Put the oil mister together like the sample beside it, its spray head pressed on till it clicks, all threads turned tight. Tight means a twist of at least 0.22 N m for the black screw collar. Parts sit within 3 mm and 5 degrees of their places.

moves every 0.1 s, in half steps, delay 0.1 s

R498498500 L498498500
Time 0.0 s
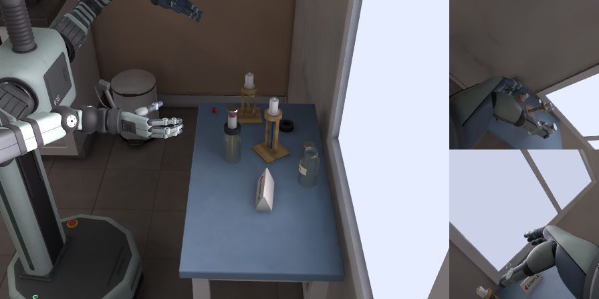C540 R465687510583504555555498417081t513490603i518589604m503590605r489590602e368673452 L468683645543503410419457460080t513510603i518411604m503411605r489410602e372705700

B501498500
B504491500
B509482501
B513473501
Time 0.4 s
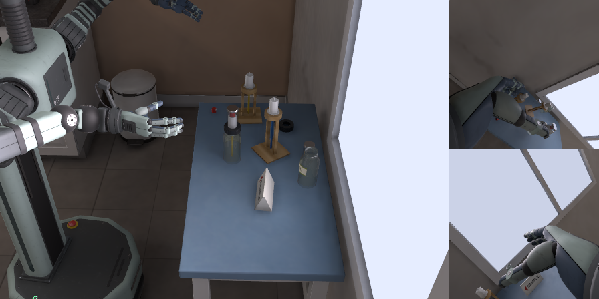C540 R465687509583504555555498417081t513490603i518589604m503590605r489590602e368673451 L468683644544502410419457460080t513510603i518411604m503411605r489410602e373705699

L499498486 B517465501
R500504490 B520458501
B523452501
B526446501
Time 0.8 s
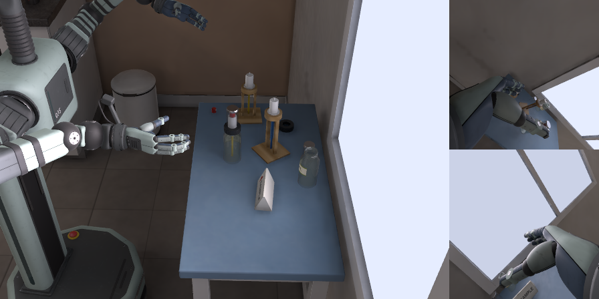C540 R471687491583504555555498417081t513490603i518589604m503590605r489590602e373673436 L473683626544503410419457459080t513510603i518411604m503411605r489410602e377705684

B528442502
B530439502
B531437502
B531437502
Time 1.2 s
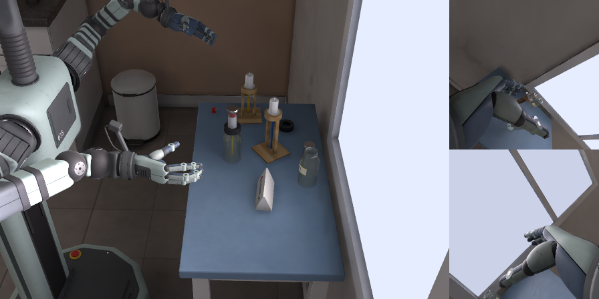C540 R480687466583504556556498417081t513490603i518589604m503590605r489590602e382673410 L482683601544503410419457459080t513510603i518411604m503411605r489410602e385705658

B530438502
B529440502
B527442501
B525447501
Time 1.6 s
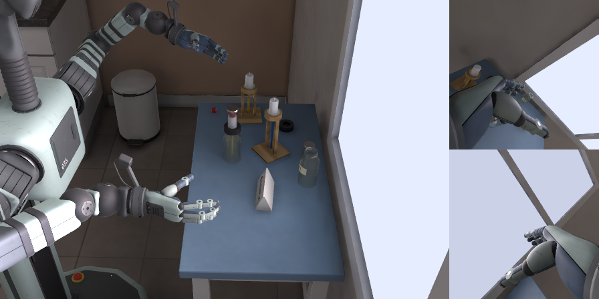C540 R489687438583504556556498417081t513490603i518589604m503590605r489590602e392673382 L490683573545503411420457458080t513510603i518411604m503411605r489410602e393705631

B523453501
B520460502
B516468501
B511476501
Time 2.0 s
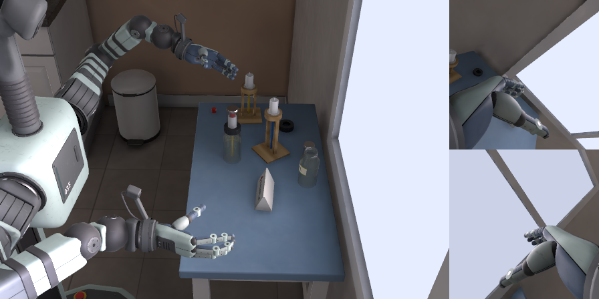C540 R496688418582504557557498418081t513490603i518589604m503590605r489590602e399673361 L497683553545503411420457458080t513510603i518411604m503411605r489410602e400705609

B507485500
B503493500
hold
hold
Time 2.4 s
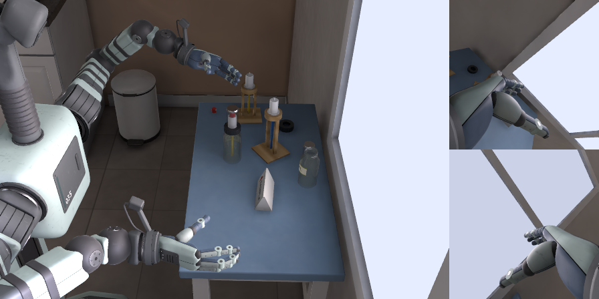C540 R498687412582504557557498418081t513490603i518589604m503590605r489590602e402673353 L498683547545503411420458458080t513510603i518411604m503411605r489410602e402705601

hold
hold
hold
hold
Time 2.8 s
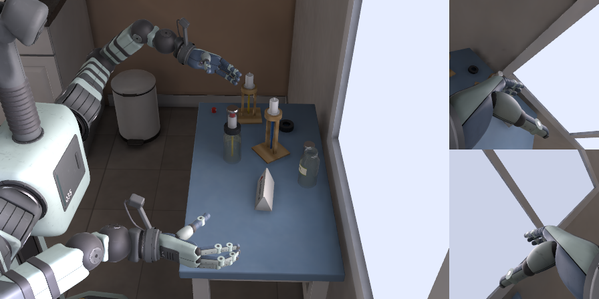C540 R498687413582504556557498418081t513490603i518589604m503590605r489590602e402673353 L498683548545503411420457458080t513510603i518411604m503411605r489410602e402705601

hold
hold
E507501
E529504
E562508
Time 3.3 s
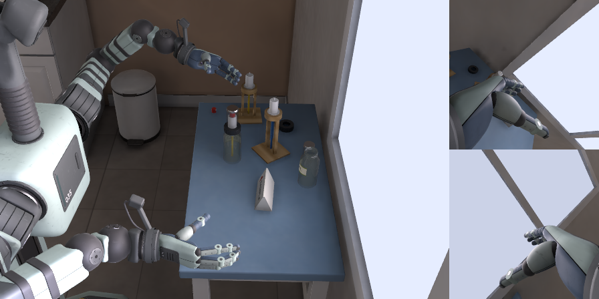C540 R498687413582504556557498418081t513490603i518589604m503590605r489590602e402673353 L498683548545503411420457458080t513510603i518411604m503411605r489410602e402705601

E594512
E615515
E617515
E600513
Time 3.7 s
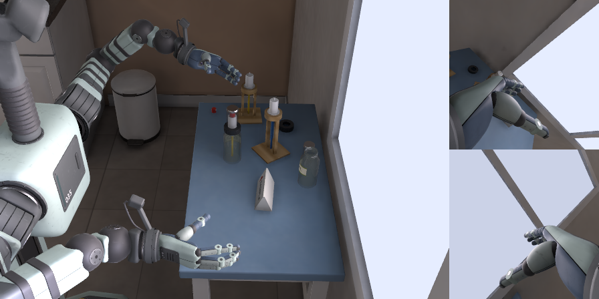C540 R498687413582504556557498418081t513490603i518589604m503590605r489590602e402673353 L498683548545503411420457458080t513510603i518411604m503411605r489410602e402705601

E567509
hold
hold
hold
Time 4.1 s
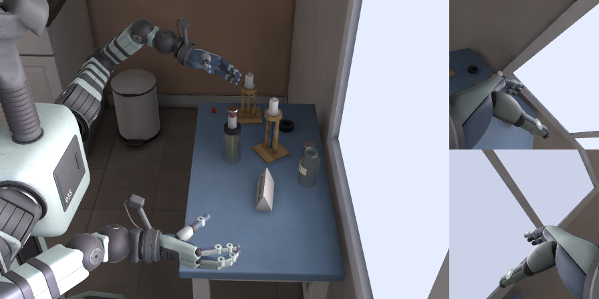C540 R498687413582504556557498418081t513490603i518589604m503590605r489590602e402673353 L498683548545503411420457458080t513510603i518411604m503411605r489410602e402705601

hold
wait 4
Li501500500r500513501
Li502500500m501500500r500537494
Lm502500500r502553471
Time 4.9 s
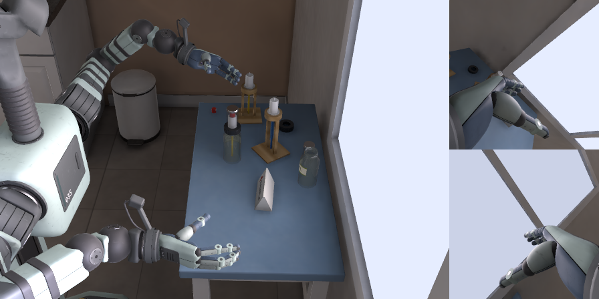C540 R498687413582504556557498418081t513490603i518589604m503590605r489590602e402673353 L498683548545503411420457458080t513510603i518411604m503411605r489413603e402705601

Lr502541456
Lr502520464
Lr501504482
Lr500501494
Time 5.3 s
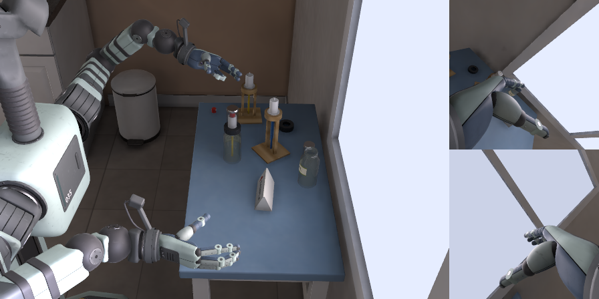C540 R498687413582504556557498418081t513490603i518589604m503590605r489590602e402673353 L498683548545503411420457458080t513510603i520411604m505411605r491466564e402705601

L498498499t500499500i500504501m500501500r500500495
L514498496504498501500t500496501i500506501m500504500
L532500492509494502500t500496501m500505500
L551520487519490505500t500495501m500505500
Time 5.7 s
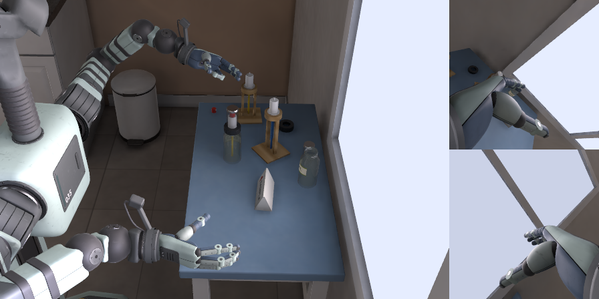C540 R498687413582504556557498418081t513490603i518589604m503590605r489590602e402673353 L499683548546504411420458457080t513509604i520415605m505412605r491467556e403704601

L565544483528486507500t500490502i500503501
L569560481532482508500t500498500i501500500m500501500
L568564482532482508500m500501500
L565568483532482508500i500499499
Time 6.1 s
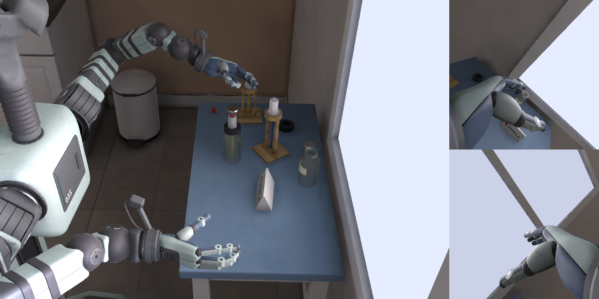C540 R498687413582504556557498418081t513490603i518589604m503590605r489590602e402673353 L513692545553521418427463443071t513501605i520418606m505416605r491467555e414695601

L565568483532482508500t500501500
L565570483532482508500
L563572481532482508500
L562574480532482508500
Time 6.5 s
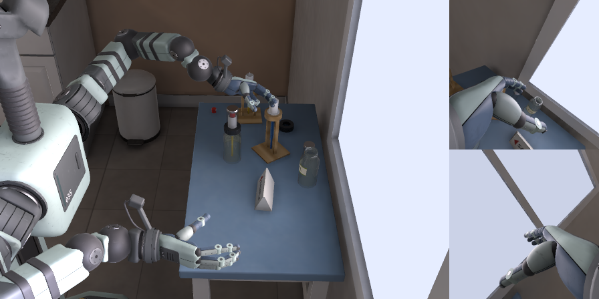C540 R498687413582504556557498418081t513490603i518589604m503590605r489590602e402673353 L527707542561542433437475427074t513504605i520417605m505417605r491467555e429686596

L562574480532482508500
L559574480532482508500
L555574480531482506500e593496418
L544564484525486504500e570508431
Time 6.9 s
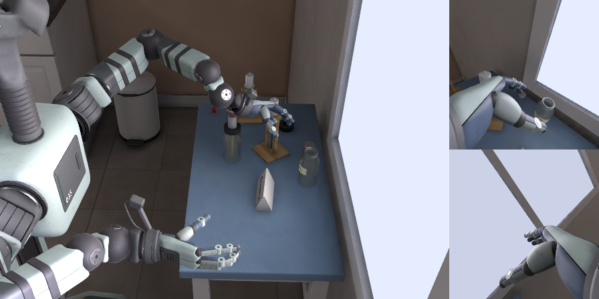C540 R498687413582504556557498418081t513490603i518589604m503590605r489590602e402673353 L541724539565560453448490415074t513504605i520417605m505417605r491467555e448680583

L530550488516490502500e550514447
L514526496
L501508498
hold
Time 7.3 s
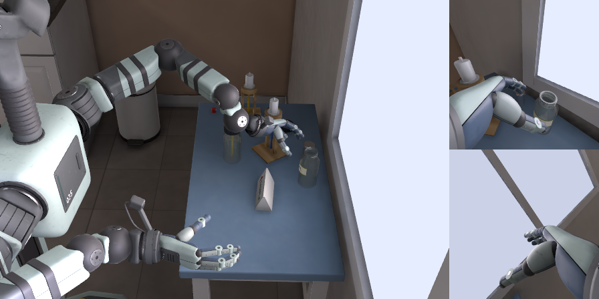C540 R498688413582504556557498418081t513490603i518589604m503590605r489590602e402673353 L549736536567567466455500411074t513504605i520417605m505417605r491467555e459682572

L497498500
hold
hold
hold
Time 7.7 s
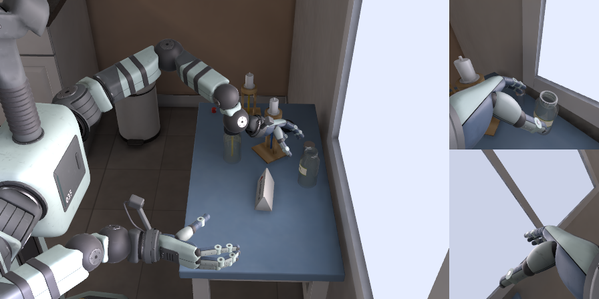C540 R498687413582504556557498418081t513490603i518589604m503590605r489590602e402673353 L549736536567567466455500411074t513504605i520417605m505417605r491467555e459682572

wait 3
L497498500
L496496502
hold
L497498500
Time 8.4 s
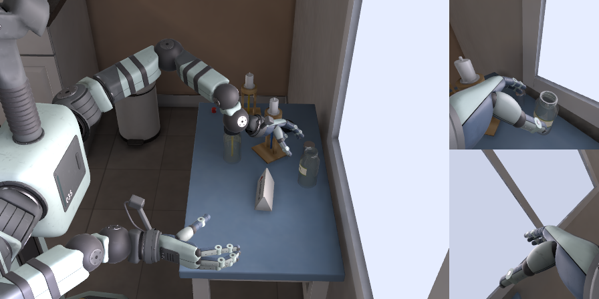C540 R498687413582504556557498418081t513490603i518589604m503590605r489590602e402673353 L548736537567567466455500411074t513504605i520417605m505417605r491467555e459682572

hold
hold
L511512496
L525526492
L537536486
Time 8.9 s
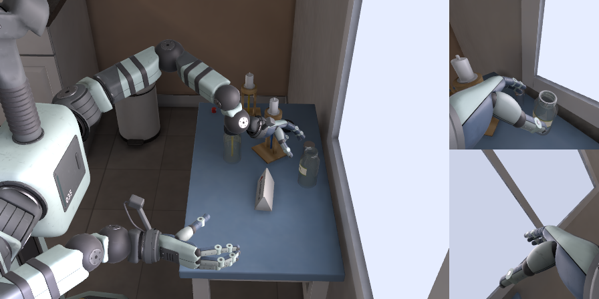C540 R498687413582504556557498418081t513490603i518589604m503590605r489590602e402673353 L550737536567567466455500411074t513504605i520417605m505417605r491467555e460682572

L539540483
L534536483
L526528487500500500500
L517520491
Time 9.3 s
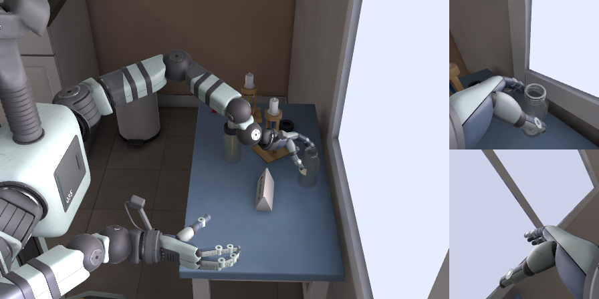C540 R498688413582504556557498418081t513490603i518589604m503590605r489590602e402673353 L558746533566567466455500411074t513504605i520417605m505417605r491467555e465686565

L513512493t500499500i500503501m500502500
L507506498t500496500i500507500m500505500
L501500498501502498500i500506500m500505500
L497498500500500500500t500496500i500504500m500505500
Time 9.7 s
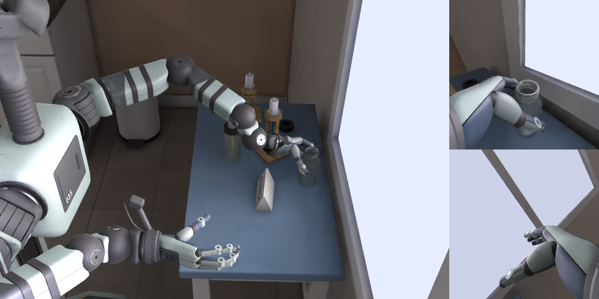C540 R498687413582504556557498418081t513490603i518589604m503590605r489590602e402673353 L561748531566567466454500411068t513502605i520422605m505420605r491467555e467688561

L496498502t500496500i500505500m500505500
Li500506500m500505500
Lt500496500m500505500
Li500505500m500505500
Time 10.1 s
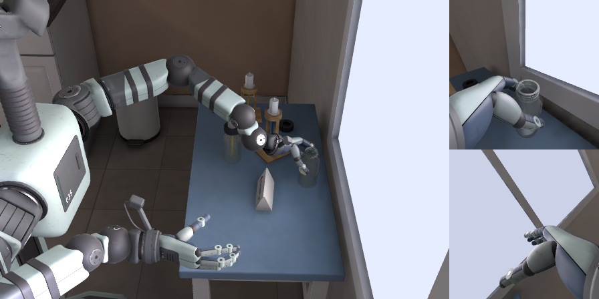C540 R498687413582504556557498418081t513490603i518589604m503590605r489590602e402673353 L561748531566567466455500411057t513497605i520428605m505426605r491467555e467688561

Lt500496500i500505500m500505500
Li500505500m500505500
Lt500501500i500501500m500501500
Lt500492500i500503500m500503500
Lt500483499i499507500m500506499r500500498
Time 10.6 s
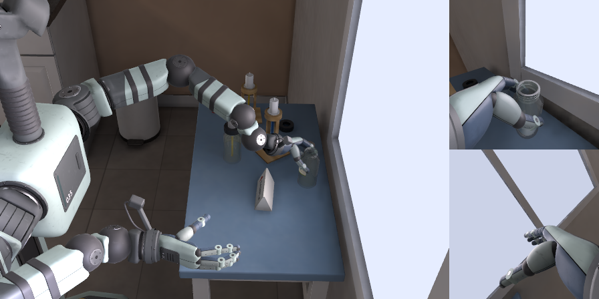C540 R498687413582504556557498418081t513490603i518589604m503590605r489590602e402673353 L561748531566567466455500411052t513496605i520432605m505430605r491467555e467688561

Lt501477498i499510499m500510498
Lr500500497
Lt501478497i499512498m500512497
Lr500500498
L499494502r500500498
L497480500t501478497r500500498
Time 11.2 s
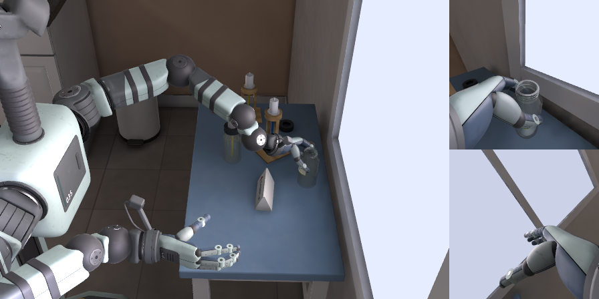C540 R498687413582504556557498418081t513490603i518589604m503590605r489590602e402673353 L561748531566567466455500411048t513493605i520433605m505431605r491467552e467688561

L496462499
L491446493500504500500r500499498
L484440485500510500500
L472442470500518500500
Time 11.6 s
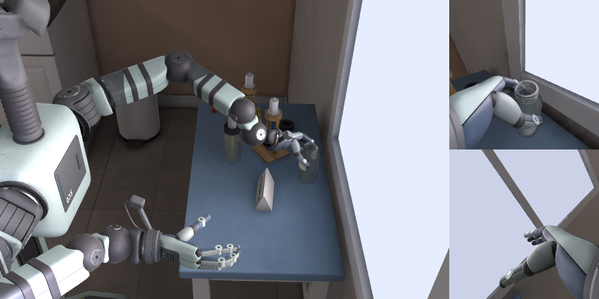C540 R498687413582504556557498418081t513490603i518589604m503590605r489590602e402673353 L560742531566567466454500411048t512493605i520434605m505431605r491466550e466685562

L461452456500524500500t502478497r500499498
L454466445500526500500
L451476443500524500500
L449484439500524500500e490496513
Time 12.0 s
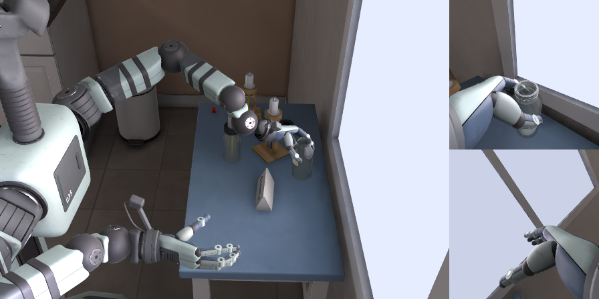C540 R498687413582504557557498418081t513490603i518589604m503590605r489590602e402673353 L553732522560567456440500420048t512493605i520434605m505431605r491465548e462679567

L449488439500526500500
L449494439500526500500
L449496439500526500500
L449500439500526500500
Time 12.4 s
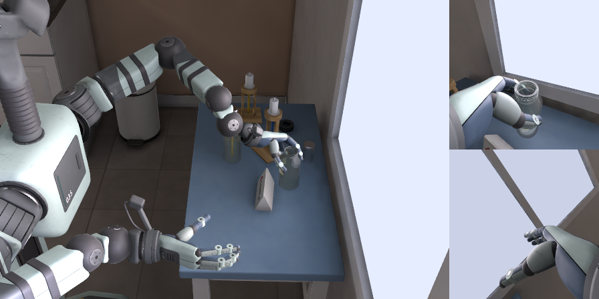C540 R498687413582504556557498418081t513490603i518589604m503590605r489590602e402673353 L542730509551567446427500432048t512493605i520434605m505431605r491465547e460678569

L449502439500526500500
L450506440500526500500
L449508439500526500500
L449512439500526500500
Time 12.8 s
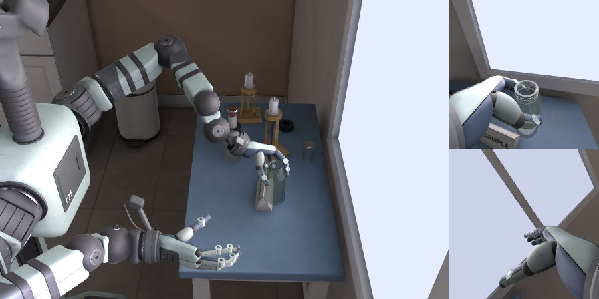C540 R498687413582504556557498418081t513490603i518589604m503590605r489590602e402673353 L531731495539567437415500447048t512493605i520434605m505431605r491465547e460677569

L450514440500526500500e509514492
L450518440500526500500t503478497r500499500e512522492
L452522441498524499500e513518487
L454528445498524499500e514518486
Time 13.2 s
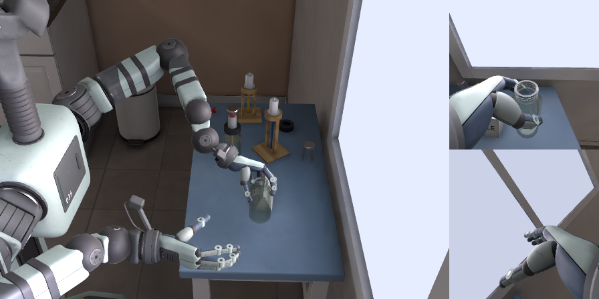C540 R498687413582504557557498418081t513490603i518589604m503590605r489590602e402673353 L521734482527567431407500464048t512493605i520434605m505431605r491465547e462680567

L461536453500522500500
L474538469500514500500
L487536487
L494530498
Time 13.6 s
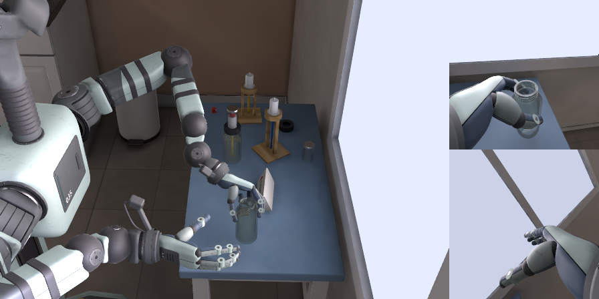C540 R498687413582504556557498418081t513490603i518589604m503590605r489590602e402673353 L513742472517567428403500478048t513493605i520434605m505431605r491464547e465684564

L496526502
L498520503
L499512502
L499506502
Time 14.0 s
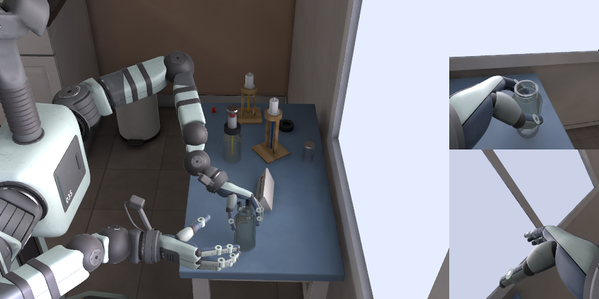C540 R498687413582504556557498418081t513490603i518589604m503590605r489590602e402673353 L512748472517567427402500478048t513493605i520434605m505431605r491464547e466687564

hold
hold
hold
L499502502500502500500t500483498i499508499m500508499
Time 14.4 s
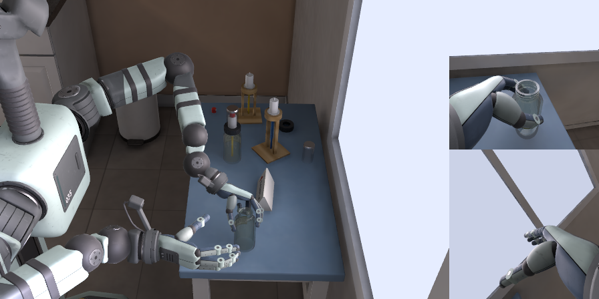C540 R498687413582504556557498418081t513490603i518589604m503590605r489590602e402673353 L512748472517567427402500478048t514493605i520434605m505431605r491464547e466688564

Lt500494500i500503500m500503500
Lt500501500i500499500m500499500
hold
Li500499500m500499500
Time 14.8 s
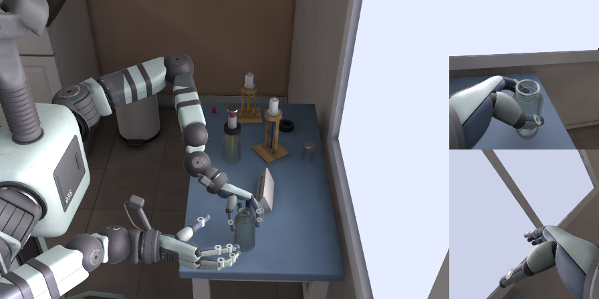C540 R498687413582504556557498418081t513490603i518589604m503590605r489590602e402673353 L512748472516567427402500479051t515495605i520433605m505431605r491464547e466688564

Lt499500500i500499500m500499500
Lt500502500i500497500m500497500
L499494502500498500500t499506500i500492500m500493500r500501502
L497478508t499509500i500488500m500490500r500502505
L494460513500500500500t499508500i500489500m500490500r500502506
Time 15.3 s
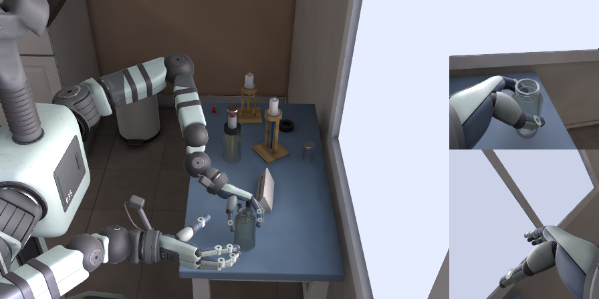C540 R498687413582504556557498418081t513490603i518589604m503590605r489590602e402673353 L512749472516567428402500478057t514498605i520429605m505427605r491464548e466688564

L492450519t499504500i500493500m500494500r500501505
L494446521t499500500r500500504
L493448518
L495456516e485484516
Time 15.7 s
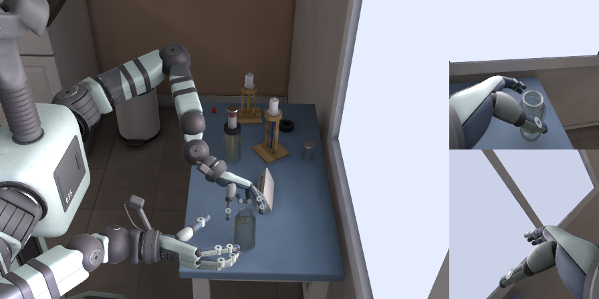C540 R498687413582504557557498418081t513490603i518589604m503590605r489590602e402673353 L511739475516567428402500478074t513505605i520418605m506418605r491466554e463682567

L495474509
hold
hold
hold
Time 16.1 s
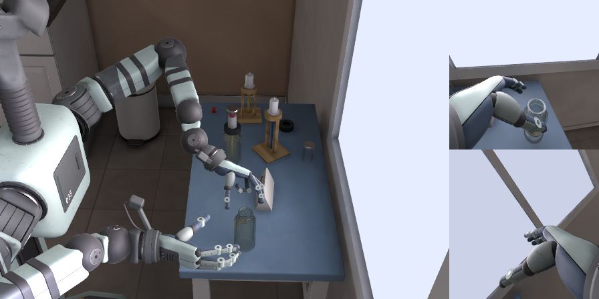C540 R498687413582504557557498418081t513490603i518589604m503590605r489590602e402673353 L511733477516567428402500478073t513504605i520417606m506418605r491466555e460680570

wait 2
Rr500499500
Ri501500500m501500500r500483501
Ri502500500r501456489
Rm502500500r502447464
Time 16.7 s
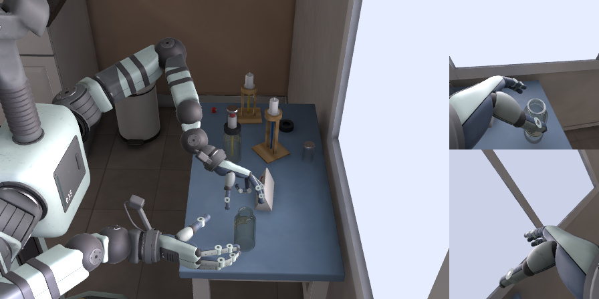C540 R498687413582504556557498418081t513490603i518589604m504590605r489580603e402673353 L511734477516567428402500478073t513504605i520417606m506418605r491466555e460680570

Rr502463455
Rr501487465
hold
Rr500500495
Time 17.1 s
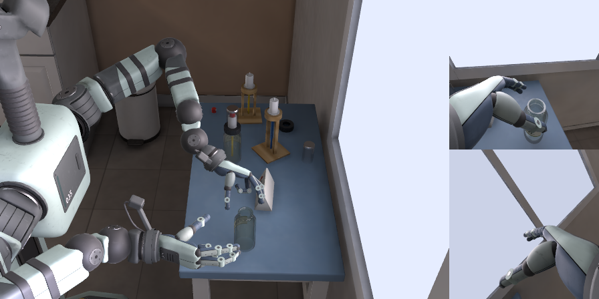C540 R498687413582504556557498418081t513490603i520589604m505590605r491534558e402673353 L511734477516567428402500478073t513504605i520417606m506418605r491466555e460680570

Rt500501500i500496501m500498500 L499494502t500499500i500501500m500502500
R498494506t500505501i500494501m500495500 L498476506t500496500i500505500m500506500
R498492512500498500500 L498452516500498500500t500493500i500508500m500509500
R499500520500496500500t500505501m500495500 L496436540500494500500t500490500i500510500m500511501
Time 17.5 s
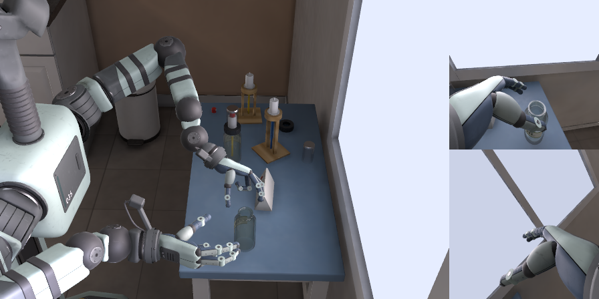C540 R498687413582504557557498418080t513492604i520584605m505586605r491534556e402672353 L511730478516567428402500478068t513502605i520421606m505421605r491466555e460679570

R502514527499494502500t500511502i500496501m500496501r500500499 L495430565500490500500t500490500i500509500m500505501
R502528532498490503500t500502500i501500500m500499500r500501500 L494438582500488500500t500497500i500504500m500505500
R503536535499488502500m500499500 L495450593500488500500t500497500i500503500
R502540532499488502500i500501499 L494464600502488501500t500498500
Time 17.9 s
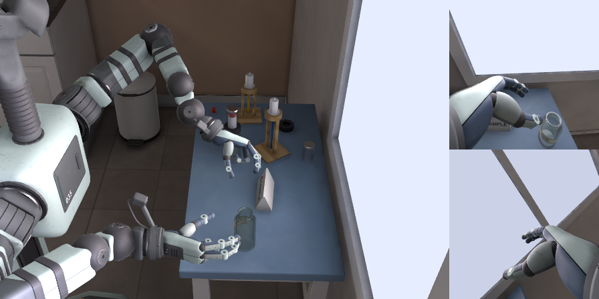C540 R499691419579506561562498421071t513499605i520582606m505583606r491534555e406672354 L510717492522567429404500471050t513493605i520430606m505430606r491466555e451673578

R502540530497488500500 L495472603502488501500
R502540530497488500500t500499500r500499500 L495478603502488501500t500499500m500502500
R502542530499488502500 L493482605502488501500t500492499i499505499m500505499r500500499
R504542531499486502500 L495484606502488501500t500501500i500501500m500501500r500501500
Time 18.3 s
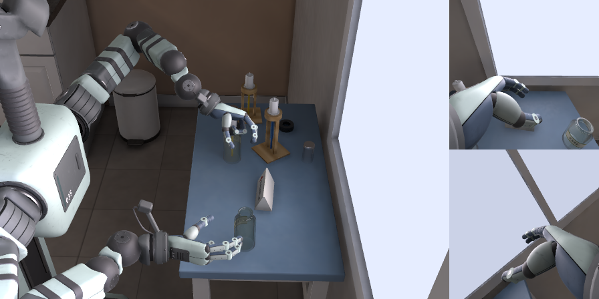C540 R500701426573508568568498427073t513496604i520582605m505582605r491534556e412680354 L510712513527568432407500463046t513491605i520431606m505432605r491466555e436678591

R504542531499486502500 L495488606502488501500t499500500i500499500m500498500
R503542528499488502500 L495492606502488501500t500503500r500500501
R503542528499488502500 L495494606500488500500
R503544528497486500500 L495496606500486500500
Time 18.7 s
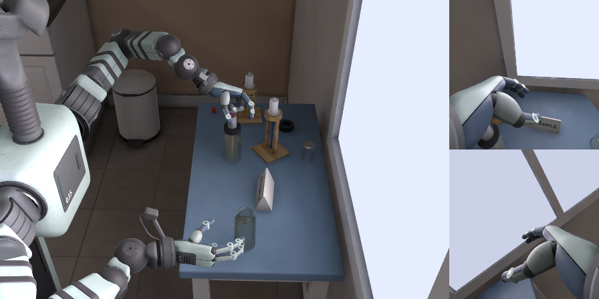C540 R501710432566510574574498433074t513496604i520582605m505582605r491533556e420685356 L510710536533569435411499455045t513490605i520432605m505431605r491466556e423687598

R505544529497486500500 L495498606502486501500
R505544529498488503500 L495498603502488501500
R503544528498488503500 L495500603502488501500
R503542528499488502500 L495504603503488500500
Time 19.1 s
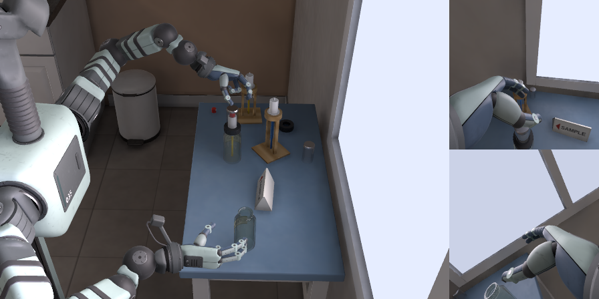C540 R502719439559513580581498441074t513496604i520582605m505582605r491533556e427689360 L510709559538569438415499447046t513490605i520431605m505431605r491466556e413697601

R503544528499488502500 L495504603503488500500e475516503
R503544528498488503500 L496506604502488501500
R503542528498488503500 L496508604502488501500
R505542529499488502500 L496510602500486500500
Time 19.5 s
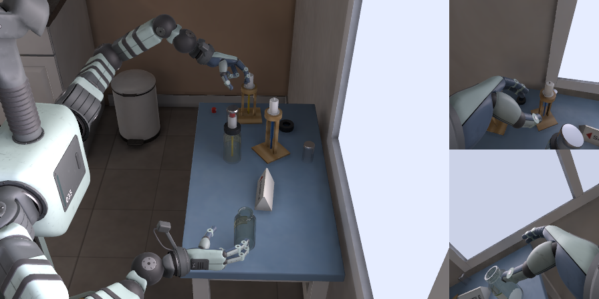C540 R503729446551515585586499448074t513496604i520582605m505582605r491533556e433693364 L509711582543570443420499440046t513490605i520431605m505431605r491466556e408701601

R506542531499488502500 L496512602500486500500
R506542528499488502500 L497514600502488501500
R506538525499488502500 L497516600503488500500
R505532522499490502500 L500520597503488500500
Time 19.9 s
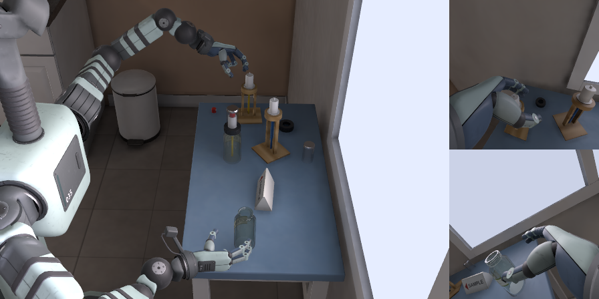C540 R504738452543516589590499456074t513496604i520582605m505582605r491533556e439697368 L510714604548570447426499433046t513490605i520431605m505431605r491466556e406703601

R507526521499492502500 L501524592502488501500
R503518518 L502526568
R503512512 L503524541501496498500
L501514518
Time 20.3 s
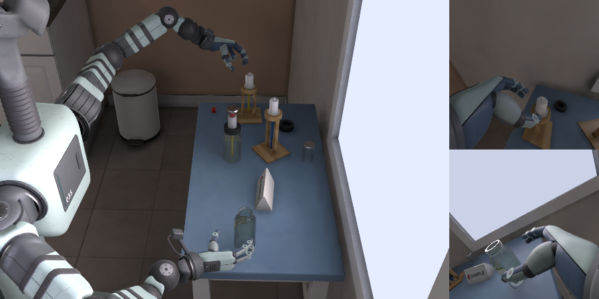C540 R506744457539517591592500461074t513496604i520582605m505582605r491533556e442700372 L510720622551571451431499428046t513490605i520431605m505431605r491466556e408701601

R497500500
hold
hold
hold
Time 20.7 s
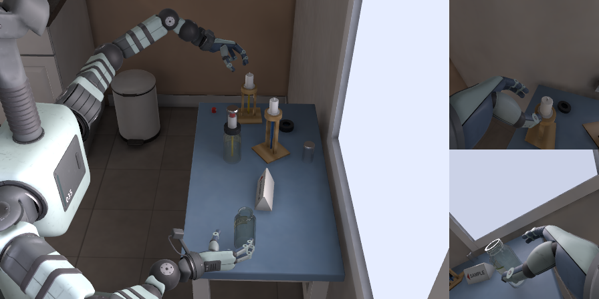C540 R506744458539517591592500461074t513496604i520582605m505582605r491533556e443701373 L511721623551571451431500428046t513490605i520431605m505431605r491466556e408701601

hold
hold
R495498496 L498496496
L499496494
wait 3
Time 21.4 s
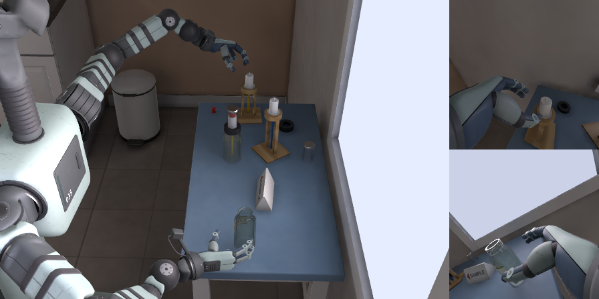C540 R505744457539517591592500461074t513496604i520582605m505582605r491533556e443701373 L511721623551571451431500428046t513490605i520431605m505431605r491466556e408701601

R508502512 L507508491
R517506527 L517518482
R523512539 L525526479
R522516543 L526530477
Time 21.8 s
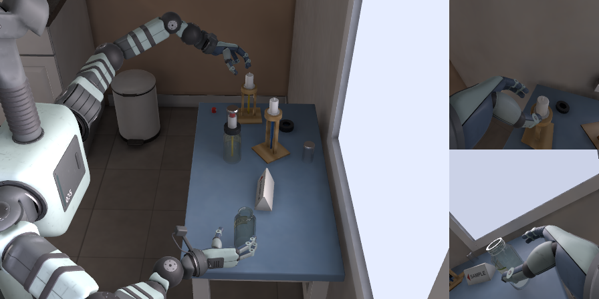C540 R508745461539517591592500461074t513496604i520582605m505582605r491533556e445701376 L513723620551571451431500428046t513490605i520431605m505431605r491466556e409701601

R519514541500500500500 L521526476
R511512532 L515520481
R505508522 L508514486
R504506514t500502500i500497500m500499500 L506510489t500498500i500502500m500502500
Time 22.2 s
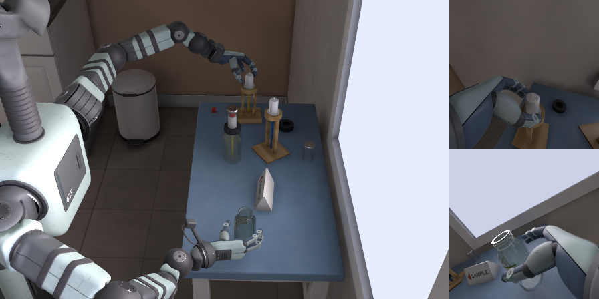C540 R512748469539517591592500461074t513496604i520582605m505582605r491533556e450704383 L518729616551571451431500428046t513490605i520431605m505431605r491466556e410701601

R502504507t500505500i500493500m500495500 Lt500494500i500505500m500505500
R499500502500500503500t500505500 L500498497501502498500
R498498499500500500500t500505500i500493500m500495500 L497498498500500500500t500495500i500505500m500505500
Rt500505500i500493500m500495500 L497498498t500496500i500505500m500505500
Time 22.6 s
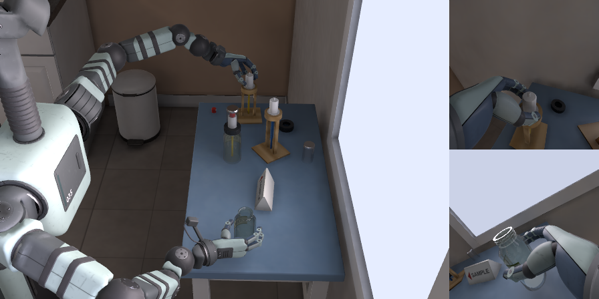C540 R513749471539518591592501461064t513501605i520576605m505578605r491533556e451705386 L519730616551571451431501428037t513486605i520436605m505435605r491466556e410700601

Rt500505500i500494501m500495500 Lt500496500i500505500m500505500
Rt500505500i500494500m500495500 Lt500496500i500505500m500505500
Rt500499500i500498500m500495500 Lt500496500i500505500m500505500
Rt500499500i500501500m500495500 Lt500495500i500505500m500505500
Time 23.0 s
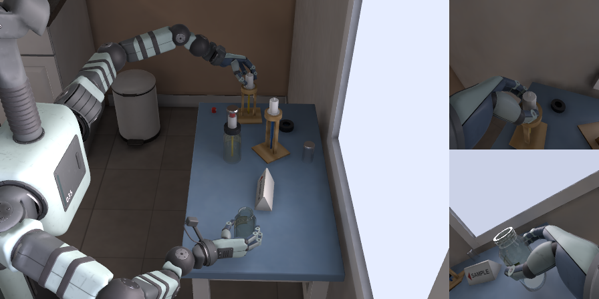C540 R513749471539517591592500461054t513504604i520570605m505572605r491533556e451705386 L519731616551571451431500428027t513481605i520442605m505441605r491466556e411700601

Rm500495500 Lt499495500i500506500m500505500
Rm500495500 Lt499500500i500506500m499500500
Rt500506500i500497500m500498499 Lt500495499i500502499m500502499r500500499
Rt500515500i500493500m500495499r500500498 Lt501487496i499505498m500505498r500500498
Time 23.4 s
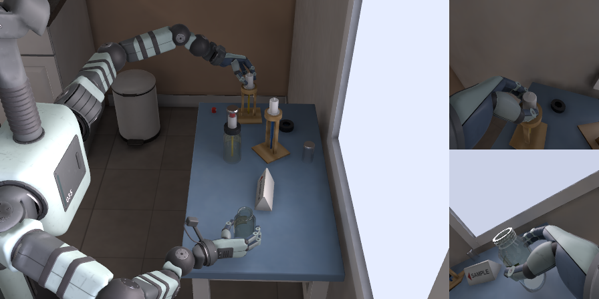C540 R513749471539517591592500461055t513502604i520571605m505568606r491533556e451705386 L519730616551571451431500428022t513480605i520446606m505444605r491466556e411700601

Rt501522498i499490499m500492498 Lt502479494i498507497m500509497r500500497
Rt501522498i499490499m500491498r500500497 Lt502479493i498509497m500509496
Rt501522498i499489499m500489498 L497494498i498510497m499510496r500500498
Rr500500498 L497474498r500500498
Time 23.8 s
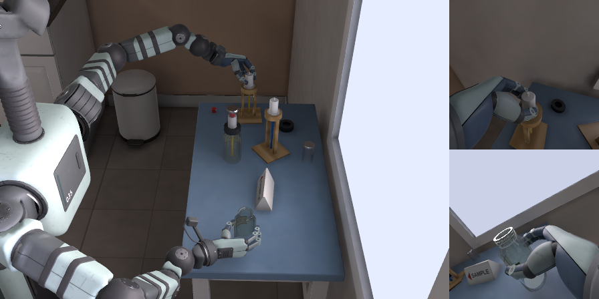C540 R513749471539517591592500461051t513506605i520569605m505569605r491533553e451705386 L519730616551571451431500428019t513477604i520446605m506445605r491466553e411700601

Rr500500498 L497448498r500500498
Rr500500498 L497426498r500500498
L497414498
Rr500500498 L497408498i499511497r500500498
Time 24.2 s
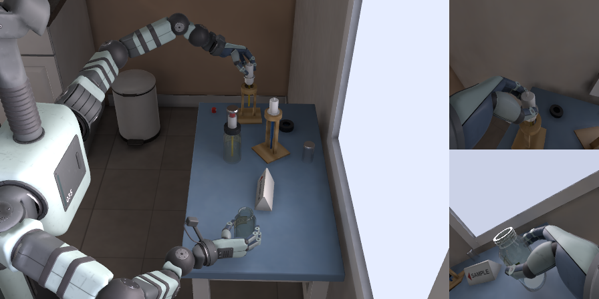C540 R513749471539517591592500461050t513506605i520569605m505569605r491533551e451705386 L519719616551571451431500427019t513477604i519446605m504445605r491466551e412698601

L497410495
L497416482500502500500
Rr500501498 L496424463500504500500r500499498
L494442434500508500500
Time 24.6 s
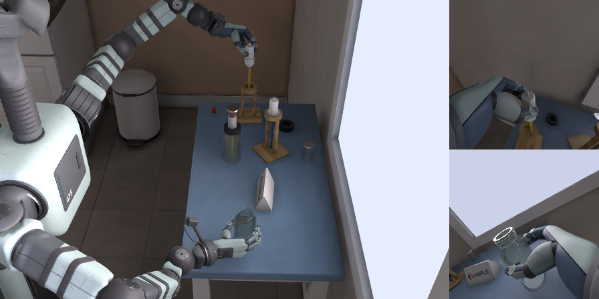C540 R513749471539517591592500461050t513506605i520569605m505569605r491533549e451705386 L519701613551570451431500428019t513477604i520446606m504445605r491466549e417691600

L494462408500512500500
L494476395500516500500
Rr500501499 L493482393500518500500t501481494r500499499
L493486393500518500500
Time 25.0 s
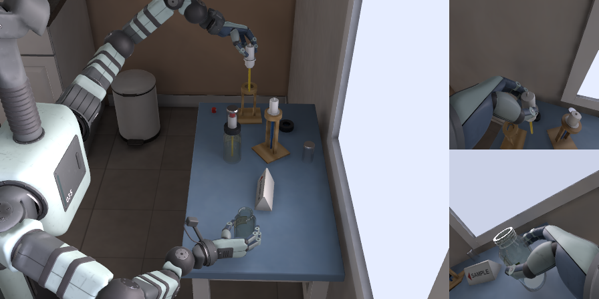C540 R513749471539517591592500461050t513506605i520569605m505569605r491534548e451705386 L518694594546571447424500435019t513477604i520446606m504445605r491465547e418689600

L493488393500518500500
L495490394500518500500
L495492394500516500500
L493492393500516500500
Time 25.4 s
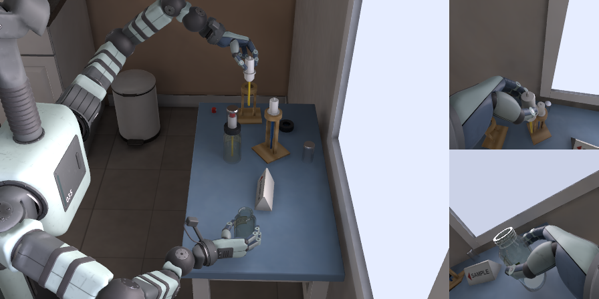C540 R513749471539517591592500461050t513506605i520569605m505569605r491535547e451705386 L517692572539571441417500445019t513477604i520446606m504445605r491464547e420687599

L492494394500518500500
L493494393498518499500
L493494393498518499500
L493496393500516500500
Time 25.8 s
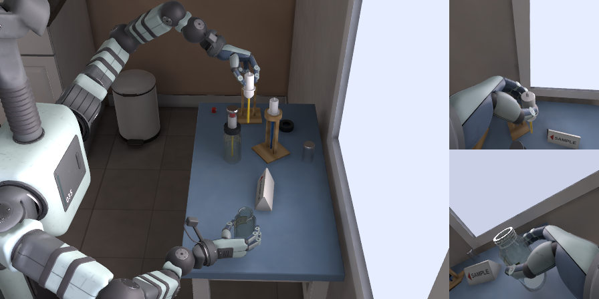C540 R513749471539517591592500461050t513506605i520569605m505569605r491535547e451705386 L516691549532571437410500456019t513477604i520446606m504445605r491464547e423683597

L493498393500516500500
L495498394500518500500
L495498394500518500500e545474472
L493500393500518500500e547470466
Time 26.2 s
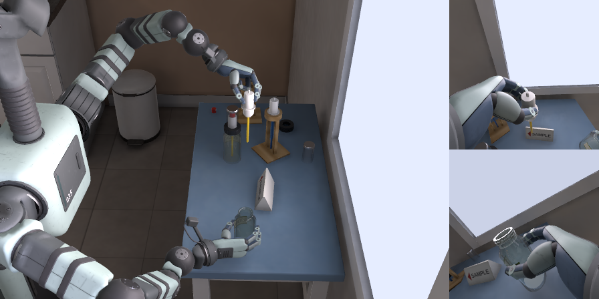C540 R513749471539517591592500461050t513506605i520569605m505569605r491535547e451705386 L515691527523571433406500467019t513477604i520446606m504445605r491464547e430676593

L495502391498516499500e547470463
L495500391500516497500
L492504391501518498500
L493506393500518500500
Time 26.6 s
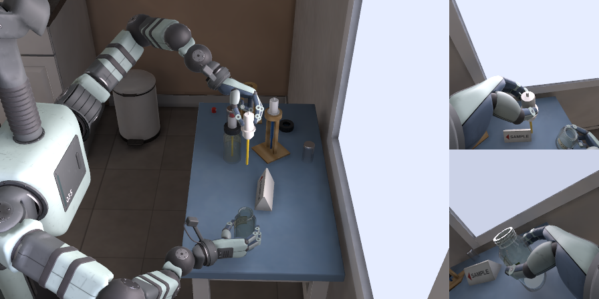C540 R513749471539517591592500461050t513506605i520569605m505569605r491535547e451705386 L514692504515571431402500479019t513477604i520446606m504445605r491464547e440670586

L495508394500516500500
L494512395500516500500
L494518401498514499500e549492442
L496522425498510499500e540504456
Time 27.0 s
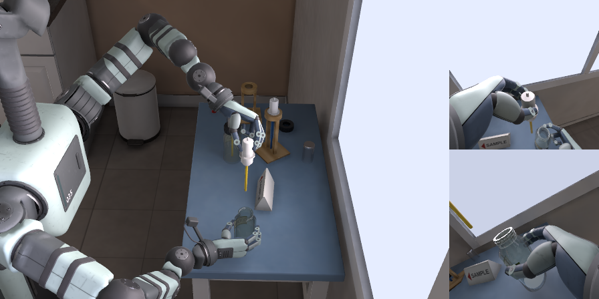C540 R513749471539517591592500461050t513506605i520569605m505569605r491535547e451705386 L512695482506571430400500491019t513477604i520446606m504445605r491464547e450664574

L495522452
L496514479500502500500
hold
hold
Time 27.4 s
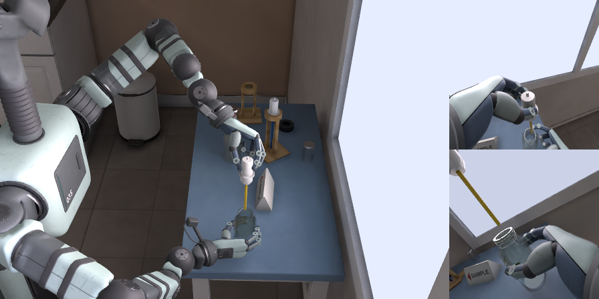C540 R513749471539517591592500461050t513506605i520569605m505568605r491535547e451705386 L512699473504571429400500495019t513477604i520446606m504445605r491464547e456664567

hold
hold
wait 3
L496500502
Rt502521498r500501500
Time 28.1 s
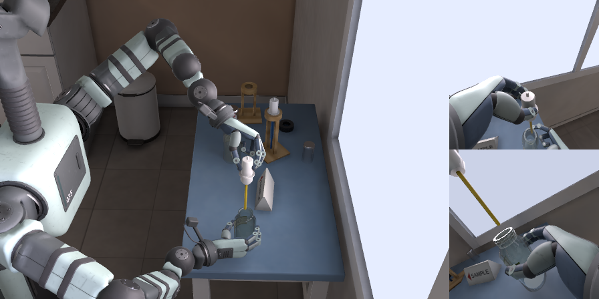C540 R513749471539517591592500461050t513506605i520569605m505568605r491535547e451705386 L512699473504571429400500495019t513477604i520446606m504445605r491464547e456664567

hold
hold
L492508497504500495500
L488522496509500492500
L490550497508500493500
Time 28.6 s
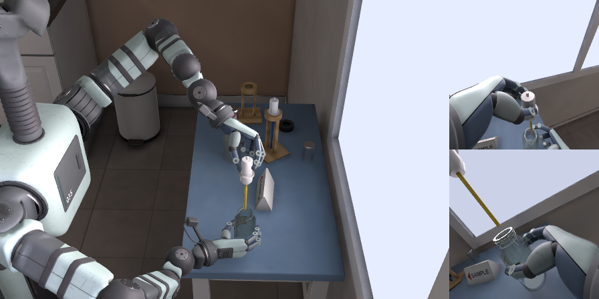C540 R513749471539517591592500461050t513506605i520569605m505568605r491536547e451705386 L512700473505571430400501495019t513477604i520446606m504445605r491464547e456664567

L496574499
L497584500
L499578502
L499566502
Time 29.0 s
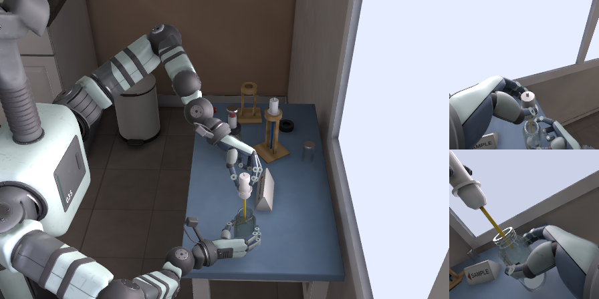C540 R513749471539517591592500461050t513506605i520569605m505568605r491536547e451705386 L511714473506573432400504495019t513477604i520446606m504445605r491464547e458669567

L497552500
L497542498e511530499
L498540499501500498500e511530499
Re498504499 L498534499
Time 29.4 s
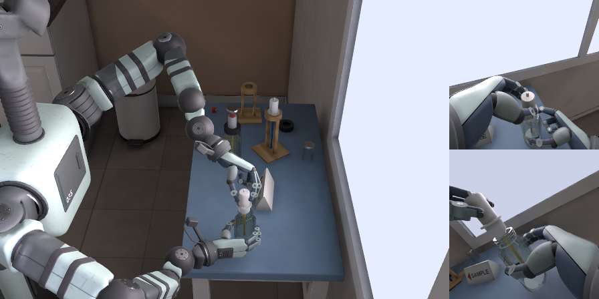C540 R513749471539517591592500461050t513506605i520569605m505568605r491536547e451705386 L511726473506573432400504495019t513477604i520446606m504445605r491464547e460675568

L497528500
L496514499
hold
hold
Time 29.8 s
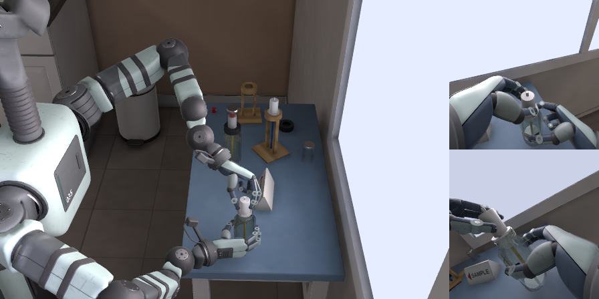C540 R513749471539517591592500461050t513505605i520568606m506568605r491536547e451706385 L511731473507573432400505495019t513477604i520446606m504445605r491464547e462679568

R498500499
Rt503526496i499487498m499487497 Lt500486496i499509497m500508497
Rt504539490i498481496m499481494 Lt500495499i500503499m500503499
Rt504541489i498480496m499480494 Lt500501500i500499500m500499500
Rt504542489i498479496m499479494 L497502500
L497498500t500501500i499500500
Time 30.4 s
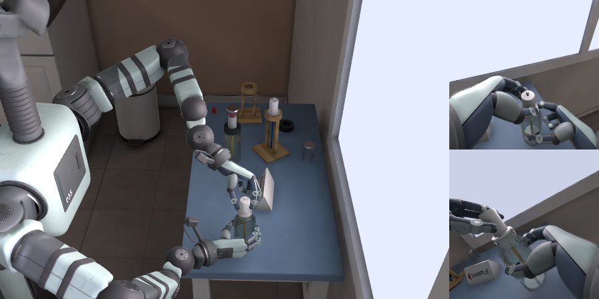C540 R513749471539517591592500461049t513506605i520568605m505568605r491536547e451706386 L511731473507573432400505495021t514478604i521444606m505443605r491464547e462679568

L496476499t500501500i499500500m500499500
L497450500t499502500i499499500
L501432511t499505500i500495500m500495500r500500501
L506428528502500501500t499508500i500491500m500492500r500501504
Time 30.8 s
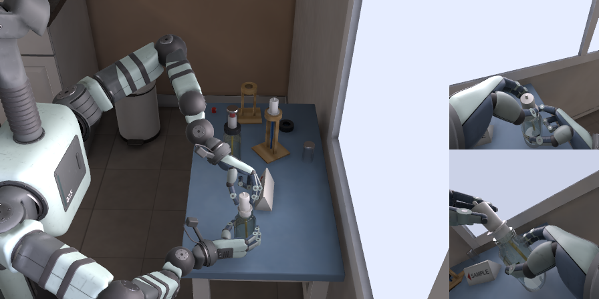C540 R513749471539517591592500461049t513506605i520568605m505568605r491536547e451706385 L511725473507573433400505495024t513480604i520443606m505442605r491464547e461676568

L515434558507500501500t500510500i500489499m500490500r500502506
L524442583512500502500t500511500i500489499m501489500r500502506
L528452596514500501500t500512500i500489500m501489500r500501505e461498543
L528460599514500501500t500512500i500489500m500488500
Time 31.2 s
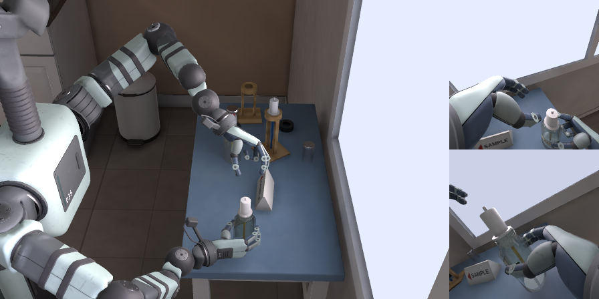C540 R513749471539517591592500461049t514506605i520568605m505568605r491536547e451706385 L515712487506577437400504495048t513491604i520431605m505430605r491466553e453670574

L530466600516500502500t500509500i500491500
L530470600516500502500m500495500r500500501
L532472602517502501500
L532476602517502501500
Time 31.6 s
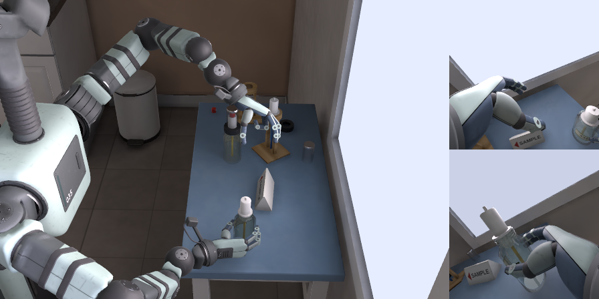C540 R513749471539517591592500461049t514506605i520568605m505568605r491536547e451706385 L522706509505584446400503496068t513501604i520420605m505420605r491466555e446670581

Rt502541488 L532480602514500501500
L530484603514500501500
L530490603517500501500
L532494602517500501500
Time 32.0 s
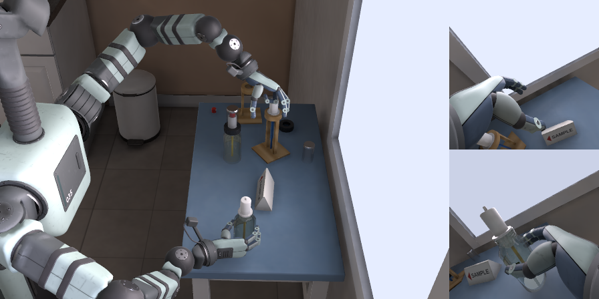C540 R513749471539517591592500461049t514506605i520568605m505568605r491536547e451706385 L529702531504589455400503497069t513502604i520420605m505420605r491466555e443669583

L532498602517500501500e512496489
L532504602517500501500
L532512602516500502500
L530516600514500501500
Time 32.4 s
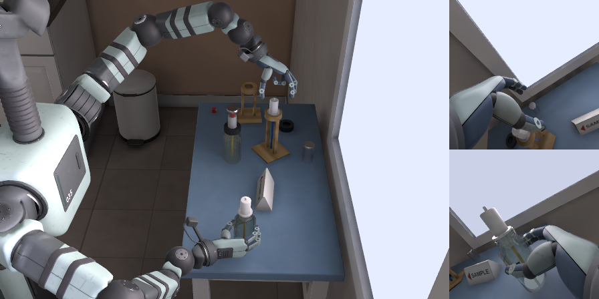C540 R513749471539517591592500461049t514506605i520568605m505568606r491536547e451706385 L537703554503594466400502498069t513502604i520420605m505420605r491466555e444668582

L530524598516500500500
L530534598517500501500
L529546592517500501500
L528556586516500500500
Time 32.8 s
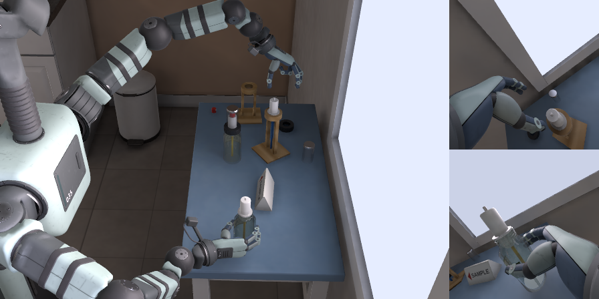C540 R513749471539518591592500461049t513506605i520568605m505568606r491536547e451706385 L544709576502597477400501498069t513502604i520420605m505420605r491466555e450667575

L525568578516500500500
L521578570517500501500
L516588556517500501500e540574476
L512594543516500500500e527576486
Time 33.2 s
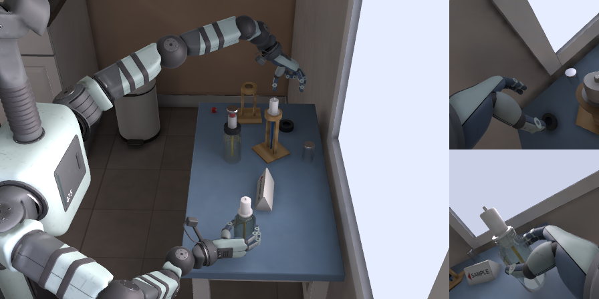C540 R513749471539518591592500461049t514506605i520568605m505568606r491536547e451706385 L549725592500599488400500499069t513502604i520420605m505420605r491466555e461677568

Rt501541488 L506600531516498500500e516570492
L502600520514500498500e510564497
L498582509510500500500e504550498
L496560502e502540497
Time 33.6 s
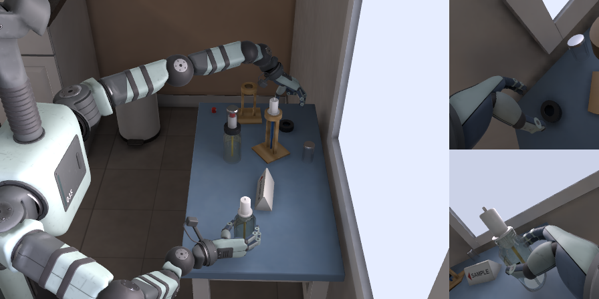C540 R513749471539518590592500461049t513507604i520568605m505568606r491536547e451706385 L551746599500600498400500500069t513502604i520420605m505420605r491466555e465691566

L497528498e502524497
L495508496e502512497
L494498495501500498500e501502498
Le502502497
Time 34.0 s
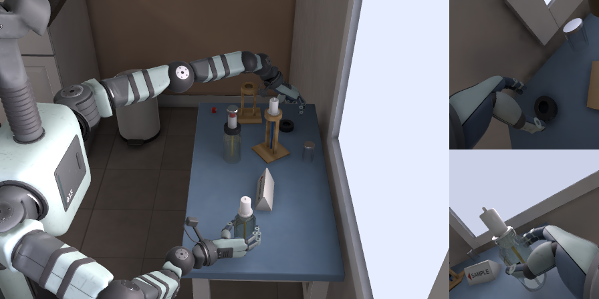C540 R513749471539517591592500461049t512507604i520568605m505568606r491536547e451706385 L552753599500600500400500500069t513502604i520420605m505420605r491466555e465696566

hold
hold
hold
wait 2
L492496494
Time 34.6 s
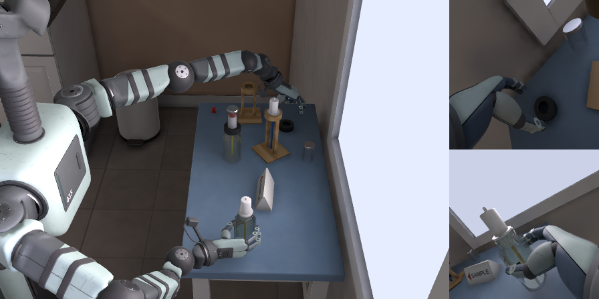C540 R513749471539517591592500461049t512507604i520568605m505568606r491536547e451706385 L551752599500600500400500500069t513502604i520420605m505420605r491466555e465696566

hold
hold
hold
L494516495
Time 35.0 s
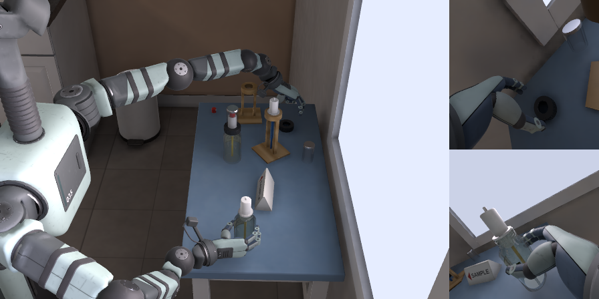C540 R513749471539517591592500461049t512507604i520568605m505568606r491536547e451706385 L551752599500600500400500500069t513502604i520420605m505420605r491466555e464695567

L492534494
L492542494
L495536496
L495530496
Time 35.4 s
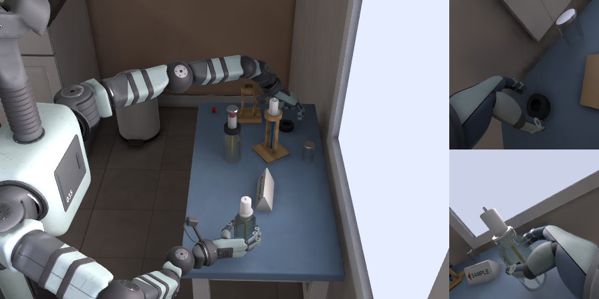C540 R513749471539518591592500461049t512507604i520568605m505568606r491536547e451706385 L551759598500600500400500500069t513502604i520420605m505420605r491466555e464697568

L495520496t500498500i500502500m500501500
L495508496t500495500i500505500m500505500
L494502498500502500500t500495500
L495498496500500500500t500495500i500505500m500505500
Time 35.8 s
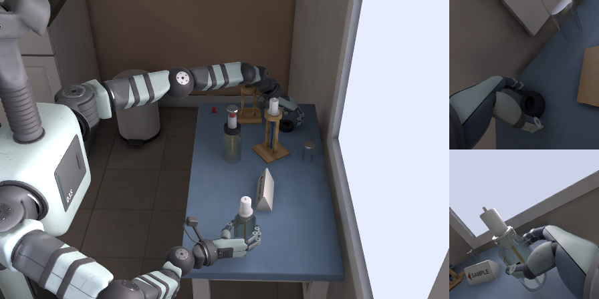C540 R513749471539517591592500461049t512507604i520568605m505568606r491536547e451706385 L551763598500600500400500500063t513499605i520423605m505422605r491466555e464701566

Lt500495500i500505500m500505500
Lt500495500i500505500m500505500
Lt500495500i500505500m500505500
Lt500496500i500505500m500505500
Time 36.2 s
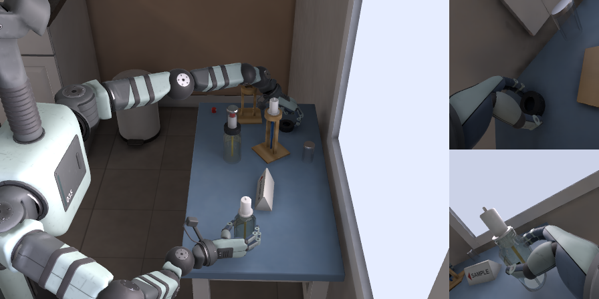C540 R513749471539517591592500461049t512507604i520568605m505568606r491536547e451706385 L551764598500600500400500500052t513493605i520429605m505428606r491466555e465702566

Lt500496500i500505500m500505500
Lt500496500i500505500m500505500
Lt500501500i500499500m500505500
Lt500495500i500502500m500502499
Lt501485498i500506499m500505498r500500498
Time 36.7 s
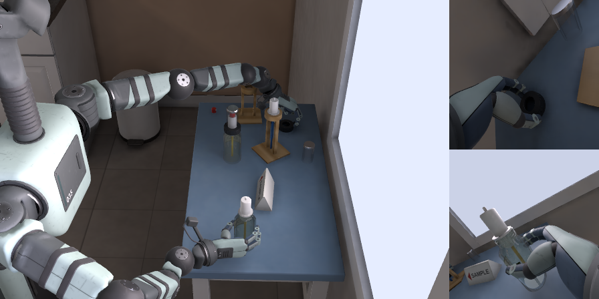C540 R513749471539517591592500461049t512507604i520568605m505568606r491536547e451706385 L551764598500600500400500500046t513492605i520433605m505434606r491466555e465702566

Lt501475496i499511498m500509497
Li499511498m500510497r500500497
L492494497t501476495i499513498m500512497
L492478497t502476495r500500498
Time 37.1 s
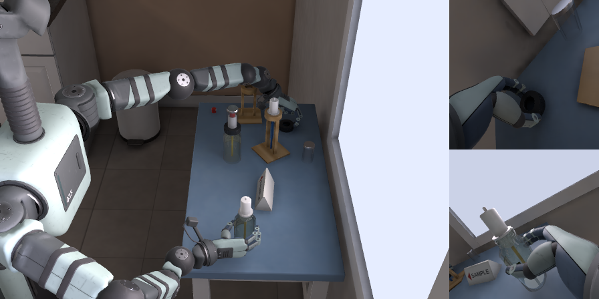C540 R513749471539517591592500461049t512507604i520568605m505568606r491536547e451706385 L551764598500600500400500500043t513489604i520433605m505434605r491466553e465702566

L494456495r500500498
L495430491500502500500r500500498
L493412489500506500500
L489396481500512500500r500500498
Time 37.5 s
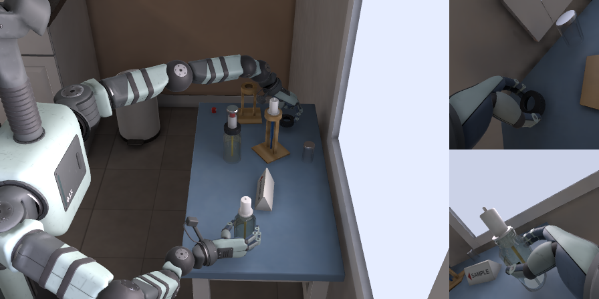C540 R513749471539517591592500461049t512507604i520568605m505568606r491536547e451706385 L551756598500600500400500500042t513489604i521433605m505434605r491466551e463695568

L486392473500514500500
L483392464500516500500
L482394455500516500500i498513498r500499498
L480398445500518500500
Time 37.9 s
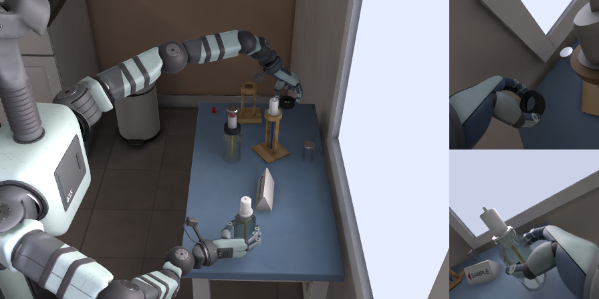C540 R513749471539517591592500461049t512507604i520568605m505568606r491536547e451706385 L549734594500600500400500510042t513489604i521433605m505434605r492466549e460680570

L477404439500518500500
L475410432500516500500
L475414426500516500500t503476495r500499499e486452486
L472420419500516500500e487458484
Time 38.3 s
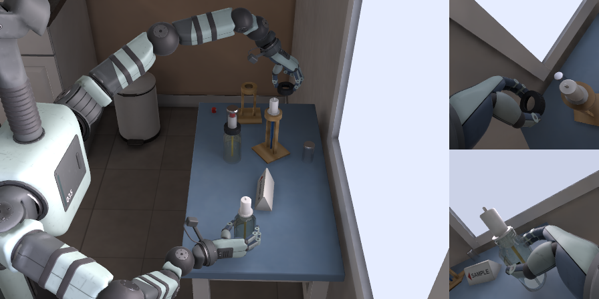C540 R513749471539517591592500461049t512507604i520568605m505568606r491536547e451706385 L545714582501600500402501522042t513489604i520433605m505434605r491465547e455667570

L470428412500516500500
L468434408500516500500
L468440405499518502500
L468446403499518502500
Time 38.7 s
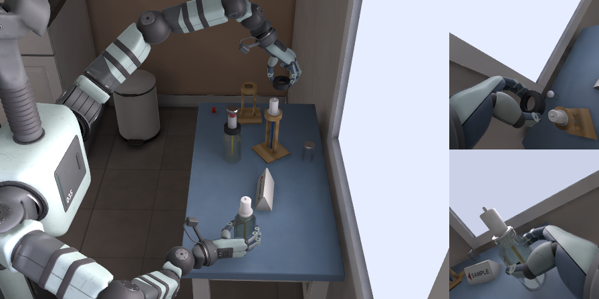C540 R513749471539517591592500461049t512507604i520568605m505568606r491536547e451706385 L540698564501600500406501533042t514489605i520433605m505434605r491464547e450658569

L468452398500516500500
L467458397500516500500
L465466396500516500500
L464472395500516500500
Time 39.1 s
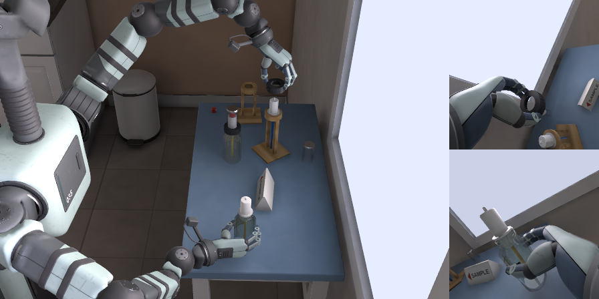C540 R513749471539517591592500461049t512507604i520568605m505568606r491536547e451706385 L533688543500600500411500545042t514489605i520433605m505434605r491464547e447651566

L465478393500516500500e506488479
L466486391500518500500
L466494391499518502500t500476495m500511498r500499500
L463502392500516500500
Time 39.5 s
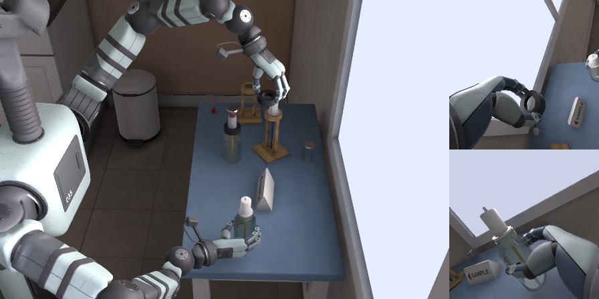C540 R513749471539517591592500461049t512507604i520568605m505568606r491536547e451706385 L526684521500600500417500555042t514489605i520433605m505434605r491464547e446648562

L463510392500516500500
L465520393500516500500
Rt503541488i498478495m500479493 L467532397500516500500
L468546403498516499500e531518474
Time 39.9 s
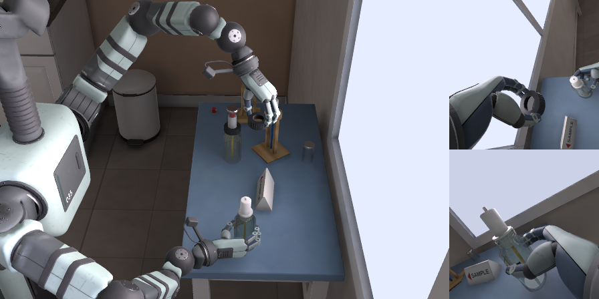C540 R513749471539517591592500461049t512507604i520568605m505568606r491536547e451706385 L519686498500600501424500565042t512489604i520433605m505434605r491464547e449646556

L471558411498516499500
L474574423499518502500
L479586437500516500500
L485592458500514500500
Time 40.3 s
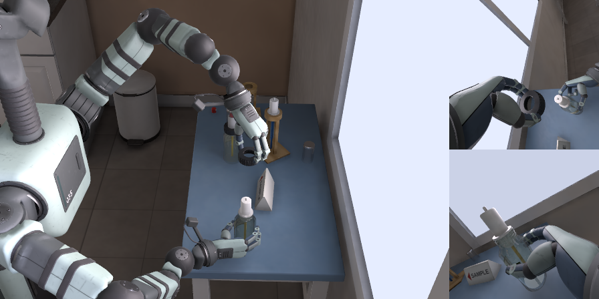C540 R513749471539517591592500461049t513507604i520568605m506568606r491536547e451706385 L513698479500600500432500574042t512489604i520433605m505434605r491464547e455650551

L490588474498510499500
L496572489
L497552498500502500500t503476495
L497526500
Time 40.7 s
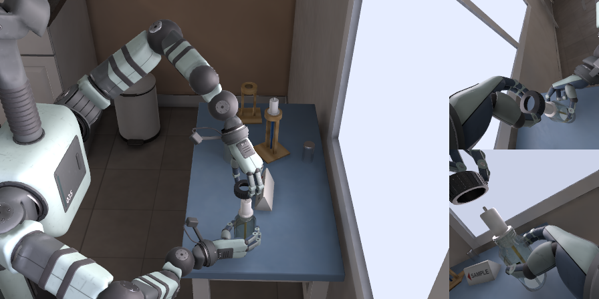C540 R513749471539517591592500461049t513507604i520568605m506568606r491536547e451706385 L511717472500600500438500578042t512489604i520433605m505434605r491464547e460657550

hold
hold
hold
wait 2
L499498502
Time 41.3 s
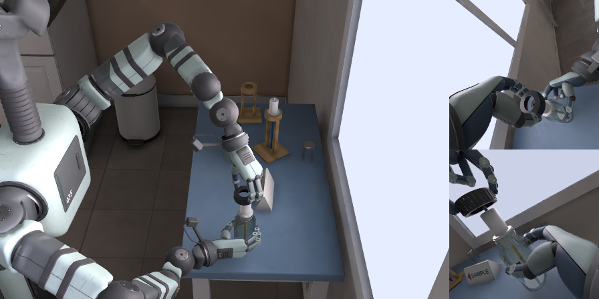C540 R513749471539517591592500461049t513507604i520568605m506568606r491536547e451706385 L511720472500600500438500579042t513489605i520433605m505434605r491464547e461659551

L500500503
L502500504
hold
hold
L497500500
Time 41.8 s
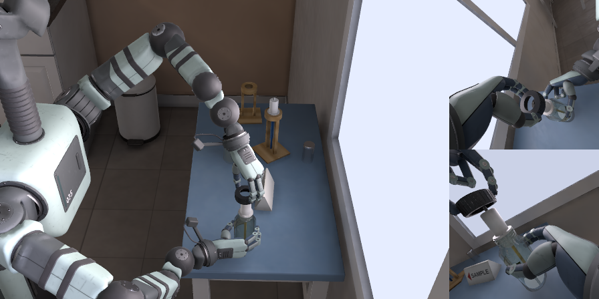C540 R513749471539517591592500461049t513507604i520568605m506568606r491536547e451706385 L512720473500600500438500579042t513489605i520433605m505434605r491464547e461659551

L500510500
L504522498e512520497
L504532498
L501534498
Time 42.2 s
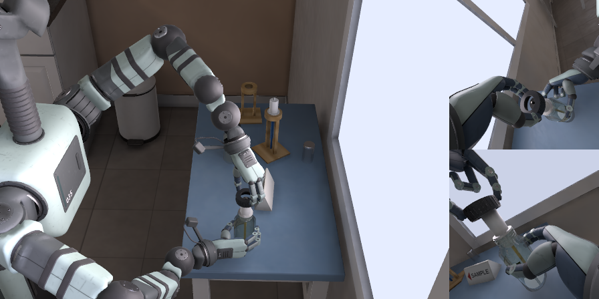C540 R513749471539517591592500461049t513507604i520568605m506568606r491536547e451706385 L513723473500600500438500579042t513489605i520433605m505434605r491464547e462660551

L497534500
Rt504541489 L498536503
L499532502
L498524499
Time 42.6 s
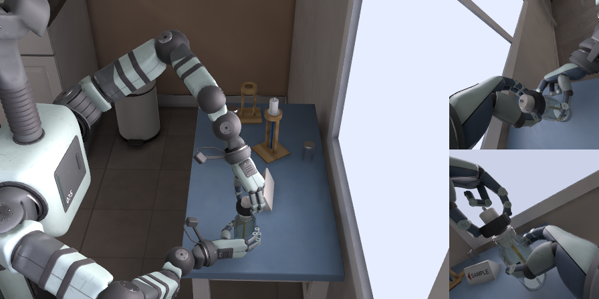C540 R513749471539517591592500461049t513507605i520568605m506568606r491536547e451706385 L513731473500600500438500579042t514489605i520433605m506434605r491464547e464664551

L497512500
L497504500
hold
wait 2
L497504500500546500500
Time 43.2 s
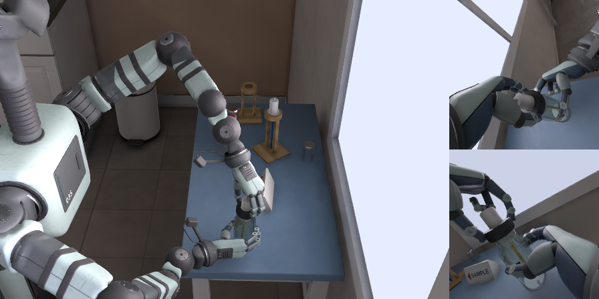C540 R513749471539517591592500461049t513507605i520568605m506568606r491536547e451706385 L513733473500600500438500579042t514489605i520433605m506434605r491464547e465665551

L496504499502592501500
L499504502500614500500t499476495
L497504500500616500500
L496504499501616498500
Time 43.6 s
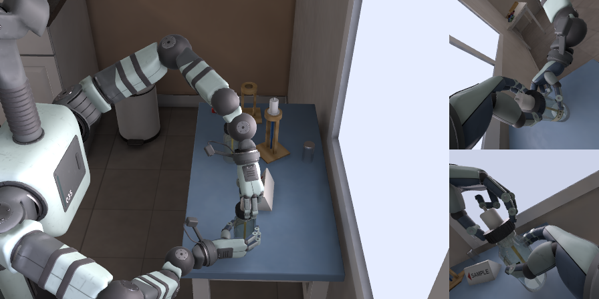C540 R513749471539517590592500461049t513506605i520568605m506568605r491536547e451706385 L512733472500600500486500599042t515489605i520433605m505435605r491464547e466667548

L497504498501616498500
L496502499500616500500
L497502500500616500500
L497502500501616498500
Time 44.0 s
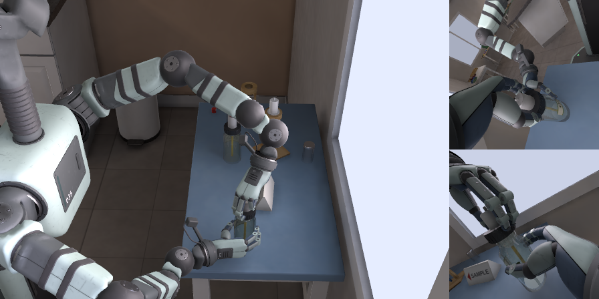C540 R513749471539517590592500460049t513506605i520568605m506568606r491536547e451706385 L512733472500600500564500577042t514489605i520433605m505434605r491464547e470668526

L494502501501610498500t499482497i499510499m500509498
L493502502501572498500t500494500i500503500m500503500
L495502503501532498500t500501500i500499500m500500501
L496502505501506498500m500499500
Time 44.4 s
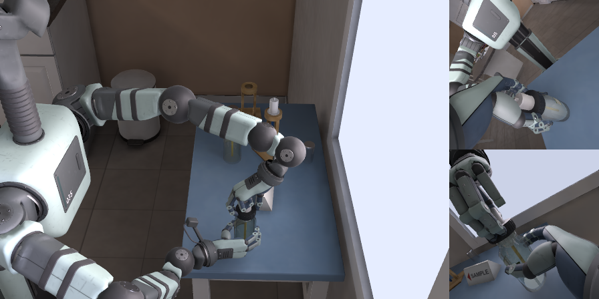C540 R513749470539517591592500461049t514507605i520568605m506568606r491536547e451706385 L512733472500600499599500517043t514489605i520433605m505434606r491464547e470679506

Lt500501500
L496500502i500499500m500499499
Lt500503500i500498500m500498500
Lt500506500i500493500m500493500r500501502
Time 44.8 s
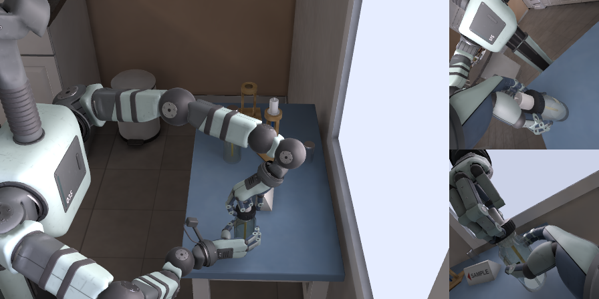C540 R513749471539517591592500461049t514506605i520568605m506568606r491536547e451706385 L512733472500600500599500514047t514491605i520431605m505432606r491464547e470679506

Lt499505500i500493500m500492500r500502505
Li500496500m500495500r500502506
Li499500500m500499500r500502506
Li500501500r500501504
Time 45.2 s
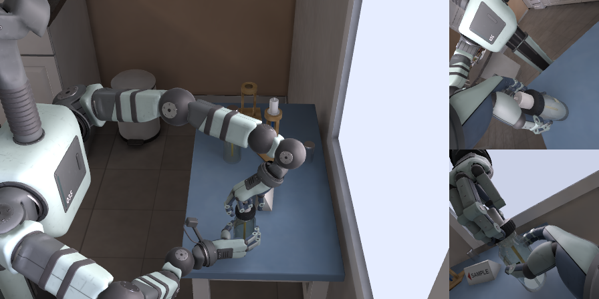C540 R513749471539517591592500461049t513506605i520568605m506568606r491536547e451706385 L512733472500600500599500514059t513496605i520424605m505424606r492465551e470679506

Rt502541488m499479493 Li500501500
hold
Lr500500501
L495500503
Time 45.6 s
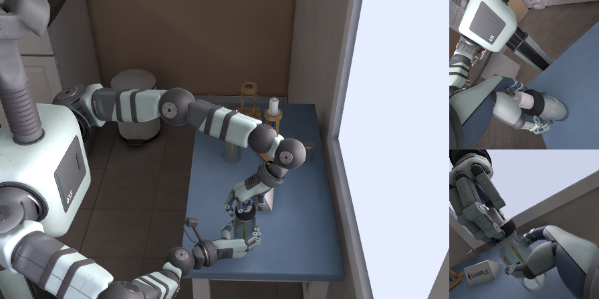C540 R513749471539517591592500461049t513506604i520568605m505568606r491536547e451706385 L512733472500600500599500514059t513497605i520425605m505425606r492466555e470679506

L492500504
hold
L495498503
hold
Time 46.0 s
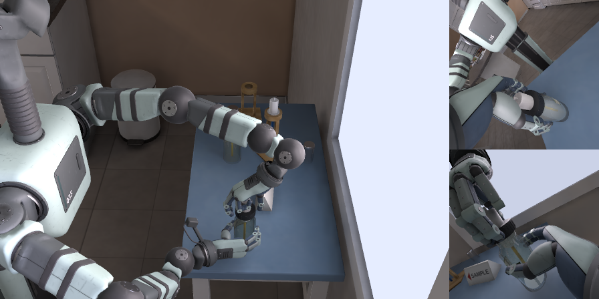C540 R513749471539517591592500461049t513506604i520568605m505568606r491536547e451706385 L512734472500600500599500514059t513497605i520425605m505425606r492467555e470678506

hold
L497498500500454500500e501476524
L496498499499408502500
L498498503499390502500
L498498506499390502500
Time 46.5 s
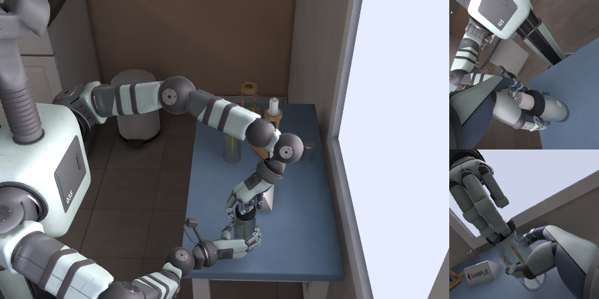C540 R513749470539517591592500461049t513506604i520568605m505568606r491536547e451706385 L512734472500600500589500545059t513497605i520425605m505425606r492466555e470672513

L501498506500390500500
L502498504500390500500
L502498501500390500500
Ri499479496 L500498503500390500500e485514583
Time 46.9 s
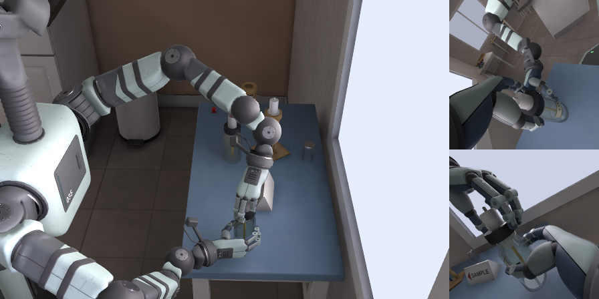C540 R513749471539517591592500461049t513506604i520568605m505568606r491536547e451706385 L512734472500600500529500596059t513497605i520425605m505425606r492466555e469667539

L500498503501388498500
L500500503500388497500
L500498500498390499500
L498498499498390499500e504478457
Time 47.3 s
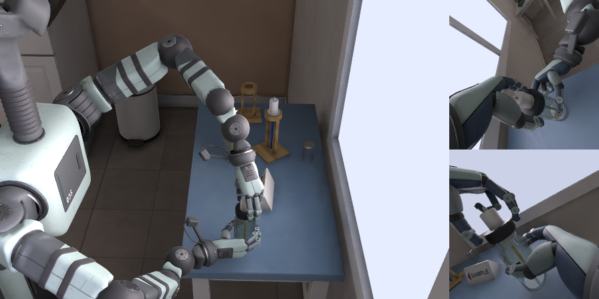C540 R513749471539517591592500461049t513507604i521568605m505568606r491536547e451706385 L512734473500600501450499587059t513497605i520425605m505425606r492466555e465667552

L497498500500390500500
L497500500498388499500
L496498499498388499500e496462367
L494500498500388500500e475454345
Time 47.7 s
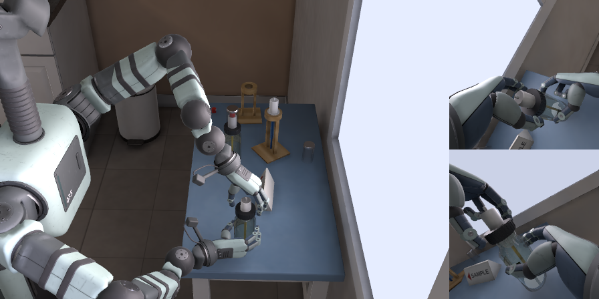C540 R513749471539517591592500461049t513507604i521568605m506568606r491536547e451706385 L512734473500600500403500524059t513497605i520425605m505425606r492466555e466661538

L493500499500388500500e456462334
L494498501500394500500e451484346
L496496499498432499500
L497496500498474499500
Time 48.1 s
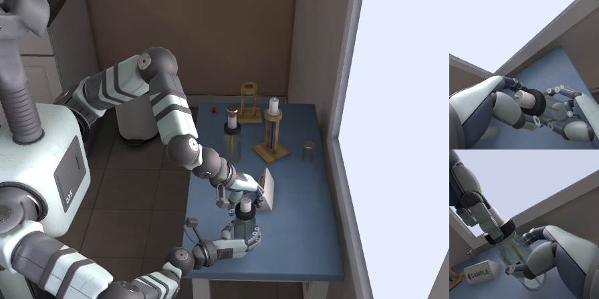C540 R513749470539517591592500461049t513507604i521568605m506568606r491536547e451706385 L512734473500600500415500448059t513497605i520425605m505425606r492466555e459654506

hold
hold
hold
hold
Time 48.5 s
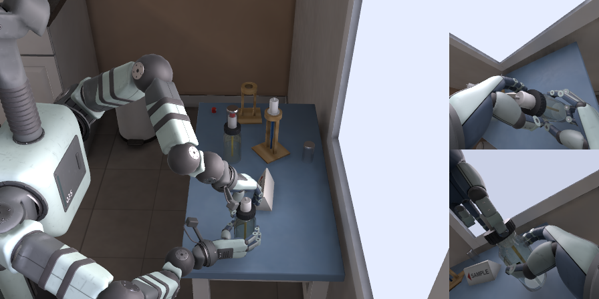C540 R513749471539517591592500461049t513507604i521568605m506568606r491536547e451706385 L512733473500600500421500438059t513497605i520425605m505425606r492466555e457654502

hold
hold
L500500503
L502500504
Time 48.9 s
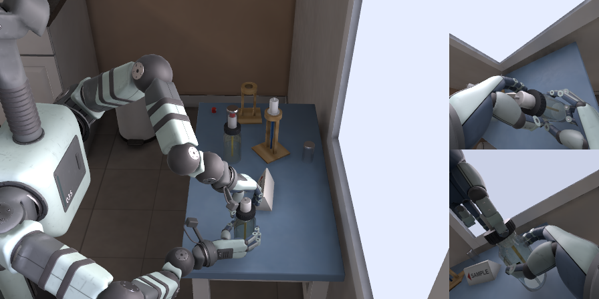C540 R513749471539517591592500461049t513507604i521568605m506568606r491536547e451706385 L512733473500600500421500438059t513497605i520425605m505425606r492466555e458654502

hold
Rt504541489
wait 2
L497498500t500497500i500504500m500503500e493498489
L498498499500502500500t500496500i500505500m500505500e490496490
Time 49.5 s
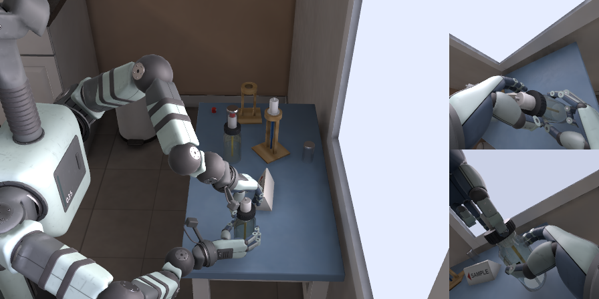C540 R513749471539517591592500461049t513506605i521568605m506568606r491536547e451706385 L512734473500600500421500438059t513497605i520425605m505425606r492466555e458655502

Lt500496500i500505500e492496488
L499498502500500500500t500496500i500505500m500505500
L498500503500498500500t500496500i500505500m500505500
Lt500501500i500505500m500506500
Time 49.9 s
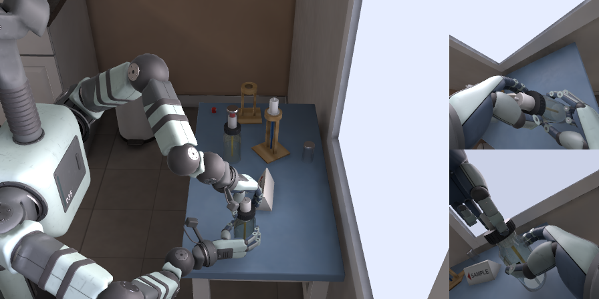C540 R513749470539517591592500461049t513506605i521568605m506568606r491536547e451706385 L512733473500600500421500439050t513493605i520431605m505430606r492466555e456653501

Li500505500m500506500
L499498502i500499500m500506500
Lt500494500i500501500m500502499
Lt500484499i499505499m500504498r500499498
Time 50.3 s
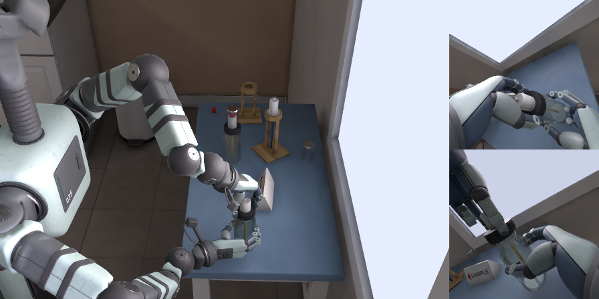C540 R513749471539517591592500461049t513506605i521568605m506568606r491536547e451706385 L512733473500600500421500438046t513495605i520435605m505436606r492466555e456653501

Lt501475497i499511499m500509497r500500497
L498498503500508500500t501476496i499511498m500511497
L500498503501544498500t502476495i499513498m499513496r500500498
L503498502501586498500r500500498
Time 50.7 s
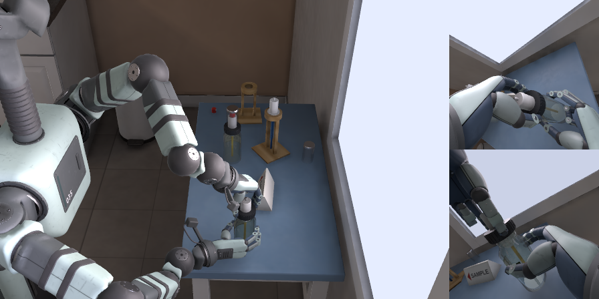C540 R513749470539517591592500461049t513506605i521568605m506568606r491536547e451706385 L512734473500600500420500440043t513491605i520435605m506436605r492466553e456653501

L502498504500606500500r500500498
L500498503500610500500m500512497r500500498
L500498500498612499500
L500498500498612499500r500499498
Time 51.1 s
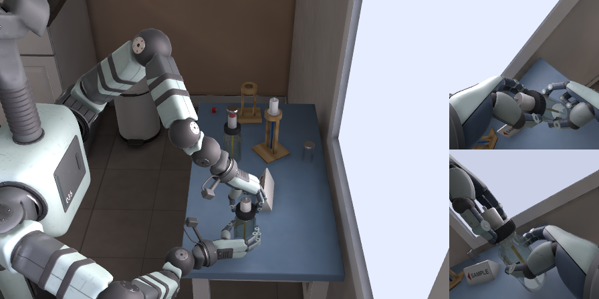C540 R513749471539517590592500461049t514506605i521568605m506568606r491536547e451706385 L512734473499600501400499505042t514491604i520435605m505437605r492466551e456646521

L500498500500612500500
L501500498501612498500
L500500497500614497500t500476496r500499498
L498498499500614500500
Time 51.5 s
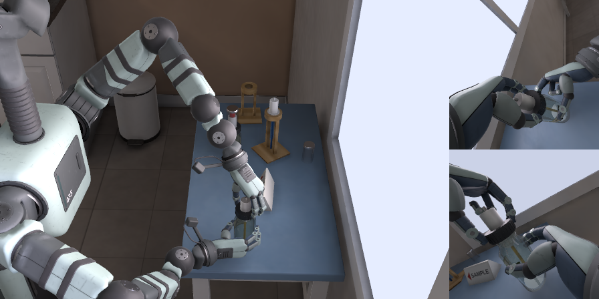C540 R513749471539517590592500461049t514506605i521568605m506568606r491536547e451706385 L513734473500600501435499576042t514491604i520435605m505436606r492465549e459650540

L498500499500614500500
L497500498500612500500
L496500499500612500500
L494500501501612498500
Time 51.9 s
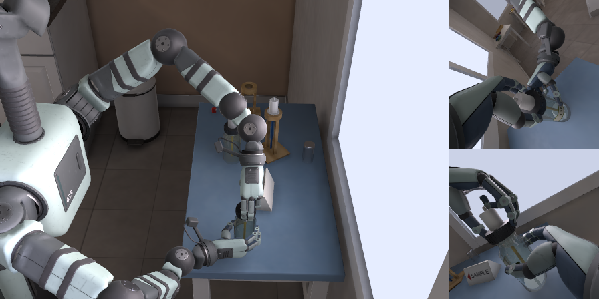C540 R513749471539517590592500460049t514506605i521568605m506568605r491536547e451706385 L513734472500600500511500599042t514491604i520435605m505436606r491464547e465658537

L494500501501612498500
L494502501503612500500t499476496r500499500
L493502502503610500500e517586398
L493502502503602500500t499482497i499510498m500509497
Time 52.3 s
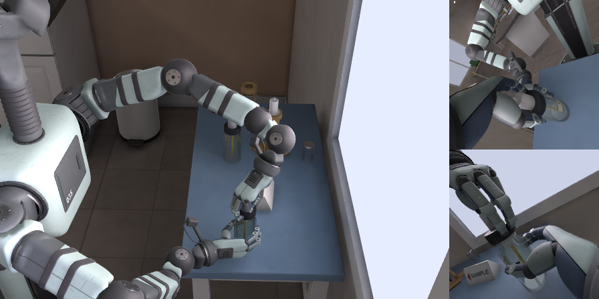C540 R513749471539517590592500460049t514506605i521568605m506568606r491536547e451706385 L512734472500600499580500560042t514491604i520435605m505436606r491464547e471671521

L493500502500566500500t500494500i500503500m500503500r500501500
L496500502501528498500t501500500i500499500m500501500r500501500
L496500505501504498500t501501500m500499500
Lt500501500
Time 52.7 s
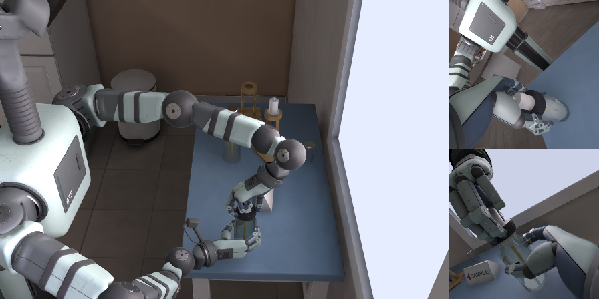C540 R513749471539517590592500460049t514507605i521568605m506568606r491536547e451706386 L512734472500600500599500513044t514492605i520433605m505435606r491464547e471683508

Lt500501500i500499500
Lt500503500i500498500m500498500
L496500502500498500500t500505500i500494500m500492500r500501502
Lt499505500i500492500m500489499r500501504
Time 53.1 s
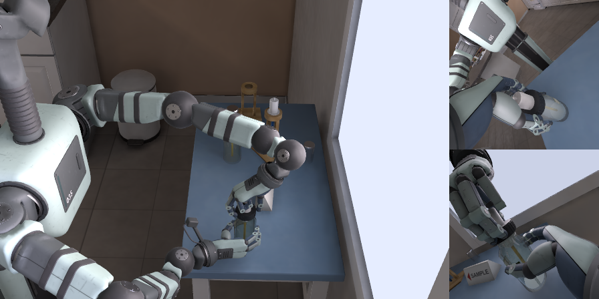C540 R513749471539517591592500461049t514506605i521568605m506568605r491536547e451706385 L512734472500600500599500514049t514494605i520431605m505432606r491465547e471683508

Lt499502500i500495500m501492499r500500505
Lt499500500m501498500r500501505
Lr500501504
Lm500502500r500501503
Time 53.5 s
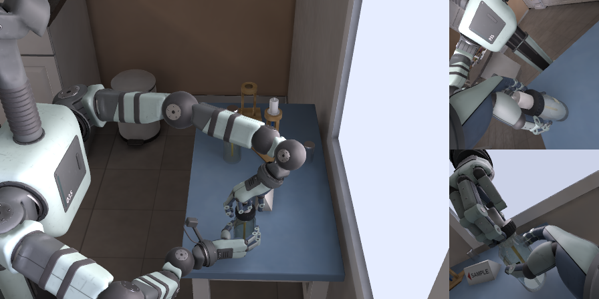C540 R513749471539517591592500461049t514506605i521568605m506568606r491536547e451706385 L512734472500600500599500514060t513497605i520425605m506424605r492466553e472683508

hold
Lr500500501
L493498502
L490498503
hold
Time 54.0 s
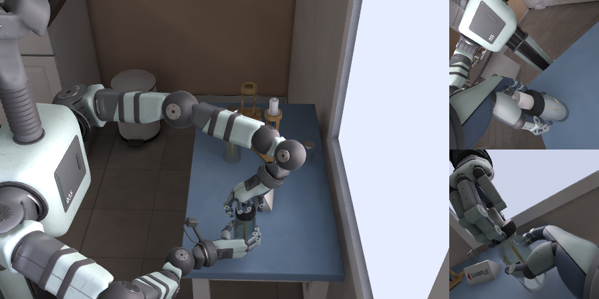C540 R513749471539517591592500461049t514506605i521568605m506568606r491536547e451706385 L512734472500600500599500514058t513497605i520425605m505425605r492466555e471683508

hold
hold
L496498502500456500500
L497498500500410500500
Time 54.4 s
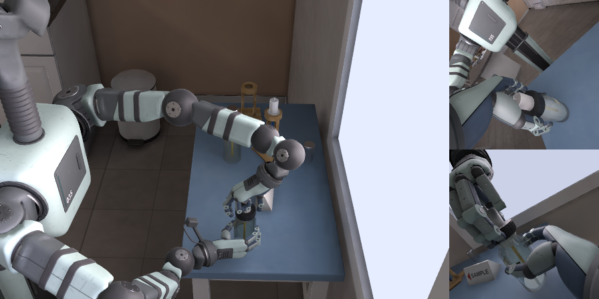C540 R513749471539517591592500461049t514506605i521568605m506568606r491536547e451706385 L512734472500600500598500517058t513497605i520425605m505426605r492466555e471682508

L499496504498390499500
L499498504498388499500
L500496503499388502500
L500498500499388502500e474456584
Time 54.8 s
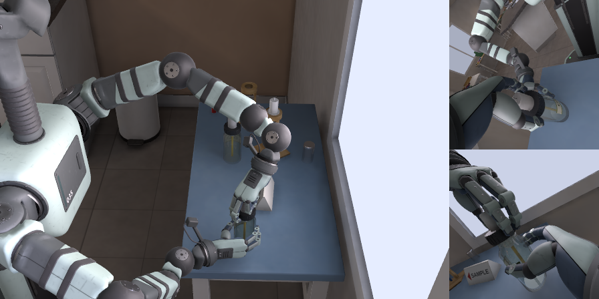C540 R513749471539517591592500461049t514506605i521568605m506568606r491536547e451706385 L512734472500600501556499583058t513497605i520425605m505426605r492466555e469666526

L500498500498390499500
L500498503500392497500
L500498503498390499500
L499498502498390499500
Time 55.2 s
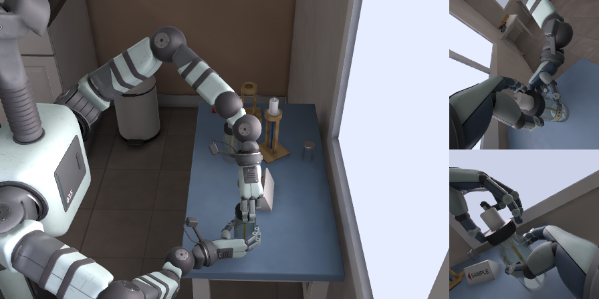C540 R513749471539517591592500461049t514506605i521568605m506568606r491536547e451706385 L512734472500600500479500598058t513497605i520425605m505426605r492466555e463657541

L499498502500388500500
L498498499500388500500
L498498499498390499500
L497498500498390499500e494486401
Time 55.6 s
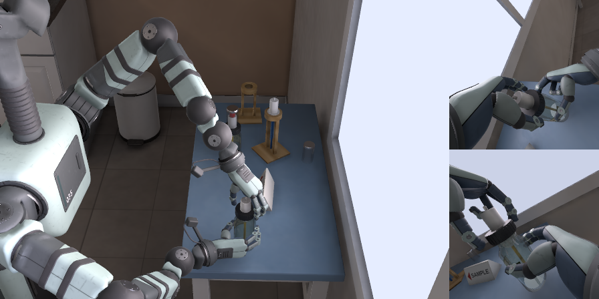C540 R513749471539517591592500461049t514506605i521568605m506568606r491536547e451706385 L512734473499600500414499552058t513497605i520425605m505426605r492466555e458649538

L497498500498388499500
L496500502500388500500
L494500501500388500500
L494500501499394502500
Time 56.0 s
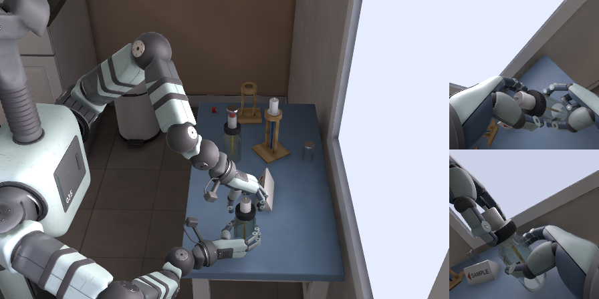C540 R513749471539517591592500461049t514506605i521568605m506568606r491536547e451706385 L512734473500600500403500474058t513497605i520425605m505426605r492466555e456648516

L493502499497432500500
hold
L498498506500496500500
hold
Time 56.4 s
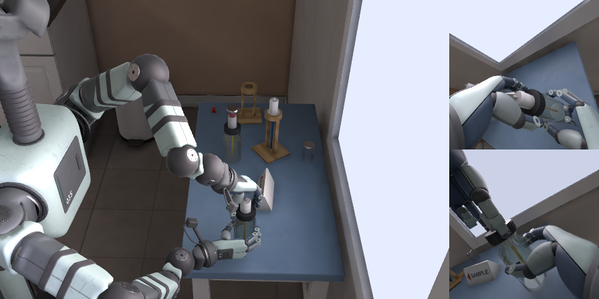C540 R513749470539517591592500461049t514506605i521568605m506568605r491536547e451706385 L512734473500600500421500438058t513497605i520425605m505426605r492466555e456653501

hold
hold
hold
hold
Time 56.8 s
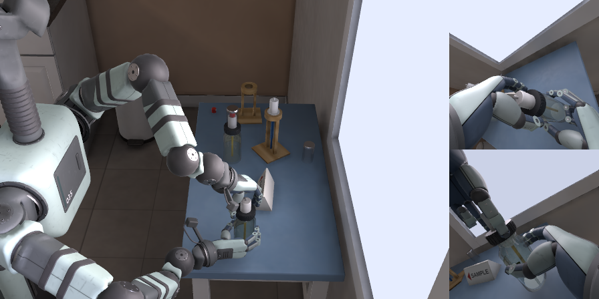C540 R513749470539517591592500461049t514506605i521568605m506568606r491536547e451706385 L512734473500600500421500438058t513497605i520425605m505426605r492466555e456653501

L499500502
L502500501
hold
hold
hold
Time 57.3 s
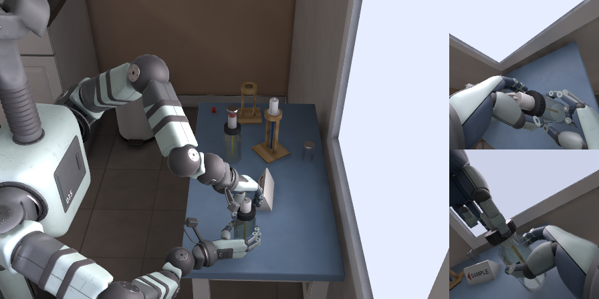C540 R513749471539517591592500461049t514506605i521568605m506568606r491536547e451706385 L512734473500600500421500438058t513497605i520425605m505426605r492466555e456653501

L498498503500502500500t500497500i500503500m500504500
L499498502t500495500i500505500m500505500
Lm500505500
L499500502500498500500t500496500i500505500m500505500
Rt502541488 Lt499500500i500505500m500505500
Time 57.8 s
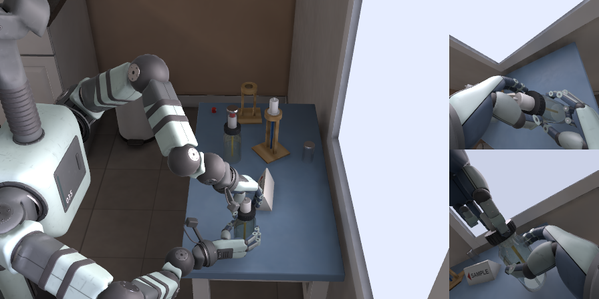C540 R513749471539517591592500461049t514506605i521568605m506568606r491536547e451706385 L512734473500600500421500439051t513493605i520429605m505430605r492466555e456653501

Lt500501500i500505500m500505500
Lt500501500i500505500m500505500
Li500505500m500501500
Lt500499500i500501500
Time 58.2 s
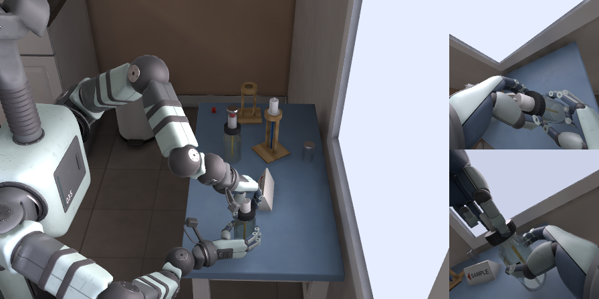C540 R513749470539517591592500461049t513507604i521568605m506568606r491536547e451706385 L512734473500600500421500438047t513494605i520434605m505435605r492466555e456654500

Lt500489499i499503499m500504499r500500499
Lt501480498i499507499m500508498r500500498
L498498503500508500500t501475497i499511498m500511497
L500498503501546498500t501477497i499512498r500500498
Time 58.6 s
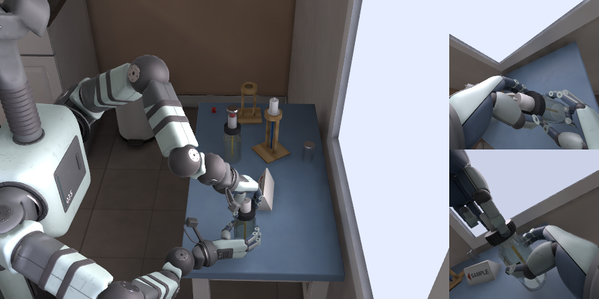C540 R513749471539517591592500461049t513507604i521568605m506568606r491536547e451706385 L512734473500600500421500438044t513492604i520435605m505435605r492466554e456654500

L500498503501586498500t501476496i499514498m499513497r500500498
L500498503500606500500r500500498
L502498504500612500500r500500498
L502498501498612499500
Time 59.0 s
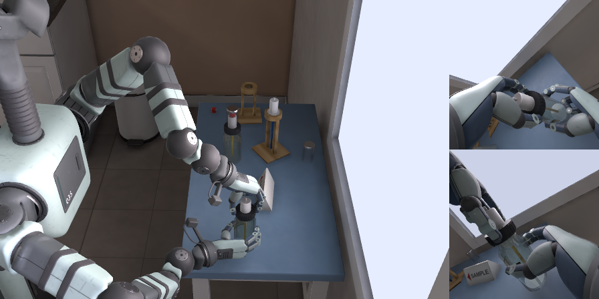C540 R513749470539517591592500461049t513507604i521568605m506568605r491536547e451706385 L512734473499600501401499485042t513492605i520436606m505437605r492466552e456648515

L500500500498612499500r500500498
L500500500501612498500
L500500500501612498500
L500500500500612500500r500499498
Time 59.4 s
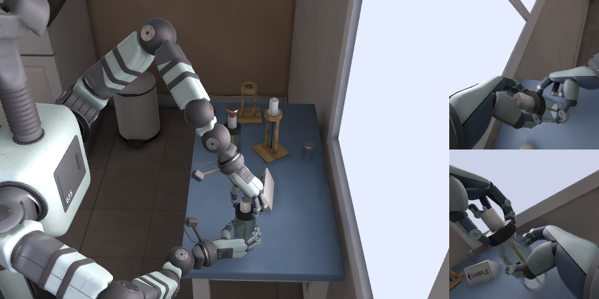C540 R513749471539517591592500461049t513507604i521568605m506568605r491536547e451706385 L512735472499600500421499561042t513492605i521436606m504437605r492466550e458649537

L500500500500614500500
L498500499498614499500
L496500499500612500500
L497500500501612498500t499475495m501511496r500499499
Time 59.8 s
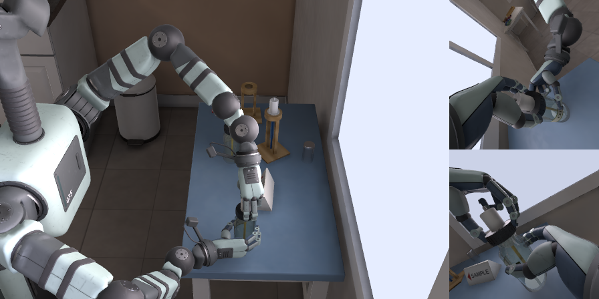C540 R513749471539517590592500460049t513507604i521568605m506568605r491536547e451706385 L512735472500600500490500600042t514492605i521436606m504437605r492465548e463656540

L496500499501614498500
L494500501500614500500
L496500502500612500500
L495500503501612498500
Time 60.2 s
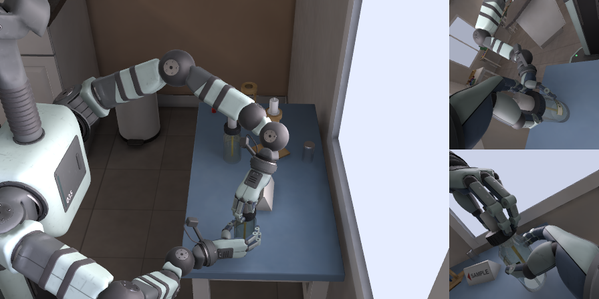C540 R513749471539517590592500460049t513507604i521568605m506568606r491536547e451706385 L512735472500600500566500575042t513491604i521436606m505436605r492464547e470668525

L493502502501606498500t500482498i498510498m500510498e506592403
L493500502501568498500t500494500i499504500m500504500
Rt503541488i497478495 L496500502501528498500t500501500i500501500m500501500
L496500505i500499500m500500499
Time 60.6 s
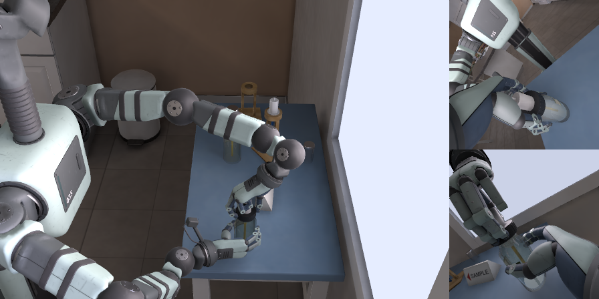C540 R513749470539517590592500460049t513507604i521568606m506568606r491536547e451706385 L512735472500600499599500517043t513492604i521435606m506435606r492464547e472682509

Lt500501500m500500499
L496500502500498500500t500501500i500499500m500499500
L496500502t500503500i500498500m500498500
Lt500505500i500492500m500492500r500501502
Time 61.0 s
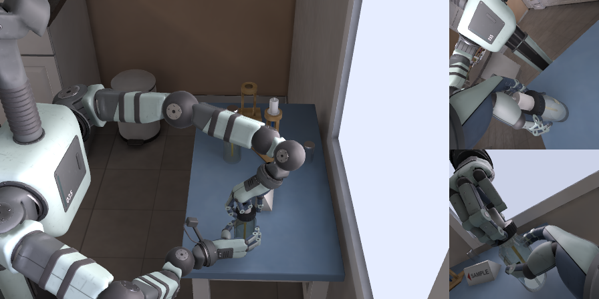C540 R513749471539517590592500461049t513507604i519568605m505568606r491536547e451706385 L512735472500600500599500514047t513493604i521433606m505433605r492464547e472683508

Li499490499m500490500r500501504
Lt500502500i499493499m500493500r500501506
Lt500499500i499498500m500498500
Li500501500r500501504
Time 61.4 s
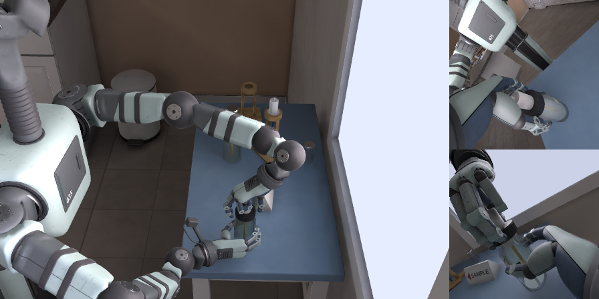C540 R513749471539517591592500461049t513507604i519568605m505568606r491536547e451706385 L512735472500600500599500515061t513498605i520424605m506424605r492466551e472683508

hold
Li500501500m500501500r500500502
hold
L493498502
L492498501
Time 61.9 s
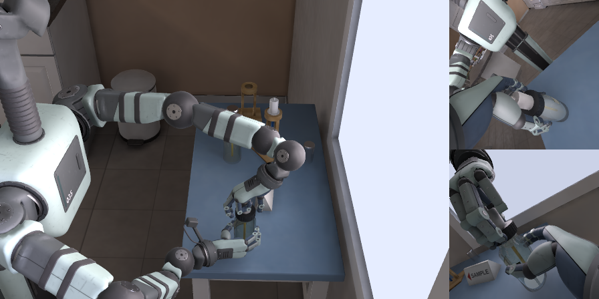C540 R513749471539517591592500461049t513507604i519568605m505568606r491536547e451706385 L512735472500600500599500514058t513496604i520425605m506425605r492466555e472683508

hold
hold
hold
L496498502500456500500
L499498502500410500500
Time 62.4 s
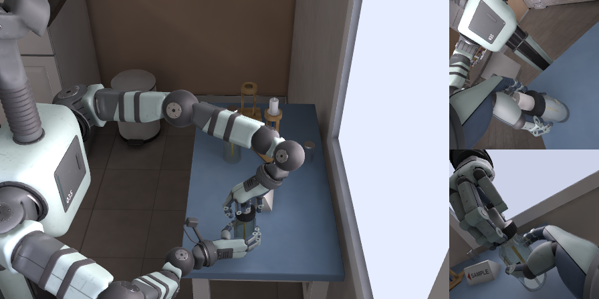C540 R513749471539517591592500461049t513507604i519568605m505568606r491536547e451706385 L511735472500600500599500515058t513496604i520425605m506425605r492466555e472682508

L499496504500390500500
L499498504500388500500
L500498500498388499500
L503498500498388499500e471448579
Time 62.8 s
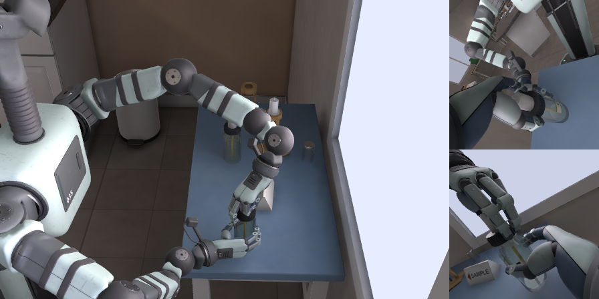C540 R513749471539517591592500461049t513507604i519568605m505568605r491536547e451706385 L512735472500600501565500576058t513496604i520425605m506425605r492466555e470667525

L502498501498390499500
L500498503498390499500
L500498503498390499500
L499498502498390499500
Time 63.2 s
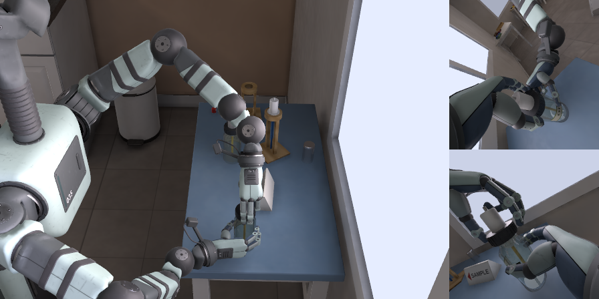C540 R513749471539517591592500461049t513507604i519568605m505568605r491536547e451706385 L512735472500600500488500599058t513496604i520425605m506425605r492466555e463656540

L499498502498390499500
L499498502498390499500
L500498500498390499500
L497498500499390502500e494486401
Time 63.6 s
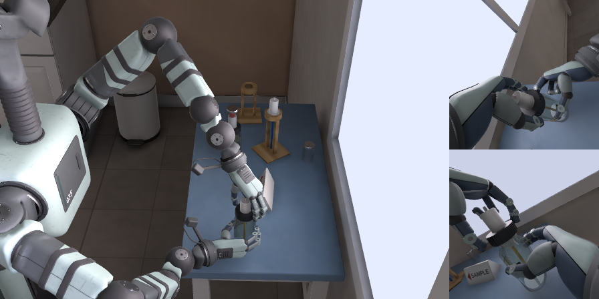C540 R513749471539517591592500461049t513507604i519568605m505568606r491536547e451706385 L512735473500600500420500560058t513496604i520425605m506425605r492466555e457648536

L497498500499388502500
L496500502500388500500
L496500502500388500500
L493500499500394500500
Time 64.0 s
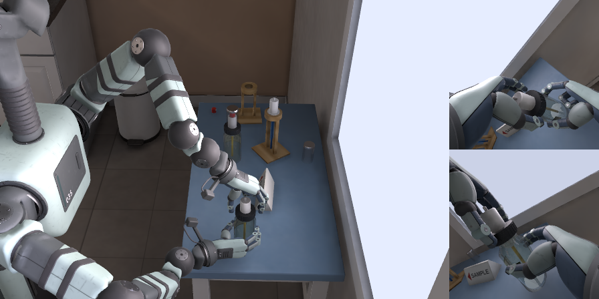C540 R513749471539517591592500461049t513507604i519568605m505568605r491536547e451706385 L512735473500600500401500484058t513496604i520425605m506425605r492466555e455647514

L493502499498432499500
L494502501498474499500
Rt502541488
hold
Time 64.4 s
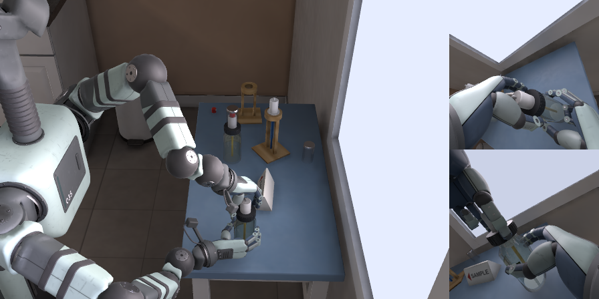C540 R513749470539517591592500461049t513507604i519568605m505568606r491536547e451706386 L512735473501600500421500438058t513496604i520425605m506425605r492466555e455653500

L499498502
hold
hold
hold
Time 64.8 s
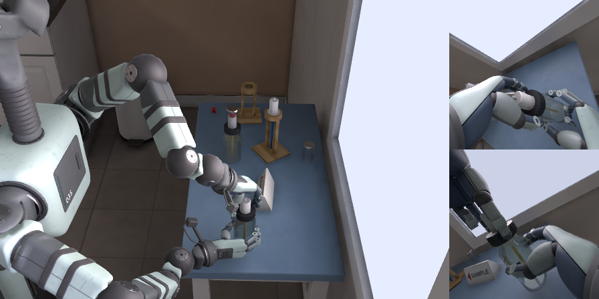C540 R513749471539517591592500461049t513507604i519568605m505568606r491536547e451706385 L512735473501600500421500438058t513496604i520425605m506425605r492466555e455653500

L500500503
hold
L500500503
hold
L499498502
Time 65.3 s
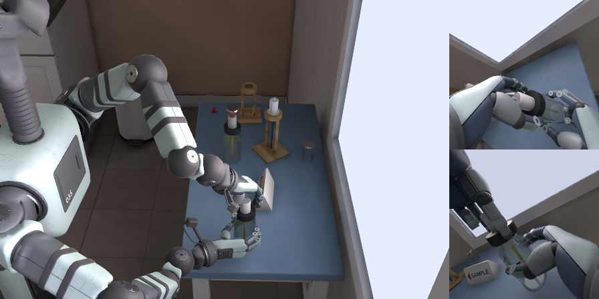C540 R513749471539517591592500461049t513507604i519568605m505568606r491536547e451706385 L512735473500600500421500438058t513496604i520425605m506425605r492466555e455653500

hold
Lt500496500i500503500m500504500
L499498502500502500500t500495500i500505500m500505500
Lm500505500
L498498503500500500500t499495500i500505500m500505500
Lt499500500i500505500m500505500
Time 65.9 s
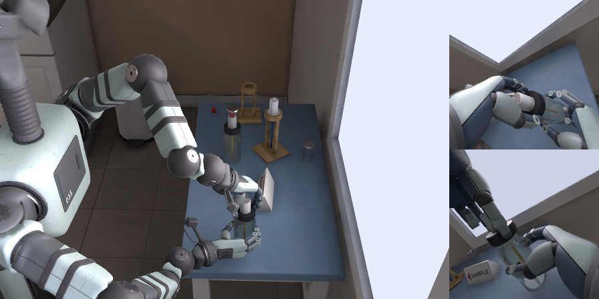C540 R513749471539517591592500461049t513507604i519568605m505568606r491536547e451706385 L512735473500600500421500439051t513493605i520429605m505430605r492466555e455653500

Li500505500m500505500
Lt500501500i500505500m500505500
Li500501500m500505500
Lt500496500i500502500m500502500
Lt500486499i499505499m500505498r500500498
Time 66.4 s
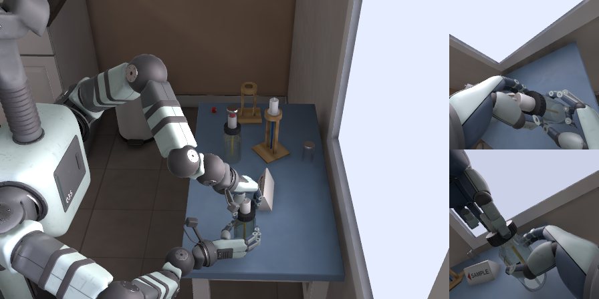C540 R513749471539517591592500461049t513507604i519568605m505568606r491536547e451706385 L512735473500600500421500439045t513493605i520435605m505436606r492466555e455653500

Lt501477497i499510498m500508497
Lt501475496i499511498m499510496r500500497
L499500502500524500500t501475496i499513498m499512497
L502500501500566500500r500500498
L502498501500598500500r500500498
L500498503500610500500r500500498e510478616
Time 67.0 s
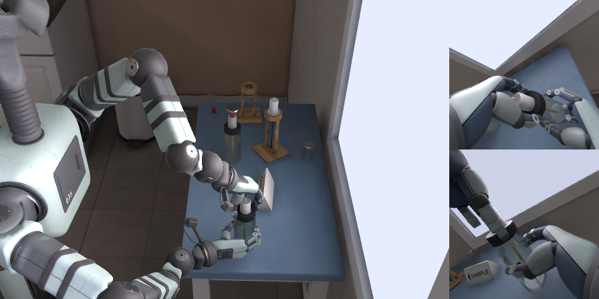C540 R513749470539517591592500461049t513507604i519568605m505568606r491536547e451706385 L512735473500600500410500457042t513492605i520435605m505437605r492466552e455650506

L502500501501612498500
L502500501501610498500r500500498
L500500500500610500500
L501500498500612500500
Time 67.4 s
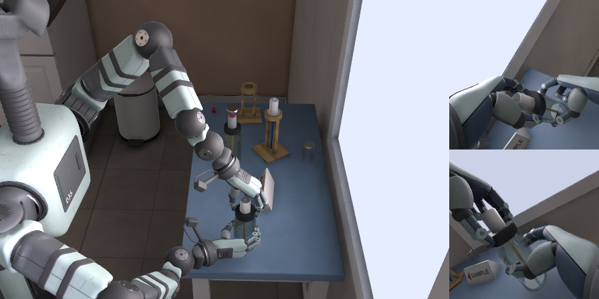C540 R513749471539517590592500461049t513507604i519568605m505568605r491536547e451706385 L513735473500600500406500535042t513492605i520436605m504437605r492466550e457647529

L500500500500612500500r500499498
L498500499500612500500
L498500499501612498500
L497500498501612498500
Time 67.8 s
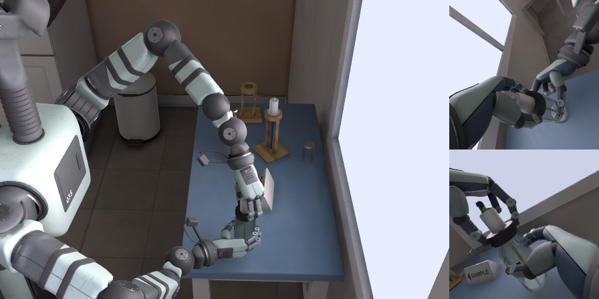C540 R513749471539517590592500460049t513507604i519568605m505568605r491536547e451706385 L512735472500600500461500592042t513492605i520435605m505437605r492465548e460653541

L496502499502612501500
L494502501502612501500t499475496r500499499
L494502501503612500500
L494502501503612500500
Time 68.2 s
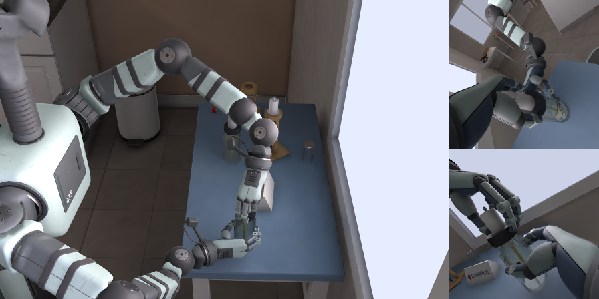C540 R513749471539517590592500460049t513507604i519568605m505568605r491536547e451706385 L512735472500600499541501591042t513491605i520435605m505437605r492465547e467662532

L493502502503612500500
L495502503503610500500e512592402
L495502503503588500500t500487499i499507499m500506499
L494502501503546500500t501500500i500501500m500501500
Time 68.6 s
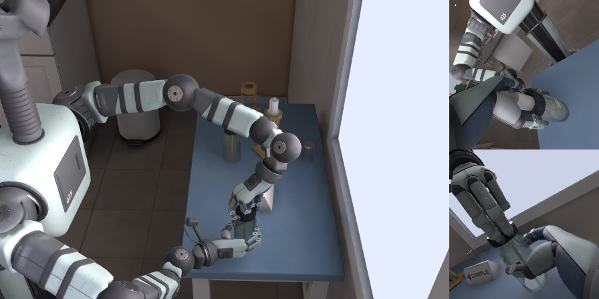C540 R513749471539517590592500460049t513507604i519568605m505568606r491536547e451706385 L512735472501600499594500533042t512491605i520435605m504436605r492464546e472678514

L495502503503514500500t500501500i500500501m500501500
Lt500501500i501500500m500500499
L496500502t500501500i500500499
Lt500502500m500499500
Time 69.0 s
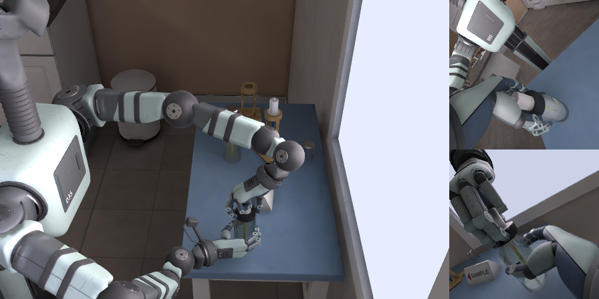C540 R513749471539517591592500461049t513507604i519568605m505568606r491536547e451706385 L512735472500600499599500513046t513492605i520433606m504435606r492464546e472683508

L494500501502498501500t500505500i499496500m500496500
Lt500506500i499491500m501489500r500501504
Ri499479496 Lt500503500r500503505
Lt499500500i500496500m501495500r500502506
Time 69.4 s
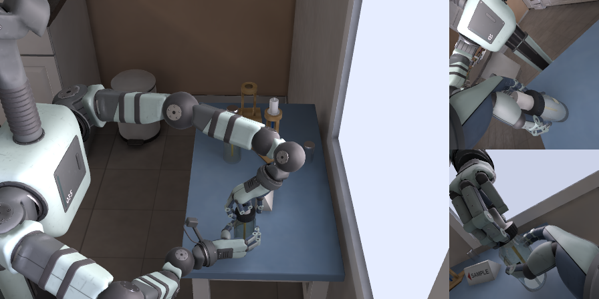C540 R513749471539517591592500461049t513507604i519568605m505568606r491536547e451706385 L512736472500600500599500514054t513496605i520428605m504430605r492464547e472684508

Lr500501505
Lt500499500i500501500r500500504
hold
Li500501500
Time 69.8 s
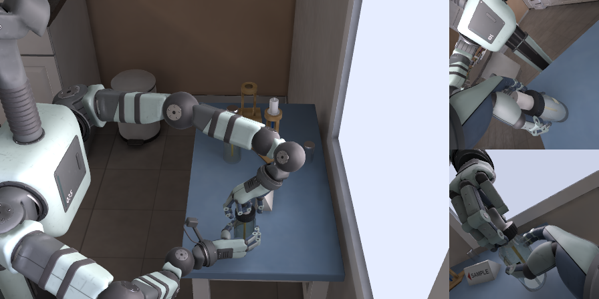C540 R513749471539517591592500461049t513507604i520568605m505568606r491536547e451706385 L512736472500600500599500514059t512497605i520424605m505425605r492466554e472684508

hold
L492498501
hold
hold
hold
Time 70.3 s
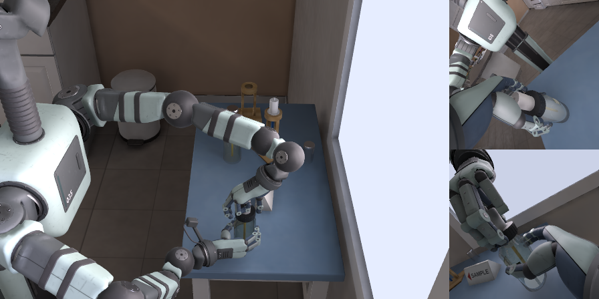C540 R513749471539517591592500461049t513507604i520568605m505568606r491536547e451706385 L511735472500600500599500514059t513497605i520425605m505425605r492466555e472683508

L498500503500456500500
L499500502500410500500
L499496504498390499500
L499496502498390499500
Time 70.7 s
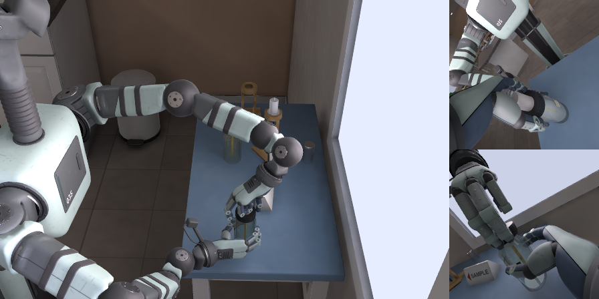C540 R513749470539517591592500461049t513507604i520568605m505568606r491536547e451706385 L511736471500600500590500544059t513497605i520425605m505425605r492466555e472676516

L500496500498390499500
L502498501500390500500
L502498501497390500500e471456566
L502498501498390499500
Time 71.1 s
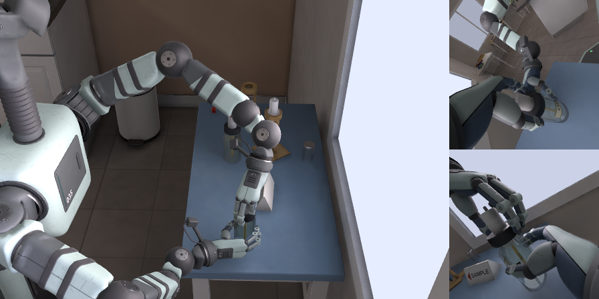C540 R513749471539517591592500461049t513507604i520568605m505568606r491536547e451706385 L512736472500600501530499595059t513497605i520425605m505425605r492466555e466660533

L500498503498392499500
L500498503500390500500e477470510
L499498502500390500500
L499498502498390499500
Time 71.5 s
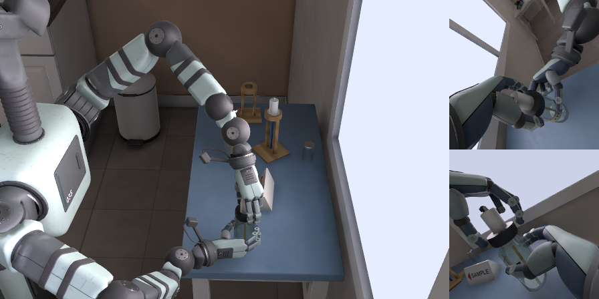C540 R513749471539517591592500461049t513507604i520568605m505568606r491536547e451706385 L512736472499600500452500588059t513497605i520425605m505425605r492466555e460652541

L499498502498390499500
L499498502498390499500
L497498500500390500500
L497498500500390500500
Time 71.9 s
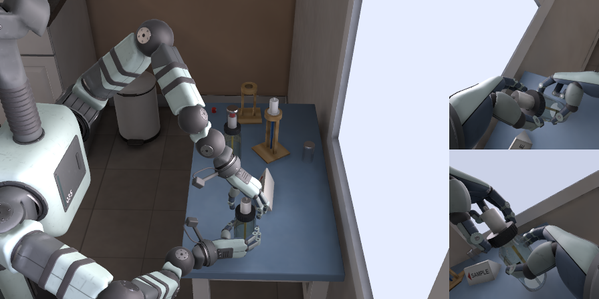C540 R513749471539517591592500461049t513507604i520568605m505568606r491536547e451706385 L512736473500600500404500526059t513497605i520425605m505425605r492466555e456646527

L494500501500388500500
L493502502500394500500
L494500501498434499500
L496500502498474499500
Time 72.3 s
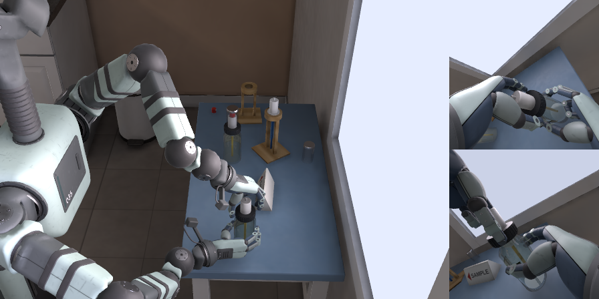C540 R513749470539517591592500461049t513507604i520568605m505568606r491536547e451706385 L512735473500600500413500450059t513497605i520425605m505425605r492466555e455651503

hold
hold
hold
hold
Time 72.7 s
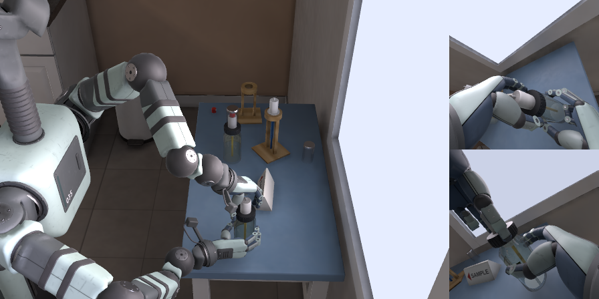C540 R513749471539517591592500461049t513507604i520568605m505568606r491536547e451706385 L512735473501600500420501440059t513497605i520425605m505425605r492466555e454652500

hold
hold
L499500502
L500500503
hold
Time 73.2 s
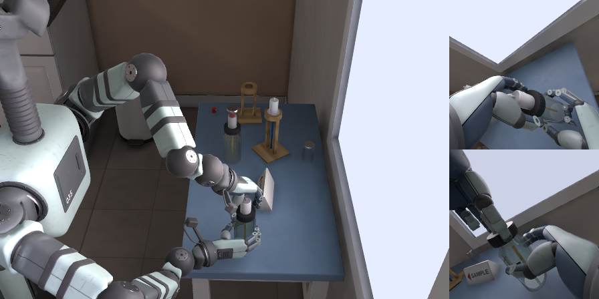C540 R513749471539517591592500461049t513507604i520568605m505568606r491536547e451706385 L512736473501600500420500440059t513497605i520425605m505425605r492466555e455652500

Rt504541489
L499498502
hold
L499498502500502500500t500498500i500504500m500504500
Lt500496500i500505500m500505500
Li500505500m500505500
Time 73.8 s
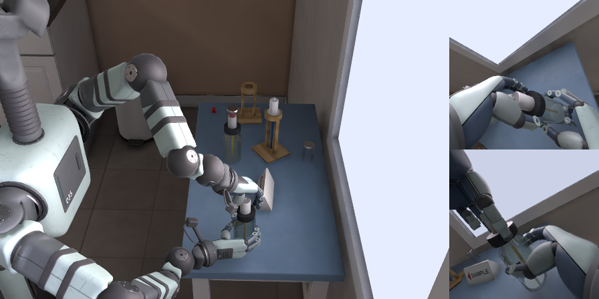C540 R513749471539517591592500461049t513507604i520568605m505568605r491536547e451706385 L512736473501600500419500441056t513496605i520427605m505427605r492466555e455652500

Lt500496500i500505500m500505500
Lt499500500i500505500m500505500
L498498503500498500500t500502500i500505500m500505500
Li500505500m500505500
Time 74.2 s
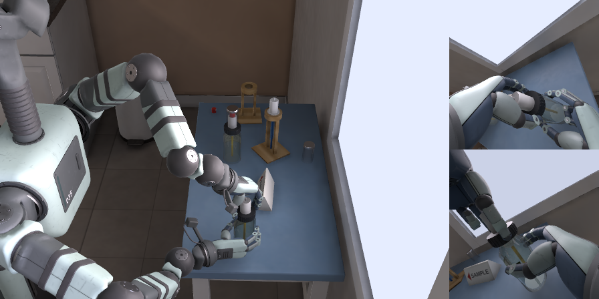C540 R513749471539517591592500461049t513507604i520568605m505568605r491536547e451706385 L512736473501600500419500441048t513494605i520433605m505433605r492466555e455652500

Li500505500m500505500
Li500499500m500505500
Li500501500m500501500
Lt500491500i500504500m500504499
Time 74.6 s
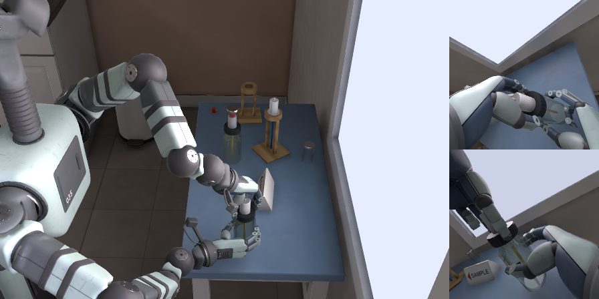C540 R513749471539517591592500461049t513507604i520568605m506568605r491536547e451706385 L512735473501600500420500440047t513496605i520435605m505437606r492466555e455652500

Lt501481498i499509498m500508497r500500498
L499500502500524500500t501476497i499512498m500511496
L500500500500564500500r500500497
L502498501500592500500t501476496i499514497m499513496e509470594
L500498503500604500500r500500498
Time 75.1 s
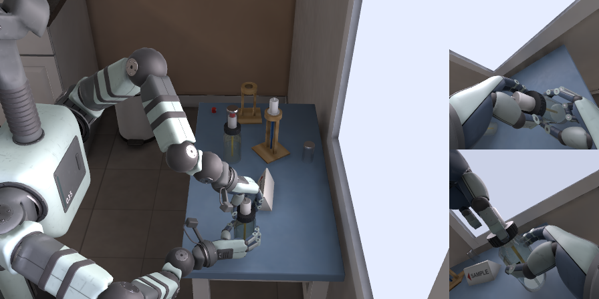C540 R513749470539517591592500461049t513507605i520568605m506568605r491536547e451706385 L513736473500600500409500458042t513493605i520437605m506438605r492466553e455649505

L502498501500604500500r500500498
L500498500501604498500r500500498
L498498499501604498500
L498498499500604500500r500499498
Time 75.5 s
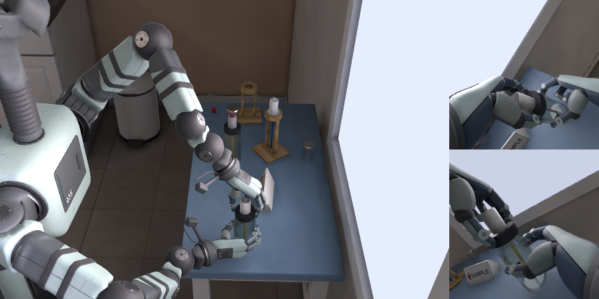C540 R513749471539517591592500461049t513506605i520568605m506568605r491536547e451706385 L513736473500600500405500532042t513493605i520437605m505439605r492466550e457646528

L498498499500606500500
L498500499500606500500
L498500499500606500500t500476496r500499498
L496500499503604500500
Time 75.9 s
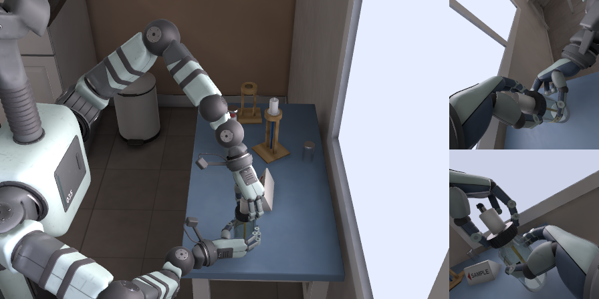C540 R513749471539517590592500461049t513506605i520568605m506568605r491536547e451706385 L513736472500600500454500589042t513493605i520437605m505439605r492465549e460652540

L496500499501604498500m500511496r500499499
L494500501500604500500
L494500501502606501500
L494500501503604500500
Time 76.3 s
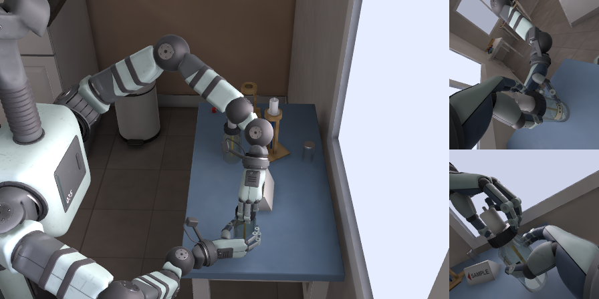C540 R513749471539517590592500460049t514506605i520568605m506568605r491536547e451706385 L512736472500600499528501596042t513493605i520437605m505439605r492464547e466661534

L494500501501582498500
L496500502501540498500
hold
L496500505502500501500t497477496m501511497
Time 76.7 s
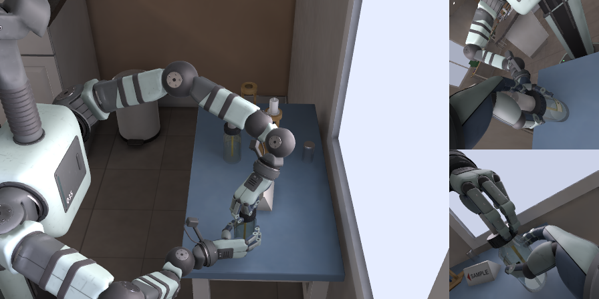C540 R513749471539517590592500460049t514507605i520568605m506568605r491536547e451706386 L512736471500600499575500566042t515492605i520437605m505439605r492464547e471671522

hold
hold
hold
L496500502501528498500
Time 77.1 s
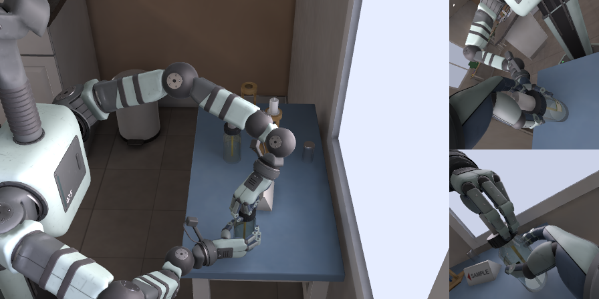C540 R513749471539517590592500460049t514506605i520568605m506568605r491536547e451706386 L512736472500600499575501566042t515492605i520437605m506439605r492464547e471671522

L495500503501554498500
L496500502501544498500
Lt493476496
hold
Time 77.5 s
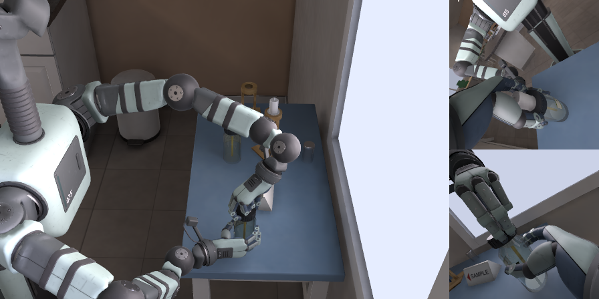C540 R513749471540517590592500460049t514506605i520568605m506567605r491536547e451706386 L512736471500600499589500545042t518493605i519436605m505439605r492464547e472677517

Rt501542488m499480494
Lt490476496
hold
L496500502503504500500t489476495
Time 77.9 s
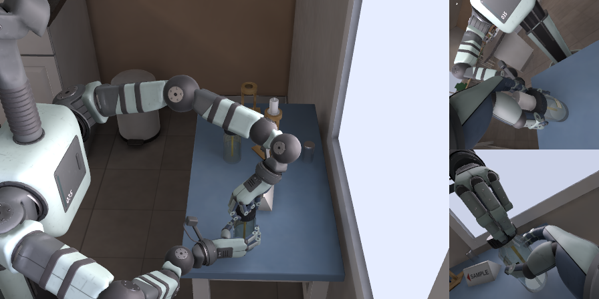C540 R513749471540518590591500460049t514506605i520568605m505567605r491536547e451706386 L512736472500600499590500544042t518493605i519436605m505439605r492464547e472677516

L495500503503518500500
L496500505501530498500t488476495e501524470
L498500503500524500500
hold
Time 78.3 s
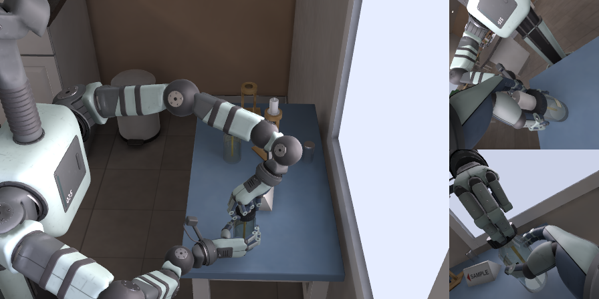C540 R513749471540517590591500460049t514506605i520567605m505567605r491536547e451706386 L512736472500600499594500534041t514492604i519436605m505440605r492464547e472679513

Lt500482497i500515497m500508498
Lt505484498
Lt506483498
hold
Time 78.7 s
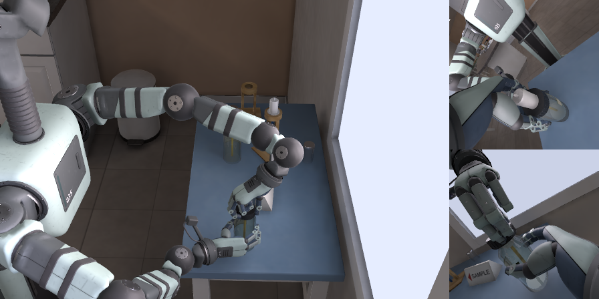C540 R513749472539517590592500460049t513506605i520567606m505567605r491536547e452706386 L512736471500600499596501530035t505487603i520437605m506442604r492464547e472680512

L496502505t504487499i499511498m500505499
L496502505501500498500t501495500i500504500m500502500
Lt499500500i500499500m500499500
Lt499500500
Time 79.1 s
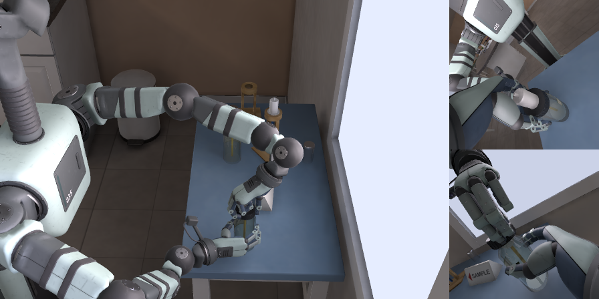C540 R513749471539517590592500460049t513506605i520567606m505567605r491536547e452706386 L512736471500600499596500529036t506489604i520437605m506442605r492464547e472680512

Lt500501500m500499500
L496502505502496501500i500500499m500499500
Lt501503500i500498500m500497500
Lt503506500i500494500m501491500r500501502
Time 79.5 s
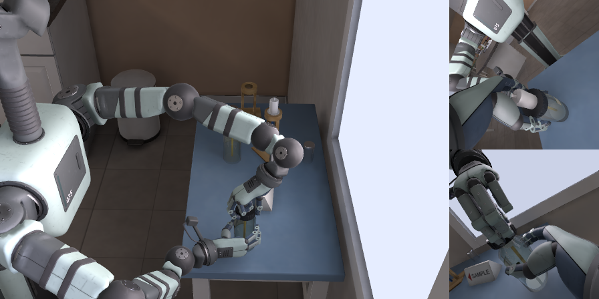C540 R513749471539517590592500460049t513506605i520567606m505567605r491536547e451706386 L512736472500600500596500529040t505490604i520434605m505439605r492464547e472680512

Lt506510500i500489500m501484499r500501504
Lt506507501i500492500m501484499r500502505
Lt504502501i500497500m500492500r500501505
Lt503498500m499500500r500501504
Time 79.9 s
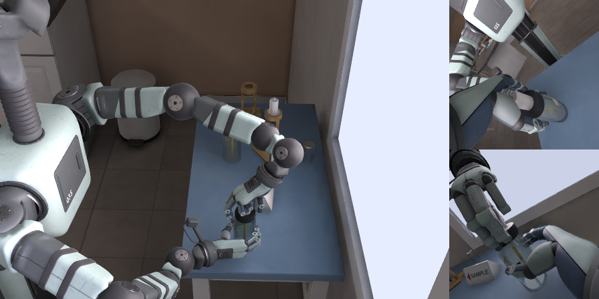C540 R513749470539517590592500460049t513506605i520568605m505567605r491536547e451706385 L512736472500600500595500530062t510499604i520425605m506423604r492466551e472680512

Lm499503501r500500503
Lt501498500
L496498502
L496498502500482500500
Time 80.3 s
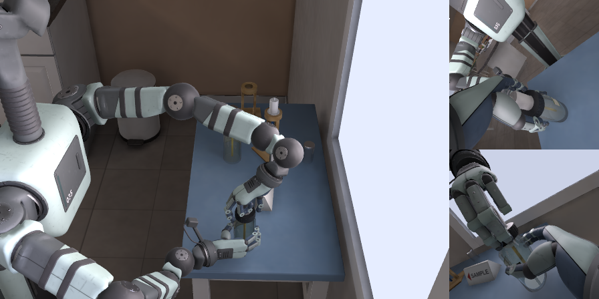C540 R513749471539517591592500461049t513506605i520568605m505567605r491536547e451706385 L512736472500600500595500530058t512496604i520425605m505425605r492466555e472680512

L497498500500446500500
L499498502498420499500
L499496502498412499500
L499498502500414500500
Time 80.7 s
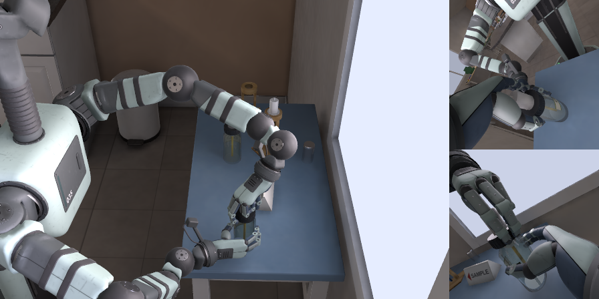C540 R513749471539517591592500461049t513506605i520568605m505567605r491536547e451706385 L512736472500600500575500566058t512496604i520425605m505425605r492466555e471672520

L502498501500412500500
L502498501498412499500
L502498501498412499500e476466555
L500498500498432499500
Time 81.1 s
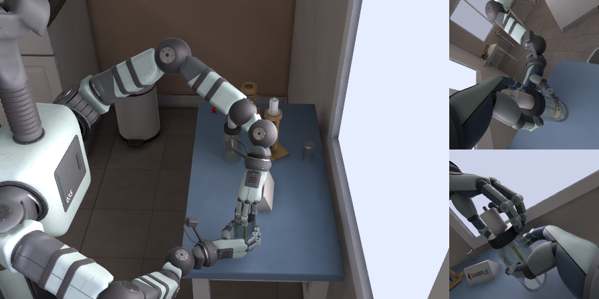C540 R513749471539517591592500461049t513506605i520568605m505567605r491536547e451706385 L512736472500600500520500598058t512496604i520425605m505425605r492466555e466660533

L499498502498466499500
hold
hold
hold
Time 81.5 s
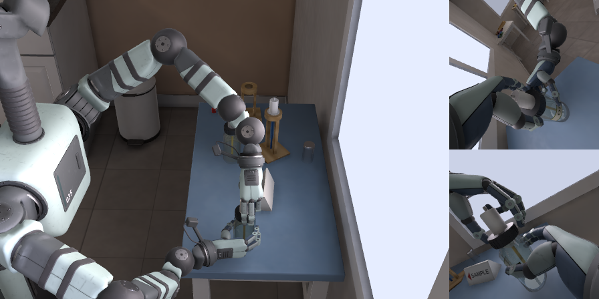C540 R513749471539517591592500461049t513506605i520568605m505567605r491536547e451706385 L512736472500600500496500600058t512496604i520425605m505425605r492466555e464657539

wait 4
L498498499
hold
hold
hold
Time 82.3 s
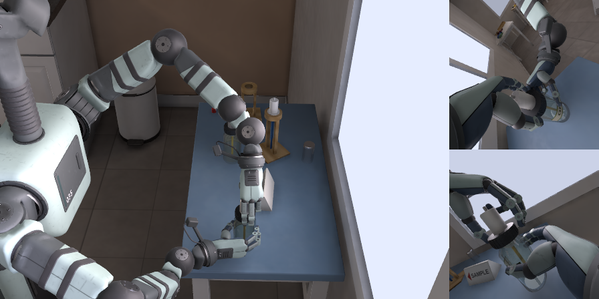C540 R513749471539517591592500461049t513506605i520568605m505567605r491536547e451706385 L512736472500600500497500600058t512496604i520425605m505425605r492466555e464657539

L496500499500502500500t500496500i500504500m500503500
Lt500495500i500506500m500505500
L497498500t500495500m500505500
L499498502500498500500t500501500i500505500m500505500
Lt500501500i500505500m500505500
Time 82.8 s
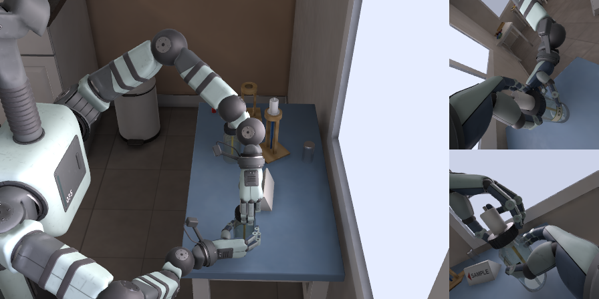C540 R513749471539517591592500461049t513506605i520568605m505567605r491536547e451706385 L512736472500600500498500600050t512493604i520431605m505430605r492466555e464657538

Li500505500m500505500
Li500505500m500505500
L497498500i500499500m500505500
Lm500505500
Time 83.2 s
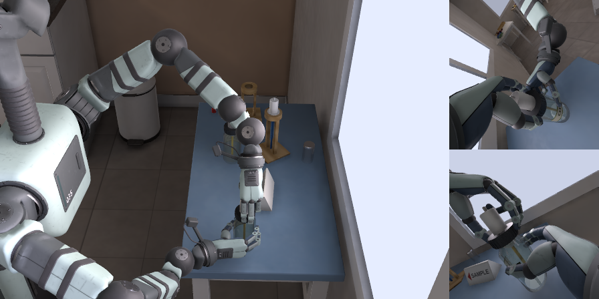C540 R513749471539517591592500461049t513506605i520568605m505567605r491536547e451706385 L512736471500600500497500600046t512494604i520435605m505436605r492466555e464657538

Lt500499500i500501500m500501500
Lt501490500i499506500m500504499
Rt504541488 L497500500500506500500t501481498i499510498m500508497r500500498
L497500500500532500500t502475497i499512498m500512496
L496500499501556498500r500500497
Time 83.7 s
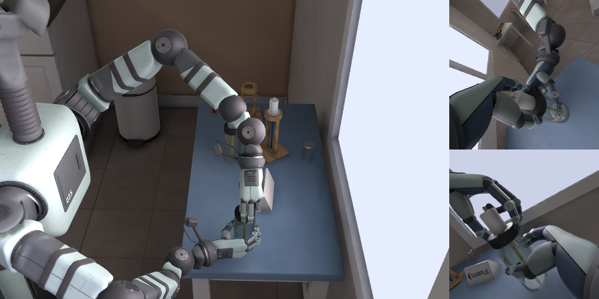C540 R513749471539517591592500461049t513506605i520567605m505567605r491536547e451706385 L512736471500600500501500600043t513492604i520436605m505437605r492466554e464657538

L496500499500546500500t500476496i499514498m500513496
L494500501500520500500t496476496r500500498
Rm499481495 Lt493476495m500511496r500500498
Lt492476495m500511497r500500498
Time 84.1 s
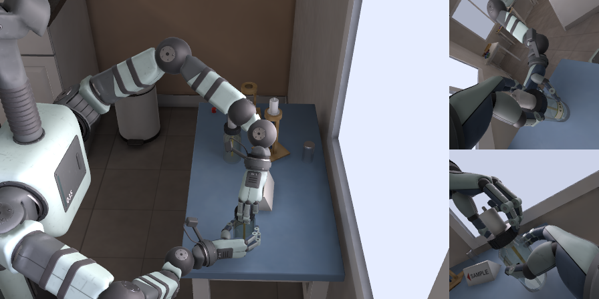C540 R513749471539517590592500460049t513505604i520567605m505567605r491536547e451706386 L512736471501600500526500597041t519491605i519435606m504439605r492466552e466660534

hold
Lt490476495i500514497r500500498
L496500502502506501500
L494500501502526501500
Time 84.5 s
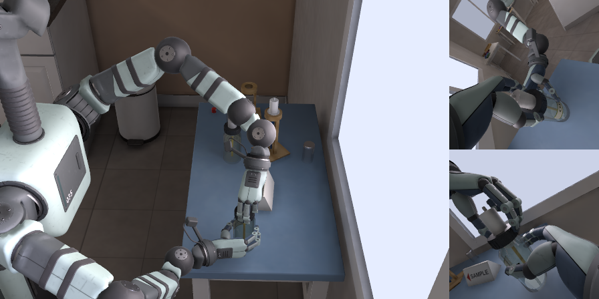C540 R513749471540517590592500460049t513505604i520567605m505567605r491536547e451706386 L512736471501600500526500597041t517491605i519435606m504439605r492466549e466660534

L494500501500546500500t490477495m501511496r500499499
L494500501500538500500
Lt495478496m501508497r500499499
Lt503482497i500514497m501505498r500499499
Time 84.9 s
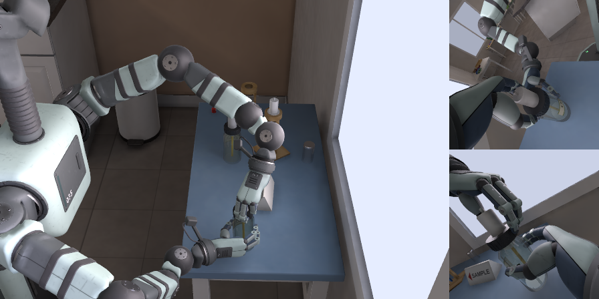C540 R513749471539517590592500460049t512504604i521566605m505566605r491536547e451706386 L512736471501600500546500589031t505485603i519438605m505444604r492465548e468664530

Lt508482497i499518496m500508498
Lt510483497r500499499
Lt510482497m500508499
L493502502502508501500t510481496m500506499
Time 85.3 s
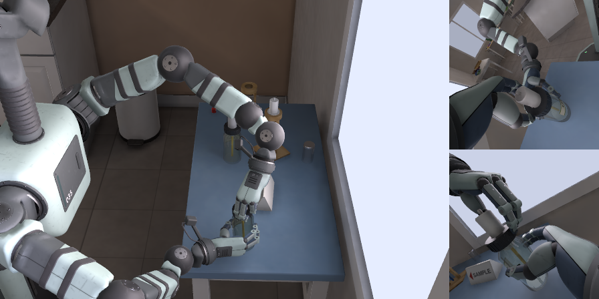C540 R512748472539517591592499461049t511504604i521566605m505566605r491536547e451706386 L512735471501600500547500588026t504483603i520440605m505448603r492464547e468664529

Rt507543488i497482496 L492504504502546501500
L491504505502578501500t510479496m500504499
L492504504502562501500
Lt506483496i499513497m500503498
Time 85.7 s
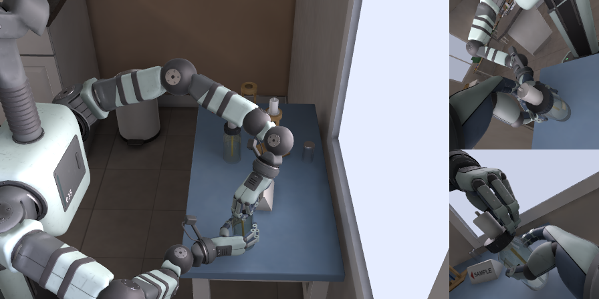C540 R512748472538517591592499461049t511504604i520565605m506566605r491536547e452706386 L512735471501600499575500566019t509479603i519442605m505452603r492464547e470669523

L491504508502506501500
hold
Rt508544488m499483495
hold
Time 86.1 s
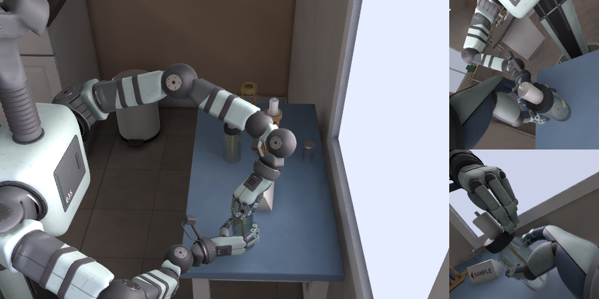C540 R512748472539517591592499461049t511504604i520565605m506566605r491536547e452706386 L512735471501600499578500562018t509479604i518442605m505454601r492464547e471671521

L493506505503508502500t504484495
L492506507503546502500
Rt509544488 L489506507502578501500
L492506507502562501500t506485496i500514497m500504500
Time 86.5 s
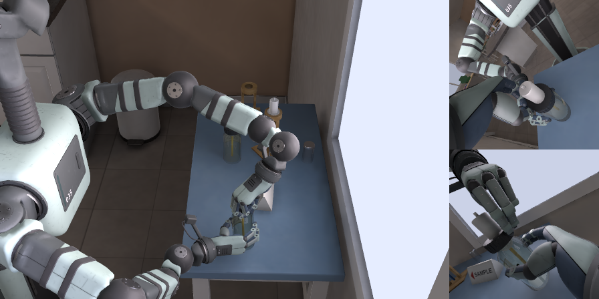C540 R512748473539517591592499461049t511504604i520565605m506566605r491536547e452706387 L512735471500600499590500544008t509471601i518446604m505455601r492464547e472675517

Rt504544489m498481494
L496504512503504500500t503494499
Rt499542488i499481495 L495502509t503493498i500507498m499507498
Li500508498
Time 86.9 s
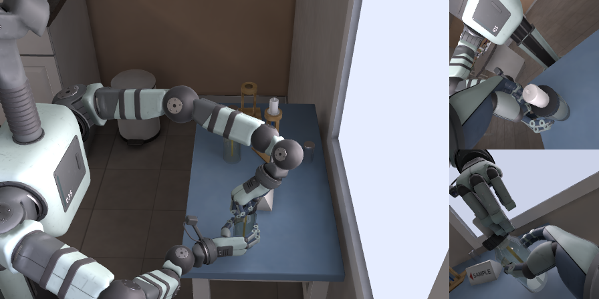C540 R513748472539517591592499461047t515506605i519565605m505565605r491536547e452706386 L511735471500600500597500525000t512463600i518455603m505456602r492464547e472681511

Lt503492497m500507498
Lt502492497m500506498
L499504507500500500500t501501501i500498501m501496501r500501502
Lt500519504i501482503m501479503r500501504
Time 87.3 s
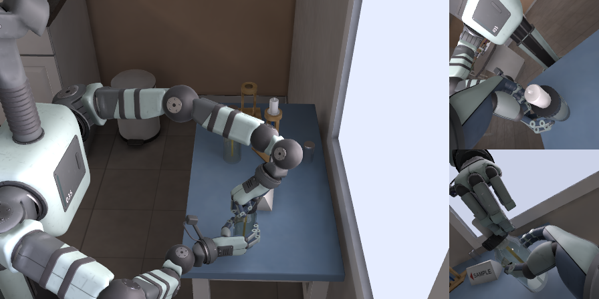C540 R513748472538517591592500461047t515506605i520565605m505565605r491536547e452706386 L511735471500600500597500525000t513463600i519457604m505459603r492464547e472681511

Lt500532504i503472502m501470502r500502508
Rt499541488 Lt502535503i501472500m500472501
Lt505533501i500483499
Lt507525498i499493499r500500502
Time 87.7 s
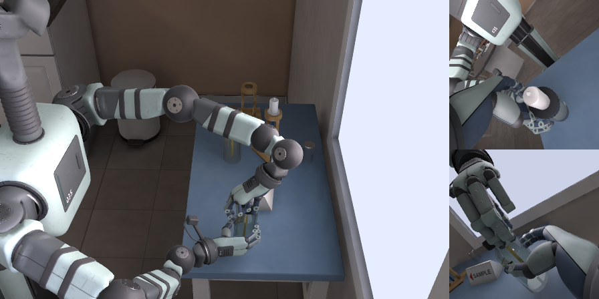C540 R513748472538517591592500461047t515507605i520566605m505566606r491536547e452706386 L511736471500600500597500524048t509489604i521429606m506429605r492466554e472681511

Lt506515498
L497500500500498500500t502499500
Lt500492501
Rt498541489m500481493 Lt498490501
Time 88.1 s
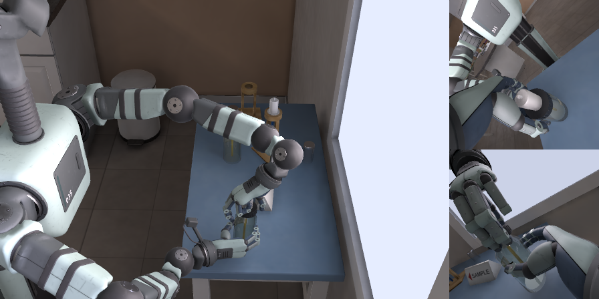C540 R513749471539517591592500461047t515506605i520566605m505566606r491536547e451706385 L511736471500600500597500525067t515505603i520425605m505425605r492466556e472681511

Lt498494501
hold
L498500503t499497500
Lt499498500
Rt498522497i499490498m500490497 Lt499503500i500497500m500497500
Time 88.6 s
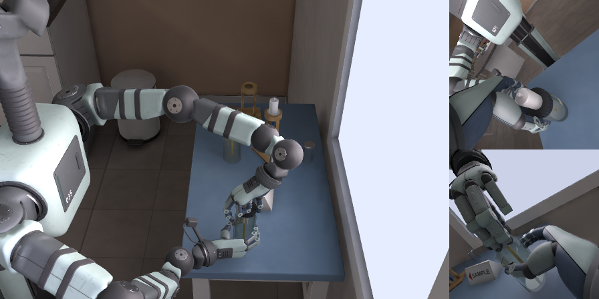C540 R513748471538517591592501461047t514506605i520565605m505566605r491536547e451706385 L511736471500600500597500525058t513497604i520425605m505425605r492466556e472681511

Rt500501500i500500501m500500501 Lt500504500i500496500m500496500
Rt500499500i500501500m500501500
Ri500501500
Rt499500500i500501500m500501500
Ri500501500m500501500
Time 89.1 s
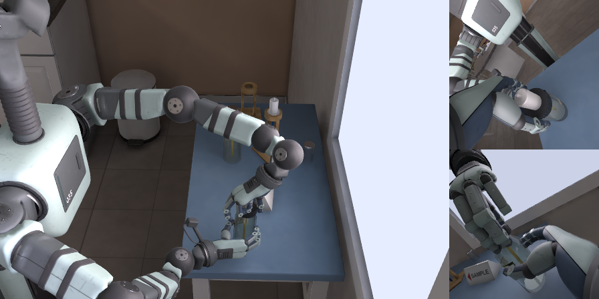C540 R513749470539517591592500461052t515503604i520567605m506567606r491536547e451706385 L511736471500600500597500525066t513500604i520421605m506421605r492466556e472681511

Rt499497500i500505500m500505500
Rt499496500i500508500m500508500r500499504
Rt498496500i500510500m500510500r500497505
Ri500508500r500498506
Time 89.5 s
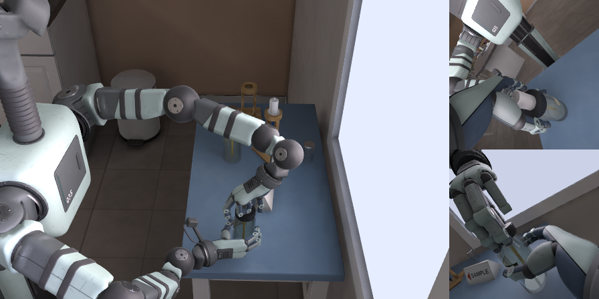C540 R513749471539517591592500461059t514500604i520572605m506572606r491536547e451706385 L511736471500600500597500525066t513500604i520421605m506421605r492466556e472681511

Rt499500500i500503500m500504499r500499505
hold
Rt500501500r500500502
Rt500501500
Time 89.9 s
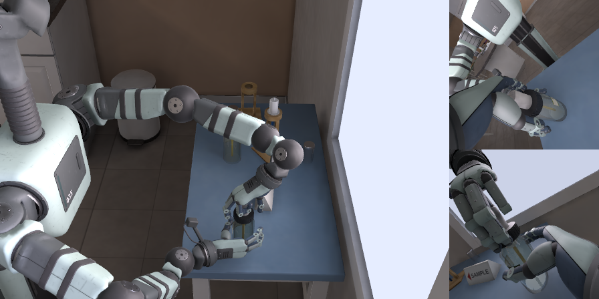C540 R513749471539517591592500461067t513499604i520579606m506579605r491534554e451706385 L511736471500600500597500525066t513500604i520421605m506421605r492466556e472681511

hold
hold
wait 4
R498498503 L495498503
hold
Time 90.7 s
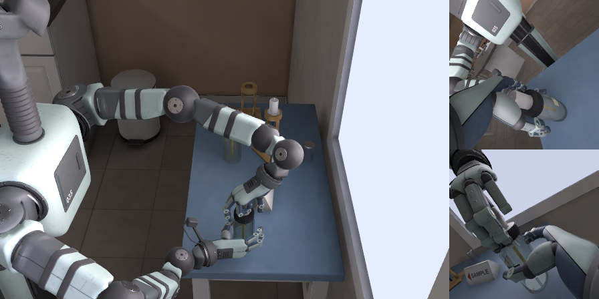C540 R513749471539517591592500461067t513499604i520578606m506579605r491534555e451706385 L511736471500600500597500525066t513500604i520421605m506421605r492466556e472681511

hold
hold
Rt500504500i500497500m500496500 L494500501500454500500
R497498500502500501500t500506500i500496500m500495500 L494500501500406500500
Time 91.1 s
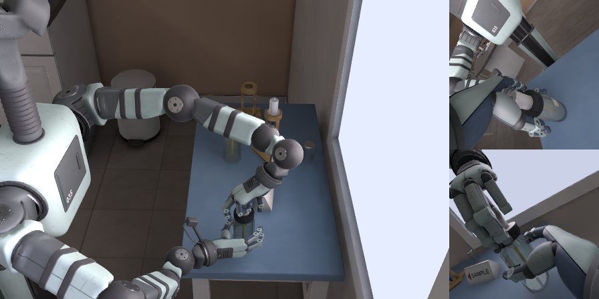C540 R513749471539517591592500461067t513499604i520578606m506579605r491534555e451706386 L511736472500600500597500525066t513500604i520421605m506421605r492466556e472681511

R498498503500500500500i500496500m500495500 L496496505500386500500
Rt499500500i500496500m500495500 L498496503498386499500
Rt500498500i500496500m500495500 L500496500498386499500e471440579
Rt500498500i500496500m500495500 L501498498497386500500
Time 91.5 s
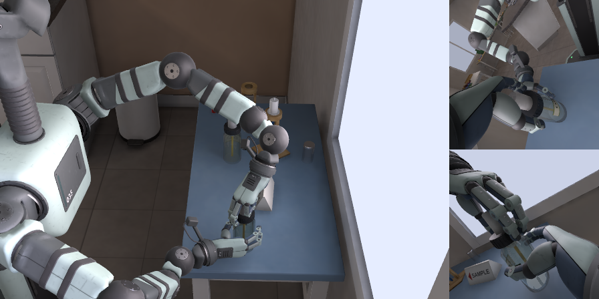C540 R513749471539517591592500461057t513504604i520574606m506573605r491534555e451706386 L511736472500600501554499584066t513500604i520421605m505421605r492466556e468664528

Ri500496500m500495500 L502498501498386499500
Ri500496500m500495500 L502498501498396499500t500497500i500503500m500502500
Ri500495500m499500500 L500496500498436499500i500502500m500501500
Ri500495500m500501500 Lt500487501i499507501m500506500r500500499
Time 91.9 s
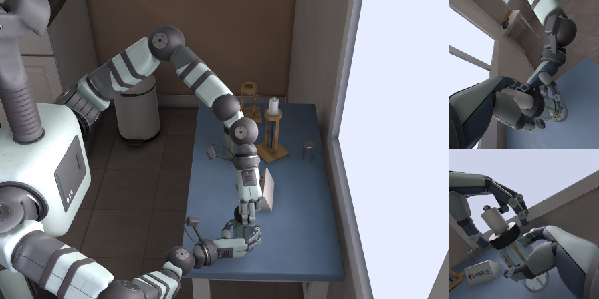C540 R513749471539517591592500461054t512502604i520569606m506568605r491534555e451706385 L511736472500600500475500597065t513500604i520422605m505422605r492466556e461654540

Ri500495500 L501498498500496500500t500498500i500502500m500501500r500501500
Rt500510500m500495499 L500500500t500493500i500504500m500503500r500500499
Rt501527498i499489498m499487497r500500498 Lt500504499i500499499m500501500r500500501
Rt503542491i498482495m499481494 Lt500503500i500499500m500501500
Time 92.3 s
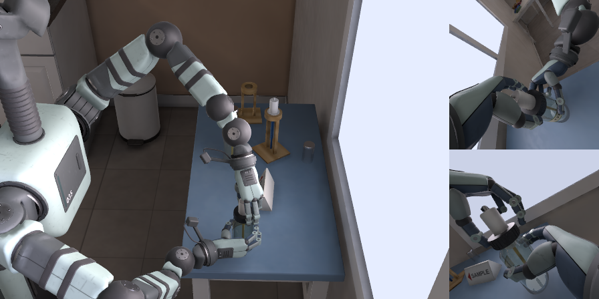C540 R513749471539517591592500461053t513502604i520566606m506568605r491534555e451706386 L512736472500600500465500594055t513493605i520427605m505425605r492467555e461653540

Rt503544489i498479494m499481494r500500497 Lt500504500
Rt504544488i498477494m500478493
Ri498476494r500500498
Rr500500498
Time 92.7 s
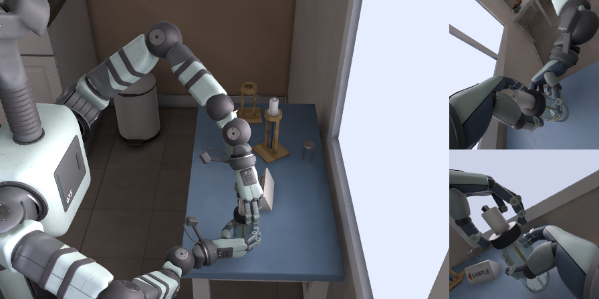C540 R513749471539517591592500461047t512506604i521566605m505566605r491534552e451706386 L512736472500600500465500594058t513496604i520425605m505426605r492466556e461653540

Rr500500498
hold
Rr500501498
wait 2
Rr500501498
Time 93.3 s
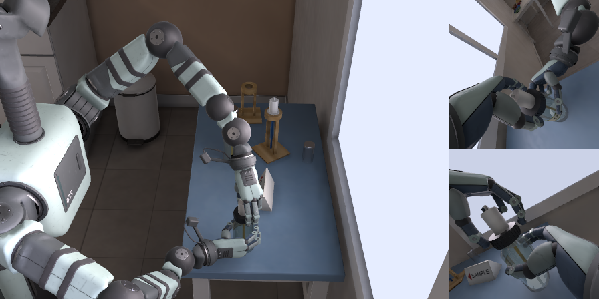C540 R513749471539517591592500461047t512506605i522565605m506567605r491535548e451706386 L512736472500600500465500594058t513496604i520425605m505426605r492466556e461653540

hold
L500498500
hold
L498500499
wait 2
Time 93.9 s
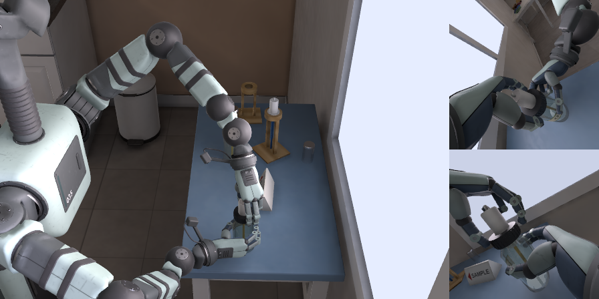C540 R513749471539517591592500461047t512506605i522565605m506567605r491536547e451706386 L512736471500600500465500594058t513496604i520425605m505426605r492466556e461653540

L494502498t500496500i500503500m500504500
L491504495t500495500i500505500m500505500
Lt500495500m500505500
Rt505543487r500501500 L496500499t500499500i500505500m500505500
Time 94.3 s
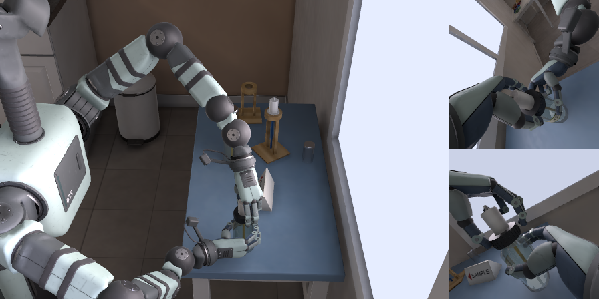C540 R513749471539517591592500461047t512506605i522565605m506567605r491536547e451706386 L511737471500600500465500594053t513494604i520428605m505429605r492466556e461653540

Lt500501500i500505500m500505500
Li500505500m500505500
Li500505500m500505500
Li500505500m500499500
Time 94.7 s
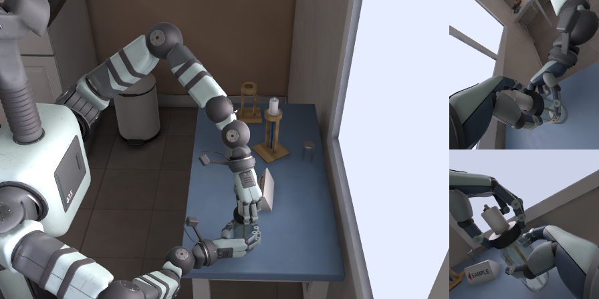C540 R513749471539517591592500461047t513506604i522566605m507567605r491536547e451706386 L511737471500600500465500594047t512494604i520434605m505434605r492466556e461653540

Lt501494500i500502500m500502500r500500499
Lt501481499i499507499m500507498r500500498
Lt502470495i499513497m499514496r500500497
Lt502467493i498516496m499515495
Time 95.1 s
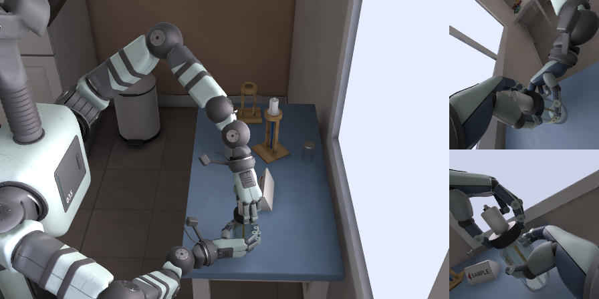C540 R513749471539517591592500461047t513506604i522566605m507567605r491537547e451706386 L511737471500600500465500594043t512492605i520436605m505436605r492466554e461653540

Lt503467492i498517496m500517495r500500498
Li498517496r500500498
Lr500500498
Rt506542488i496475493 Lt502471494i499516497m499515496r500500498
Lt501472494i499515497m499514496r500500498
Lr500500498
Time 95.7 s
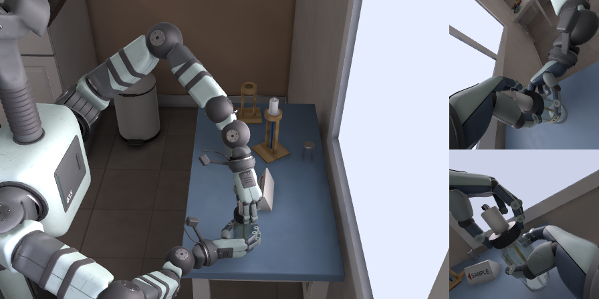C540 R513749471539517591592500461047t513506604i521566605m506567605r491537547e451706386 L511737471500600500465500594042t513491605i520436605m505436605r492466551e461653540

R497498500 L497498500500504500500t501475495i498513497m500513496r500500498
L496498499500526500500t502477496r500499498
L496500499500548500500t502475495
L497500500500540500500t501471494i499515497m500514496r500499499
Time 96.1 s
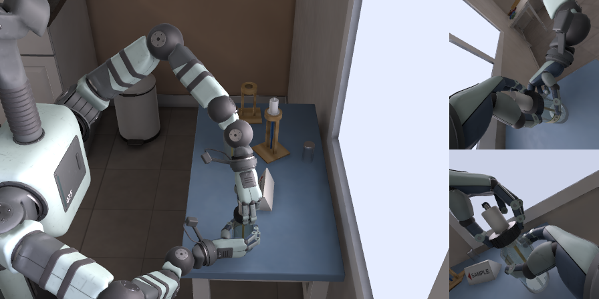C540 R513749471539517590592500461047t514506604i520566605m506566605r491537547e451706386 L511737471500600500477500597043t514492605i519436605m505437605r492466548e461654539

Lt498468492i499517496m500514495r500499499
Lt496467492i499518496m500514495
L493498499t495467492r500499499
Rt504543488i497477494 Lt494467492
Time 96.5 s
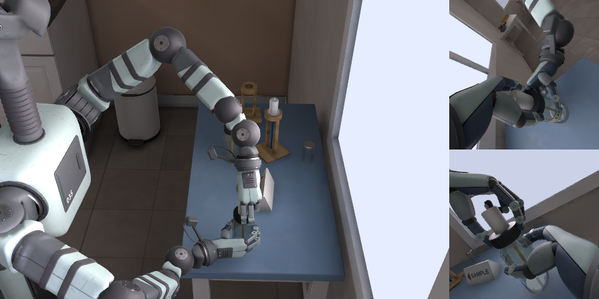C540 R513749471539517590592500460048t514506604i520565605m506566605r491537547e451706386 L511737471500600500489500599042t517491605i519436605m504438605r492465547e463656538

hold
L497498500498502499500
L494498501498512499500t494467491i500518496m501514495
L494498501500522500500
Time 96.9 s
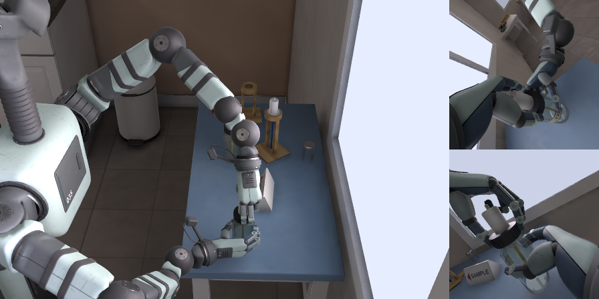C540 R513749471540517590592500460048t514506604i519565605m506566605r491537547e451706386 L511737471500600500489500599042t516491605i519436605m504438605r492464547e463656538

L496498499500518500500t493468491
Rt503544487
Lt492468491
hold
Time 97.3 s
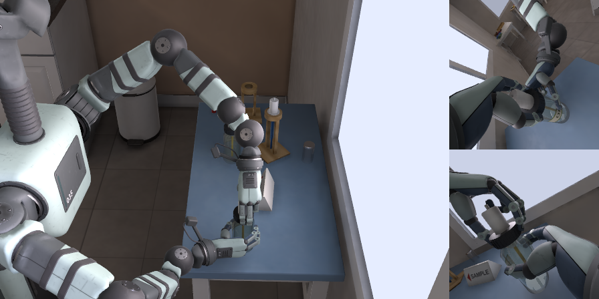C540 R513749471540517590591500460048t514505604i519565605m506566605r491537547e451706386 L511737471500600500498500600041t516491604i519435606m504438605r492464547e464657537

Lt491468492
hold
Rt502534493i499483496m499484495 Lt494476495i500514497m501511497
Rt501512499i500494499m500494499 L494498501500504500500t498492499i500505499m500504499
R498500499500498503500t500499500i500501500m500500501 Lt501500500i500499500m500499500
Rm500501500 Lt501500500
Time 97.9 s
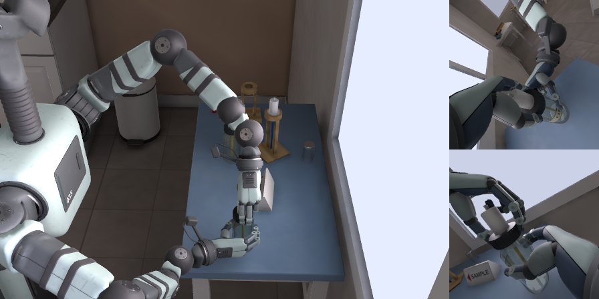C540 R513749471540517590591500459049t513503604i520565605m506566605r491537547e451706386 L511737471500600500499500600043t515492604i519435605m504438605r492464547e464657537

R498498499500498500500i499501500m500501500 L496496499t500501500i500499500m500499500
Rt500501500i500501500m500501500 L497476500500500500500m500499500
Rt501499500i500503500m500503500 L497450500t500502500i500497500m500497500
R497498500t500498500i500507500m500507500r500499502 L497432500t499505500i500493500m500492500r500501502
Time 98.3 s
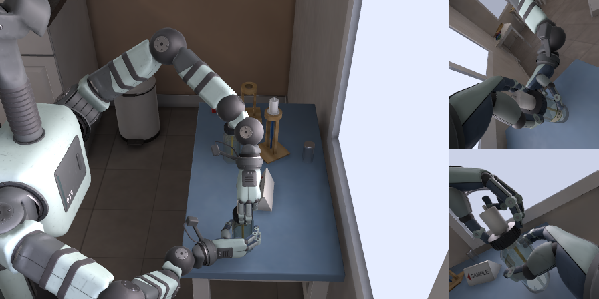C540 R513749471539517590592500460053t513502604i520567605m506568605r491537547e451706386 L511734471500600500499500600046t515493604i519433605m504435605r492464547e463656537

Rt500497500i500510500m500510500r500498505 L496426502t497497500i501501500m501501500r500502509
Rt500496500i500511500m499511500r500498505 L496420505500498500500t497494500i501504500m501505500
Rt500497500r500498505 L497412510t498490500i501507500m501505500
Rt500499500r500500502 L493408528500494500500t500494500i500504500m501503500
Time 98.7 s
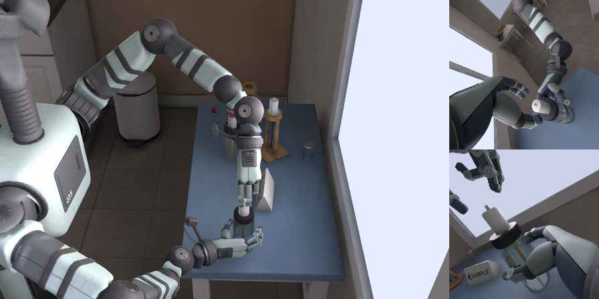C540 R513749471539517590592500460068t513498604i520578605m506579605r491534551e451706386 L511718471500600500498500600044t513491604i520433606m505436605r492466555e458650539

Rm500501500r500500502 L489410550500490500500t500495500i500504500
Rr500500503 L484424574500488500500t500496500
L485440590500486500500t500493499i499505499m500504499r500500499
L485460603500486500500t500499500i500501500m500501500r500501500e456490565
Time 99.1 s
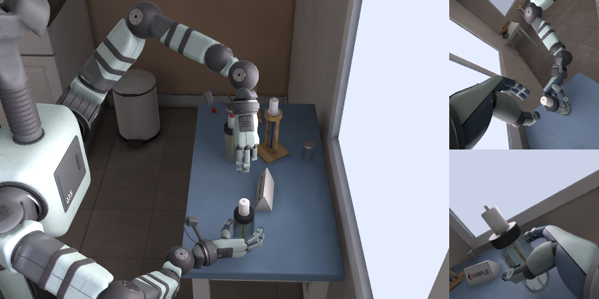C540 R513749471539517590592500460070t513497604i520580605m505581605r491534555e451706386 L509701483500600500491500600035t513485604i520437606m506437605r492466556e449642546

L484474607500488500500t500499500
L482488609502488501500t500501500
L484496607502488501500
L481502607500488500500r500499500
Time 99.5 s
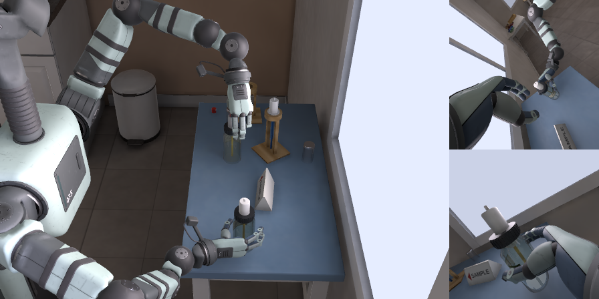C540 R513749471539518590592500460070t513497604i520580605m505581605r491534556e451706386 L506696506500600500482500598032t513483604i520438606m506438605r492467556e439640560

L482508606500486500500
L481514607502486501500
L483518604502488501500
L486518591500490500500
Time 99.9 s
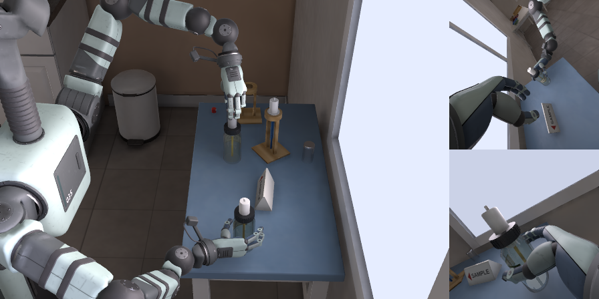C540 R513749471539518590592500460070t513497604i520580605m505581605r491534556e451706386 L502698529500600499472500596032t513483604i520438606m506438605r492466556e429641570

L487516577501490498500e484526539
L487516571503490500500e493546551
L485522583502490501500e501562557
L482530596502488501500e500564551
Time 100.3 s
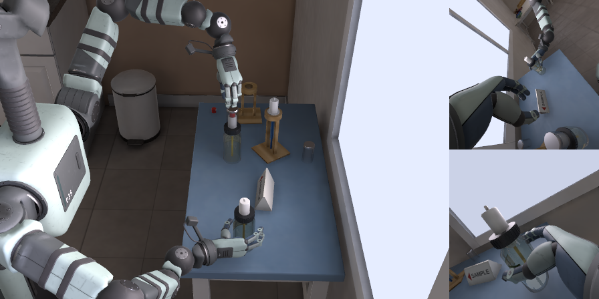C540 R513749471539518590592500460070t513497604i520580605m505581605r491534556e451706386 L500702546501600500465501594032t513483604i520438606m506438605r492466556e424648579

L482536600502486501500e498560544
L482538600502486501500e498552534
L482538600502488501500e500546526
L481542598502488501500e501538518
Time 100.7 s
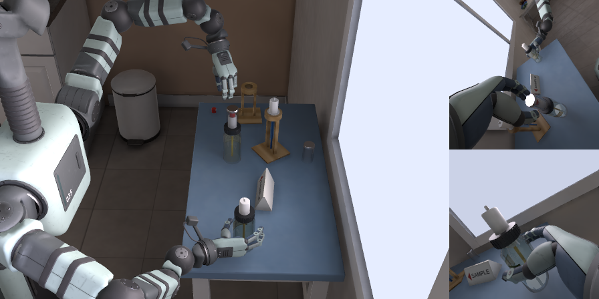C540 R513749471539518590592500460070t513497604i520580605m505581605r491534556e451706386 L497710568500600499456501590032t513483604i520438606m506438605r492466556e422661590

L482546596502488501500e500530513
L482548596502486501500
L484550594503486500500
L483552592501488498500
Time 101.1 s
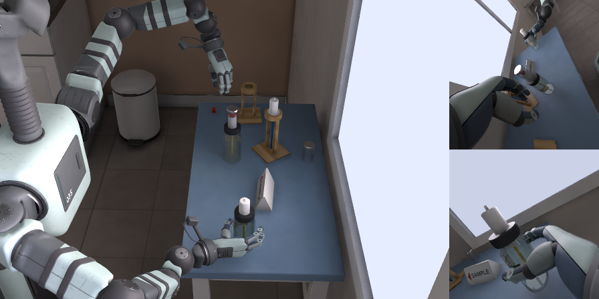C540 R513749471539518590592500460070t513497604i520580605m505581605r491534556e451706386 L494720588500600499448500585032t513483604i520438606m506438605r492466556e422668593

L484558587500488500500
L486562586502486501500
L486568581503486500500
L486572578501488498500
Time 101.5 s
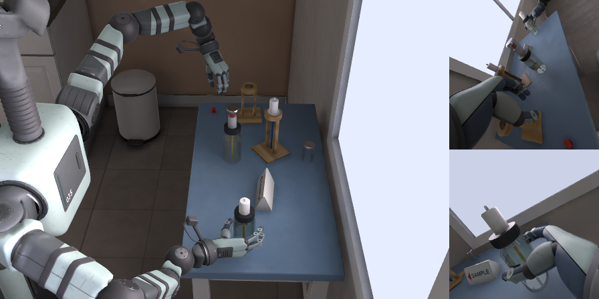C540 R513749471539518590592500460070t513497604i520580605m505581605r491534556e451706385 L492733608500600500440500580032t513483604i520438606m506438605r492466556e424672594

L488580567500488500500
L489582555502488501500
L491570534
L493552515501496498500
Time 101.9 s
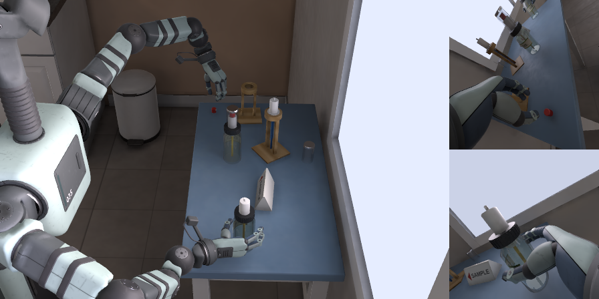C540 R513749471539518590592500460070t513497604i520580605m505581605r491534556e451706385 L490751621499600500434500575032t513483604i520438606m506438605r492466556e428681595

L496526502
L497506498
hold
hold
hold
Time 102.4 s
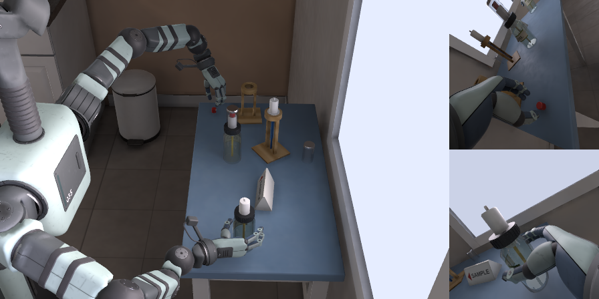C540 R513749471539518590592500460070t513497604i520580605m505581605r491534556e451706385 L489756623500600500433500574032t513483604i520438606m506438605r492466556e428685596

hold
hold
R497498498 L497496495
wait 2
R497500498
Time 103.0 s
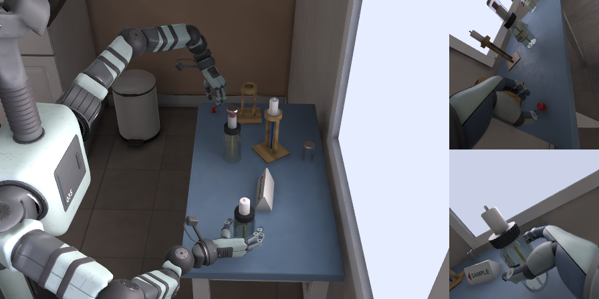C540 R513749471539518590592500460070t513497604i520580605m505581605r491534556e451706385 L489756622500600500433500574032t513483604i520438606m506438605r492466556e428685596

hold
L498500496
L495512496
L494524498
L494530498
R498498499 L497528498
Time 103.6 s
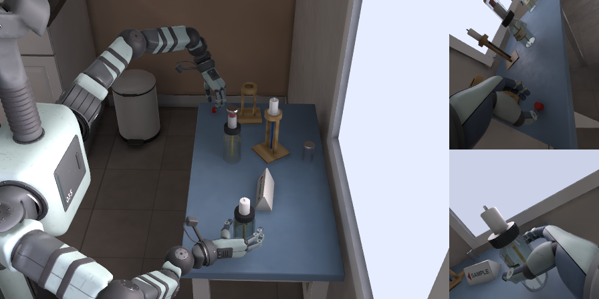C540 R513749471539518590592500460070t513497604i520580605m505581605r491534556e451706385 L489759622500600500433500574032t513483604i520438606m506438605r492466556e428687596

L497522498
L495514496t500499500i500503500m500502500
L497506498501502498500t500496500i500506500m500505500
L497500498i500506500
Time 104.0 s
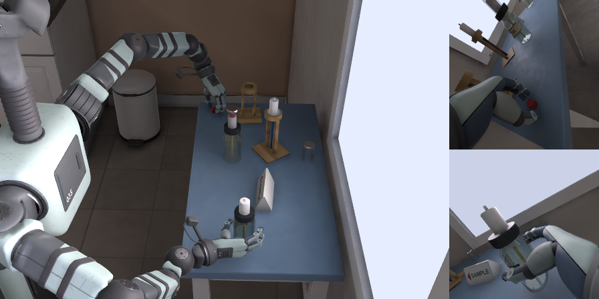C540 R513749471539518590592500460070t513497604i520580605m505581605r491534556e451706385 L489764622500600500433500574032t513483604i520439606m506439605r492466556e428689597

L497498498500500500500t500496501i500506500m500505500
Lt500497501i500506500m500505500
Lt500496500i500506500m500505500
Lt500495500i500506500m500505500
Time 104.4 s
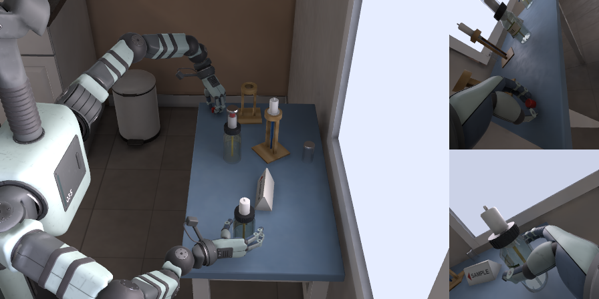C540 R513749471539518590592500460070t513497604i520580605m505581605r491534556e451706385 L489765622500600500433500575020t513479605i520446606m506445605r492466556e428690597

Lt500494500i500506500m500505500
Lt500495500i500507500m500505500
Lt500500499i500502500m500506500
Lt500500499i499501499m500506500
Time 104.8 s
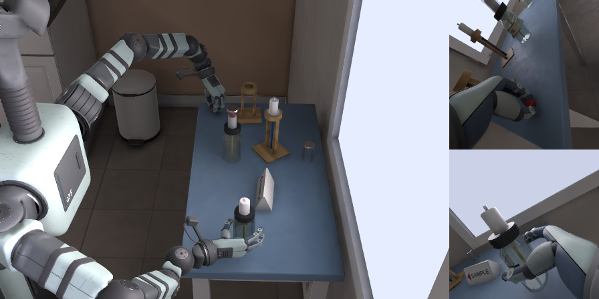C540 R513749471539518590592500460070t513497604i520580605m505581605r491534556e451706385 L489765622500600500433500575011t513475605i521451607m506451606r492466556e428690597

Lt501492498i499505498m500501499
Lt501487497i499507498m499501498r500500497
Lt501488498i499506499
Lt500491498
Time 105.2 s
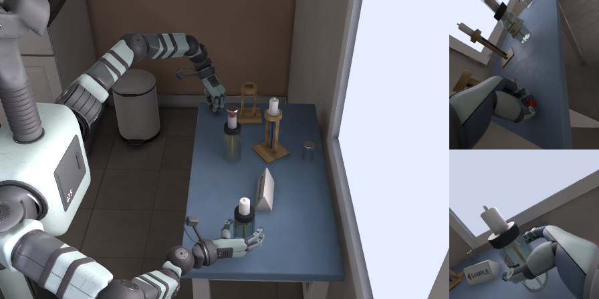C540 R513749471539518590592500460070t513497604i520580605m505581605r491534556e451706385 L489765622500600500433500575009t513475605i521453606m506452606r492466555e428690597

Lt501492498i498506498r500500498
Lm500503499r500500498
hold
Lr500500498
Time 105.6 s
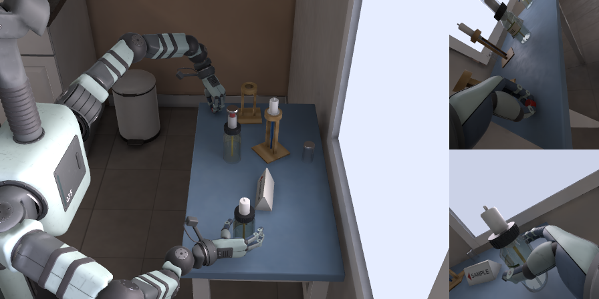C540 R513749471539518590592500460070t513497604i520580605m505581605r491534556e451706385 L489765622500600500433500575008t512474605i521453606m505452605r492466552e428690597

hold
hold
L495478496
L498458493t502492498i498506498r500499499
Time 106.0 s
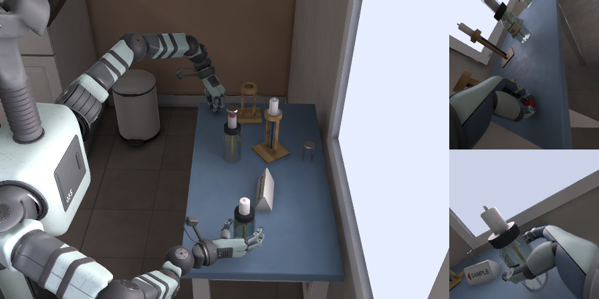C540 R513749471539518590592500460070t513497604i520580605m505581605r491534556e451706385 L489764622500600500433500575008t512474605i521453606m505452605r492466550e428690597

L501438480
L501428463
L504420444
L505418430t502490497i499507497m500503498e476482504
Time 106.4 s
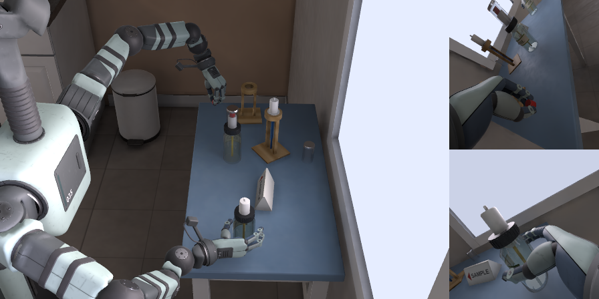C540 R513749471539518590592500460070t513497604i520580605m505581605r491534556e451706385 L490752617500600500433500574009t512474605i520453606m505452605r492465549e426684597

L507420421499502502500i498508497m500504498r500499499e477492507
L506426418t502489497e483500505
L508428417r500499498e488512506
L507430414e495512503
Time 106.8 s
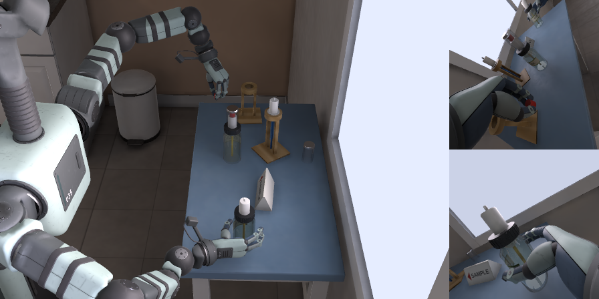C540 R513749471539518590592500460070t513497604i520580605m505581605r491534556e451706385 L492736601500600500434500575008t512474605i520453606m505452605r492464548e420682598

L507432414500502500500e497498500
L509434412e504482495
L510436411498502499500t502492498i499507498m500502499e508476493
L511438409r500501501e510470490
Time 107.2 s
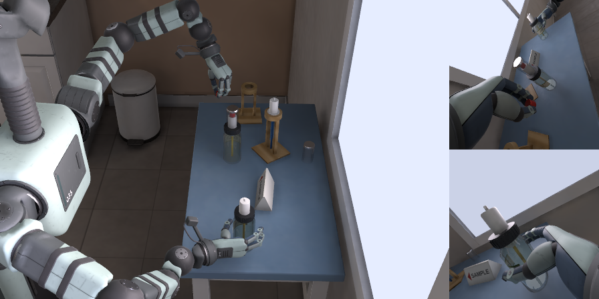C540 R513749471539518590592500460070t513497604i520580605m505581605r491534556e451706385 L495722583500600501435499576008t512474605i520453606m505452605r492464547e419682598

L511440409
L511442406500502500500r500501502
L511444406
L512446405
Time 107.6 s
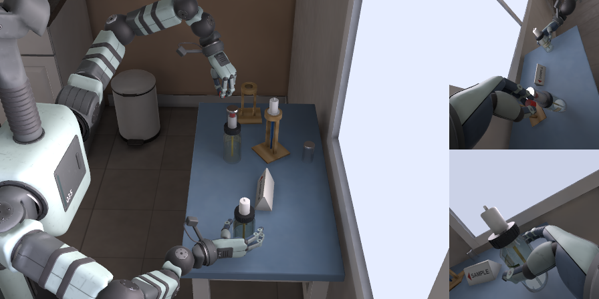C540 R513749471539518590592500460070t513497604i520580605m505581605r491534556e451706385 L498709564500600501435499576008t512474605i521453606m505452605r492465548e422675596

L512448405498502499500
L512450405
L512452402
L511456399
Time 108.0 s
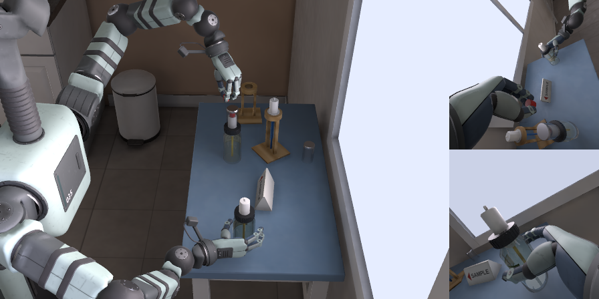C540 R513749471539518590592500460070t513497604i520580605m505581605r491534556e451706385 L501699544500600501436500577008t512474605i521453606m505452605r492465549e426664590

L511458399498502499500
L511462399e540462453
L513466398e542466447
L514472396498502499500
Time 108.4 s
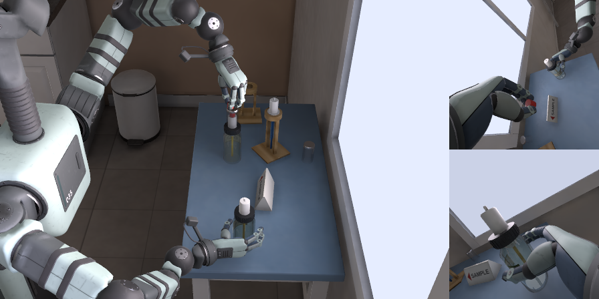C540 R513749471539518590592500460070t513497604i520580605m505581605r491534556e451706385 L504691523500600500437500578008t512474605i521453606m505452605r492465549e433654581

L515478394
L513482393500502500500
L512494395
L512508395
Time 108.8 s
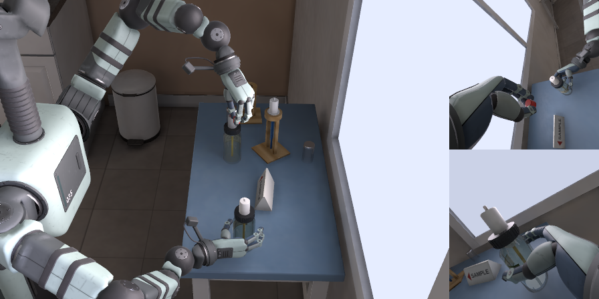C540 R513749471539518590592500460070t513497604i520580605m505581605r491534556e451706385 L507687500500600501438499578008t512474605i521453606m505452605r492465549e441647567

L511526399498502499500
L512542405
L511562422
L509580438
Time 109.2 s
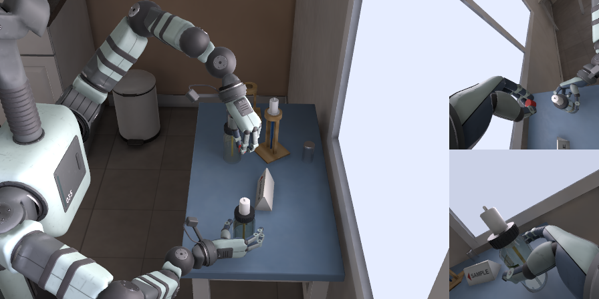C540 R513749471539517590592500460070t513497604i520580605m505581605r491534556e451706385 L510694479500600500439500579008t512474605i521453606m505452605r492465549e449645553

L505592458
L503594474500502500500
L500576487
R497498500 L498554496
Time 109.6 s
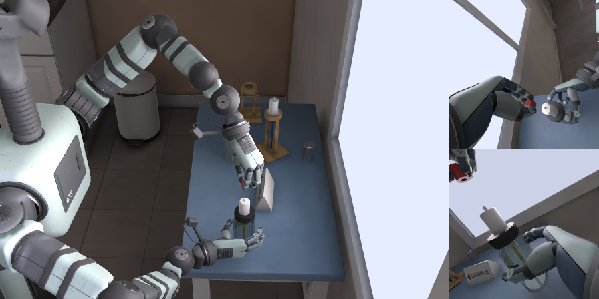C540 R513749471539517590592501460070t513497604i520580605m505581605r491534556e451706385 L511713471500600500439499579008t512474605i521453606m505452605r492465549e457651548

L497530500
L497508500
hold
hold
hold
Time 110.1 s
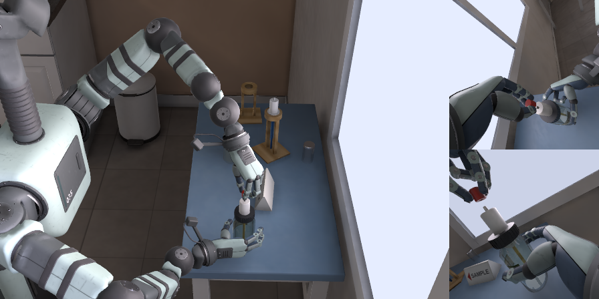C540 R513749471539517590592500460070t513497604i520580605m505581605r491534556e451706385 L511718471500600500439500580008t512474605i521453606m505452605r492465549e459654548

hold
hold
L498500503
L499500504
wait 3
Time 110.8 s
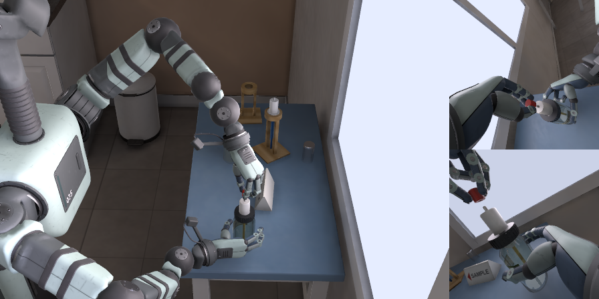C540 R513749471539517590592500460070t513497604i520580605m505581605r491534556e451706385 L512719471500600500439500580008t512474605i521453606m505452605r492465549e459654548

L496506502
L496512505
L499512504
L499510502
L497508500
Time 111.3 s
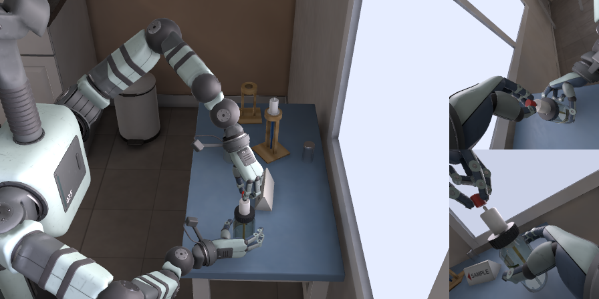C540 R513749471539517590592500460070t513497604i520580605m505581605r491534556e451706385 L512721472500600500439500580008t512474605i521453606m505452605r492465549e460655548

L497508500
L497508500t503491498i497507497
Lt503490498i497508497
Lt503489497m500503499r500499499
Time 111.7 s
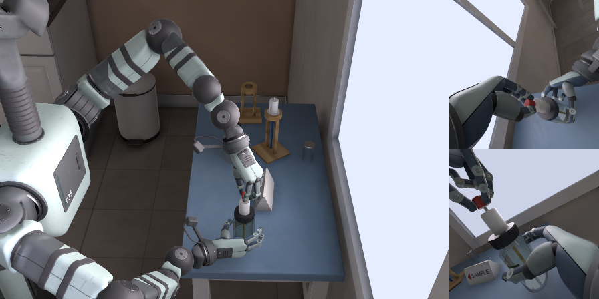C540 R513749471539517590592500460070t513497604i520580605m505581605r491534556e451706385 L512721472500600500439500580008t512474605i521454606m505452605r492465549e460655549

hold
Lr500499498
hold
hold
L497498500
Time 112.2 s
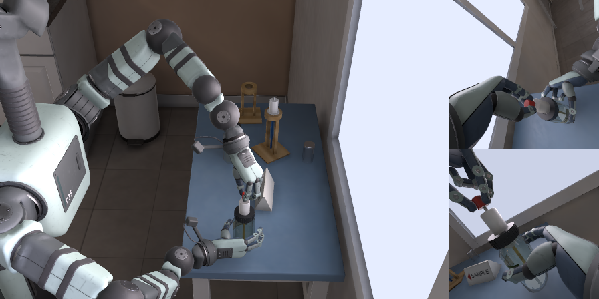C540 R513749471539517590592500460070t513497604i520580605m505581605r491534556e451706385 L512722472500600500439500580008t512474605i520454606m505452605r492464547e460655549

L497490500
L497486500
L497482500
hold
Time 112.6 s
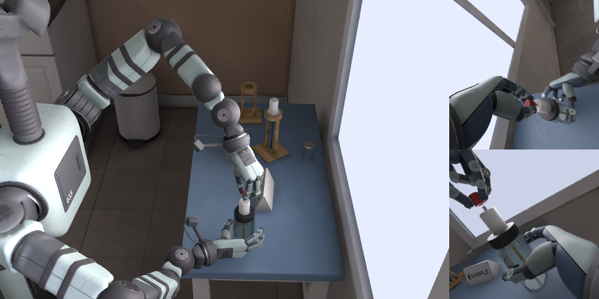C540 R513749471539517590592501460070t513497604i520580605m505581605r491534556e451706385 L512720472500600500439500580008t513474605i520454606m505453605r492464547e459655548

L497494500
hold
hold
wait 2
L497506498t501489497m500502499e508512499
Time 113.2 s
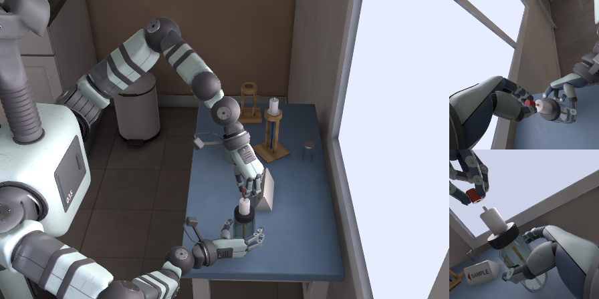C540 R513749471539517590592500460070t513497604i520580605m505581605r491534556e451706385 L512719472500600500439500580008t513474605i520454606m505453605r492464547e459654548

L497512498
L497514498
L498510499
L498508499
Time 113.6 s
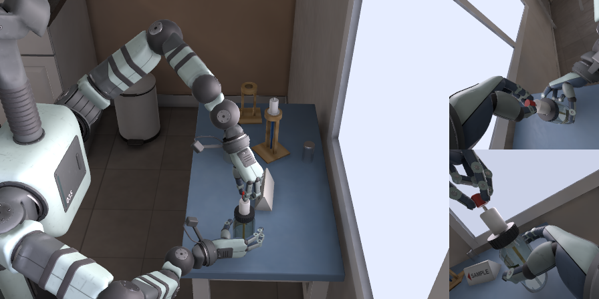C540 R513749471539517590592501460070t513497604i520580605m505581605r491534556e451706385 L511721471500600500439500580008t513474605i520454606m505452605r492464547e460656549

L497508500
hold
hold
hold
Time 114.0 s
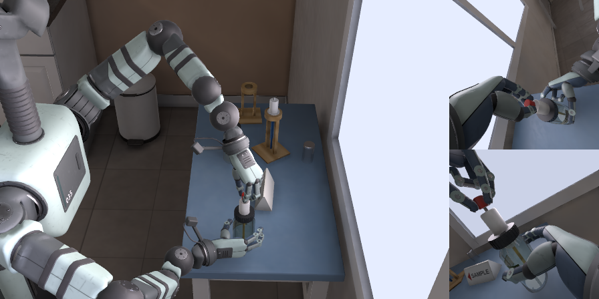C540 R513749471539517590592500460070t513497604i520580605m505581605r491534556e451706385 L511722471500600500439500580008t513474605i520454606m505453605r492464547e460656548

Lt500489497i499507497m500502500
hold
hold
R489488481495502496500
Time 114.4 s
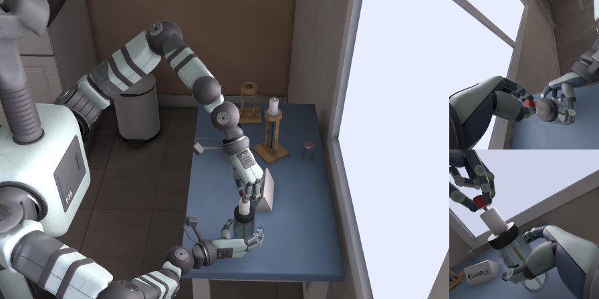C540 R513749471539517590592500460070t513497604i520580605m505581605r491534556e451706385 L511722471500600500439500580008t511474605i520454606m505452605r492464547e460656548

R479476463492508491500
R470466445487516487500 L497504500
R463462440482520483500
R459460439479522481500
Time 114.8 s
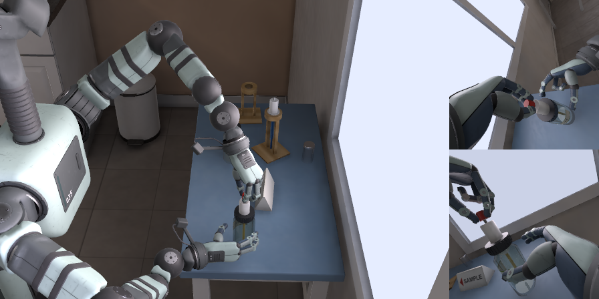C540 R508744462547521585588491453070t513497604i520580605m505581605r491534556e449704381 L511722471500600500439500580008t511474605i521454606m505452605r492464547e460656548

R456462440479522481500e472526470
R452462441479522481500e464550469
R450462447479522481500e452576470 Lt503489497i498506498m500504498
R450464460481520482500e434604473
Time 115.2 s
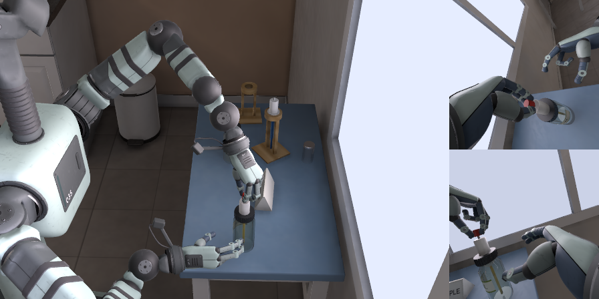C540 R500736449563526573577472443070t513497604i520580605m505581605r491534556e442709374 L511722471500600500439500580008t511474605i521454606m505452605r492464547e461656548

R451468471482518483500e417624482
R456468485485516483500e414630506
R465468508485516483500e427634547
R475468528485516483500e444632583
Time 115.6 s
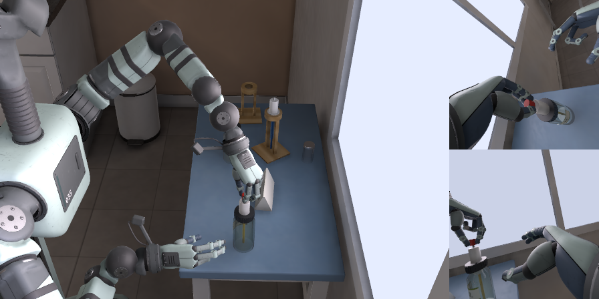C540 R490729443575527561566457438070t513497604i520580605m505581605r491534556e427732371 L511722471500600500439500580008t512474605i520454606m505452605r492464547e461656548

R489470543484518485500e464614612
R512470556481520482500e488588634
R530468565479524481500e504562639
R543470565478524480500e509540630
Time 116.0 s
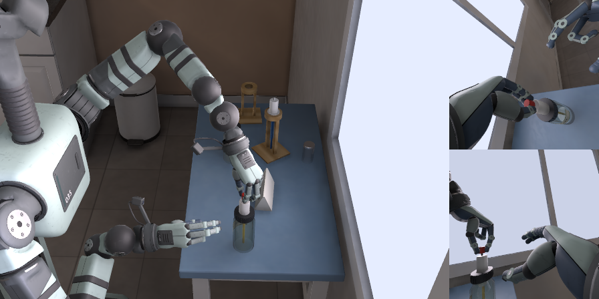C540 R491723452585525546551443436070t513497604i520580605m505581605r491534556e419756393 L511722471500600500439500580008t512474605i520454606m505452605r492464547e461656548

R546472557481520482500e508520609
R541476545487514487500e508510580
R529482528493508492500e505502552
R514490511e503500522
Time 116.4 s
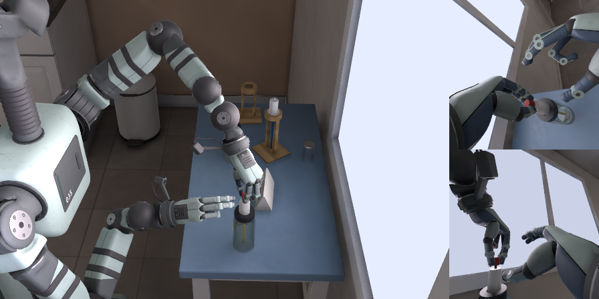C540 R500718463593520532536430438070t513497604i520580605m505581605r491534556e420762417 L511722471500600500439500580008t512474605i520454606m505452605r492464547e461656548

hold
hold
hold
Rt502502501i500502500
Rt520513501i501509498m500506500r500499503
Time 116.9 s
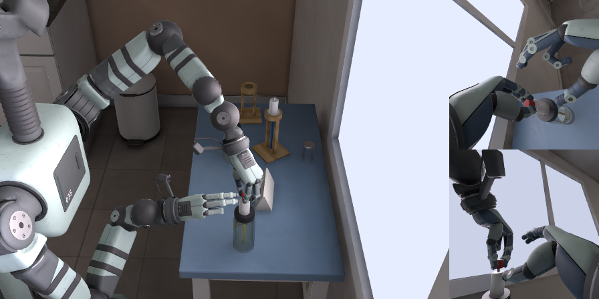C540 R501717464593519531535430438070t513497604i520580605m505581605r491534556e421762420 L511722471500600500439500580008t512474605i520454606m505452605r492464547e461656548

Rt542535493i501521492m499517499r500502520
Rt546557477i502529485m499537489r497531543
Rt525569463i502528482m498536486r494575532
Rt495561462i501518486m499526486r493580509
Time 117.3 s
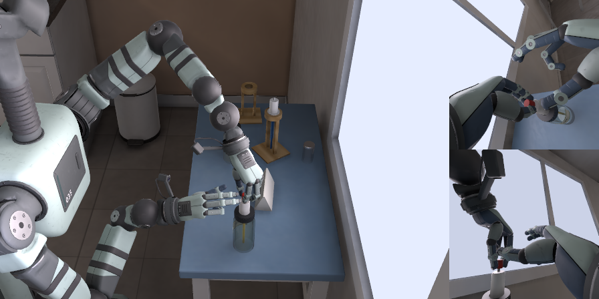C540 R501717464593519531535430438060t553527599i521600598m505599604r491536578e421762420 L511722471500600500439500580008t512474605i520454606m505452605r492464547e461656548

Rr498556487
Rt488514493i499501499m500504496
Rt494499503i496486512m499488508r501501499
Rt495485510i492459522m499451515r501468513
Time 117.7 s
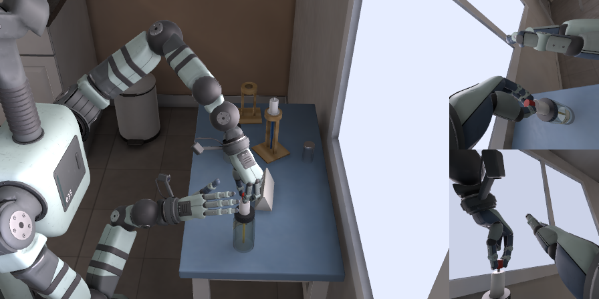C540 R501717464593519531535430438023t551586562i522617585m504625590r486615588e421762420 L511722471500600500439500580008t512474605i520454606m505452605r492464547e461656548

Rt488474511i493435519m500420493r504430501
Rt478465505i497438508m502428465r505426472
Rt475466496m504460462r505451456
Ri501483497m503491477r502484466
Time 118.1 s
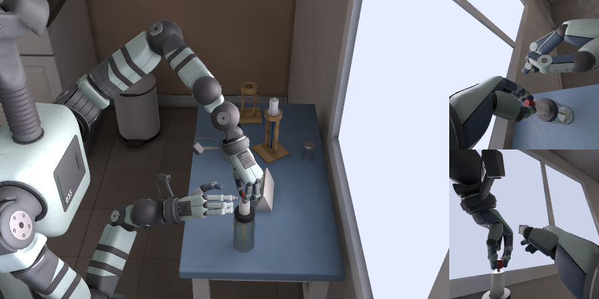C540 R501717464593519531535430438000t538563574i513559608m503547588r489550590e421762420 L511722471500600500439500580008t512474605i520454606m505452605r492464547e461656548

Rt489486495m500498494
Ri500497499m500499495r500500496
R499498502t497498499i500497499r500500498
R506498505t498499499r500500499e498500509
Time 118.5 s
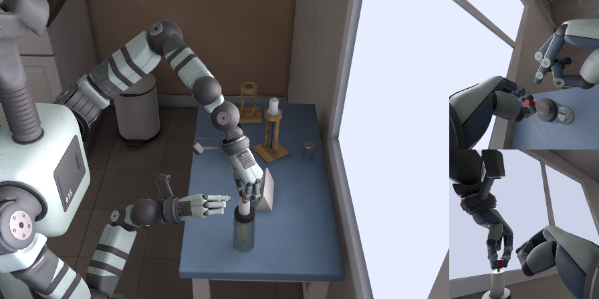C540 R501717464593519531535430438000t519538568i514542605m505537565r491534557e421762420 L511722471500600500439500580008t512474605i520454606m505452605r492464547e461656548

R511500509m500500499e498502516
R513500510e496502518
R509500507e496502515
hold
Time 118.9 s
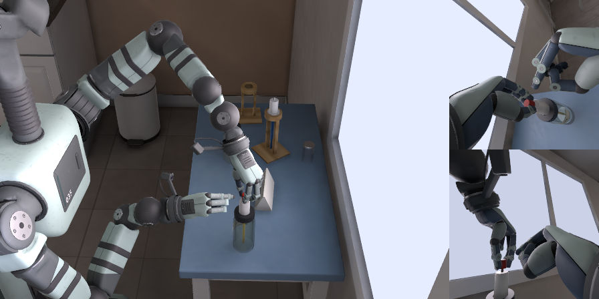C540 R504717465593519531535430438000t518538567i514540605m505536562r491534556e420763423 L511722471500600500439500580008t512474605i520454606m505452605r492464547e461656548

R500498500
R498498499
hold
hold
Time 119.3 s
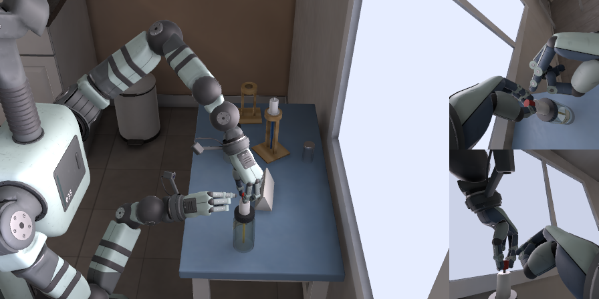C540 R504717466593519531535430438000t517537567i514540605m505536562r491534556e420763424 L511722471500600500439500580008t512474605i520454606m505452605r492464547e461656548

hold
R511500509
R522502517
R525504520
R522506517
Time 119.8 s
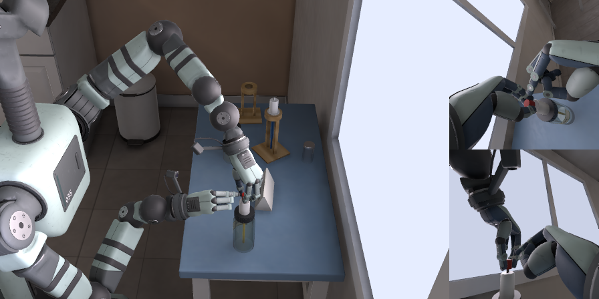C540 R507717468593519531535430438000t517537567i514540605m505536562r491534556e421762425 L511722471500600500439500580008t512474605i520454606m505452605r492464547e461656548

R516506512
R509506507
R501510506
R496512505
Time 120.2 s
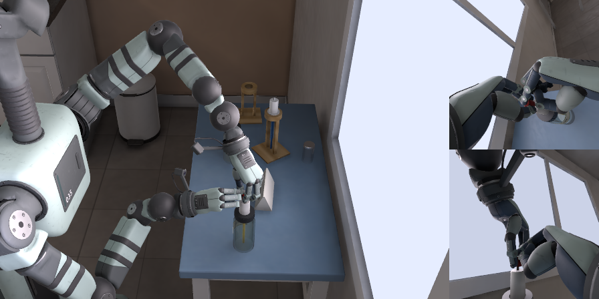C540 R511719471593519531535430438000t517537567i514540605m505536562r491534556e423761427 L511722471500600500439500580008t512474605i520454606m505452605r492464547e461656548

R495518503 L497506500
R496524502 L497508500
R498530499i500498499 L500510500
R501536496 L500510500
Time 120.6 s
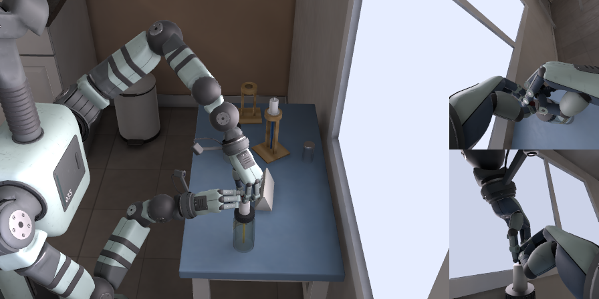C540 R510721472593518532535430438000t517537567i514546606m505536562r491534556e422761427 L511722471500600500439500580008t512473605i520454606m505452605r492464547e461656548

R504542495e484508495 L500510500
R504542495i501489497e484508498 L500508500
R505538494498502506500
R509534492i501481495
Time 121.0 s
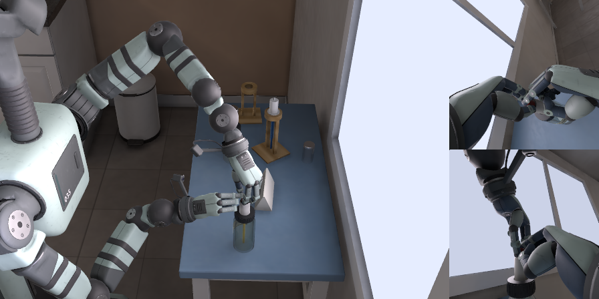C540 R509724473593516532534429438000t517537567i514556608m505536562r491534556e420762427 L511723471500600500439501580008t512472604i520453606m505451606r492464547e461657548

Ri500480495
R512526492i500478495
R514508488i500476494
R515488484i500474493
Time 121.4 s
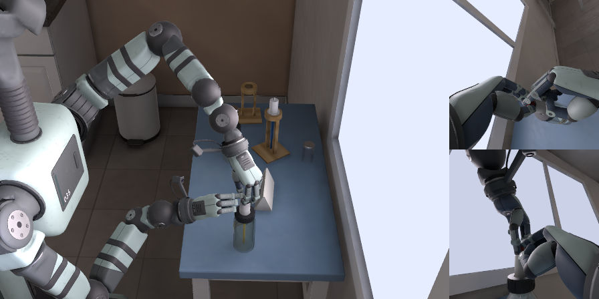C540 R509725473593516532533428439000t517537567i516558608m505536562r491534556e420762426 L511724471501600499439501580008t512472604i521452606m505451606r492464547e461657548

R507476482i501476492
R493470479i502479492
R473474473i504483492
R455482470e477512481
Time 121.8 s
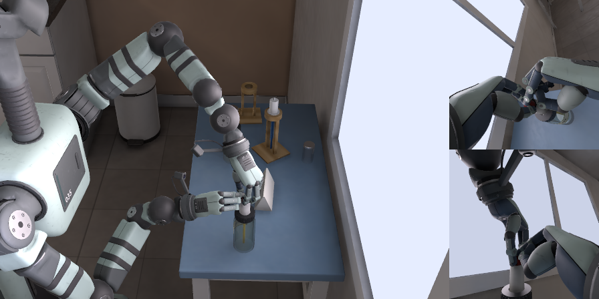C540 R510720470593519531535429439000t517537567i515534602m505536562r491534556e423761425 L512724471500600499440501580008t512474605i520453606m505452605r492464547e461657548

R452490470i499503501e471514482
R460494473i499507503
R477498484
hold
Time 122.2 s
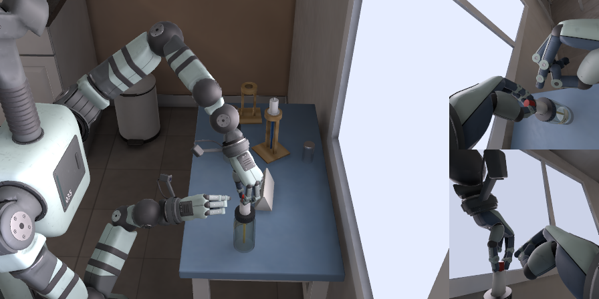C540 R501718464593519531535429439000t517537567i515535602m505536562r491534556e418764421 L511724471500600499439501580008t512474605i520453606m505452605r492464547e461657548

Ri499504501
Ri499503501
hold
hold
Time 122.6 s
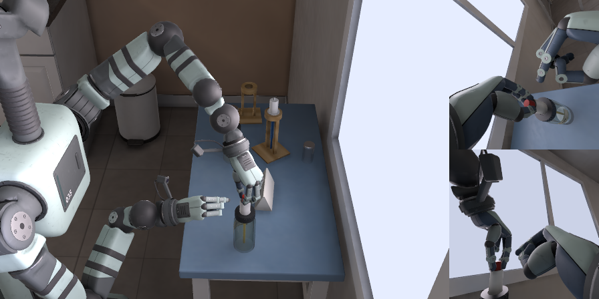C540 R501718463593519531535429439000t517537567i514540604m505536562r491534556e417764421 L511724471500600499439501580008t512474605i520453606m505452605r492464547e461657548

Lt501495499i499504499m500502500
L497506500500502500500t500499500i500499500m500501500
Lt500501500m500499500
L497506500502500501500
Lt500501500i500499500m500498500
L497502500t500501500i500498500m500497501
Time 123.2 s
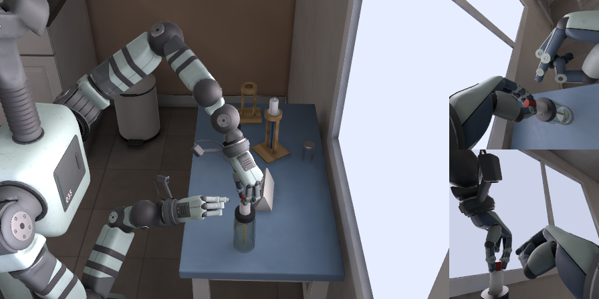C540 R501718463593519531535429439000t517537567i514540605m505536562r491534556e417764421 L511724471500600499440501580010t512475605i520452606m505452604r492464547e461657549

L497490500t500505500i500494500m500493501
L497476500t501509499i500487499m500488501r500501504
L498466499t501510500i499485499m500487500r500503505
L496468499t500506500i499490500m500492500r500502506
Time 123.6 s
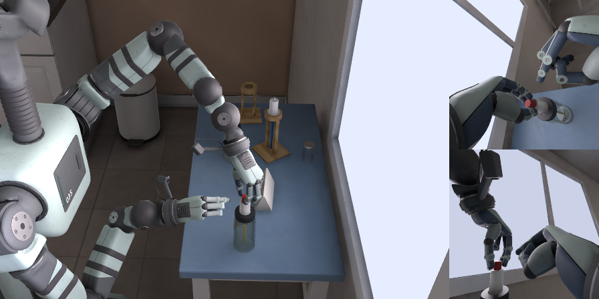C540 R501718463593520531535429439000t517537567i514540605m505536562r491534556e417764421 L512722471500600500440500580020t512479605i520447606m505445605r492464548e460656548

L496478499t500501500i500496500r500501505
hold
Li500501500r500500502
hold
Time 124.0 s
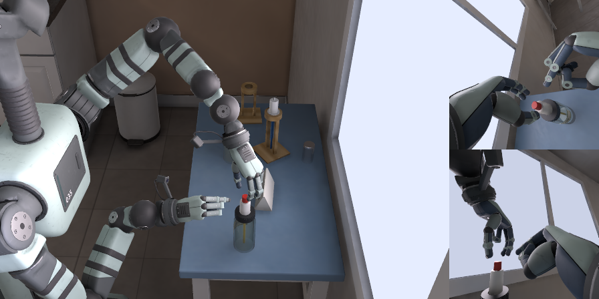C540 R501718463593519531535429439000t517537567i514540605m505536562r491534556e417764421 L511717471500600500440500580034t513484605i520437605m505438605r492466554e459654548

L498500499
hold
L497500498
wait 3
L497500500500498500500 B500501499
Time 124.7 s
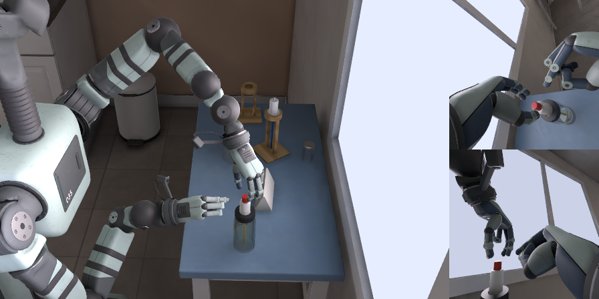C540 R501718463593519531535429439000t517537567i514540605m505536562r491534556e417764421 L511718471500600500440500580033t513484604i520438606m505438605r492466555e459654548

R496498502500498500500 L495500503 B501502497
R495498506500496500500 L494498508500496500500 B502503493
R494500511500496500500 L493498512501496498500 B503505489
R493500512500494500500 L492500514501494498500 B503507486
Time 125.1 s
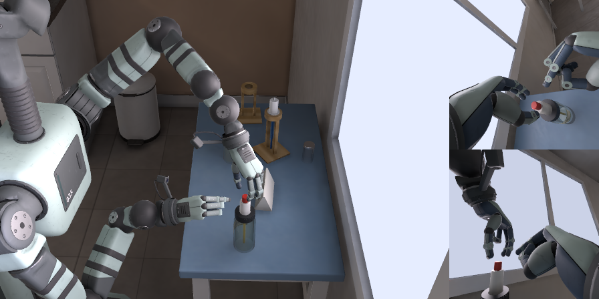C540 R501718463593520531536429439000t517537567i514540605m505536562r491534556e417764421 L511718471500600500439500579033t513484604i520438606m505438605r492466555e460654549

R491500516500492500500 L489498517500492500500 B504508483
R490498517500492500500 L487498520500492500500 B505509481
R490498517500492500500 L486498522500492500500 B505510479
R490498517500490500500 L488500524500490500500 B505511478
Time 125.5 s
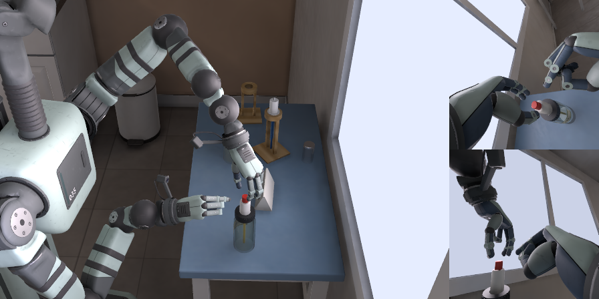C540 R501718464593520532536430439000t517537567i514540605m505536562r491534556e416764422 L511718472500600500439500579033t513484604i520438606m505438605r492466555e464653551

R488498518500490500500 L486498524500490500500 B505511477
R488498518501490498500 L486498522500490500500 B506511478
R489500517500492500500 L487500520500492500500 B505510479
R492500514500492500500 L487500518500492500500 B505509481
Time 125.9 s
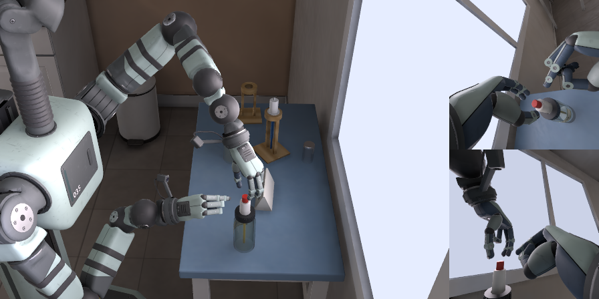C540 R501718465593519532536430439000t517537567i514540605m505536562r491534556e415764422 L511718472500600500438500579033t513484604i520438606m505438605r492466555e469653554

R490500513500492500500 L488498516500492500500 B504508483
R490498510501494498500 L489498515500494500500 B504507486
R493498508500496500500 L491498511500496500500 B503505488
R494498506 L493498508 B502504492
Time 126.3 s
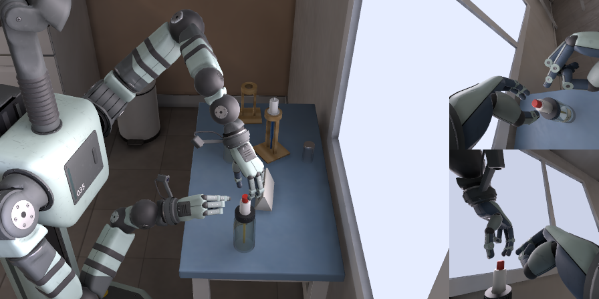C540 R501718465593519532536430439000t517537567i514540605m505536562r491534556e414764423 L512718473500600500438500579033t513484604i520438606m505438605r492466555e474652556

R495498502500498500500
hold
hold
hold
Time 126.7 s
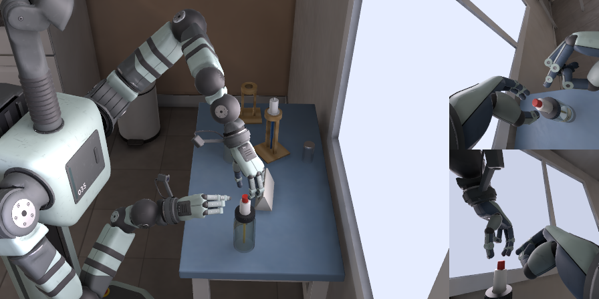C540 R501718465593520532536430439000t517537567i514540605m505536562r491534556e414764423 L512718473500600500439500579033t513484604i520438606m505438605r492466555e475652556

hold
hold
R493496496500498500500 L504488514496492498500t500502500i500498500m500498500
R487494491500496500500 L511480531494482495500t500505500i500494500m500494500
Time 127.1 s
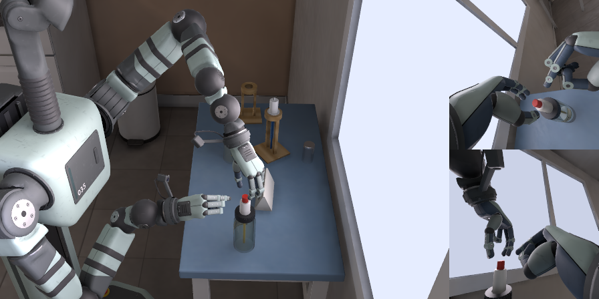C540 R501718465593520532536430439000t517537567i514540605m505536562r491534556e414764423 L512718473500600500438500579033t513484604i520438606m505438605r492466555e475652556

R483494484500494500500 L514484539490474493500t500509500i500491500m500491500
R484494478500492500500 L514494539490468493500t500509500i500492500m500492500
R487494468500490500500 L516502538488464493500t500506500
R491496461500490500500 L517504536489464492500
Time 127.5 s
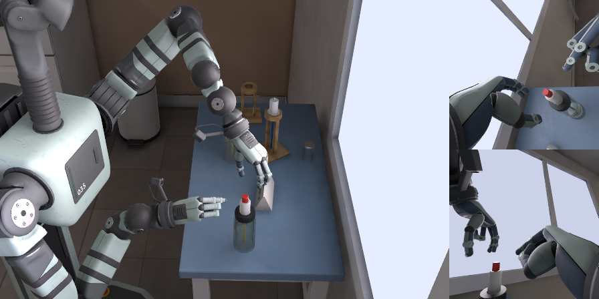C540 R498717461591520537540430441000t517537567i514540605m505536562r491534556e412763417 L516715481505600493424509564051t512492605i520429606m505429605r492466555e473653563

R496500460500488500500 L515504535489464492500
R499500463500488500500 L513504536489464492500
R501502469500490500500 L513506536487464491500
R500500475500492500500 L514508537487464491500
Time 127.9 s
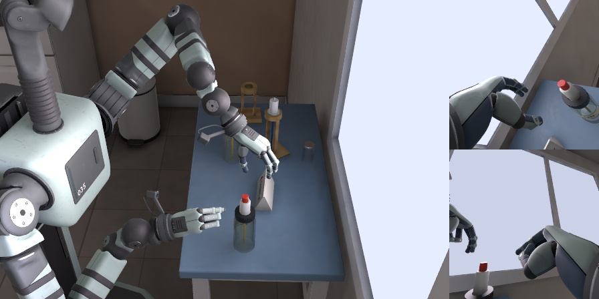C540 R498717453587520544544430444000t517537567i514540605m505536562r491534556e410759401 L520717488514598487411518541053t512494605i520428606m505428605r492466555e471654567

R501500480500494500500 L514508537489464492500
R500500487 L514510537489466492500
R499500493 L514510534489466492500e509504491
L513510536489464492500
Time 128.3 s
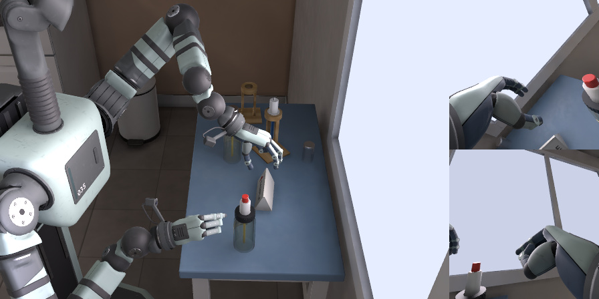C540 R498717450586520547546430446000t517537567i514540605m505536562r491534556e408754393 L524719496524595482405527515053t512494605i520428606m505428605r492466555e470654568

L514510534489464492500
R498500499 L515510535487464491500
L515510532487464491500
L514512534489464492500e504476450
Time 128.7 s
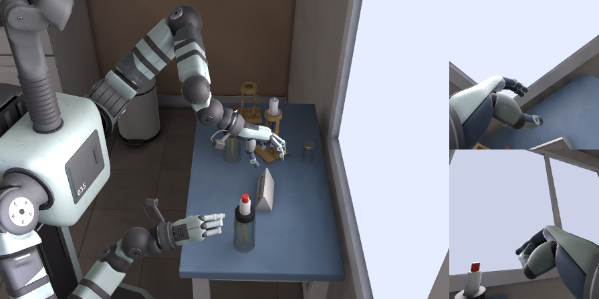C540 R499717450586520547546430446000t517537567i514540605m505536562r491534556e408754392 L528721504535592481406532487053t512494605i520428606m505428605r492466555e472653564

L513512532489464492500e498464436
L513510532487464491500e495462427
L515510532487464491500e497468424
L515512532489464492500e498476422
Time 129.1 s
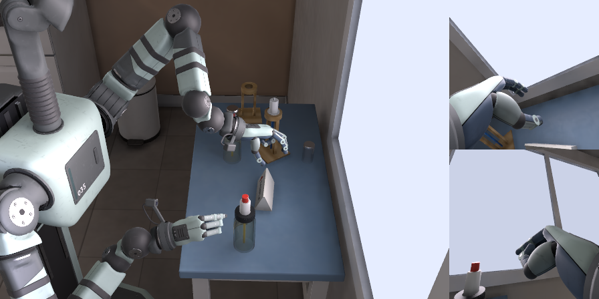C540 R499717450586520547546430446000t517537567i514540605m505536562r491534556e408754392 L531724511545588484415535460053t512494605i520428606m505428605r492466555e472647552

L515512532489464492500e499484420
L514514534486464493500e498490422
L514512534486464493500e502498431
Re496502500 L515514532489464492500e507508436
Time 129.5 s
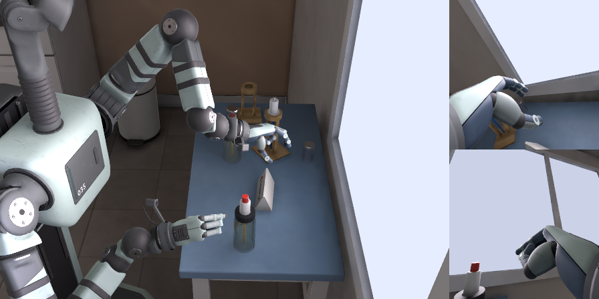C540 R499717450586520547546430446000t517537567i514540605m505536562r491534556e408754392 L535726518553584489431535436053t512494605i520428606m505428605r492466555e471643536

L515514532489464492500e509514444
L515514532487464491500e513520457
L515514532487464491500e512520461
L516516533489464492500e512522464
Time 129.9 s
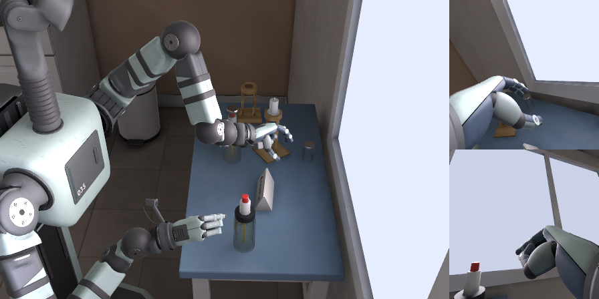C540 R499717450586520547546430446000t517537567i514540605m505536562r491534556e408754393 L539729525560580497453532418053t512494605i520428606m505428605r492466555e473645525

L516514533489464492500
L515514532488464493500
L515516532486464493500e516526482
L515516532487464491500e515526476
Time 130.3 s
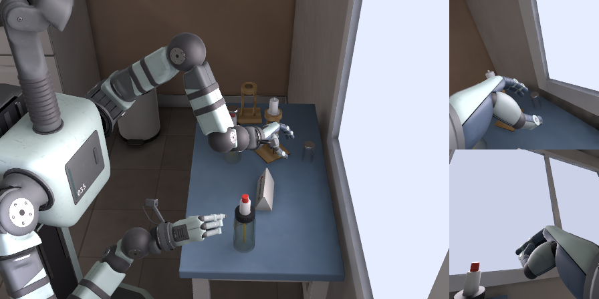C540 R499717450586520547546430446000t517537567i514540605m505536562r491534556e408754393 L543733533564577506478526406053t512494605i520428606m505428605r492466555e476650520

L516516531489466492500e519530485
L515516532489466492500e521534495
L516518533489464492500e518534487
L517518532489464492500e517536484
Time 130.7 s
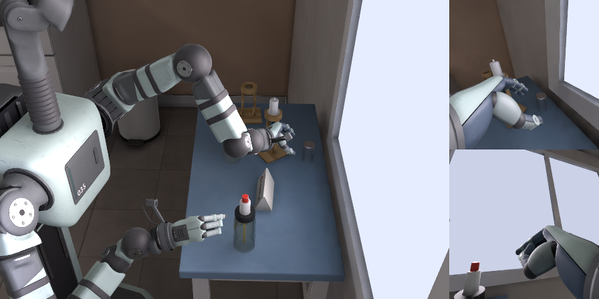C540 R499717450586520547546430446000t517537567i514540605m505536562r491534556e408754393 L547736540566573517505518402053t512494605i520428606m505428605r492466555e480656517

L516516529487464491500e520538492
L516518531486464493500
L516520531488464493500
L516522531489466492500
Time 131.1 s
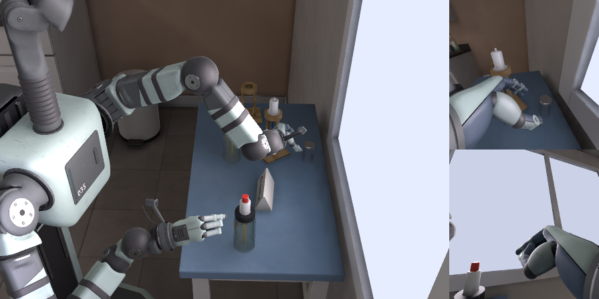C540 R499717450586520547546430446000t517537567i514540605m505536562r491534556e408754393 L551740547564572527532508405053t512494605i520428606m505428605r492466555e484663516

L517526527490472493500
L517526524494480495500
L508518515
L500506504498498499500
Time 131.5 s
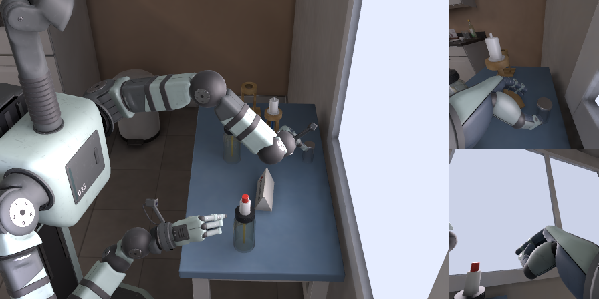C540 R499717450586520547546430446000t517537567i514540605m505536562r491534556e408754393 L555746552562571535549501413053t512494605i520428606m505428605r492466555e488673516

L497498501
hold
hold
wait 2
L509512509
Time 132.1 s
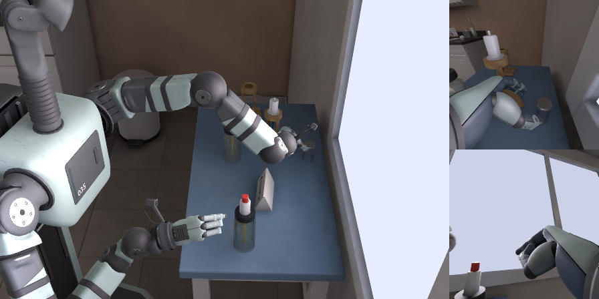C540 R499717450586520547546430446000t517537567i514540605m505536562r491534556e408754393 L555746552562571534549500413053t512494605i520428606m505428605r492466555e489674517

L522524518
L529532522
L528532519
L519524515
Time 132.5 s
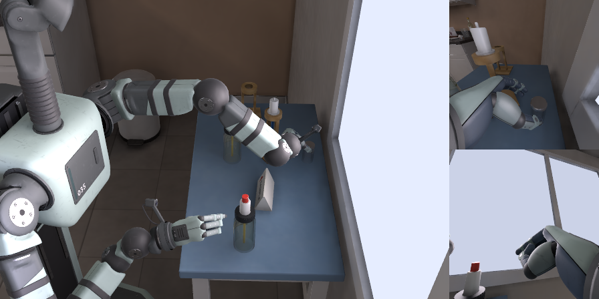C540 R499717450586520547546430446000t517537567i514540605m505536562r491534556e408754393 L559751555562571534549500413053t512494605i520428606m505428605r492466555e490681517

L512514511t500498500i500501500m500502500
L504506505t500494500i500504500m500505500
L499502502502502501500
L498498499500500500500t500495500i500504500m500505500
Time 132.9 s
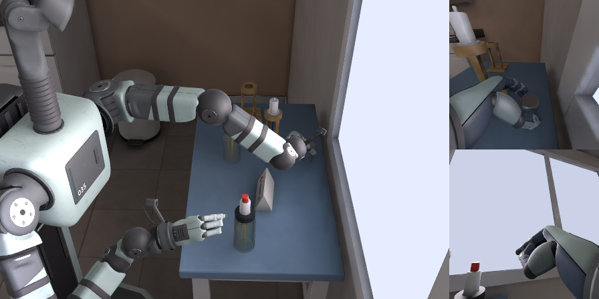C540 R499717450586520547546430446000t517537567i514540605m505536562r491534556e408754393 L563755558562571534549500413050t513492605i520429606m505429605r492466555e491688517

Lt500496500i500505500m500505500
Lt500496500i500505500m500505500
Lt500496500i500505500m500505500
Lt500496500i500506500m500505500
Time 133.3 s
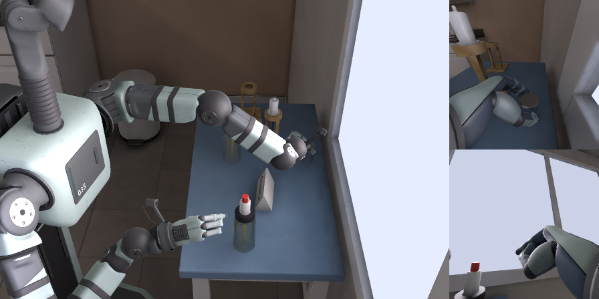C540 R499717450586520547546430446000t517537567i514540605m505536562r491534556e408754393 L563755557562571534549500413038t513486605i520435606m505436605r492466555e491688517

Lt500496500i500506500m500505500
Lt500496500i500506500m500503500
Lt500499500i500501500m500501500
Lt500494499i500503499m500503499
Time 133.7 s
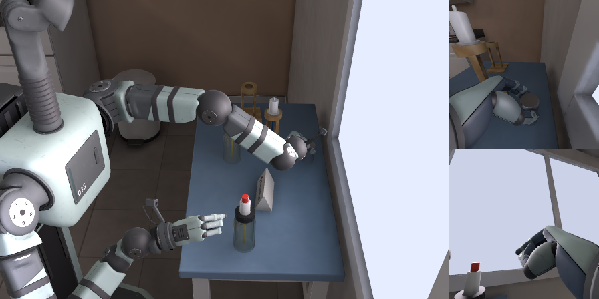C540 R499717450586520547546430446000t517537567i514540605m505536562r491534556e408754393 L563755557562571534549500413031t513484605i520441606m505440606r492466555e491688517

Lt501488497i499505498m500505498r500500498
Lt501484496i499507498m500507497
Lr500500497
Li499508499m500508498
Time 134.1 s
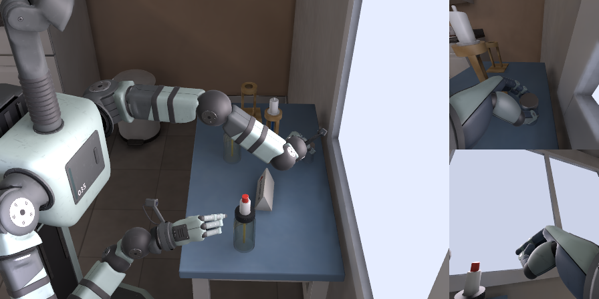C540 R499717450586520547546430446000t517537567i514540605m505536562r491534556e408754393 L563755557562571534549500413029t513482604i520441605m505440605r492466553e491688517

Lr500500498
L495498502r500500498
hold
L496496503r500500498
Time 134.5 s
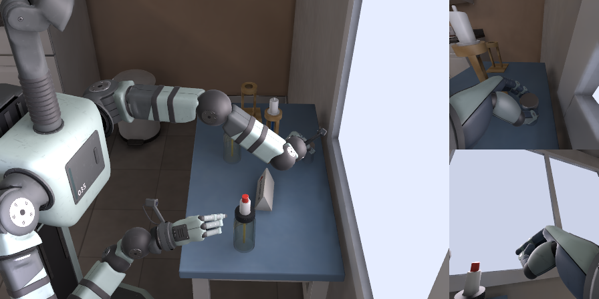C540 R499717450586520547546430446000t517537567i514540605m505536562r491534556e408754393 L563755558561571534549500413029t513483604i520441606m505441605r492466551e491688517

hold
Lr500499498
hold
L496488500
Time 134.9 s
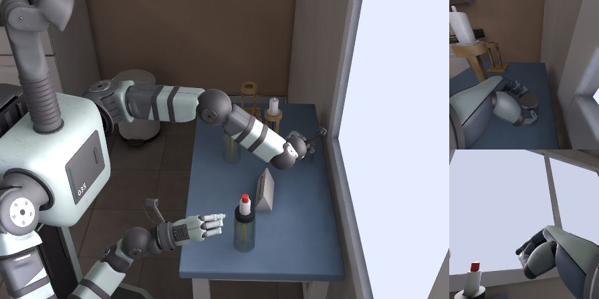C540 R499717450586520547546430446000t517537567i514540605m505536562r491534556e408754393 L563755558561571534549500413029t513483604i520442606m505441605r492466549e491688517

L496470500r500499499
L496448498500504500500
L493428496500510500500
L489414492501520498500
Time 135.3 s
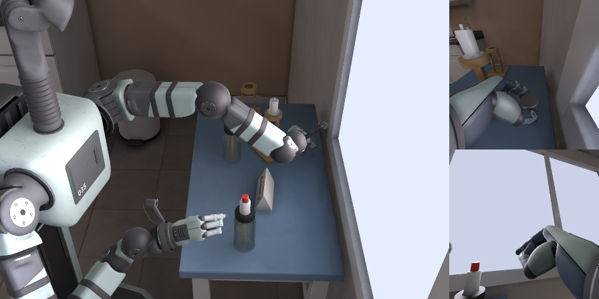C540 R499717450586520547546430446000t517537567i514540605m505536562r491534556e408754393 L563747557562571533547500412029t513483604i520442606m505441605r492464548e491683518

L484406487500530500500
L482406482500536500500
L480406474500538500500
L478410468500538500500
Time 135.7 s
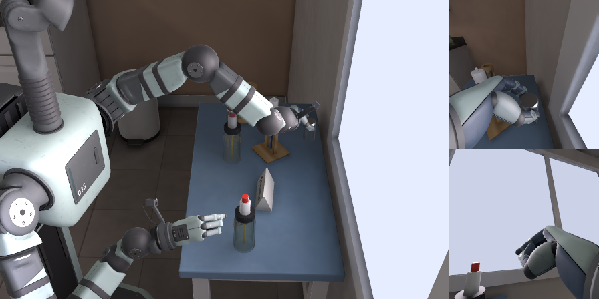C540 R499717450586520547546430446000t517537567i514540605m505536562r491534556e408754393 L560728554568571519526500403029t513483604i520442606m505441605r492464548e484660524

L476412465500538500500
L472416463500538500500
L469416459500538500500
L468420454500536500500
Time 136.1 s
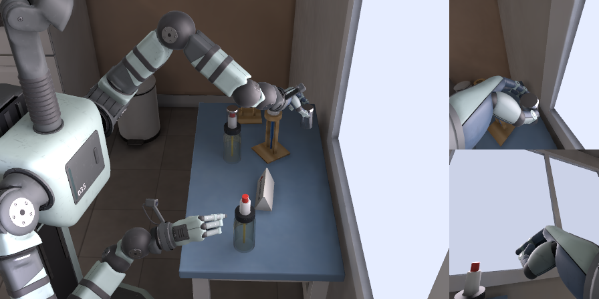C540 R499717450586520547546430446000t517537567i514540605m505536562r491534556e408754393 L555710545571571499498500400029t513483604i520442606m505441605r492464548e470641530

L467422451500536500500
L466426448500538500500
L465428446500538500500
L463432442500538500500
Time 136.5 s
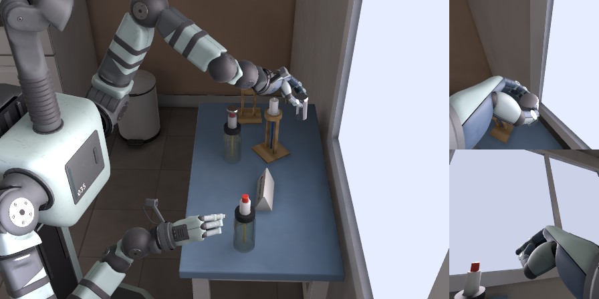C540 R499717450586520547546430446000t517537567i514540605m505536562r491534556e408754393 L548694534568571480471500404029t513483604i520442606m505441605r492464548e454630537

L462436439500538500500e453486550
L461440437500538500500e488512591
L460444438500536500500e512530601
L459448440500536500500e515530578
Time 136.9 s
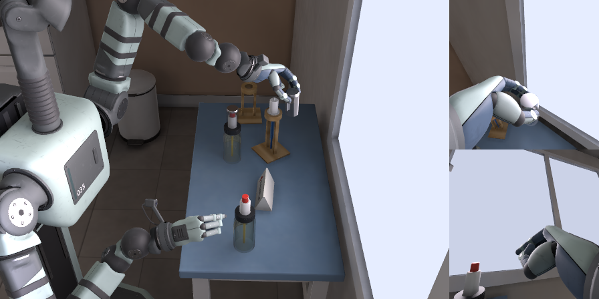C540 R498717449586520547546430446000t517537567i514540605m505536562r491534556e408754393 L540681520559571462446500416029t513483604i520442606m505441605r492464548e445628550

L457452432500538500500e513524552
L454460424500538500500e519524537
L453468421500538500500e527526526
L453478421499538502500e531524518
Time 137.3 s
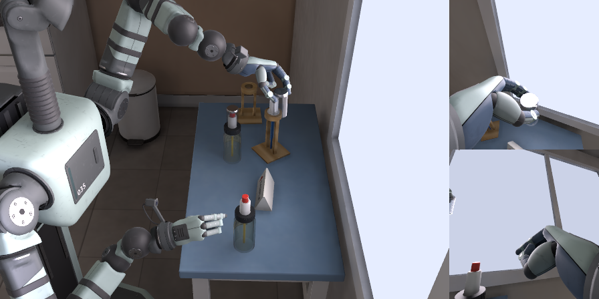C540 R499717450586520547546430446000t517537567i514540605m505536562r491534556e408754393 L531672505547571447425501434029t513483604i520442606m505441605r492464548e448634563

L453490421499538502500e528518508
L453508421500538500500e531520505
L454526424498538499500e532522503
L459544431498536499500e531524505
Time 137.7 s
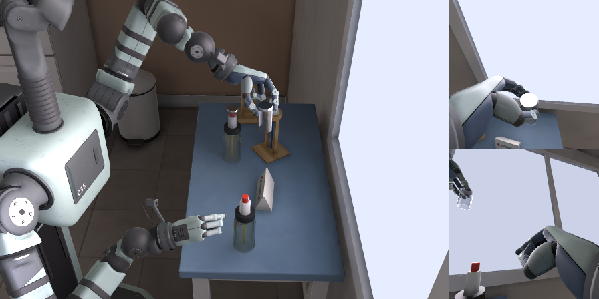C540 R499717450586520547546430446000t517537567i514540605m505536562r491534556e408754393 L521671488530571436410500457029t513483604i520442606m505441605r492464548e454638565

L466560439500538500500
L473574452500538500500
L482584466500538500500
L487592477500536500500
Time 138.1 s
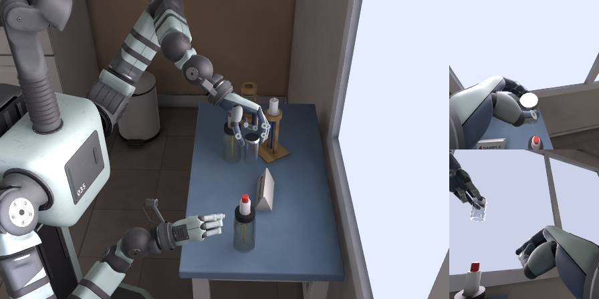C540 R499717450586520547546430446000t517537567i514540605m505536562r491534556e408754393 L514685475512571431401500483029t513483604i520442606m505441605r492464548e461644567

L492594485500534500500
L496584491500528500500
L497566496500516500500
L496542498500508500500
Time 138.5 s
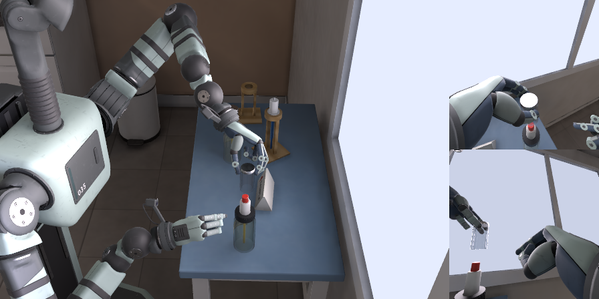C540 R499717450586520547546430446000t517537567i514540605m505536562r491534556e408754393 L512704472496571430400500505029t513483604i520442606m505441605r492464548e469655572

L496518500
hold
hold
hold
hold
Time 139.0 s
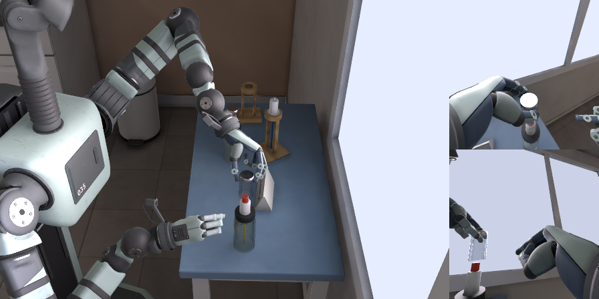C540 R499717450586520547546430446000t517537567i514540605m505536562r491534556e408754393 L512708473495571430400500507029t513483604i520442606m505441605r492464548e470659573

L498498499
hold
L499498497
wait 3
L496512498505500498500
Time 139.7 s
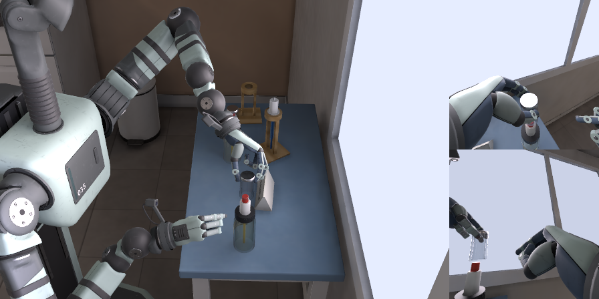C540 R499717450586520547546430446000t517537567i514540605m505536562r491534556e408754393 L512708472495571430400500507029t513483604i520442606m505441605r492464548e471658572

L493528496510500498500
L493538496
L496540498503500499500
L497540501
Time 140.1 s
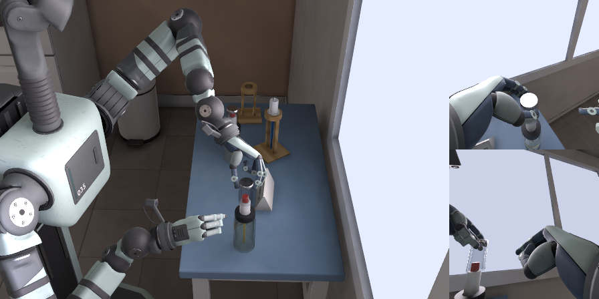C540 R499717450586520547546430446000t517537567i514540605m505536562r491534556e408754393 L512714472495574433400500508029t513483604i520442606m505441605r492464548e472658570

L497540501
L498534499
L498524499
L498512499
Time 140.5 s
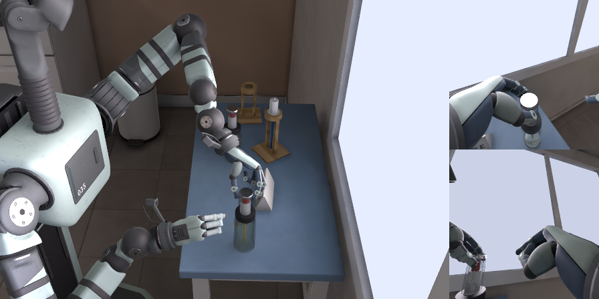C540 R499717450586520547546430446000t517537567i514540605m505536562r491534556e408754393 L512722472495574433400500508029t513483604i520442606m505441605r492464548e475662569

hold
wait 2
Lt500489498i500506498m499505498
Lt500496500i500502500m500502500
Lt499500500i500499500m500499500
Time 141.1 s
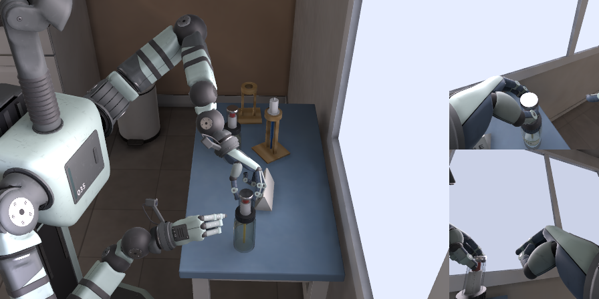C540 R499717450586520547546430446000t517537567i514540605m505536562r491534556e408754393 L512722472495574433400501508029t514483604i520442605m505441605r492464548e475662569

Lt499500500
Lt499500500i499499500m500499500
L497498501t500501500i500499500m500499500
L498480508t500503500i500497500m500497500
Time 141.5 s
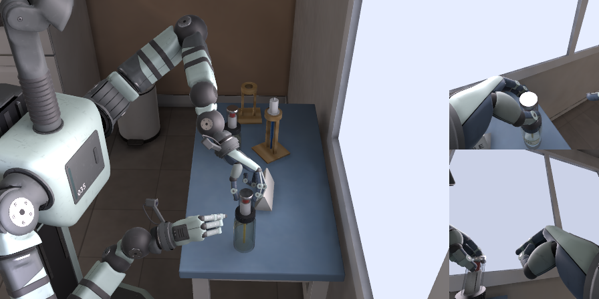C540 R499717450586520547546430446000t517537567i514540605m505536562r491534556e408754393 L512723472495574433400500508032t513485605i520440606m506439605r492464548e476662569

L499462515t500507500i500492500m500493500r500501502
L500450522t500511500i500489500m500490500r500501504
L499446529t500511500i500488500m500489500r500501505
L503444547t499506500r500501505
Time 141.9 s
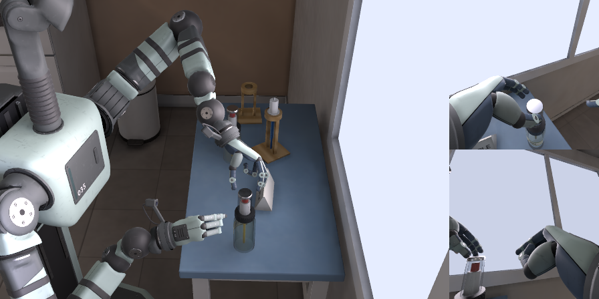C540 R499717450586520547546430446000t517537567i514540605m505536562r491534556e408754393 L512715475495574433400500507049t513493605i520431606m506431605r492465550e472661573

L507446565t499501500r500501504
L511456583
L513470591t500499500
L515484592
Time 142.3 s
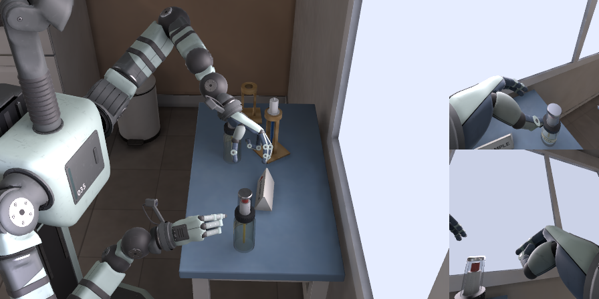C540 R499717450586520547546430446000t517537567i514540605m505536562r491534556e408754393 L514705490495574433400500507058t512496605i520425606m506426605r492467555e463664584

L514494584
L512500567
L507502547502500501500
L503502524e497524510
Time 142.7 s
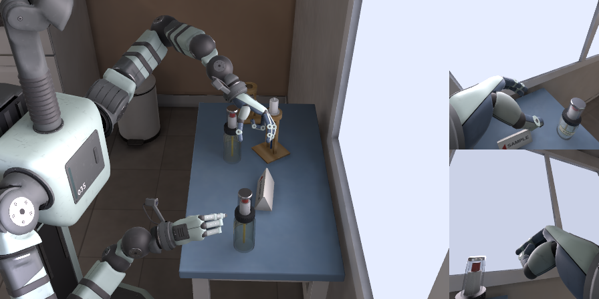C540 R499717450586520547546430446000t517537567i514540605m505536562r491534556e408754393 L518704506495574433400500508058t513496605i520425606m506426605r492467555e456675595

hold
hold
hold
hold
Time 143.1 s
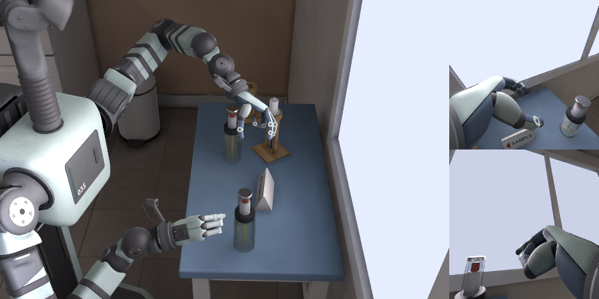C540 R499717450586520547546430446000t517537567i514540605m505536562r491534556e408754393 L518705508495574433400500508058t513496605i520425606m506426605r492467555e455679597

hold
hold
hold
hold
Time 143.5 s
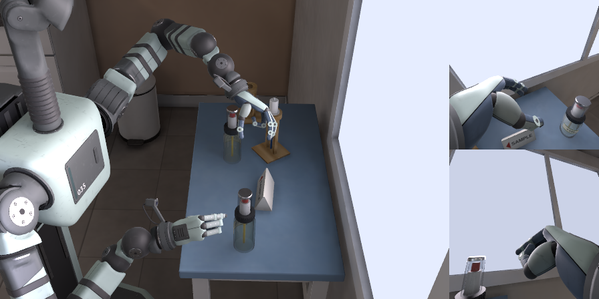C540 R499717450586520547546430446000t517537567i514540605m505536562r491534556e408754393 L518705508495574433400500508058t513496605i520425606m506426605r492467555e455679597

hold
hold
hold
hold
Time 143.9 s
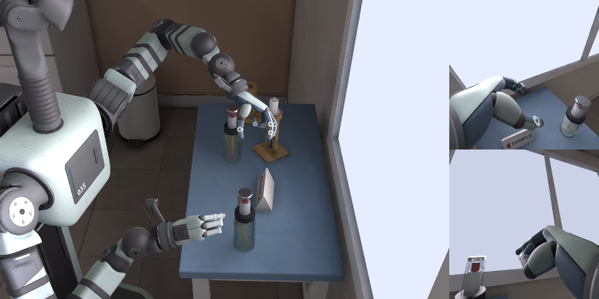C540 R499717450586520547546430446000t517537567i514540605m505536562r491534556e408754393 L518705508495574433400500508058t513496605i520425606m506426605r492467555e455678597

done
